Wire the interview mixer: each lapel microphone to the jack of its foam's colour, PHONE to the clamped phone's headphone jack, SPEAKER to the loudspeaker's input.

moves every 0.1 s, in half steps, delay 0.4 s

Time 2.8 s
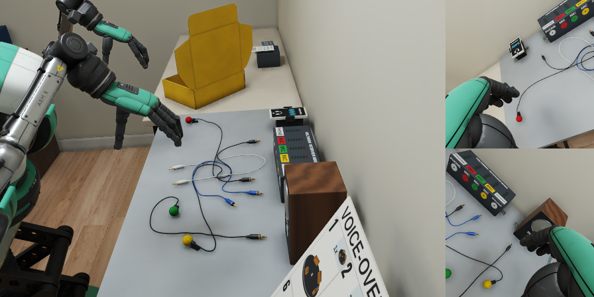C530 R452597432500600500599500513096t515488623i521606624m504606625r487607622l472604602e401587357 L420592539500600501401500489096t515512623i521394624m504394625r487393622l472396602e355597589

hold
B501496499
B503485498
B505471495
B507457493
B509446491
B511439491
B511438490
R500500500 L500500500 B511440490
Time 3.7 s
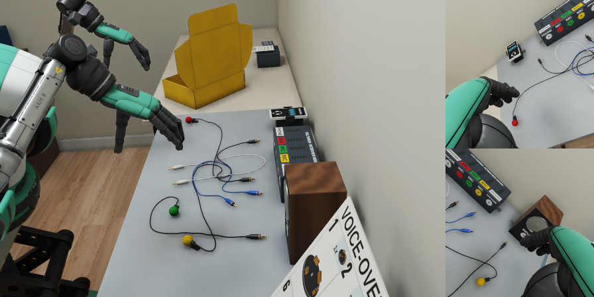C530 R454597425500600499599500512096t515488623i521606624m504606625r487607622l472604602e402587351 L423592532500600500401500489096t515512623i521394624m504394625r487393622l472396602e357597584

B509447491
B508456493
B505470495
B503484497
hold
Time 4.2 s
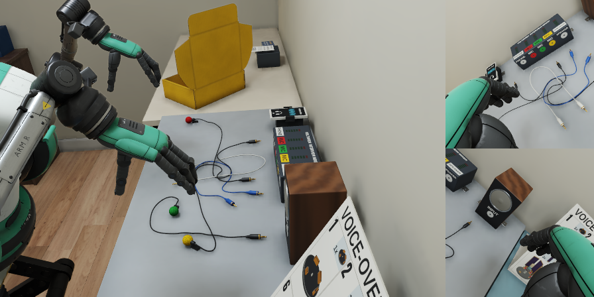C530 R462597389500600500600500509096t515488623i521606624m504606625r487607622l472604602e407587320 L435592497500600501400500493096t515512623i521394624m504394625r487393622l472396602e370597554

hold
hold
hold
hold
hold
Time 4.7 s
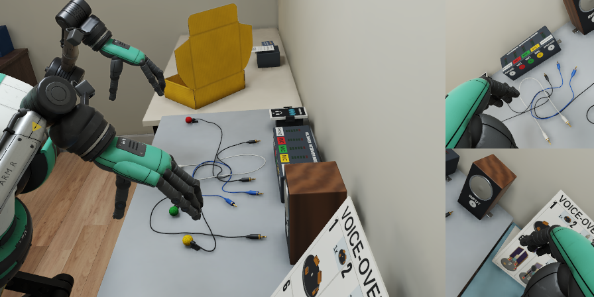C530 R464597377500600500600500507096t515488623i521606624m504606625r487607622l472604602e408587305 L438592486500600501400500494096t515512623i521394624m504394625r487393622l472396602e375597539

hold
hold
Lm500503500
Li498500500m500520498r500513502l500503502
Li496500500m500547483r500546492l502524507
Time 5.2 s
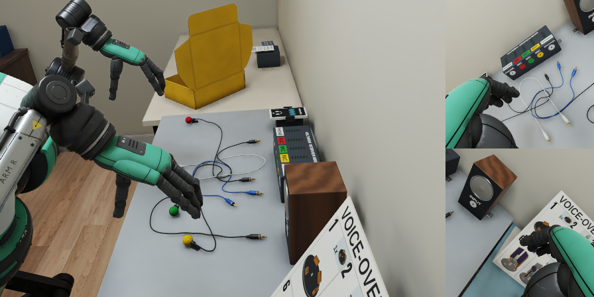C530 R464597377500600500600500507096t515488623i521606624m504606625r487607622l472604602e408587305 L438592486500600501400500494096t515512623i521394624m504394625r487393622l472396602e375597540

Li495500500m502555459r502561468l506556494
Lm502538455r503548450l507560465
Li498500500m502514468r502520455l504537454
Ll501508468
Lr500500492l500499486
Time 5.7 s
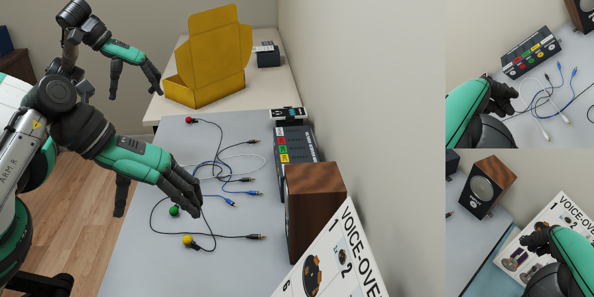C530 R464597377500600500600500507096t515488623i521606624m504606625r487607622l472604602e408587305 L438592486500600501400500494084t515512623i518395624m504431616r487427619l473412609e375597540

Lt500499500i500501500r500500497l501499494
L505506505498494500500t500494502i500507502
L512514512498486498500t500489501i500512501
L527528523495476497500t500486500i500515497
L539540533491464498500t500489498i500512494
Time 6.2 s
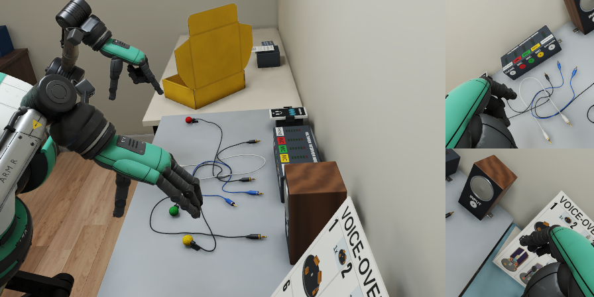C530 R464597377500600500600500507096t515488623i521606624m504606625r487607622l472604602e408587305 L438592486500600501400500494072t515512623i515395624m506456575r490460567l478461562e375597540

L548550542489454496500t500491493i500511487
L555558547488448492500t500489486i501511485
L558560548490444492500t501490485i501510489
L558562548490444492500t501490489i501510495
L560560548490444492500t501488495i501510500
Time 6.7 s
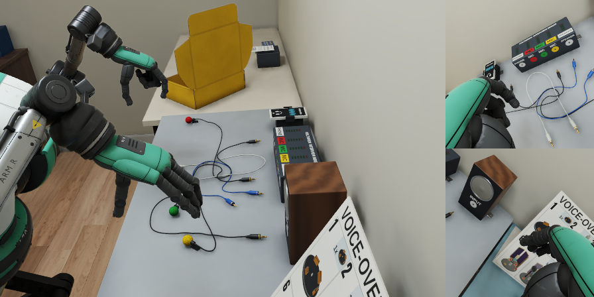C530 R464597377500600500600500507096t515488623i521606624m504606625r487607622l472604602e408587305 L444599491502600496403501474046t515496623i516414621m506456575r490460566l479461560e374599541

L560560548492444489500t501490498i501505500
L559556546492444489500t501491499i501505500
L557556546494444487500t499501499i500503498m500500499e525500493
L557554546494444487500t499507500i500501500e531494490
L557552546495444487500t500502500i500501500
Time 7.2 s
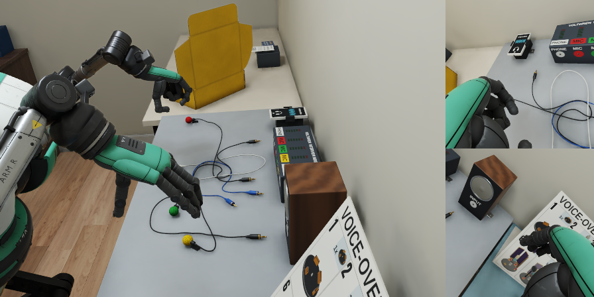C530 R464597377500600500600500507096t515488623i521606624m504606625r487607622l472604602e408587305 L460614503512599489427502432020t517478607i517431608m506456575r490460566l479461560e375604541

L559548544497444486500t501497500m500500501
L559548544499444486500
L559546544499444486500t500495500
L559546544499444486500t500496499i501505499m500500499l500500499
L559546544499444486500t500500501i500500501m500500499l501500500
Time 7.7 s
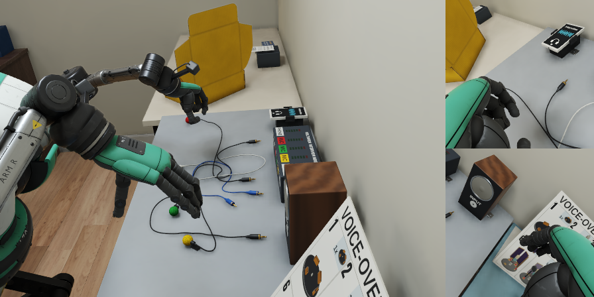C530 R464597377500600500600500507096t515488623i521606624m504606625r487607622l472604602e408587305 L475628515528596493468502405017t517477606i518434607m506456574r490460566l479461560e382604540

L557548544499446484500t500499500i500501500l501500500e562502464
L550554538501452486500i499498500m500500501l500500501
L540560529502462489500t500499500
L528558519503474493500i500499500
L519546513501484496500
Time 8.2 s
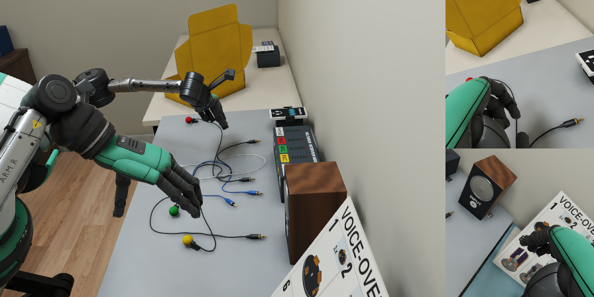C530 R464597377500600500600500507096t515488623i521606624m504606625r487607622l472604602e408587305 L491640527538592508517502402011t517472606i518437608m506456574r490460566l479461559e398605533

L509526506502492498500
hold
hold
hold
hold
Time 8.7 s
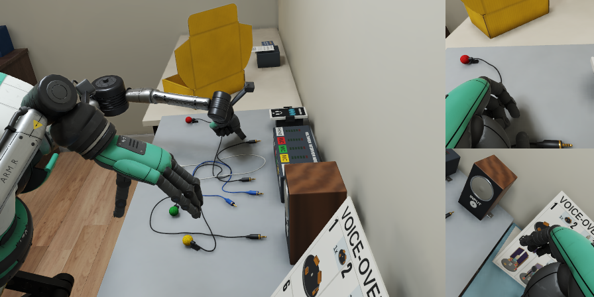C530 R464597377500600500600500507096t515488623i521606624m504606625r487607622l472604602e408587305 L500654534541589520543501410010t517471607i518435607m506456575r490460566l478461560e409608526

L504502499500506500500
L509504496500514498500
L515506495498522498500
L520506496498528500500
L522506496500530500500
L521506494500530500500e489496508
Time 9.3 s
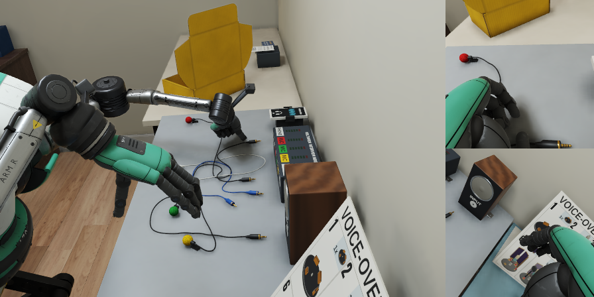C530 R464597377500600500600500507096t515488623i521606624m504606625r487607622l472604602e408587305 L500654534541589520542501409010t517471607i518435607m506456575r490460566l478461560e410609525

L522506496500530498500
L520506496500528498500
L514510497500520500500
L507512497500512500500
L504516499
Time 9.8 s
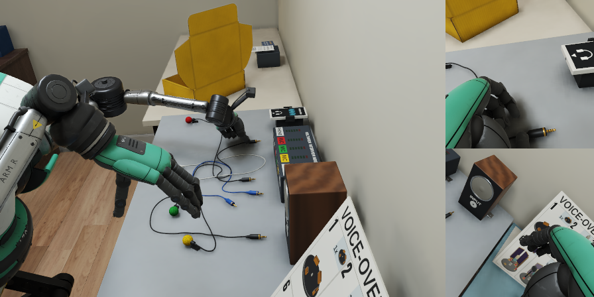C530 R464597377500600500600500507096t515488623i521606624m504606625r487607622l472604602e408587305 L505656532545589509520500402010t517471607i518435607m506456575r490460566l478461560e407610527

L500516500
L500510500
hold
hold
L498502500t500495500i500504500
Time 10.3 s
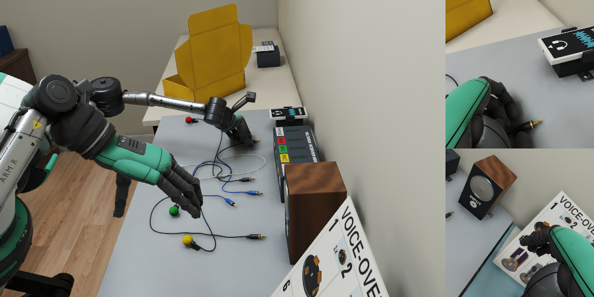C530 R464597377500600500600500507096t515488623i521606624m504606625r487607622l472604602e408587305 L509659531546589502505500400010t517471607i518435607m506456575r490460566l478461560e406610529

hold
Li500505500
L500502502i501505500
Li501505500
Lt500498500i501505500
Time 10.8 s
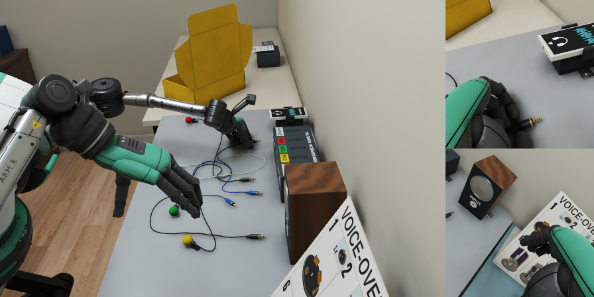C530 R464597377500600500600500507096t515488623i521606624m504606625r487607622l472604602e408587305 L509660531546589502505500400007t518469606i518437607m506456575r490460566l478461560e406611529

Lt499500500i499500500
L500500500t500496498i500504498m500500498r500499499l501500499
L500488500t501490495i502509494m500500497r500500497l501500497
L500474498t502486492i503513491m500500497
L498464490t501491495i502508495m500500497r500500497l501500497
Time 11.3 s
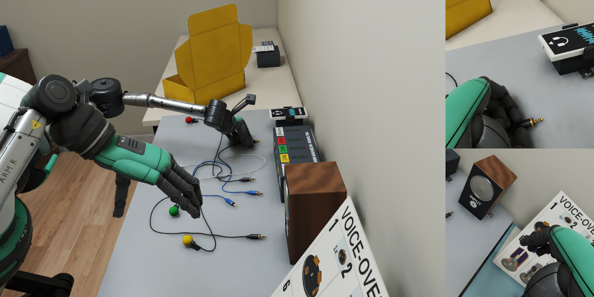C530 R464597377500600500600500507096t515488623i521606624m504606625r487607622l472604602e408587305 L509660531546589502505500400001t518466606i519443608m506456575r490460566l478461560e406611529

L496462476500502500500t500494497i501506497m500500497r500500497l501500497
L495462452500504500500m500500497
L493466428500506500500m500500497r500500497l500500498e508480490
L491478408500508500500m500500497r500499497l500500498e517484485
L489488398500508500500e521490482
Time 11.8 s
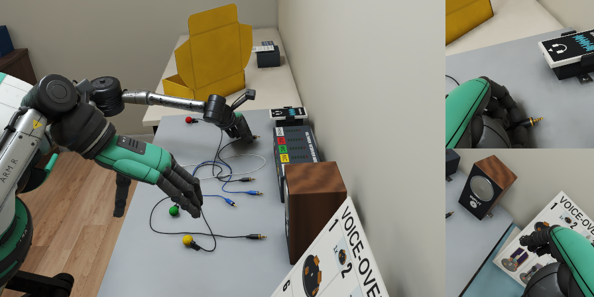C530 R464597377500600500600500507096t515488623i521606624m504606625r487607622l472604602e408587305 L508656530546589502505500400000t518464606i520444607m506456571r490460562l479461556e405610529

L490500402500508500500m500500497r500499498l500499498e525496479
L492498414500508500500m500500497r500499498e521490480
L494500436
L496498456498504500500m500499498r500499499l500499499
L498500476r500499499
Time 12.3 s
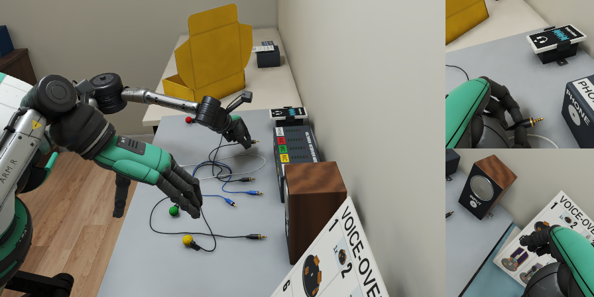C530 R464597377500600500600500507096t515488623i521606624m504606625r487607622l472604602e408587305 L506650509546589500499500400000t518465606i519444607m506456566r490460558l479461553e408607526

hold
hold
Lt501494497r499499500l500499500
hold
L510500500500498502500
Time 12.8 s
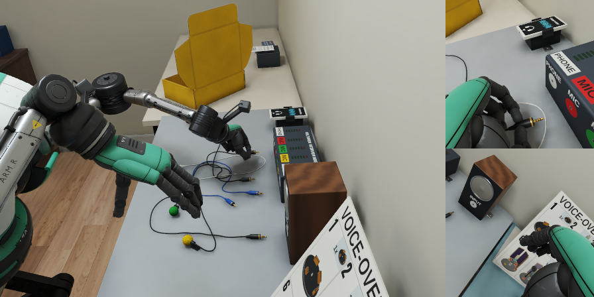C530 R464597377500600500600500507096t515488623i521606624m504606625r487607622l472604602e408587305 L505650497546589498495500400000t518465606i519444607m506455563r490458556l478459551e412606522

L520500500500494502500
L528500497500492502500
L528498499500492502500
L528498499501492504500
L524498500501492504500
L516500499
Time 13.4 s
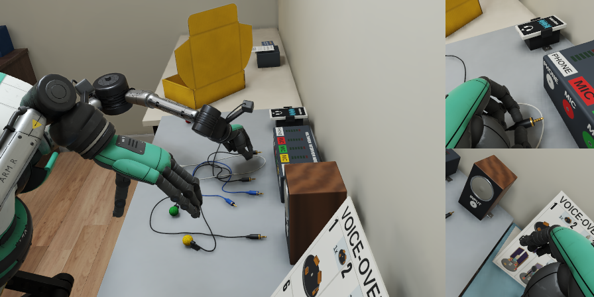C530 R464597377500600500600500507096t515488623i521606624m504606625r487607622l472604602e408587305 L507650497545589498497500400000t518465606i519444607m506455563r490457556l478458551e414606520

hold
hold
hold
hold
hold
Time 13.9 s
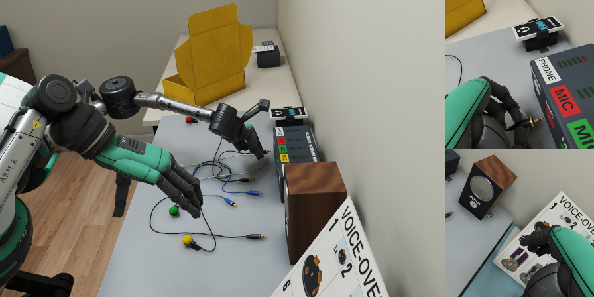C530 R464597377500600500600500507096t515488623i521606624m504606625r487607622l472604602e408587305 L514650496543590501503500400000t518465606i519444607m506455563r490457556l478458551e420606514

L502498498
L506498497
L507498497
L508498499
L508498501
L508500501
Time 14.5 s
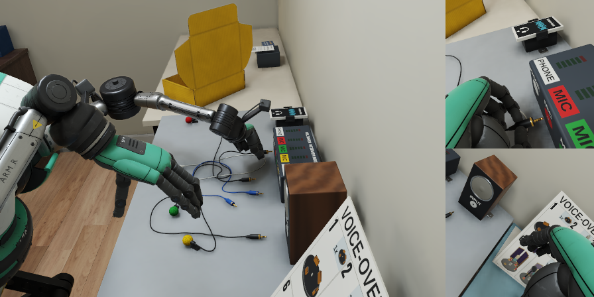C530 R464597377500600500600500507096t515488623i521606624m504606625r487607622l472604602e408587305 L514650496543590501503500400000t518465606i519444607m506455563r490457556l478458551e420606514

hold
hold
hold
L506498499t501493497i500507497
L510498498
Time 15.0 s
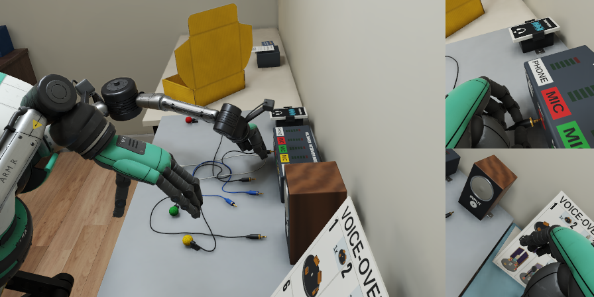C530 R464597377500600500600500507096t515488623i521606624m504606625r487607622l472604602e408587305 L516650496543590501503500400000t518465606i519444607m506455563r490457556l478458551e421606512

L511498496t502492496i501508496
L512500498t502490495i502510495
L512500498t502492496i502508496r500499499
L514500497t502490495i502510495
L514500497t502488494i502512493
L512500498t503486492i502513491
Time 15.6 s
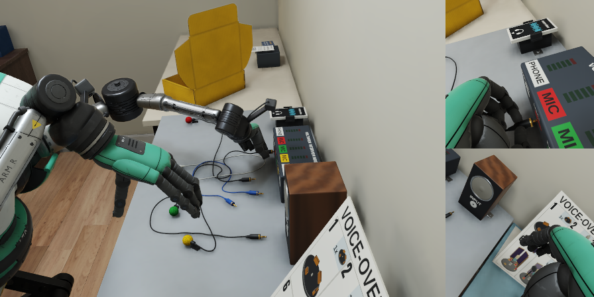C530 R464597377500600500600500507096t515488623i521606624m504606625r487607622l472604602e408587305 L517650496543590501503500400000t518464606i519444608m506455563r490457556l478458551e422606510

L510500498t503485492i502515490
Lt504484490i503517488
hold
Lt504484491
Li504516489
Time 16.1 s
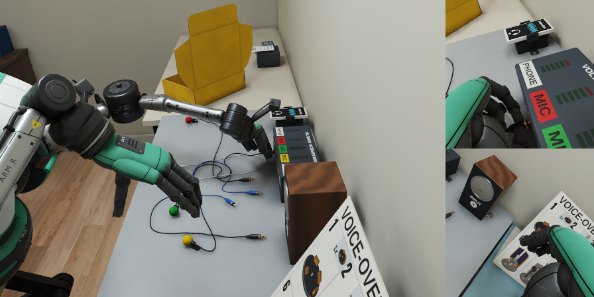C530 R464597377500600500600500507096t515488623i521606624m504606625r487607622l472604602e408587305 L520650496543590501503500400000t517464606i520444608m506455563r490457556l478458551e424607508

hold
hold
L506500497
L509498496
L514498497
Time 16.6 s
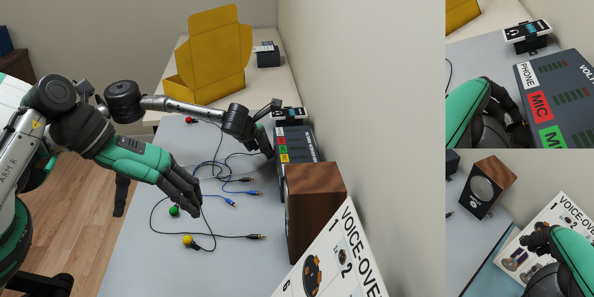C530 R464597377500600500600500507096t515488623i521606624m504606625r487607622l472604602e408587305 L520650495543590501503500400000t517464606i519444608m506455563r490457556l478458551e424607508

L518500497
hold
hold
hold
L504498499e502492498
L500498500
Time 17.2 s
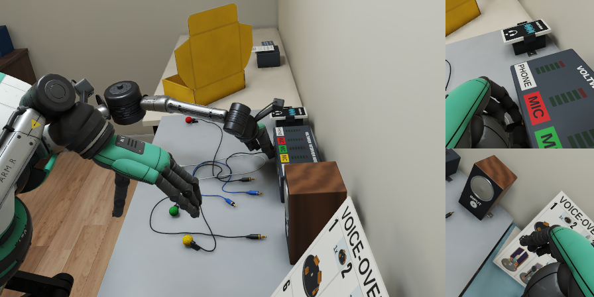C530 R463597377500600500600500507096t515488623i521606624m504606625r487607622l472604602e408587305 L521650495543590501503500400000t516463605i518444608m506455563r490457556l478458551e425607506

L496498501
L494496499
L496496499
hold
hold
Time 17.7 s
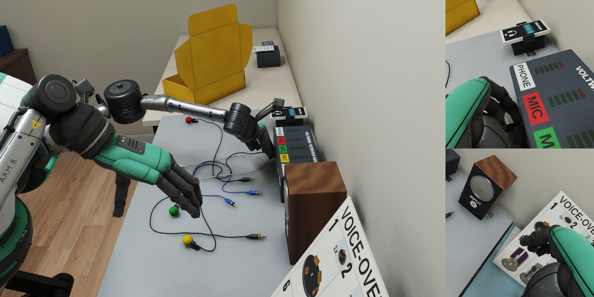C530 R464597377500600500600500507096t515488623i521606624m504606625r487607622l472604602e408587305 L522650495543590501503500400000t516463605i519444608m506455563r490457556l478458551e425606507

Lt503492496i502509495
L500496500t500500499i500501500
Lt500501500i500499500
L498498500t500502500i500498500
L494500499t500502500i500498499
L492498499t500503500i500497500
L490488500t500506500i499492499m500501504r500502504l501502502
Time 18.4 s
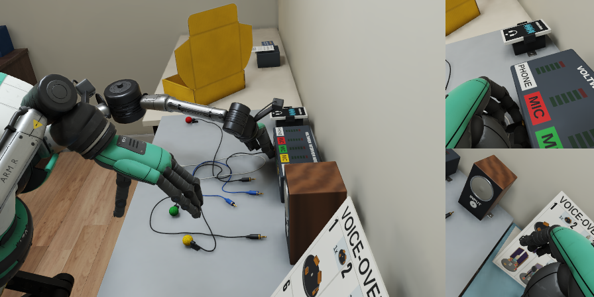C530 R464597377500600500600500507096t515488623i521606624m504606625r487607622l472604602e408587305 L521650496543590501503500400000t517464606i519444608m506455563r490457556l478458551e424606507

L486474501t500504501i499494500m500501506l500501503
L477464498m500500506r500502507l501502505
L466462494m500500506r500500504l500501503
L449478475500502498500m500500505r500500504
L435494459m500501504r500500502l500500502e477490529
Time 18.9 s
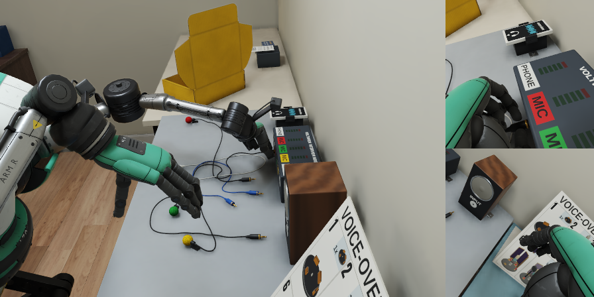C530 R464597377500600500600500507096t515488623i521606624m504606625r487607622l472604602e408587305 L520649495543590501503500400006t517468606i518439608m506455563r490457556l478458552e424606508

L425508449500502498500r500500502e480492524
L425514447500502498500r500500502
L434532453500502498500m500500501l501500502
L451548464500502498500r500501501
L467548478
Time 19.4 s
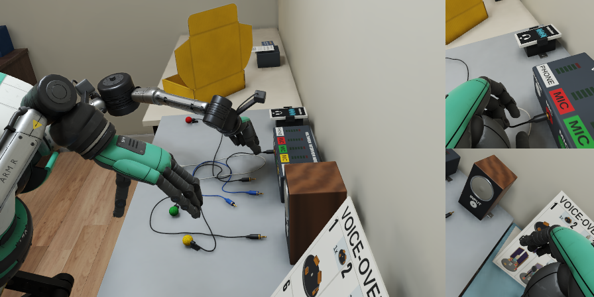C530 R464597377500600500600500507096t515488623i521606624m504606625r487607622l472604602e408587305 L510643491544590501502500400010t517471607i518435608m506456573r490459564l478460557e419603514

L479534486
L488518492
hold
hold
hold
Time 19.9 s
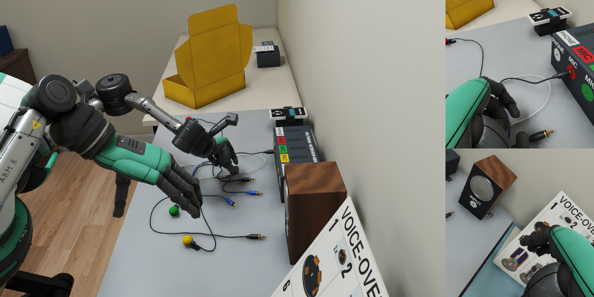C530 R464597377500600500600500507096t515488623i521606624m504606625r487607622l472604602e408587305 L495651481547588500500500400010t517471607i518435608m506457574r490460566l479460559e416605518

L508506501
L518512501500502500500
L527520501500504500500e508502490
L529522501500506500500
L522520500
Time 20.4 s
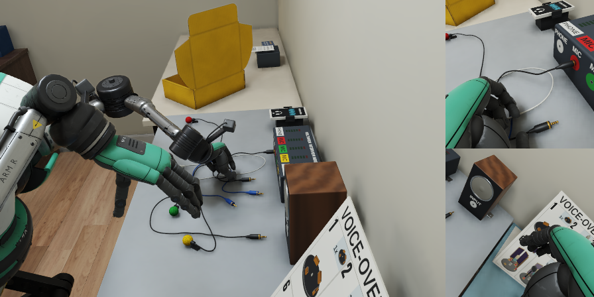C530 R464597377500600500600500507096t515488623i521606624m504606625r487607622l472604602e408587305 L494653480546589500500500400010t517471607i518435608m506457574r490460566l479460559e417606518

L512518500
L504516499
L500514500
L498508500
hold
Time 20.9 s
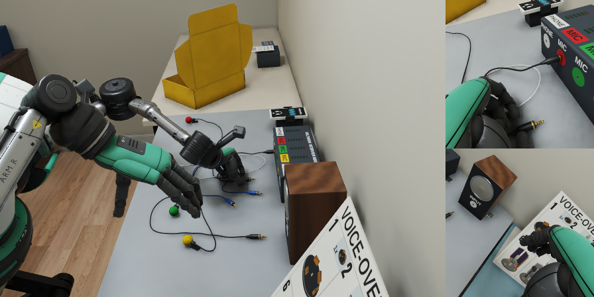C530 R464597377500600500600500507096t515488623i521606624m504606625r487607622l472604602e408587305 L500658480546589499497500400010t517471607i518435608m506457574r490460566l479460559e419608516

Lt500501500
hold
Lt500497500i500503500
L500504500t500495500i501505500
hold
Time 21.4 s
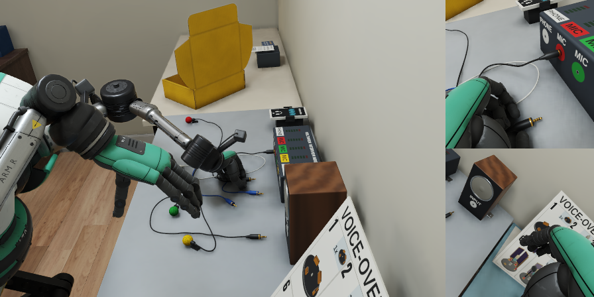C530 R464597377500600500600500507096t515488623i521606624m504606625r487607622l472604602e408587305 L500660480546589499497500400009t518471607i518435608m506457574r490460566l479460559e419609516

Li501505500
Li500505500
Lt499499500i500505500
Lt499498500i500502500
Lt500496498i501505498m500500499r500500499l500500499
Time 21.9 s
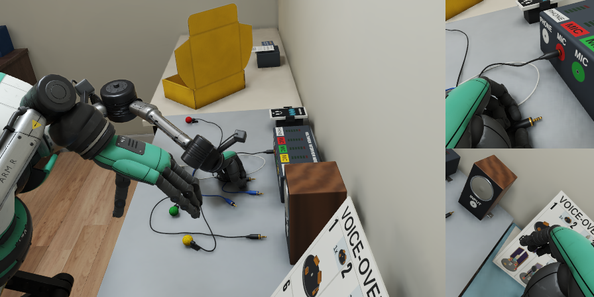C530 R464597377500600500600500507096t515488623i521606624m504606625r487607622l472604602e408587305 L500660480546589499497500400003t518467606i519440608m506457574r490460566l479460559e419609515

L500502500t501490495i502511494m500500497r500500497l500500498
L498492500t502485492i503515491l501500497
L498480500m500500497r500500497
L502468498t501487493i503513492m500500497r500500497l501499498
L505462495t501492496i502509495m500500497l500500498
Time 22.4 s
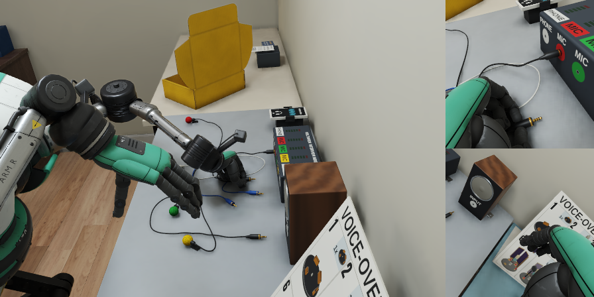C530 R464597377500600500600500507096t515488623i521606624m504606625r487607622l472604602e408587305 L500661480546589499497500400000t518465606i519444608m506457574r490460565l479460559e419609515

L511458484500502500500t500494497i501507496m500500497r500500497l500500498
L516462477m500500497l500500498e512480479
L517474472500504500500m500500497r500499497l500499498e514484477
L516488477m500500497l500499498e512492479
L510498486
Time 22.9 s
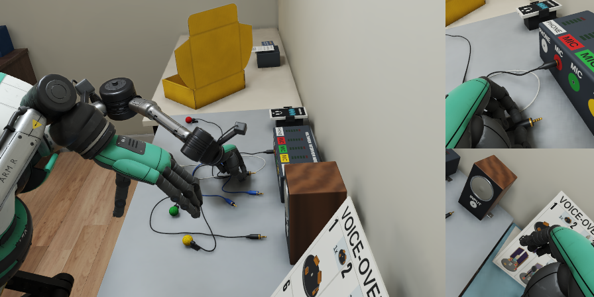C530 R464597377500600500600500507096t515488623i521606624m504606625r487607622l472604602e408587305 L501654479546589499497500400000t518465606i519445608m507457569r490460561l479460555e419607515

Lm500499498r500499498l500499498
L500500500500500498500
hold
L502498500t501493497m500499499r500498499
L508498501500498500500
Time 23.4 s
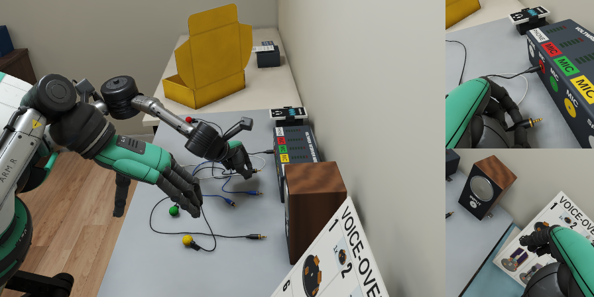C530 R464597377500600500600500507096t515488623i521606624m504606625r487607622l472604602e408587305 L504650474546589498495500400000t517465606i519445608m507457564r490459558l478459552e422604510

L518500499
L526500499500496502500
L530498498500496502500
L528498499500496500500
L524498498500496500500
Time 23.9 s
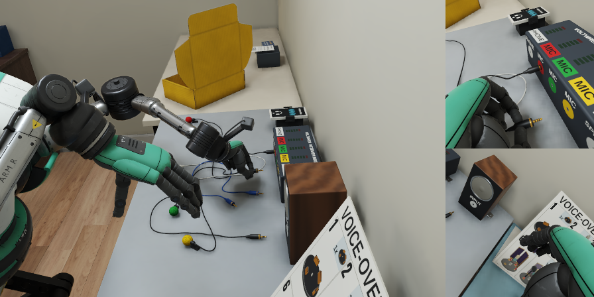C530 R464597377500600500600500507096t515488623i521606624m504606625r487607622l472604602e408587305 L506650474547589498496500400000t517465606i519445608m507455563r490457556l478458551e422605510

L514500499
hold
hold
hold
L502498500
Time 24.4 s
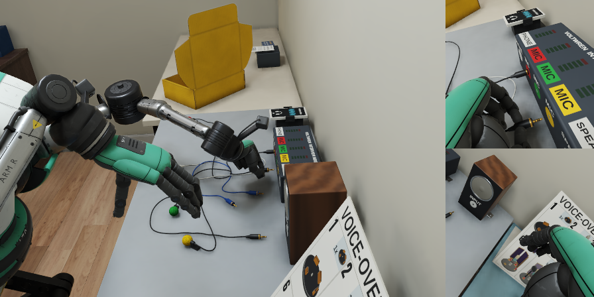C530 R464597377500600500600500507096t515488623i521606624m504606625r487607622l472604602e408587305 L513650473545589500499500400000t517465606i519445608m507455563r490457556l478458551e426605504

L504496499
L508496499
L508498499
L508500499
L508500501
L508498501
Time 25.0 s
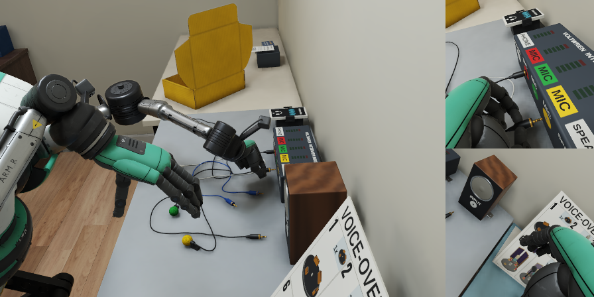C530 R464597377500600500600500507096t515488623i521606624m504606625r487607622l472604602e408587305 L513650473545589500499500400000t517465606i519445608m507455563r490457556l478458551e426606503

hold
hold
Lt502492496
Lt501493496
Lt502490494i502510494
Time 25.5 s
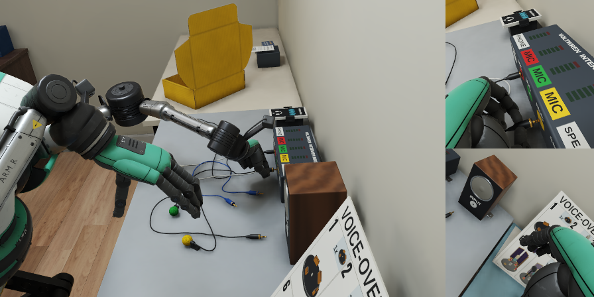C530 R464597377500600500600500507096t515488623i521606624m504606625r487607622l472604602e408587305 L515650473545589500499500400000t517465606i519445608m507455563r490457556l478458551e427606502

L502500498t502488494i503512493
L506500497t502492496i502508495
L509502496t502491495i502509494
L514500497t502489494i503511493
L514500497t501491496i502510495
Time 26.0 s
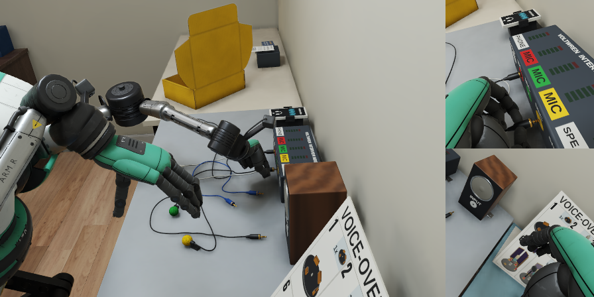C530 R464597377500600500600500507096t515488623i521606624m504606625r487607622l472604602e408587305 L516650473545589500499500400000t517465606i519445608m507455563r490457556l478458551e427606501

L516500499t501489495i502511494
L518502499t503487493i503513492
Lt503486492i500515489
L507500497t504484491i500517488
Li503517488
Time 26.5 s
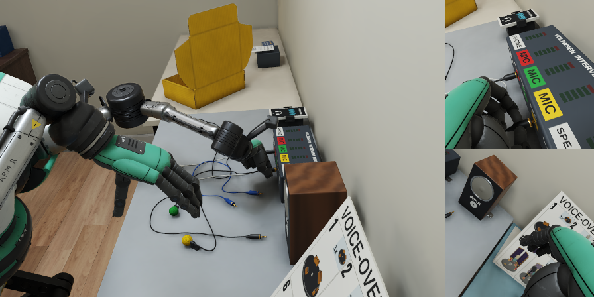C530 R463597377500600500600500507096t515488623i521606624m504606625r487607622l472604602e408587305 L517650473545589500500500400000t517464606i519444608m507455563r490457556l478458551e428606500

hold
hold
L500500498e502494498
L496500499e498492502
L494500499
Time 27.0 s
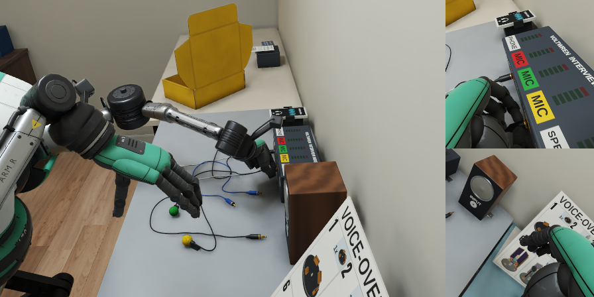C530 R464597377500600500600500507096t515488623i521606624m504606625r487607622l472604602e408587305 L519650473546589500500500400000t516464605i519444608m507455563r490457556l478458551e429607498

hold
hold
R492492491 Lt503487494i503513492
R486482480 Lt501496498i501505498
R477470464 Lt500501500i500499500
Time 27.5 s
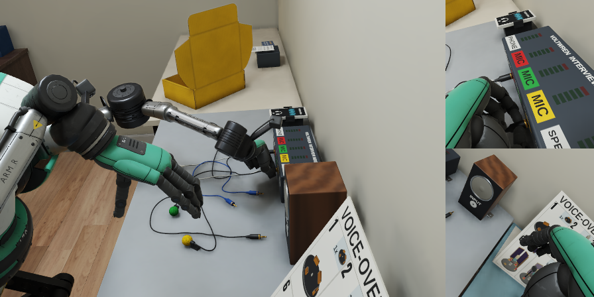C530 R464597377500600500600500507096t515488623i521606624m504606625r487607622l472604602e408587305 L519650473546589500499500400000t517464605i519444608m507455563r490457556l478458551e429606498

R473462452 L496500499t500502500
R470458447 L494500499t500502500i500498499
R470458451 L492498499t500503500i500498499
R476466460 L490486502t500505500i499493499m500501502r500501501l500501501
R483476473 L486472501t500505501i499492499m500501506r500501502
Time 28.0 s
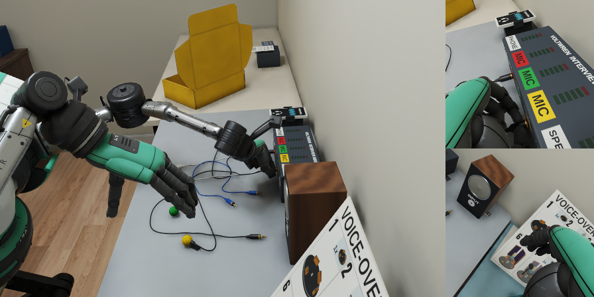C530 R462594374500600500600500507096t515488623i521606624m504606625r487607622l472604602e406588303 L519650473546589499499500400000t517465606i519444609m507455563r490457556l478458551e429605498

R491488485 L481462495t500503501i499495500r500502506l501502505
L477460484m500500506r500501504l501501504
L472474456500504500500m500500506r500503504l501501506
L466494427500506500500r500502503e507490480
L462504407500506500500r500501503l500501503e512492467
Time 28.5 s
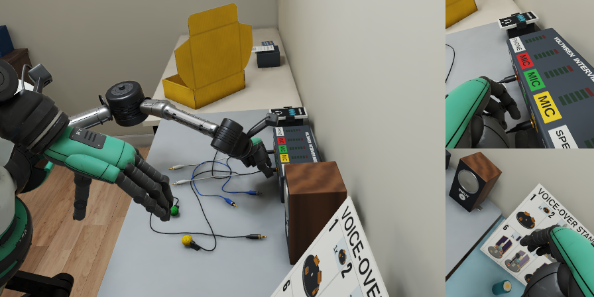C530 R455585362500600500600500507096t515488623i521606624m504606625r487607622l472604602e401589300 L517648473545589500499500400009t517470606i518436607m507456565r490458557l478459551e428604500

L459502402500506500500m500500501e515494459
L459498400500506500500r500500502l500500501e516496452
R498498500 L459500400500506500500r500500502e515498448
L460508404500506500500e516504446
L465516409500506500500r499499501e514508446
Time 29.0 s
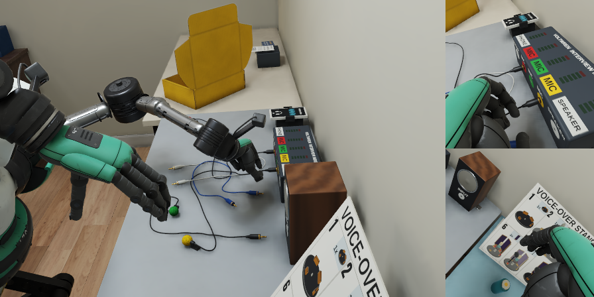C530 R455585362500600500600500507096t515488623i521606624m504606625r487607622l472604602e401589300 L509643460546589498496500400011t517471607i517435608m507456573r491461563l479461558e428601497

L469530422500506500500e512514453
L475542440
L482544459500504500500
L489534474
L495518487
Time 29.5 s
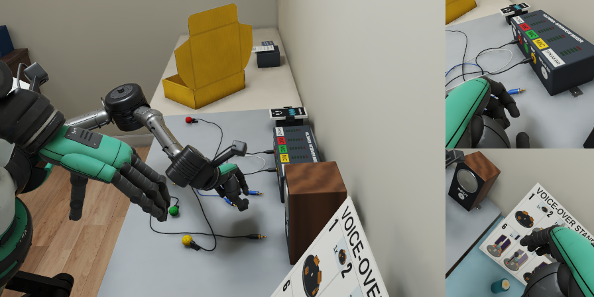C530 R455585362500600500600500507096t515488623i521606624m504606625r487607622l472604602e401589300 L499645435546589496491500400011t517471607i517435608m507456574r490461566l479461559e432602484

hold
hold
hold
hold
L512506498500502500500
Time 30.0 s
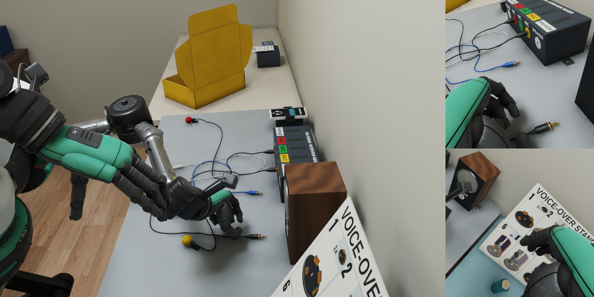C530 R455585362500600500600500507096t515488623i521606624m504606625r487607622l472604602e401589300 L495653424546589495488501401011t517471607i517435608m507456574r490460566l478461560e434606477

L522514498500504500500
L530522496500504500500
L530526496498504500500
L520526496
L508522499500502500500t500497500i500503500
L500514500t500495500i500505500
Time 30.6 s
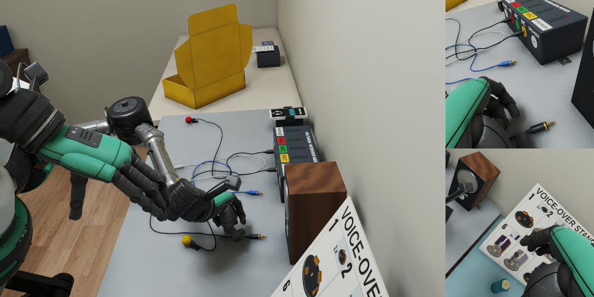C530 R455585362500600500600500507096t515488623i521606624m504606625r487607622l472604602e401589300 L497655424546589494487500401011t517471607i517435608m507456574r490460566l478461560e434607477

L498506500
Li501505500
Li501505500
Lt500498500i501505500
Li500505500
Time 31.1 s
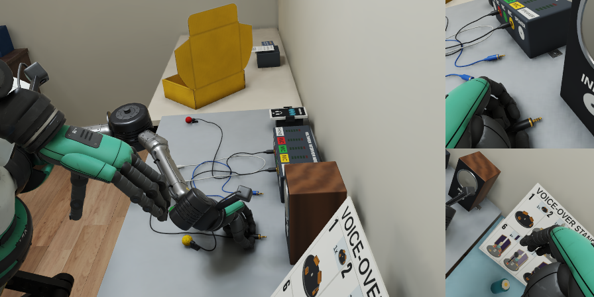C530 R455585362500600500600500507096t515488623i521606624m504606625r487607622l472604602e401589300 L501660423545589493485500401007t517469607i518437608m507456574r490460566l478461560e435610475

Lt500501500i500501500
L500500500t500495497i501505497m500500499r500500499l500500499
L500490500t501489493i502510493m500500497r500500497l501500497e500488498
L500474502t501485492i502513491
L499458508t501491496i502509495m500500497r500500497l501499497
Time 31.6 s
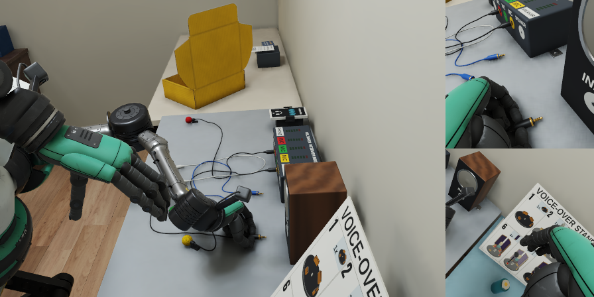C530 R455585362500600500600500507096t515488623i521606624m504606625r487607622l472604602e401589300 L501661423545589493485500401001t518466607i519444608m507456574r490460566l478461560e435610475

L499452518t500496498i501505497m500500497r500500497l501499498
L503444538500498500500m500500497l500500498
L504442556500496500500m500500497r500500497l500500498
L504452577500496500500t501493497i501507497m500500497l500500498e485470560
L504470589500496500500m500500497r500499497l500499498
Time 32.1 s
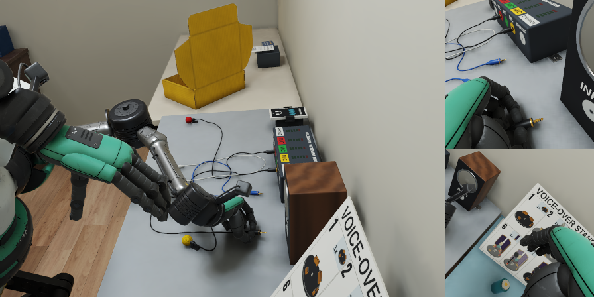C530 R455585362500600500600500507096t515488623i521606624m504606625r487607622l472604602e401589300 L501656424545589493485500401000t518465606i520445607m507456570r490460563l479460557e434608476

L505486601500496500500
L505496605500494500500m500499498r500499498l500499498
L506500607500494500500e471502575
L506500607500494500500e468498569
L506500607500494500500m500500499r500498499l500499499e465500565
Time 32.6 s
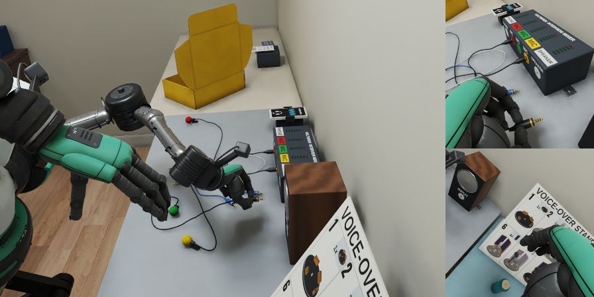C530 R455585362500600500600500507096t515488623i521606624m504606625r487607622l472604602e401589300 L502644439546589494487500401000t518465606i519445608m507456566r490460559l478460553e431601488

L505502603502494500500e464502560
L503516591502496500500
L504528577500496500500
L504530556
L503522538500498500500
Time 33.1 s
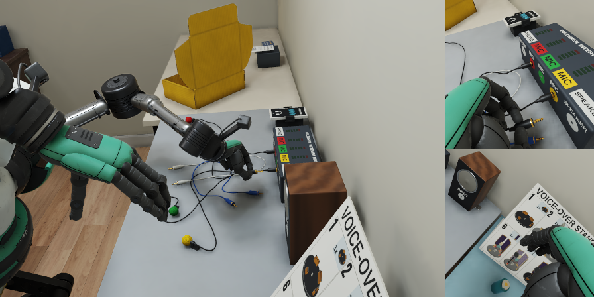C530 R455585362500600500600500507096t515488623i521606624m504606625r487607622l472604602e401589300 L504644467546589496492500400000t518465606i519445608m507455563r490459557l478458551e424602507

L499512518
hold
hold
hold
hold
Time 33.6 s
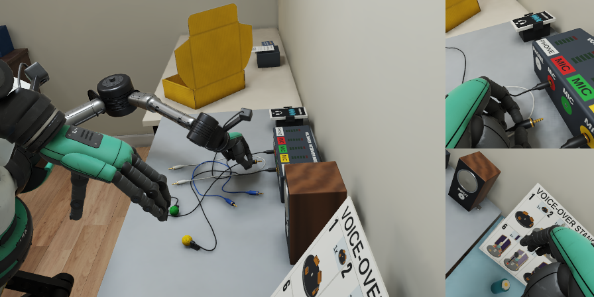C530 R455585362500600500600500507096t515488623i521606624m504606625r487607622l472604602e401589300 L505650484546589497495500400000t518465606i519445608m507455563r490458556l478458551e418605516

L508498499500498502500
L518498499501496504500
L528500499501494506500
L531500500501492506500
L529500501501492506500
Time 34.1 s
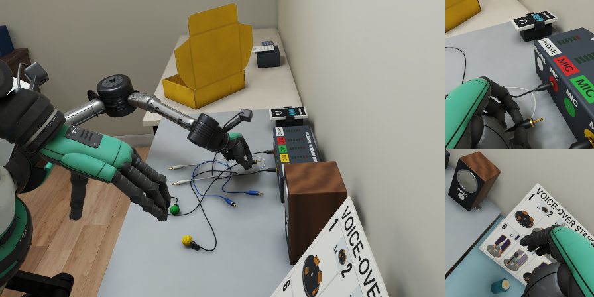C530 R455585362500600500600500507096t515488623i521606624m504606625r487607622l472604602e401589300 L505650485546589498495500400000t518465606i519445608m507455563r490458556l478458551e417605517

L522498500501494504500
L512498500
Le501492496
L500500500500500500500
hold
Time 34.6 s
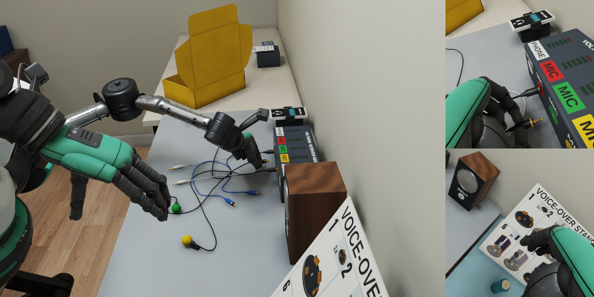C530 R455585362500600499600500507096t515488623i521606624m504606625r487607622l472604602e401589300 L512650485541591501501501400000t518465606i519445608m507455563r490458556l478458551e423606510

hold
L500498500
L502498500
L506496499
L508496499
L510498498
L510500500
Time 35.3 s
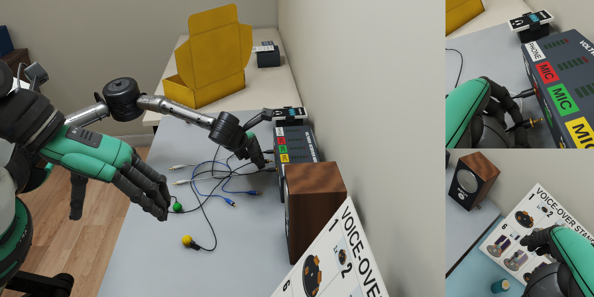C530 R455585362500600500600500507096t515488623i521606624m504606625r487607622l472604602e401589300 L513650485541591501502501400000t518465606i519445608m507455563r490458556l478458551e424605508

L508500501
L504498501
L502498500
hold
hold
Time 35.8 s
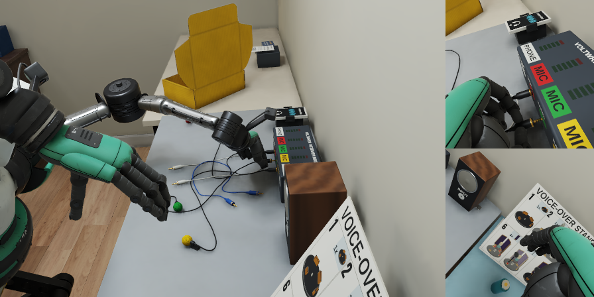C530 R455585362500600500600500507096t515488623i521606624m504606625r487607622l472604602e401589300 L515650485541591501502501400000t518465606i519445608m507455563r490458556l478458551e425605506

L504500499t502492497i501507496
L510500498
L514500497t502491496i501508495
L516502497t502492496i501508496
L516502499t502490495i502509495
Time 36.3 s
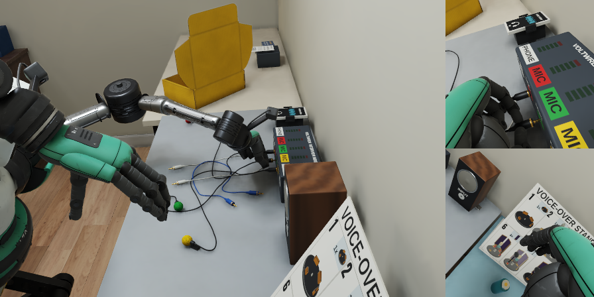C530 R455585362500600500600500507096t515488623i521606624m504606625r487607622l472604602e401589300 L516650485541591501502501400000t518465606i519445608m507455563r490458556l478458551e425605506

L518502499t502488494i502511493
Lt503487493i503513492
Lt503486492i502515490
Lt504484491i502516488
Lt504483491
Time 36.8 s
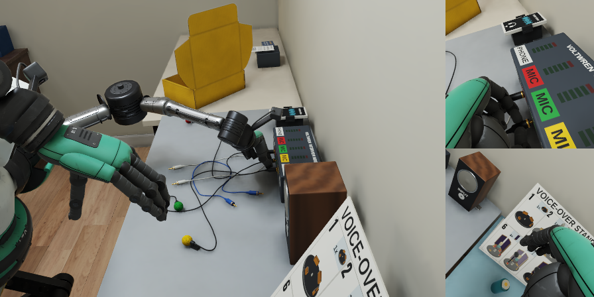C530 R455585362500600500600500507096t515488623i521606624m504606625r487607622l472604602e401589300 L518650484541591501502501400000t517465606i519445608m507455563r490458556l478458551e427606503

hold
L502500500
L506500499
L510500498
L514500497
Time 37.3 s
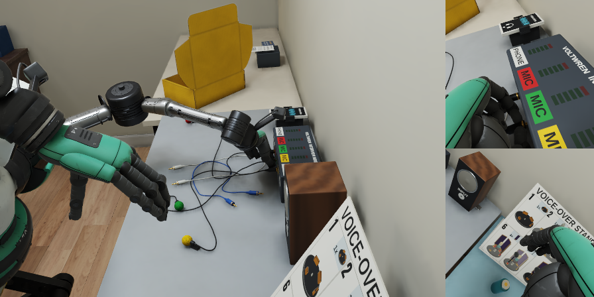C530 R455585362500600500600500507096t515488623i521606624m504606625r487607622l472604602e401589300 L520650484541591501502501400000t518464606i519445608m507455563r490458556l478458551e427606502

L514502497
L514502497
L514502497
hold
Lt504484490i504517489
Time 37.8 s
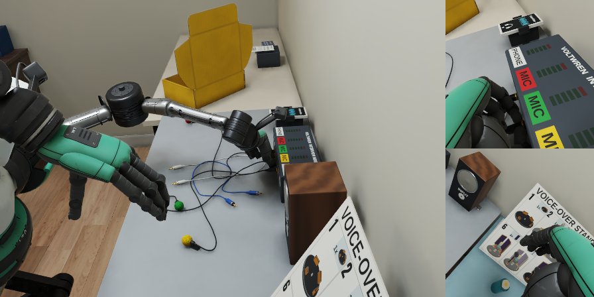C530 R455585362500600500600500507096t515488623i521606624m504606625r487607622l472604602e401589300 L521650484541591501502501400000t517464606i519445608m507455563r490458556l478458551e428606501

L512502498
hold
L510502498
L506500499
L500500500
L496498501
L494498499
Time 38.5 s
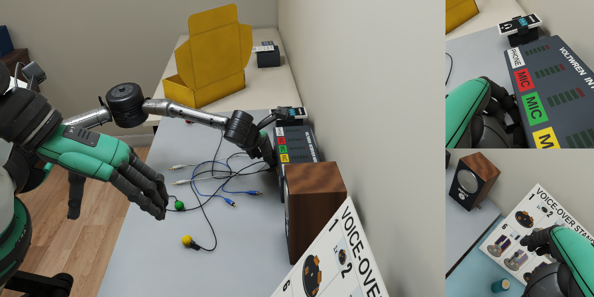C530 R454585362501600499600500507096t515488623i521606624m504606625r487607622l472604602e401589300 L521650484541591501502501400000t516464606i519445608m507455563r490458556l478458551e428606500

L496498499
hold
hold
Lt501489494i502511493
L498498500t500497499i500503499
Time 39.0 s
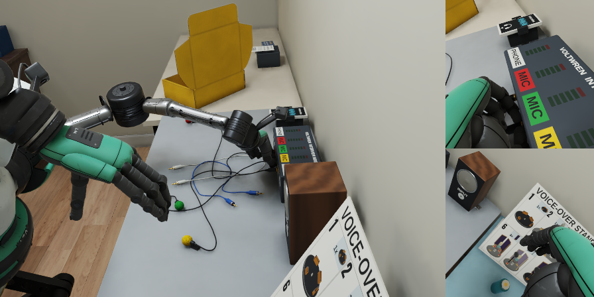C530 R455585362500600500600500507096t515488623i521606624m504606625r487607622l472604602e401589300 L521650484541591501501501400000t517464606i519445608m507455563r490458556l478458551e428606501

Lt500501500i499500500
Lt500502500i498499500
L496500499t500502500i499498499
L492498499t500503501i500497499
L488484500t500506501i499491499m500501503r500501502l500501501
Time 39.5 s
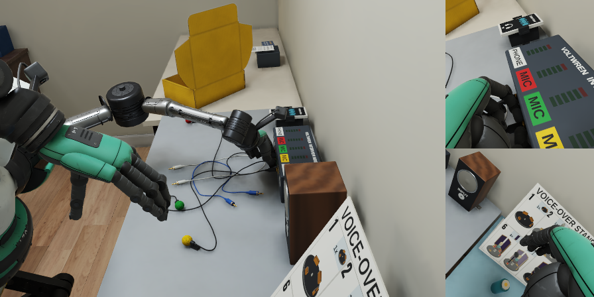C530 R455585362500600500600500507096t515488623i521606624m504606625r487607622l472604602e401589300 L521650484541591501502501400000t517465606i520445609m507455563r490458556l478458551e427606501

L484468501500502500500t500508500m500501506r500503503l501503503
L476460504500508500500i499495500r500502506l501502506e482476526
L471462507500516500500t500500499m499500506r500501504l501502505
L466476512500532500500m499500506r500500503l500500502
L460492516500550500500t500497500r500500502l500500502
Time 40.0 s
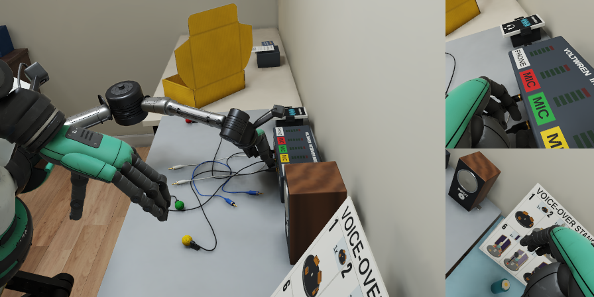C530 R455585362500600500600500507096t515488623i521606624m504606625r487607622l472604602e401589300 L519648484541591501501501400008t518470607i518438608m507456565r490458557l478459551e427606503

L459502520498560500500r500500502
L457502520498562498500r500500502l501501502e420508584
L459500518498560498500r500500502l500500502
L458500516498560498500r500500502l500500502
L459500518498562500500
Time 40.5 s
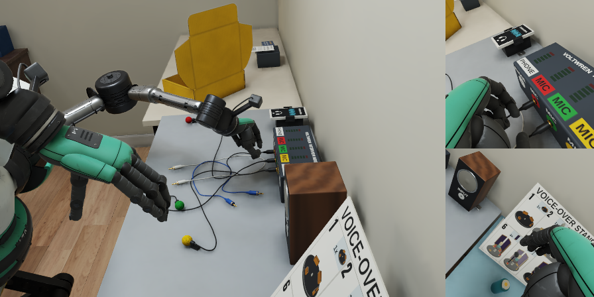C530 R455585362500600500600500507096t515488623i521606624m504606625r487607622l472604602e401589300 L511642487540591490474501403011t518472606i517435608m506457573r490460563l478461557e418602515

L459502520498562500500
L461502518498562498500
L461500518498560498500
L461500518500560500500
L463500517500562500500
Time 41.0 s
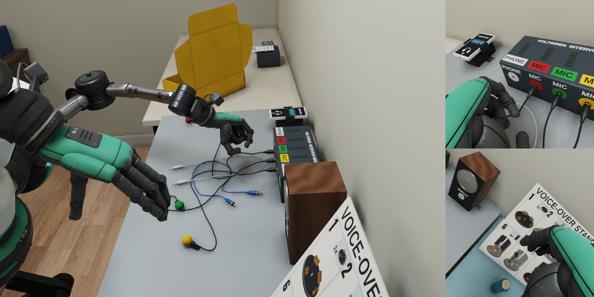C530 R455585362500600500600500507096t515488623i521606624m504606625r487607622l472604602e401589300 L500642490530591470428500431010t518471606i517435608m506457574r490460566l478461560e397606534

L463502517498562500500
L463500517498562500500
L460500516498562500500
L462500513498562500500
L462500513498562500500e508496499
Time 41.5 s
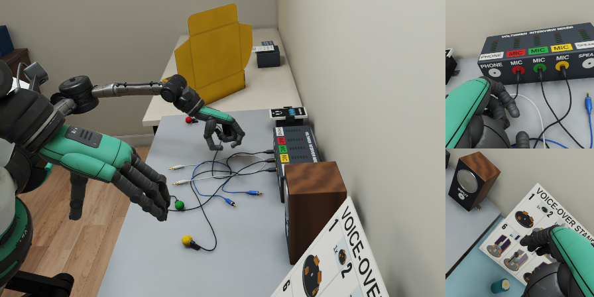C530 R455585362500600500600500507096t515488623i521606624m504606625r487607622l472604602e401589300 L489643494510590458403501477010t518471606i517435608m506457574r490460566l478461560e382611541

L462500513500562500500
L462498513500562500500
L461500511498562500500
L461500511498562502500
L461500511500562502500
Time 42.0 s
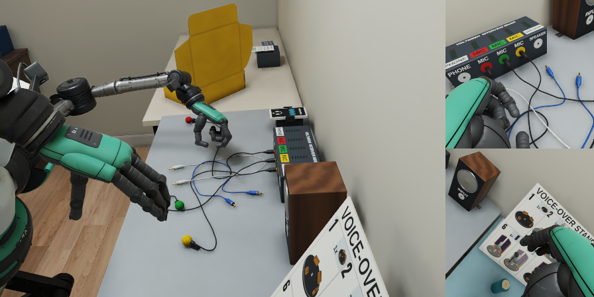C530 R455585362500600500600500507096t515488623i521606624m504606625r487607622l472604602e401589300 L479643498487589457405500530010t518471606i517435608m506457574r490460566l478461560e379613541

L459500512500562500500
L461504511500560500500
L465522509500554502500e528498487
L472542505500544502500
L480550504500530502500
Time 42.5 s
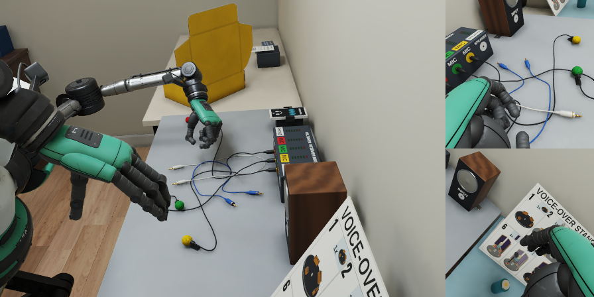C530 R455585362500600500600500507096t515488623i521606624m504606625r487607622l472604602e401589300 L468643502466589470434501575010t518471606i517435608m506457574r490460566l478461560e387613539

L489546504500518502500
L494526503
L498508500
hold
hold
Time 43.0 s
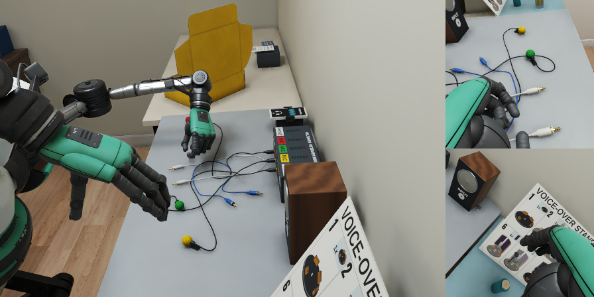C530 R455585362500600500600500507096t515488623i521606624m504606625r487607622l472604602e401589300 L460651504457589484467501594010t518471606i517435608m506457574r490460566l478461560e393614537

hold
L491506498
L480512493
L470518491
L468520492500502500500
L476520492
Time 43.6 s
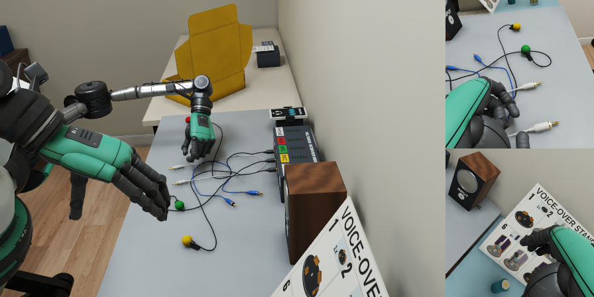C530 R455585362500600500600500507096t515488623i521606624m504606625r487607622l472604602e401589300 L460653504456589485469501595010t518471606i517435608m506457574r490460566l478461560e393615536

L487518496
L496518499
L500516500
L500510500
hold
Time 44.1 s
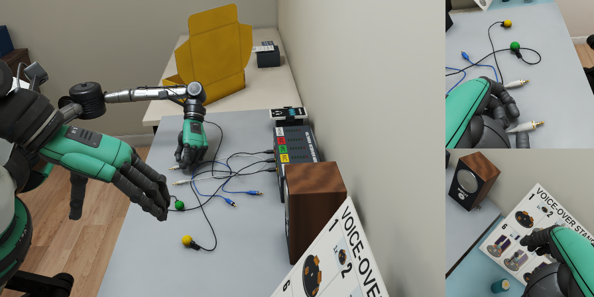C530 R455585362500600500600500507096t515488623i521606624m504606625r487607622l472604602e401589300 L454658503456589486470500595010t518471606i517435608m506457574r490460566l478461560e388616539

hold
hold
Lt500495500i501505500
L500504500
hold
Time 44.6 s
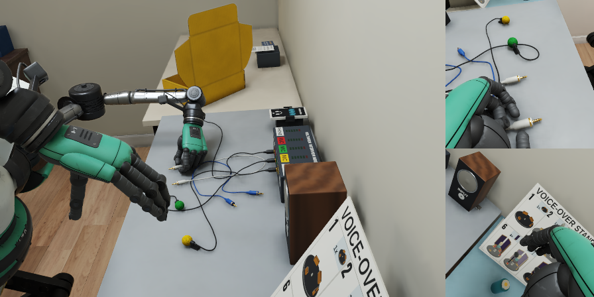C530 R455585362500600500600500507096t515488623i521606624m504606625r487607622l472604602e401589300 L454660502456589486470501595010t518471606i517435608m506457574r490460566l478461560e387617539

Li500505500
hold
Lt499499500i500505500
Lt499498500i500505500
L498502502t499499499i500502499
L498490502t500492496i501508496m500500498r500499498l501500498
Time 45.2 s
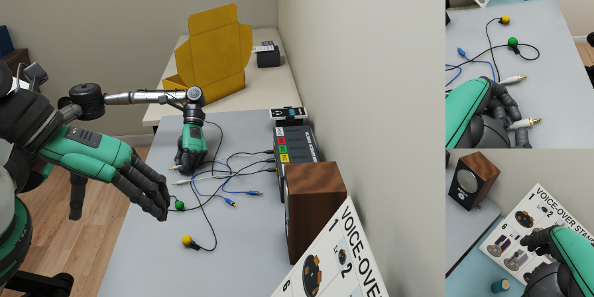C530 R455585362500600500600500507096t515488623i521606624m504606625r487607622l472604602e401589300 L454661502457589486470501595002t518466606i518441608m506457574r490460566l478461560e387617539

L499472504t501486492i503513492m500500497r500500497
L503452504500496500500t502487493m500500497l501500497
L505442507500490500500t501492496i502508496m500500497r500500497
L513436516500478500500t500494497i501506497m500500497r500500497l501500497
L521438525500468500500m500500497r500500497
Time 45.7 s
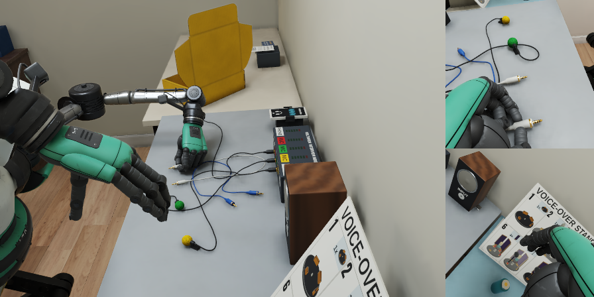C530 R455585362500600500600500507096t515488623i521606624m504606625r487607622l472604602e401589300 L453659502456589486470500595000t518465606i519444607m506457572r490460565l479461559e387617539

L531458533500454500500m500500497r500500497l500500498e481486508
Re498498500 L536482538500446500500m500500497r500500497l500500498e471492509
L539496544498440500500t500493496m500500497l500500498e469498510
L537498544500440500500t501491496i502508496m500500497r499499498l500499498
L537500544500438500500t500493496i501507496m500499498
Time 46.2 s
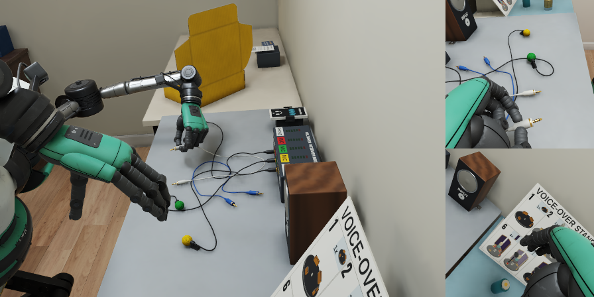C530 R455585362500600500600500507096t515488623i521606624m504606625r487607622l472604602e401589300 L457645506460589478454500589000t518465606i519444607m506456568r491460560l480461555e386614540

L538500542500438500500t501491496i502508495l500499499
L538502542500438500500t501490495i501510494m500499499r500499499l500499499
L536500540502440498500t501488494i502511493
L536500540502440498500t502487493i503512493r500498499l500499499
L536500540502440500500t502486491i503513491
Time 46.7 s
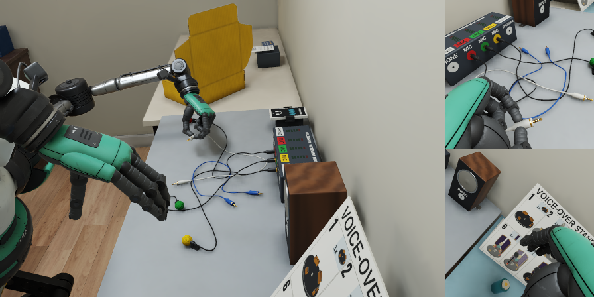C530 R455585362500600500600500507096t515488623i521606624m504606625r487607622l472604602e400588300 L467644516476588460415500553000t518465606i519444608m506456563r490459557l479460552e378613542

L538500540500440500500
L538500538500440500500t501485492i503515491
L538500538500438500500
L538500538502438500500
L537498536502438500500
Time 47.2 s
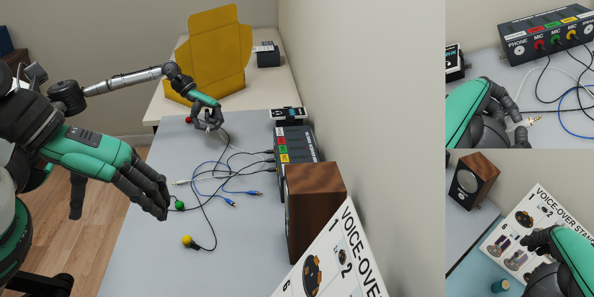C530 R455585362500600500600500507096t515488623i521606624m504606625r487607622l472604602e400589300 L478644526499589454400500502000t519464606i519444608m506455563r490458556l478458551e371614543

L537498536500440500500
L537500536500440500500
L540500537500438500500
L539500535502438500500e541486492
L539500535502438500500
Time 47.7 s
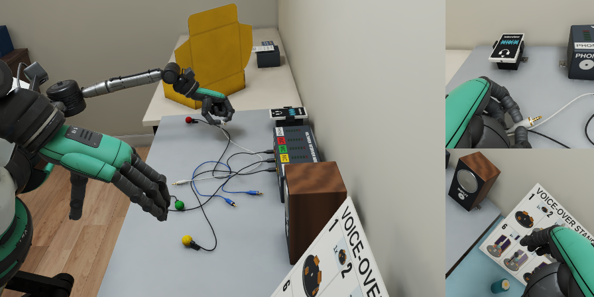C530 R455585362500600500600500507096t515488623i521606624m504606625r487607622l472604602e400589300 L489644536523588460413500450000t518464606i519445608m506455563r490457556l478458551e371614543

L539498535502438500500
L539502535500438502500
L539508533500442502500
L534518528500448502500
L524530522502462500500
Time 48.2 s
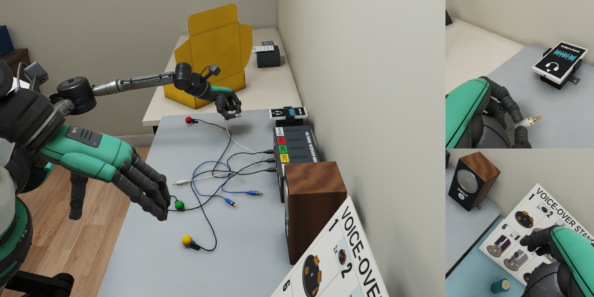C530 R455585362500600499600500507096t515488623i521606624m504606625r487607622l472604602e400588300 L499644547541588477451500413000t518464606i519445608m506455563r490457556l478458551e380612541

L515534514502474500500t501487492i502513491
L506522509t501488493i502512492
L502508502t500493496i501508495r500499499
L500500500500498500500t500493497
hold
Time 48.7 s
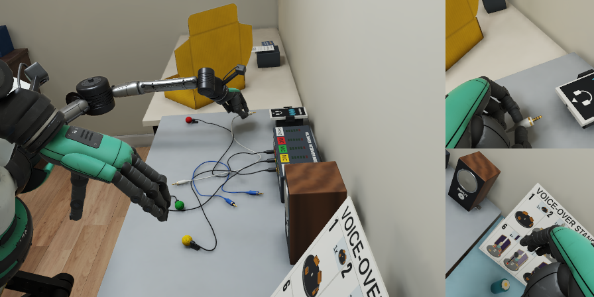C530 R455585362500600499600500507096t515488623i521606624m504606625r487607622l472604602e400588300 L508648554547588496491500400000t518464606i519445608m506455563r490457556l478458551e396611535

Li501507496
hold
hold
hold
L510498500500500502500
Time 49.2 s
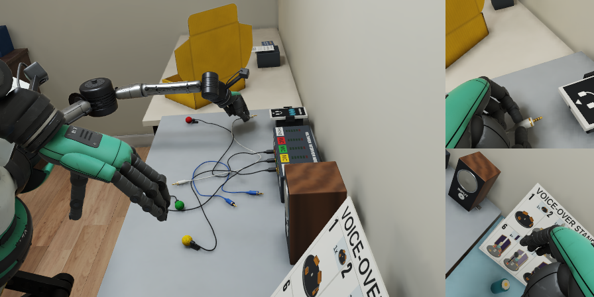C530 R455585362500600500600500507096t515488623i521606624m504606625r487607622l472604602e400588300 L508650555547588498496500400000t518465606i519445608m506455563r490457555l478458551e399612533

L520498500501500504500
L528500499501500506500e534488475
L529500501499500506500e538490473
L529496501501500506500
L522500500501498506500
L514500499
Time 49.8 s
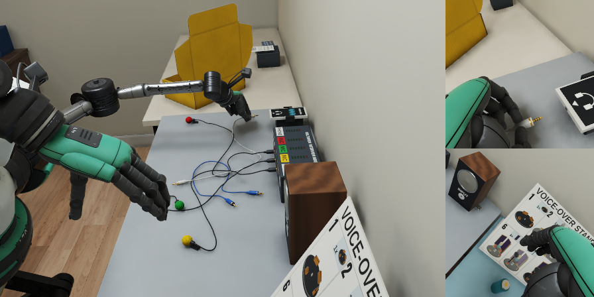C530 R455585362500600499600500507096t515488623i521606624m504606625r487607622l472604602e400588300 L510650555545589498495500400000t518465606i519445608m506455563r490457555l478458551e401612532

hold
hold
L500498500
hold
hold
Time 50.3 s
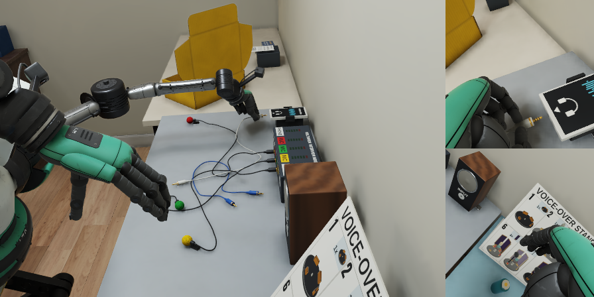C530 R455585362500600499600500507096t515488623i521606624m504606625r487607622l472604602e400588300 L517651555541591498496500400000t518465606i519445608m506455563r490457555l478458551e410610525

hold
hold
hold
hold
L504498497
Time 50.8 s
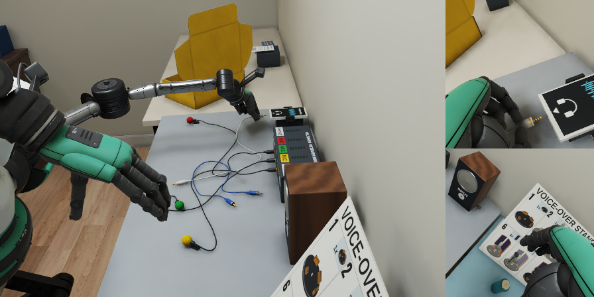C530 R455585362500600500600500507096t515488623i521606624m504606625r487607622l472604602e400588300 L517650555541591499496500400000t518465606i519445608m506455563r490457555l478458551e410610525

L507498497
L510498498
L508500501
L508500501
L508498499
L506498499
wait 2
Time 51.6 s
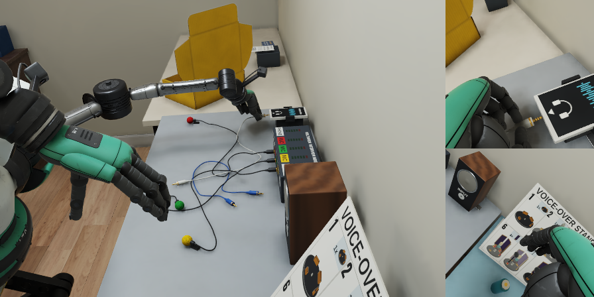C530 R455585362500600500600500507096t515488623i521606624m504606625r487607622l472604602e400588300 L518650555541591499496500400000t518465606i519445608m506455563r490457555l478458551e412610524

hold
hold
hold
L502498498i501508495
L504496497t501492496i502508495
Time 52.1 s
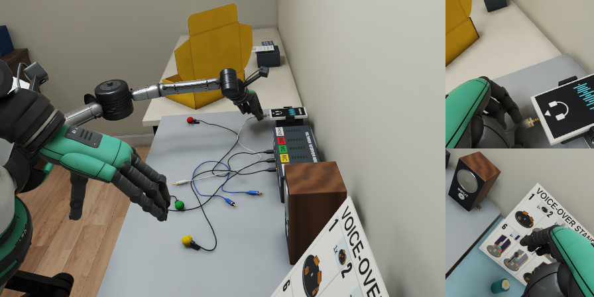C530 R455585362500600500600500507096t515488623i521606624m504606625r487607622l472604602e400588300 L520650555541591499496500400000t518465606i519445608m506455563r490457555l478458551e413611522

L507496495
L511498494t501490495i502510494
L515500493t502488494i502512492
L515500493t502487493i502513491
L515500493t503485491i504515489
L515500491t503483490i503516488
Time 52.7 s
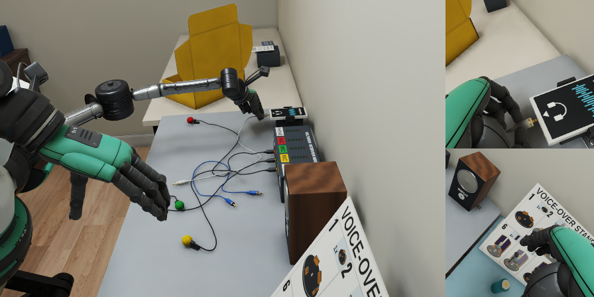C530 R455585362500600499600500507096t515488623i521606624m504606625r487607622l472604602e400588300 L520650554541591499496500400000t518465606i519444608m506455563r490457555l478458551e413610522

Li503517487
hold
hold
L511496492
L512494490
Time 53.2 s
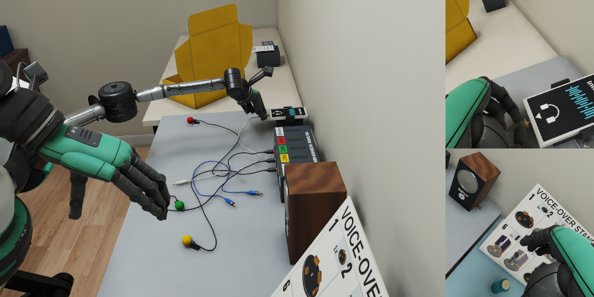C530 R455585362500600499600500507096t515488623i521606624m504606625r487607622l472604602e400588300 L523650554541591499497500400000t517464606i519444608m506455563r490457555l478458551e417611519

L514496487
L514498487
L515498485
L517498483
L517498483
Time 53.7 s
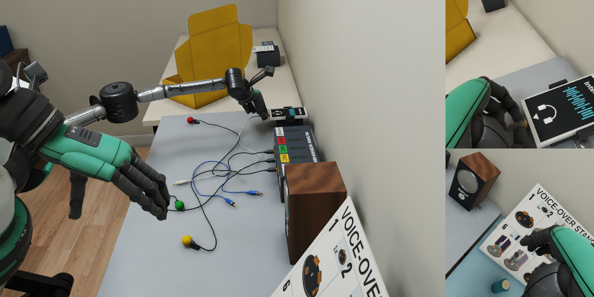C530 R455585362500600499600500507096t515488623i521606624m504606625r487607622l472604602e400588300 L523650554541591499497500400000t517463606i519443609m506455563r490457555l478458551e417611517

hold
hold
hold
L508498488
L502498491
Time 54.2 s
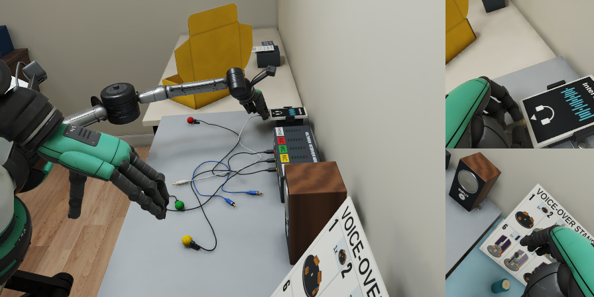C530 R455585362500600499600500507096t515488623i521606624m504606625r487607622l472604602e400588300 L524650554541591499498500400000t515462605i519443609m506455563r490457555l478458551e419611515

L501496494
L499496494
L501496494
hold
hold
Lt502492496i502510495
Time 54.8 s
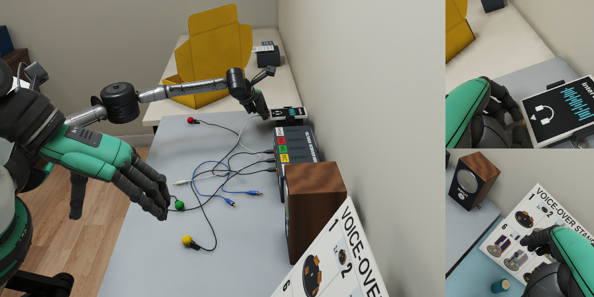C530 R455585362500600499600500507096t515488623i521606624m504606625r487607622l472604602e400588299 L524650554541591499497500400000t516462605i519443609m506455563r490457555l478458551e418611517

L503496493t499500500i500501500
Lt500501500i500499500
L501496496t500502500i499499499
L497500496t500503500i499498499
L494496499t500504500i500498499
L486484501t500507502i499494499m500501504r500502504l500501503
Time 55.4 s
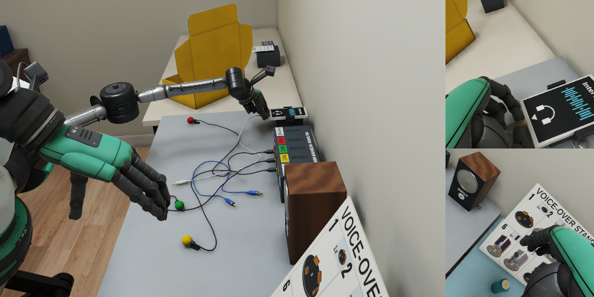C530 R455585362500600499600500507096t515488623i521606624m504606625r487607622l472604602e400588300 L524650554541591499497500400000t516463606i520442610m506455563r490457555l478458551e418611517

L480468504t501505501i499494498m500501506r500501503
L474460501500506500500i499496499m500500506r500502507l501502506
L468464492500518500500i499500500m500500506r500501504
L465478476500536500500m500500505l500500503e435492557
L460494463498550500500i500501500m500500504r500500502l500500502e424498559
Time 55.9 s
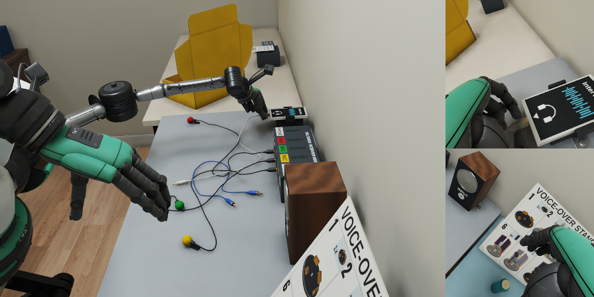C530 R455585362500600500600500507096t515488623i521606624m504606625r487607622l472604602e400588299 L522648553541591499496500400008t516469606i518436608m506456565r490458557l478459552e417610519

L459502453498560500500
L458500451498562498500r500500502
L458502451498564498500m500500501r500500502l501500501
L460502450498564498500
L462502450498564498500
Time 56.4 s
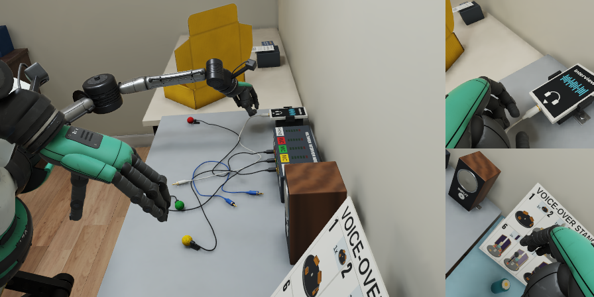C530 R455585362500600500600500507096t515488623i521606624m504606625r487607622l472604602e400589300 L514642548539591488470500405010t517471606i517434608m506456573r490459563l478461558e403608530

L462502450498562500500r500501501
L460500450498562500500
L460502450498564500500
L462500450496564499500
L464502450496564499500
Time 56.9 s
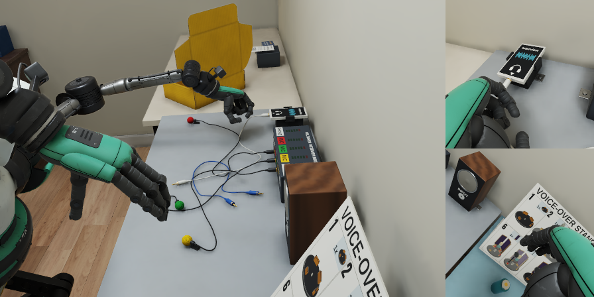C530 R455585362500600500600500507096t515488623i521606624m504606625r487607622l472604602e400588300 L503642534528591468424501435010t517471606i518435608m506456574r490459565l479461559e387612539

L464500450498562500500
L462500450498562500500e508496499
L462500448498564500500
L464500448498564500500
L464502448498562502500
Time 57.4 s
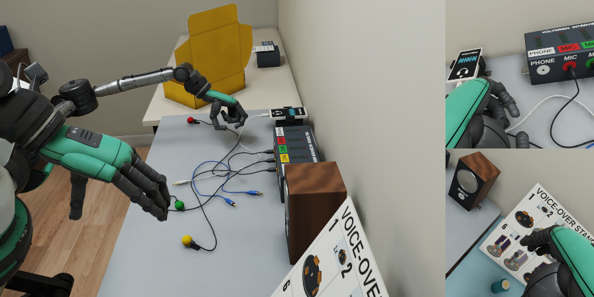C530 R455585362500600500600500507096t515488623i521606624m504606625r487607622l472604602e400588300 L493643521507590457401501484010t517471606i518435608m506456574r490460566l479461559e381614541

L463500446498562502500
L463500446498562500500
L463498446498562500500
L461500446498562502500
L461500444498562502500e541496480
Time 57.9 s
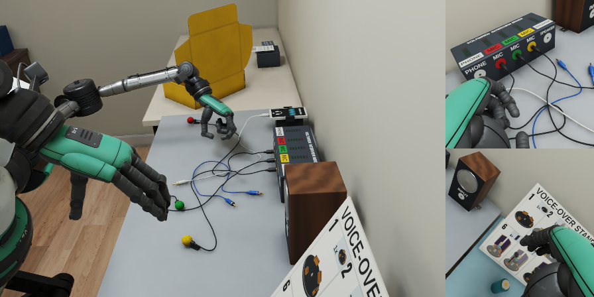C530 R455585362500600500600500507096t515488623i521606624m504606625r487607622l472604602e400588300 L482643508484590460407500538010t517471606i518435608m506456574r490460566l479461559e385614540

L461500444498562502500e541494480
L461502444498560502500
L467524453498552502500
L475540462498542500500
L481550475500528500500
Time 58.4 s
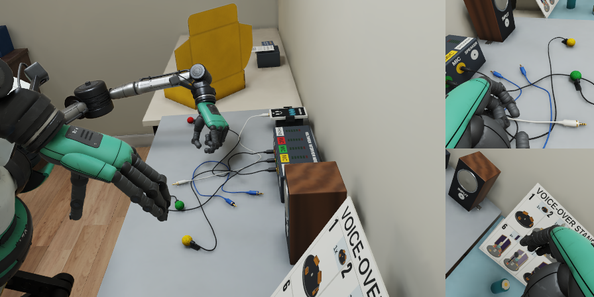C530 R455585362500600499600500507096t515488623i521606624m504606625r487607622l472604602e400588300 L472643494464589473441501581010t517471606i518435608m506456574r490460566l479461559e394614536

L487542484500516500500
L495526493500508500500
hold
hold
hold
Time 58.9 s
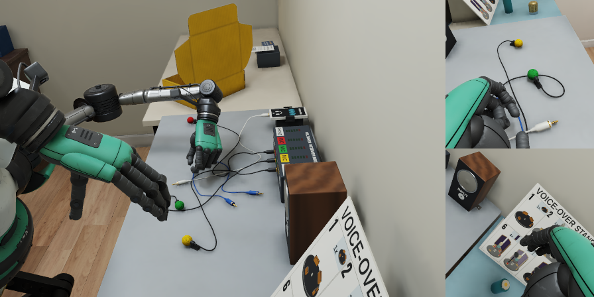C530 R455585362500600500600500507096t515488623i521606624m504606625r487607622l472604602e401589300 L464651485456589488475501597010t517471606i518435608m506456574r490460566l479461559e401616532

hold
L489506496
L476514492
L468522490
L470524489
L480526493
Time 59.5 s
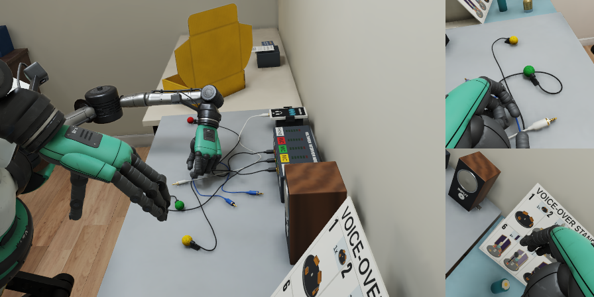C530 R455585362500600500600500507096t515488623i521606624m504606625r487607622l472604602e401589300 L464653484456589489477501597010t517471606i518435608m506456574r490460566l479461559e402617532

L491524498t500498500i500503500
L498516500t500495500i500505500
hold
L500504500i501505500
Li501505500
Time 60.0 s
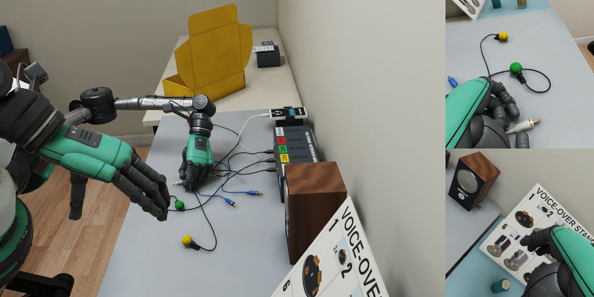C530 R455585362500600500600500507096t515488623i521606624m504606625r487607622l472604602e401589300 L458659482456589489477501597010t517471606i518435608m506456574r490460566l479461559e397619535

Li501505500
Lt499498500i500505500
Lt500500499i500502499
L500500500t500493496i501506496m500500498r500499498l500500498
L500488500t501488493i502511493m500500497r500500497e500490500
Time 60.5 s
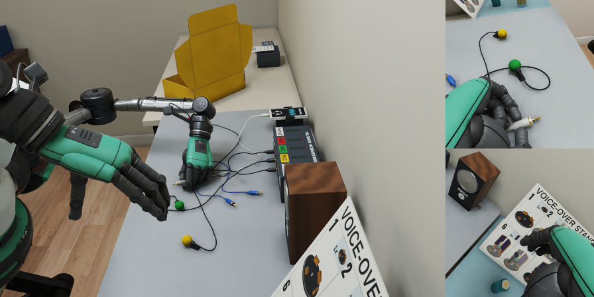C530 R455585362500600500600500507096t515488623i521606624m504606625r487607622l472604602e401589300 L458661482456589489477501597002t518466606i519442608m506456574r490460566l479461559e396620535

L500470502m500500497r500500497l501500497e500484500
L503448504500494500500t501492497i502508497m500500497r500500497
L505440505500488502500t501494498i501506498m500500497r500500497l501500498
L514436510500476500500i501506497m500500497r500500497l500500498
L521440514500464500500m500500497r500500497l500500498
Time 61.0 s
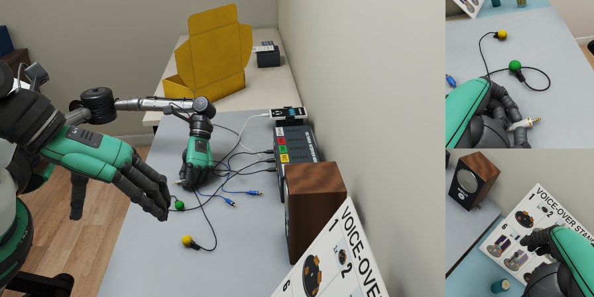C530 R455585362500600499600500507096t515488623i521606624m504606625r487607622l472604602e401589300 L458659482456589489477501597000t518465605i519444607m506456572r490460564l479461557e396619535

L528462519500450500500m500500497r500500497l500500498
L531484523500442500500
L533498524500438500500i501507496m500500497r499499498l500499498
L533500524500438500500i501506497
L533500524500438500500m500499498
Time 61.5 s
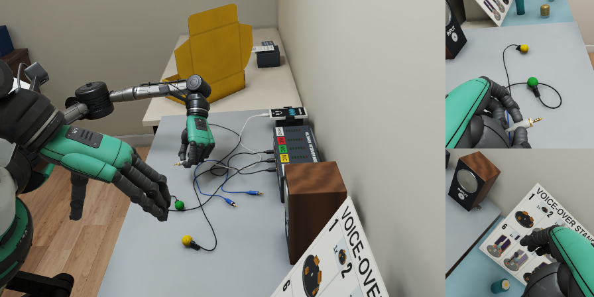C530 R455585362500600500600500507096t515488623i521606624m504606625r487607622l472604602e401589300 L461645484459589481458500591000t518465606i519444608m506456567r491460559l479460554e394615536

L531500525500438498500r500499499l500499499e458492514
L531500523500438498500t501493497i501507496m500499499
L531500523500438498500r500498499l500499499
L532500520500440500500t501491496i501508495
L532498520500440500500t501493496i500507496
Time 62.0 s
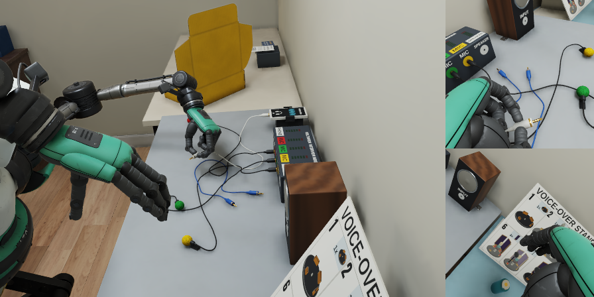C530 R455585362500600500600500507096t515488623i521606624m504606625r487607622l472604602e401589300 L470644490474589462417500556000t518465606i520444608m506455563r490459557l479459552e384615540

L532498520500438500500t501494497i500506497
L530500521500438500500t501492496i500507496
L532500518500438500500t501491495i501509495
L532500518500438500500t501489494i502510494
L532498518500436500500t502488494i503511493
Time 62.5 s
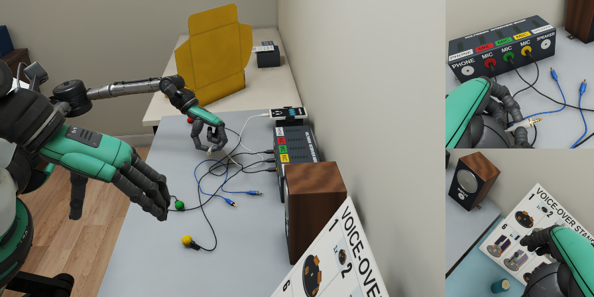C530 R455585362500600500600500507096t515488623i521606624m504606625r487607622l472604602e401589300 L480644495498589454400500505000t518465606i519444608m506455563r490457556l478458551e376614542

L532498518500436500500t502486493i503513492
L534498518500438500500t502486492i503513491
L534500516500438500500t502485492i503515491e550486485
L534500516500436500500
L534498516502436500500
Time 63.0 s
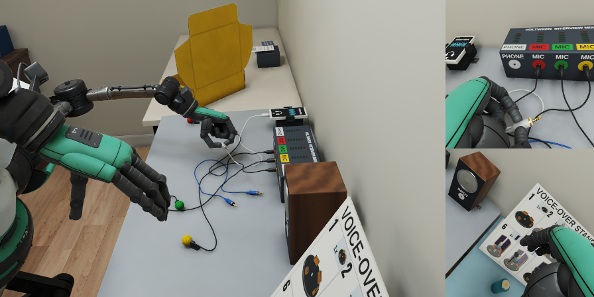C530 R455585362500600499600500507096t515488623i521606624m504606625r487607622l472604602e401589300 L489644500522589459412500452000t518464606i519444608m506455563r490457556l478458551e377614542

L534502518502438500500
L536502518500438500500
L534510516500442500500e574488458
L529516513500448502500
L522526510502460500500t501486492i502513491
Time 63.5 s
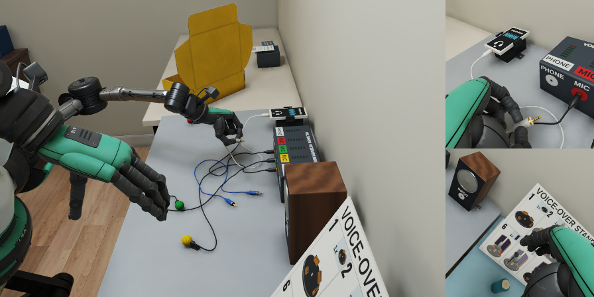C530 R455585362500600499600500507096t515488623i521606624m504606625r487607622l472604602e400588300 L498644505541588477450500413000t518464606i519445608m506455563r490457556l478458551e389612538

L515532505500472500500t501491495i502509494r500499499
L507524503500486500500t501493496i501508495
Li500507495
hold
hold
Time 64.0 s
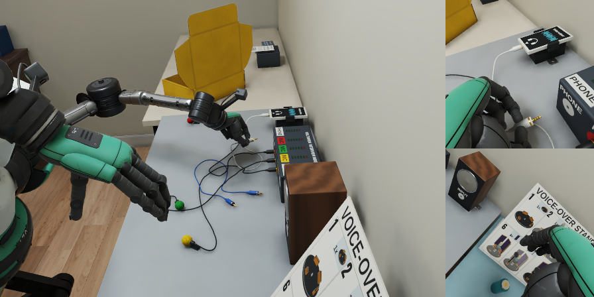C530 R455585362500600500600500507096t515488623i521606624m504606625r487607622l472604602e400588300 L506648510547588496491500400000t518464606i520445608m506455563r490457556l478458551e406611529

L500500500
hold
hold
hold
L510500500500498502500
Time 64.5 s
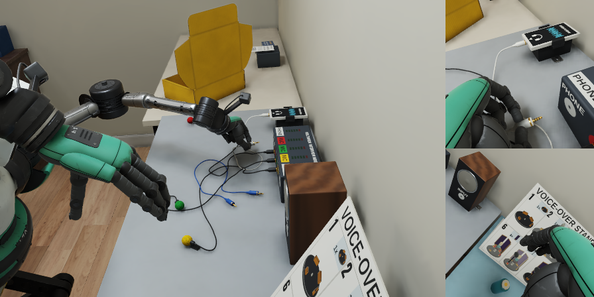C530 R455585362500600500600500507096t515488623i521606624m504606625r487607622l472604602e400588300 L506650510546589498495500400000t518465606i520445608m506455563r490457555l478458551e408612527

L520500500501498504500
L528502499501496506500
L528502499501496506500
L528500499501496506500
L524500500501498504500
L516500499500498502500
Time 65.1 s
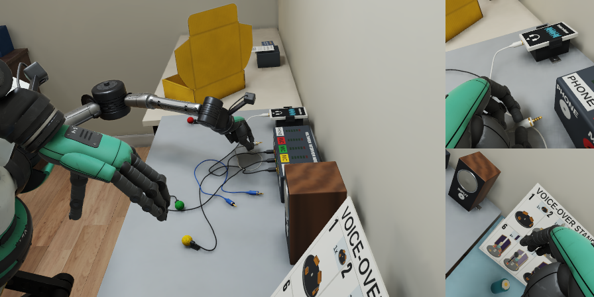C530 R455585362500600500600500507096t515488623i521606624m504606625r487607622l472604602e400588300 L509651510545589498496500400000t518465606i520445608m506455563r490457555l478458551e410612525

hold
L500498500500500500500
L498498500
hold
L502498500
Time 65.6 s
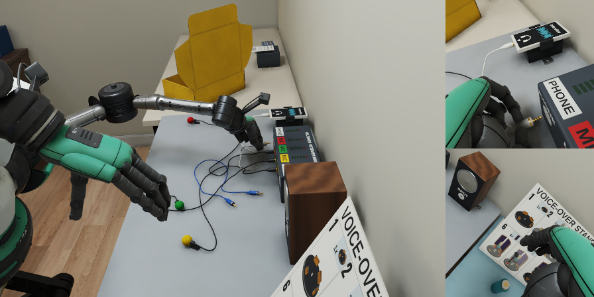C530 R455585362500600499600500507096t515488623i521606624m504606625r487607622l472604602e400588300 L515651510541591500499500400000t518465606i520445608m506455563r490457555l478458551e416612519

L506498499
L510498498
L510498498
L510498500
L510500500
hold
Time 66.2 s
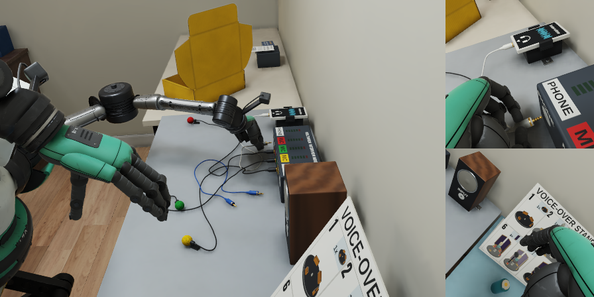C530 R455585362500600500600500507096t515488623i521606624m504606625r487607622l472604602e400588300 L515651510541591500499500400000t518465606i520445608m506455563r490457555l478458551e417611519

hold
Lt502491496i501509495
Lt502489495i501510494
Lt502486493i501513492
L502496498t502484491i501515490
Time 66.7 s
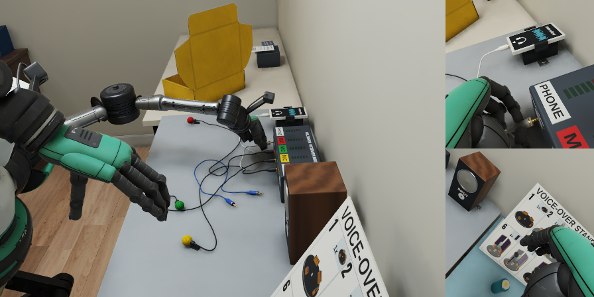C530 R455585362500600500600500507096t515488623i521606624m504606625r487607622l472604602e400588300 L517651509541591500499500400000t518465606i520445608m506455563r490457555l478458551e418612517

L502492498t503482489i502517488
hold
L504494499i503516489
L506496499
L510498498
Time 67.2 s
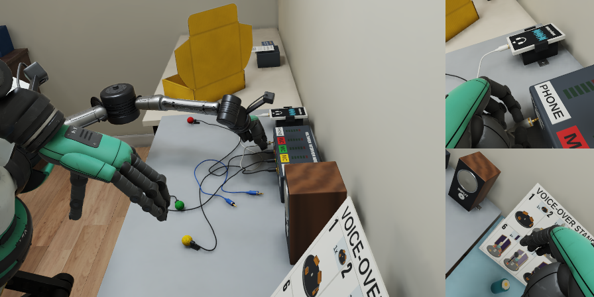C530 R455585362500600500600500507096t515488623i521606624m504606625r487607622l472604602e400588300 L517651509541591500499500400000t518464606i520445608m506455563r490457555l478458551e418612517

L512498500t503484491i504515490
L514498499t503482490i504516489
L518500497
L516502497
L514500497i504517488
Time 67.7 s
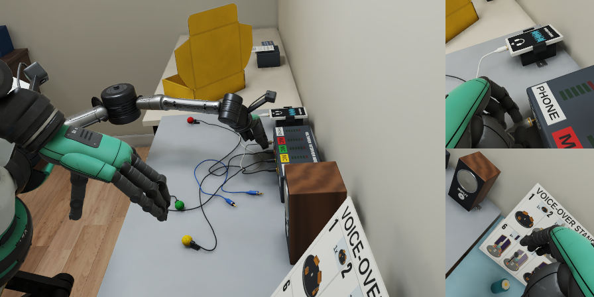C530 R455585362500600500600500507096t515488623i521606624m504606625r487607622l472604602e400588300 L518650509541591500499500400000t518464606i519445608m506455563r490457555l478458551e419611516

L512502498
hold
hold
L504502499
L498500500e495492505
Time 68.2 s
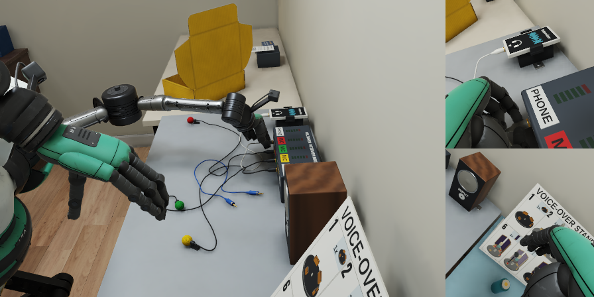C530 R454585362501600499600500507096t515488623i521606624m504606625r487607622l472604602e400588300 L520650509541591500499500400000t516464606i518444609m506455563r490457555l478458551e421611514

L496500501
L494500503
hold
L496498501t505487493i503513491
L498498500t504486492i503514490
Lt504484491i503515489
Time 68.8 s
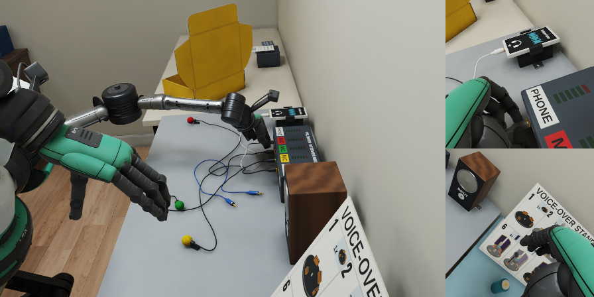C530 R455585362500600500600500507096t515488623i521606624m504606625r487607622l472604602e400588300 L520650509541591500499500400000t516464606i519444609m506455563r490457555l478458551e420610515

Lt503487493i503512492
Lt501495498i501505498
L500498502t500501500i500499500
L498498502t500502500
L498500500t500502500i499498500
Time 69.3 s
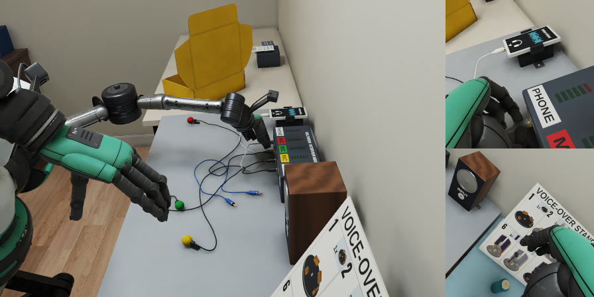C530 R455585362500600500600500507096t515488623i521606624m504606625r487607622l472604602e400588299 L520650509541591500499500400000t518464606i519445609m506455563r490457555l478458551e420611515

L496500501t500503501i499497500
L494498499t500505501i499493500m500501502r500501501l500501501
L488484500t499507500i499492499m500501505r500501502
L484470499t500504499m500502507r500502506l500501504
L476462490500502500500t500500499m500501507r500501504l501501504
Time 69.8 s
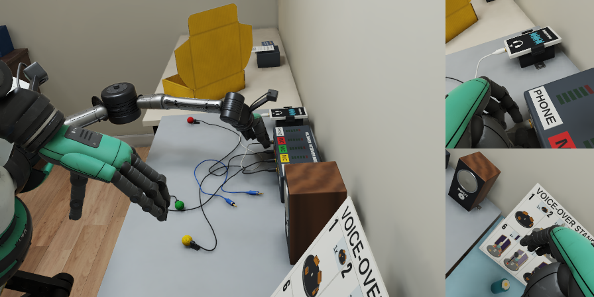C530 R455585362500600500600500507096t515488623i521606624m504606625r487607622l472604602e400588300 L519650509541591500499500400002t518466607i518443609m506455563r490457555l478458551e419611515

L471466473500506500500m500500506r500502506l501501506
L465482443500510498500r500501505
L462496418499514496500l500501504e492494510
L459504400499518496500i500501500m500500501r500500502l500500502e498496502
L458502396499518496500m500500501r500500501l500500501e502498498
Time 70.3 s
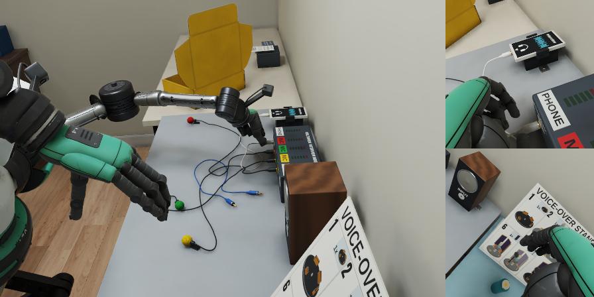C530 R455585362500600500600500507096t515488623i521606624m504606625r487607622l472604602e400588300 L516645509541591500498500400012t518473607i517435608m506457570r490459560l478460554e417609517

L458504396499518496500e507500493
L459512400498518498500e512502488
L466530415498516498500
L473544432498512498500
L479548453500508498500
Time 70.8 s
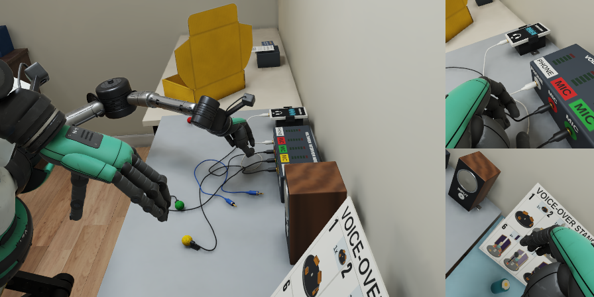C530 R455585362500600500600500507096t515488623i521606624m504606625r487607622l472604602e400588300 L507643488544590494486501401010t518471606i517435608m506457574r490460565l478461559e416608519

L486536470
L495518485500502500500
hold
L500500500
hold
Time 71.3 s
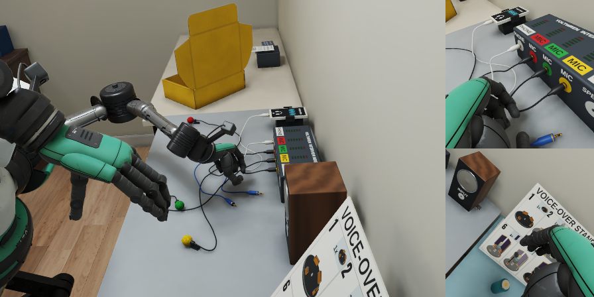C530 R455585362500600500600500507096t515488623i521606624m504606625r487607622l472604602e401589300 L499651468545589488474500403010t518471606i517435608m506457574r490460566l478461559e418611517

L500500500
L510506498500502500500
L521514494
L529522491500504500500
L529524491
L519526494e508504488
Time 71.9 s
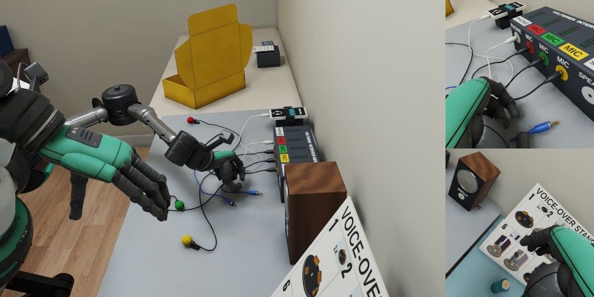C530 R455585362500600500600500507096t515488623i521606624m504606625r487607622l472604602e401589300 L498653466545589488473500404010t518471606i517435608m506457574r490460566l478461559e419612516

L508524499t500498500i501503500
L500514500t500495500i501505500
L498508500i501505500
Li500505500
Li500505500
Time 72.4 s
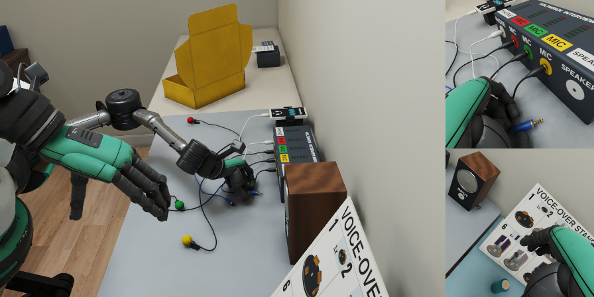C530 R455585362500600500600500507096t515488623i521606624m504606625r487607622l472604602e400589300 L504660464544589487471500404010t518471606i517435608m506457574r490460566l478461559e422614513

Lt499498500i500505500
Lt499498500i500505500
Lt500498499i501503499
L500502500t501492496i502508495m500500497r500500498l501500498
L500492500t501485492i503513491r500500497
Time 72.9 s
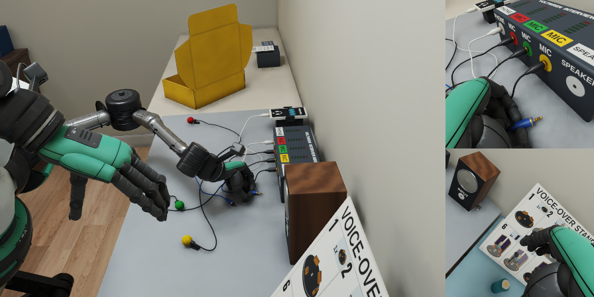C530 R455585362500600500600500507096t515488623i521606624m504606625r487607622l472604602e400588300 L504660464545588487471500404002t518466606i518443608m506457574r490460566l478461559e422614512

L500476500t501485492i502514491m500500497l501500497
L500462498500494500500t501487493i502513493m500500497r500500497
L499458492500488500500t500491496i501509496m500500497r500500497l501500498
L499462486500478500500t500493497i500507496m500500497r500500497l500500498
L499468482500470500500i501507496m500500497r500500497l500500498
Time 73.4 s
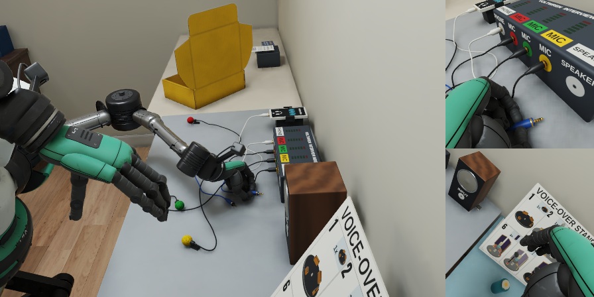C530 R455585362500600500600500507096t515488623i521606624m504606625r487607622l472604602e400589300 L504660464544589487471500404000t518465606i519445607m506457571r490460563l479461558e422614512

L499480482500470500500m500500497l500500498e523488457
L499492486500478500500m500500497r500499497l500499498
L499498492
L498500498500496500500m500499498l500499498
Lr499499499
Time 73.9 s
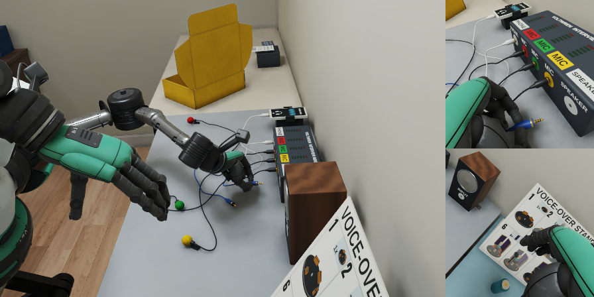C530 R455585362500600499600500507096t515488623i521606624m504606625r487607622l472604602e400588300 L504651462546589494488500401000t518465606i519445608m507456567r491460559l479461554e425612507

hold
L502500500
L510500500500498500500m500499499r500498499l500499499
L518500501500496500500
L526500499500494500500
L528500499500494500500
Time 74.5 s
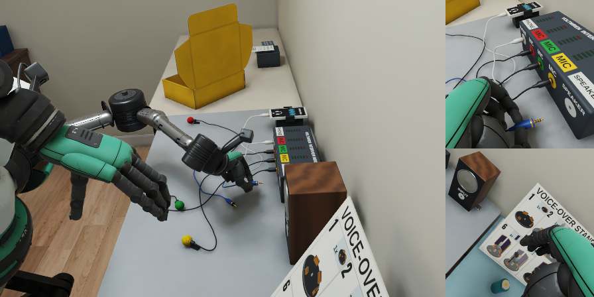C530 R455585362500600499600500507096t515488623i521606624m504606625r487607622l472604602e400588300 L504650461546589498496500400000t518465606i519445608m507455563r490459557l478459551e427611502

L526498499500494500500
L522498500500496500500
L514498499500498500500
hold
hold
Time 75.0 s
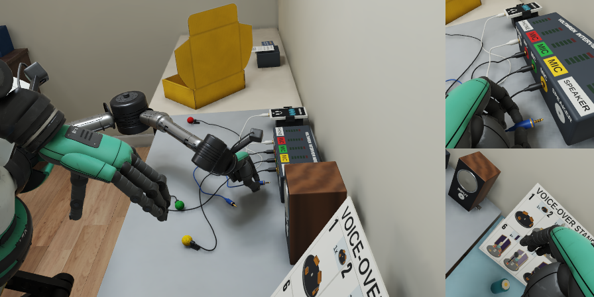C530 R455585362500600500600500507096t515488623i521606624m504606625r487607622l472604602e400588300 L509651461546589499499500400000t518465606i519445608m507454563r490457556l478458550e429611498

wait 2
L500500500
L504498499
L508498499
L510498498
L510498498
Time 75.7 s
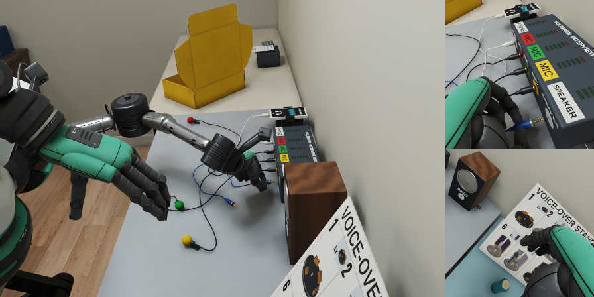C530 R455585362500600500600500507096t515488623i521606624m504606625r487607622l472604602e400588300 L512650461546589500501500400000t518465606i519445608m507454563r490457556l478458550e431611495

L508498501
L508498501
hold
hold
Lt502492496i502508496
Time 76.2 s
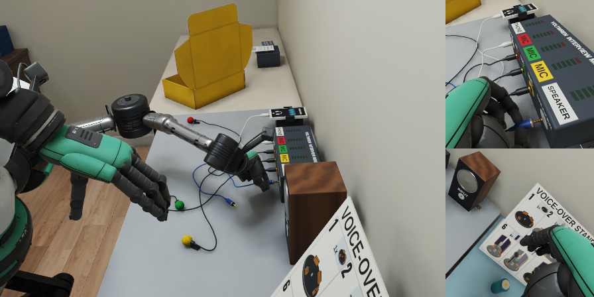C530 R455585362500600500600500507096t515488623i521606624m504606625r487607622l472604602e400588300 L514650460546589500501500400000t518465606i519445608m507454563r490457556l478458550e431611494

hold
L502500500t502490495i502510494
L506500499t502487493i502512492
L510500498t502485492i502514491
L514500497t502486493i503513492
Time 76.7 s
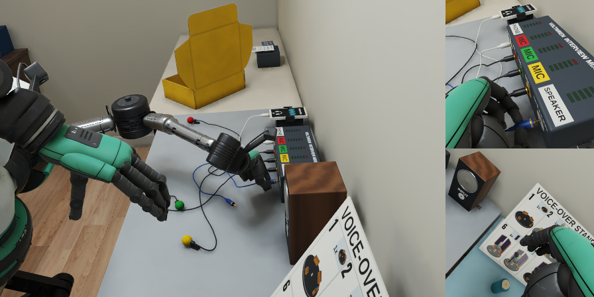C530 R455585362500600500600500507096t515488623i521606624m504606625r487607622l472604602e400588300 L515650460546589500501500400000t517465606i519445608m507454563r490457556l478458550e431611493

L514500499t501489494i502511493
L516502499t502487493i502512492
L518502499t503486492i502514491
Lt504484492i500516489
Lt505483491i501518488
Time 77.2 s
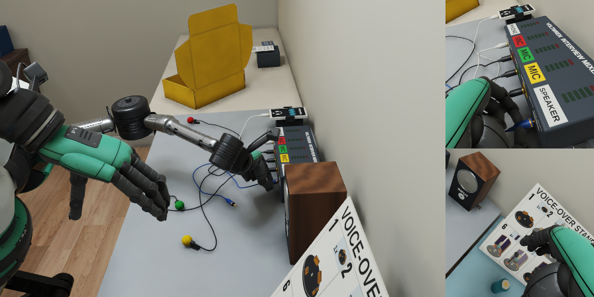C530 R455585362500600500600500507096t515488623i521606624m504606625r487607622l472604602e400588300 L516650460546589500501500400000t517464606i519445608m507454562r490457556l478458550e432611491

Li503517488
hold
Lt507483491
L502500500
L498500500
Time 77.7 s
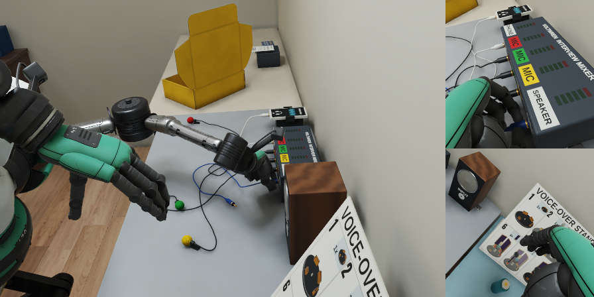C530 R455585362500600499600500507096t515488623i521606624m504606625r487607622l472604602e400588300 L518650460546589500501500400000t514464605i519445608m507454562r490457556l478458550e432611489

L496500501
L494500501
Lt506487493i503513492
Lt505490495i502510494
Lt505488494i503512493
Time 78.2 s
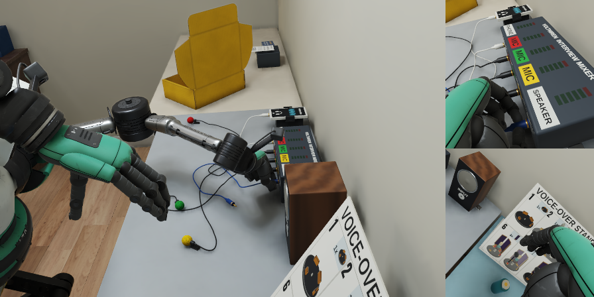C530 R455585362500600500600500507096t515488623i521606624m504606625r487607622l472604602e400588300 L518650460546589500501500400000t515464606i519445608m507454562r490457556l478458550e432612490

Lt504486492i503514491
Lt503488494i503511493
L500500500t501496498i501504498
Lt500501500i500499500
Lt500501500
L498500500t500502500i500498500
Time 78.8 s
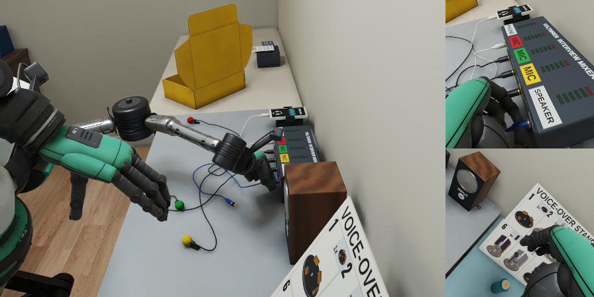C530 R455585362500600500600500507096t515488623i521606624m504606625r487607622l472604602e400588300 L518650460546589500501500400000t517465606i519445608m507454562r490457556l478458550e432612490

L496500501t500503501i500498500e500492502
L494498501t500506500i499493499m500501502r500501501l500501501
L490484500t500507501i499491499m500502506r500501502l501503503
L486472501t500503500i499494500m500502507r500502506l500501504
L478460502500504500500t500499500m500501507r500501504l500501503
L471460505500510500500m500500506r500501507l501500505
L460476505500524500500l501501504
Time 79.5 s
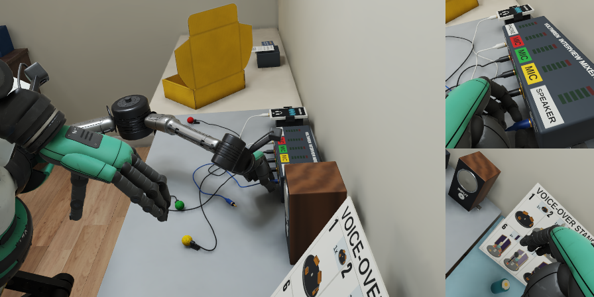C530 R455585362500600500600500507096t515488623i521606624m504606625r487607622l472604602e400589300 L517650460546589500501500400006t517469607i518441608m507455563r490457556l478459551e432611491

L452494507500540500500l501500504
L447502508500550500500l500500502e450496593
L443502509500554500500r500500501
L441500509500556500500
L442500507500556502500
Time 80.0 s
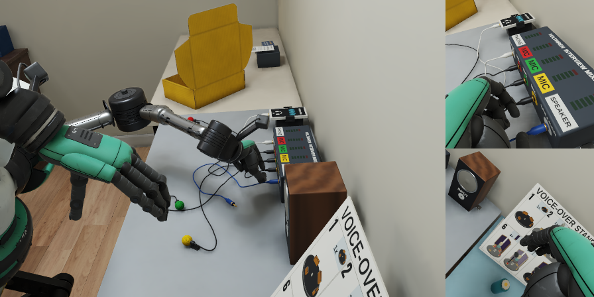C530 R455585362500600500600500507096t515488623i521606624m504606625r487607622l472604602e400588300 L511643460546589497493500400010t517471607i517435608m507457573r490459564l479461557e429608498

L444502506500554500500
L446508506498552500500
L454526506498544500500
L466544504498534502500
L478548502500522502500
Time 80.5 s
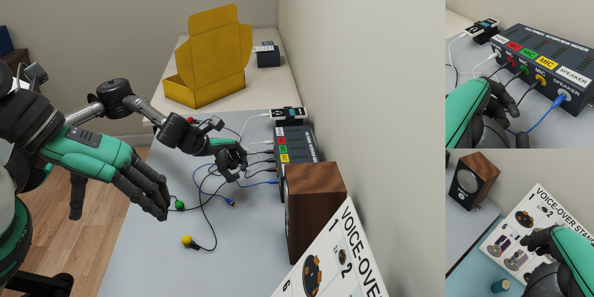C530 R455585362500600500600500507096t515488623i521606624m504606625r487607622l472604602e400588300 L496643462540589477449501414010t517471606i517435608m507457574r490459566l479461559e414608521

L488538500500514500500e478508514
L494520501
hold
hold
L500500500
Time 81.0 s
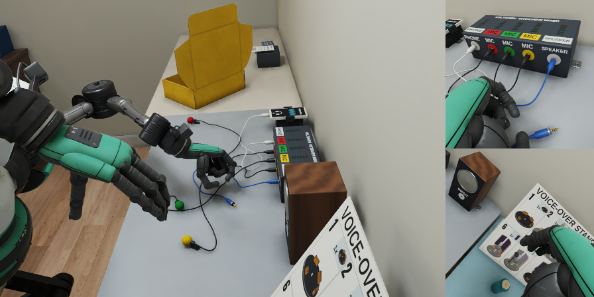C530 R455585362500600500600500507096t515488623i521606624m504606625r487607622l472604602e400588300 L486651463529589464422500437010t517471606i517435608m507457574r490459566l479461559e400614533

L502502498
L506506491500502500500
L515514481
L520522476500504500500
L520526476500504500500
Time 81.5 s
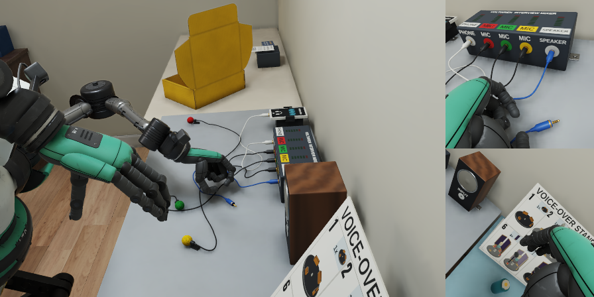C530 R455585362500600500600500507096t515488623i521606624m504606625r487607622l472604602e400588300 L485653463529588463421501439010t517471606i517435608m507457574r490459566l479461559e399614533

L513526483
L505524493t500498500i500503500
L500514498t501495500i501505500
L498506500i501505500
Lt500497500i501505500
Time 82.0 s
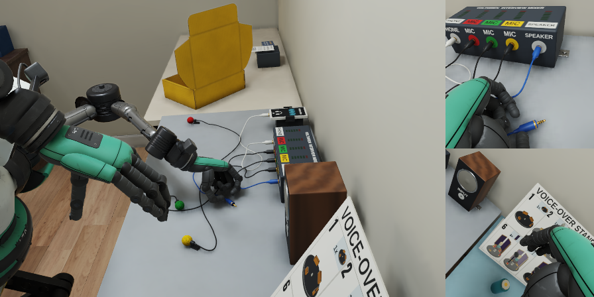C530 R455585362500600500600500507096t515488623i521606624m504606625r487607622l472604602e400588300 L489658458527589463419500441010t517471606i517435608m507457574r490459566l479461559e403615531

L500504500i500505500
Lt499499500i500505500
Lt499498500i500505500
Lt500498499i501503499
L500502500t501492496i502509495m500500498r500500497l500500498
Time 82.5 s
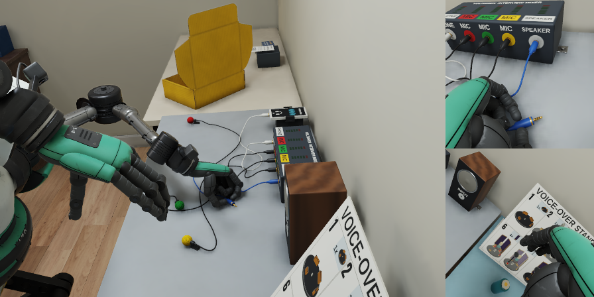C530 R455585362500600500600500507096t515488623i521606624m504606625r487607622l472604602e400588300 L489660457528588463419501441002t518466606i519441608m507457574r490459566l479461559e404617530

L500490500t501486492i503514491m500500497l501500497
L500474498t501485492i502514491m500500497r500500497
L501458494500496500500t501486493i502513492m500500497r500500497l501499497
L502450487500492500500t500491496i501509495m500500497r500500497e518476487
L507440472500484500500t500493497i500507497m500500497r500500497l500500498e534470473
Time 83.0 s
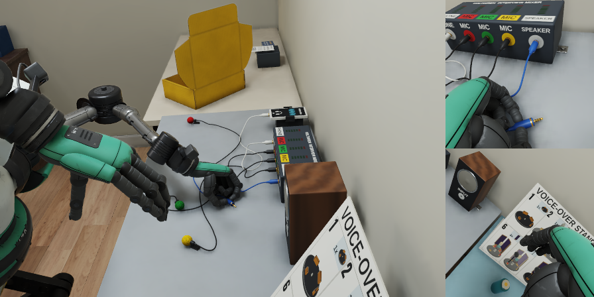C530 R455585362500600500600500507096t515488623i521606624m504606625r487607622l472604602e400588300 L489661457528589463419500441000t518465606i519445607m507457573r490459564l479461558e404617530

L510438457500476500500i501507496m500500497r500500497l500500498e552466452
L517452438500464500500i502508496m500500497l500500498
L520476421500454500500t501493496i501507496m500500497r500499497l500499498
L524494410500446500500t501492496i501508496m500500497
L525498406502444500500t502491495i502509494m500499498l500499499e579488357
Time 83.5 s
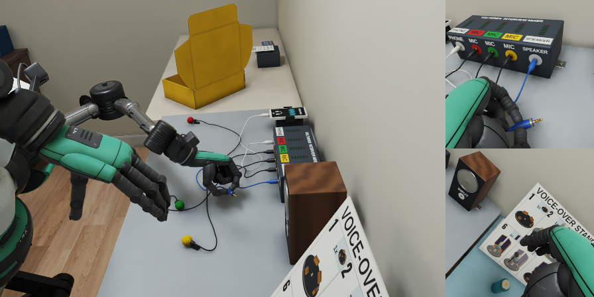C530 R455585362500600499600500507096t515488623i521606624m504606625r487607622l472604602e400589300 L490649453530588465424500435000t517465606i519445608m507456568r490460560l479460554e408612527

L525500406502444500500t502489494i502511493r499499499l500499499e563490348
L523500406502446500500t502487493i502512492m500499499e546498343
L521512417500452500500t502486492i499513491r499499499e528508354
L518524432500460500500t503484491i500514491r500499499
L514528453500472498500
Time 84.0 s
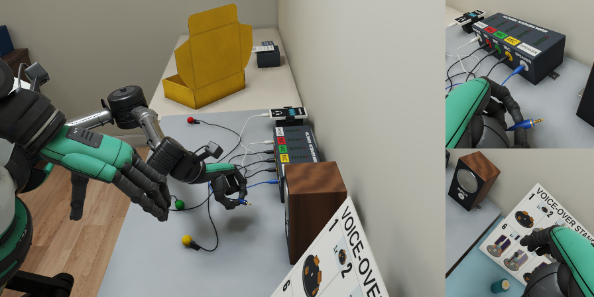C530 R455585362500600499600500507096t515488623i521606624m504606625r487607622l472604602e400588300 L497644433542589481458500409000t517465606i521445608m507456563r490459557l479459552e428608500

L507528470500482498500
L503516485
L501506496t502489494i502511493
Lt501494497i501507496
L500500502500500500500
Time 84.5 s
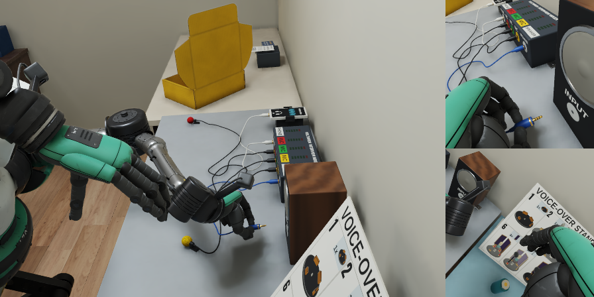C530 R455585362500600500600500507096t515488623i521606624m504606625r487607622l472604602e400588300 L501649416546589497493500400000t517464606i519445608m507455563r490457556l478458551e435610467

L500500500t501493496
hold
L500498500
L508498501
L518500501500498502500e497490482
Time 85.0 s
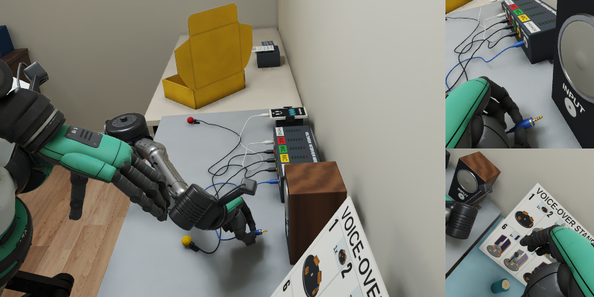C530 R455585362500600500600500507096t515488623i521606624m504606625r487607622l472604602e400588300 L502651415546589498495500400000t517465606i519445608m507455563r490457556l478458551e435611463

L528502499501498504500
L530502498501498504500
L528502499501498504500
L524502500501498504500
L514500501
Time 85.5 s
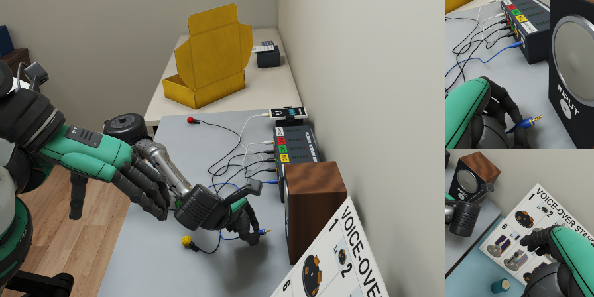C530 R455585362500600499600500507096t515488623i521606624m504606625r487607622l472604602e400588300 L504651415545589498496500400000t518465606i519445608m507455563r490457556l478458551e434611461

hold
L500498500
hold
hold
hold
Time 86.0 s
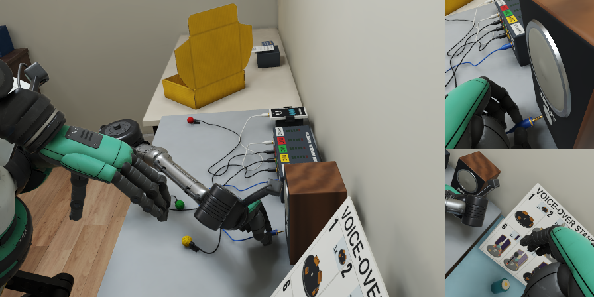C530 R455585362500600500600500507096t515488623i521606624m504606625r487607622l472604602e400588300 L510652415542591499497501400000t518465606i519445608m507455563r490457556l478458551e433611454

L502498500
L506498499
L510498498
L510500500
L510500500
L510500500
hold
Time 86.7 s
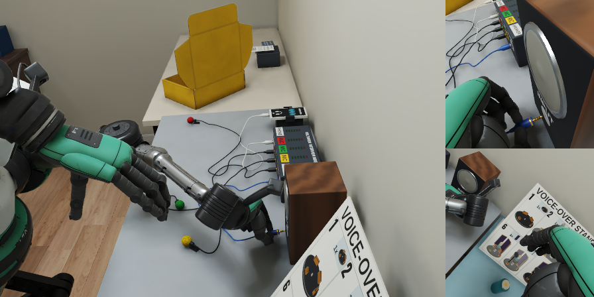C530 R455585362500600500600500507096t515488623i521606624m504606625r487607622l472604602e400588300 L511652415542591499497501400000t518465606i519445608m507455563r490457556l478458551e433611453

hold
L500500500t501491496i502509495
Li502509494
hold
hold
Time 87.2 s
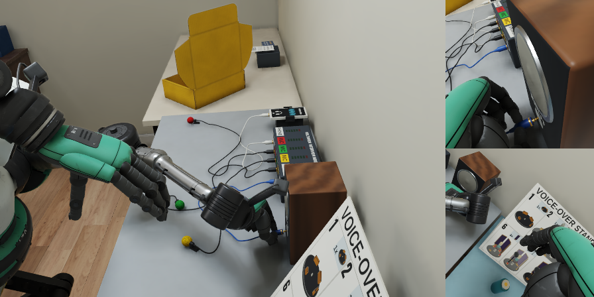C530 R455585362500600500600500507096t515488623i521606624m504606625r487607622l472604602e400588300 L513652415542591499497501400000t517465606i519445608m507455563r490457556l478458551e432611450

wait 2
L500496500t502488494i503511493
L500492498t502486492i503513491
L502492498t502484491i503515490
L504494499t503482490i504516489
L508496499
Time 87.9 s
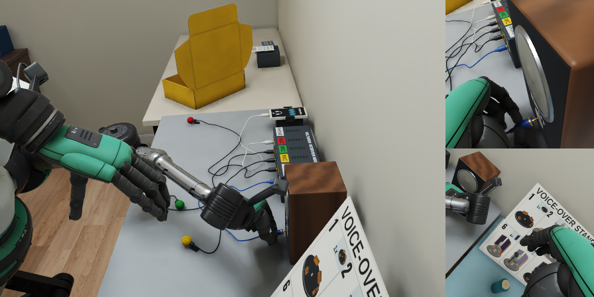C530 R455585362500600500600500507096t515488623i521606624m504606625r487607622l472604602e400588300 L513652415542591499497501400000t517465606i519445608m507455563r490457556l478458551e432611450

L510496500t503483490i504517488
L513498502
L516498501
L518500501
L516502501
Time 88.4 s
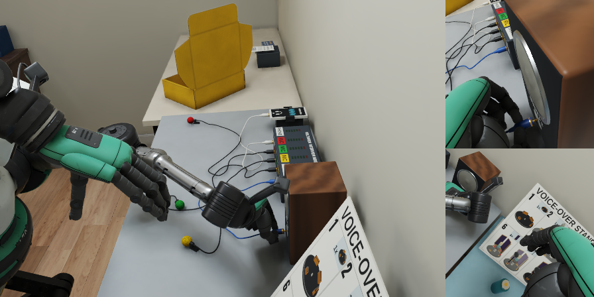C530 R455585362500600500600500507096t515488623i521606624m504606625r487607622l472604602e400588300 L513651415542591499497501400000t517464606i519445608m507455563r490457556l478458551e432611449

L514502501
hold
hold
hold
L504502501
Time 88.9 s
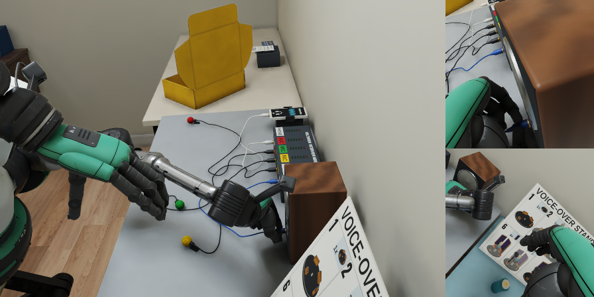C530 R454585362501600499600500507096t515488623i521606624m504606625r487607622l472604602e400588300 L515650414542591499497501400000t515464606i519445609m507455563r490457556l478458551e430611444

L498502500
L494500501
L492500501
hold
L496498499t503487493i503513491
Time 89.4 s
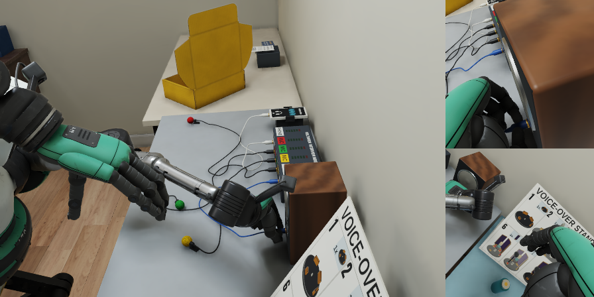C530 R455585362500600500600500507096t515488623i521606624m504606625r487607622l472604602e400588300 L516650414542591499497501400000t514464606i518445609m507455563r490457556l478458551e430611443

L496498499t503486492i503514490
Lt503485491i504515489
Lt503483490i504517488
L500498500
L502498500t502487492i503513491
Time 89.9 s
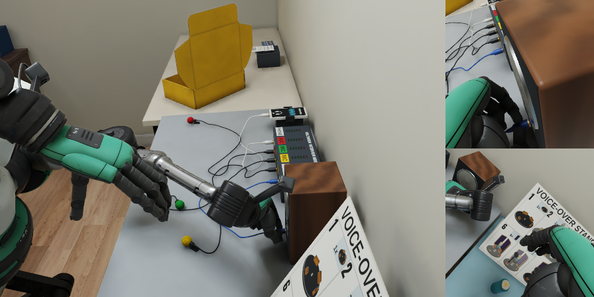C530 R455585362500600500600500507096t515488623i521606624m504606625r487607622l472604602e400588300 L515650414542591499497501400000t516464606i519445609m507455563r490457556l478458551e431611446

L502498500t501495498i501505498
L504498499t500501500i500499500
L500500500t501502500
Lt501503500i500498499
L494502501i500498499
L490498500t500506500i499493499m500500502r500501501l500501501
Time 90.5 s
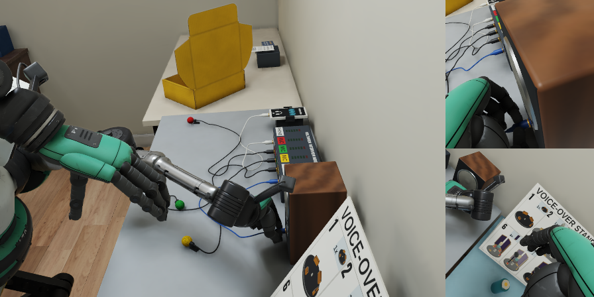C530 R455585362500600500600500507096t515488623i521606624m504606625r487607622l472604602e400588300 L515650414542591499497501400000t516464606i519445609m507455563r490457556l478458551e430611445

L486486501t500506500i499491499m500501506r500503503l501502503
L484470503t501503500i499494500m500502507r500502506l501502505
L479456508m500501507
L470448516m500500505r500500503
L457442530m500499504r500500502l500500502e511466569
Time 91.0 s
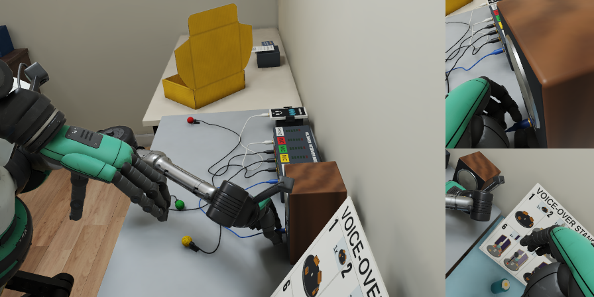C530 R455585362500600500600500507096t515488623i521606624m504606625r487607622l472604602e400588300 L515650414542591499497501400005t516468606i518440608m507455563r490458556l478459551e431611447

L447440542r500500502e507456582
L444444549r500500502l500500502e497444584
L448452546r500500502l500500502e489438571
L458462536r500500502e485444552
L470476526r500500502e488464535
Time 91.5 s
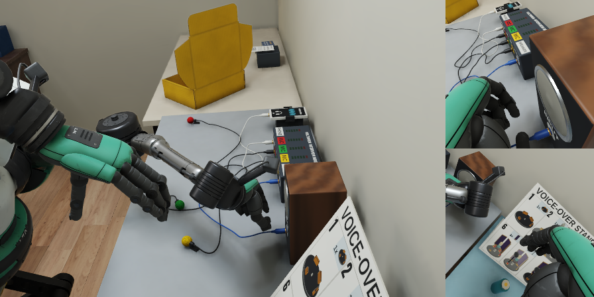C530 R455585362500600500600500507096t515488623i521606624m504606625r487607622l472604602e400588300 L508639417543590499497501400011t517471606i517434608m507457573r490460562l479461556e433605457

L486488513
hold
L500498500
hold
hold
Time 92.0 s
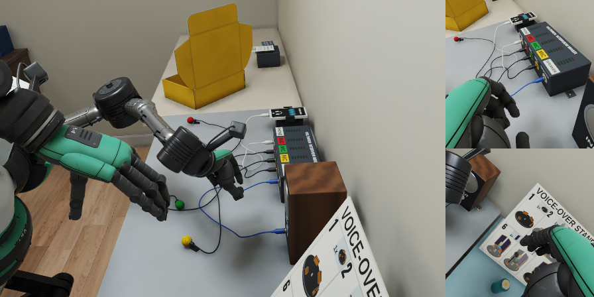C530 R455585362500600500600500507096t515488623i521606624m504606625r487607622l472604602e400588299 L496628427543590499497501400011t517471606i517434608m507456574r490460566l478461559e431592474

hold
hold
hold
hold
hold
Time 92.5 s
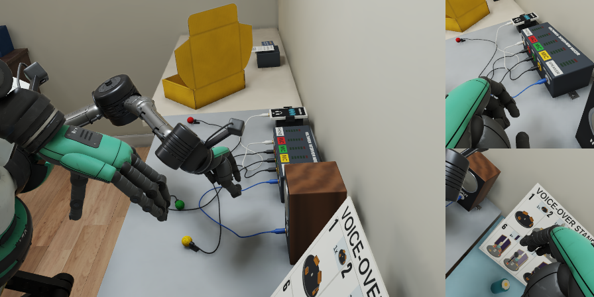C530 R455585362500600500600500507096t515488623i521606624m504606625r487607622l472604602e400588300 L496628428542591500497501400011t517471606i517434608m507456574r490460566l478461559e431592474

hold
hold
hold
hold
hold
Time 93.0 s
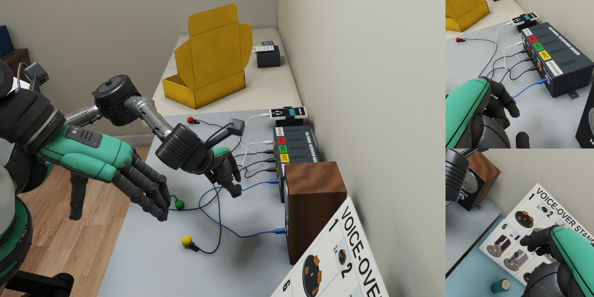C530 R455585362500600500600500507096t515488623i521606624m504606625r487607622l472604602e400588300 L496628428542591500497501400011t517471606i517434608m507456574r490460566l478461559e431592474

done
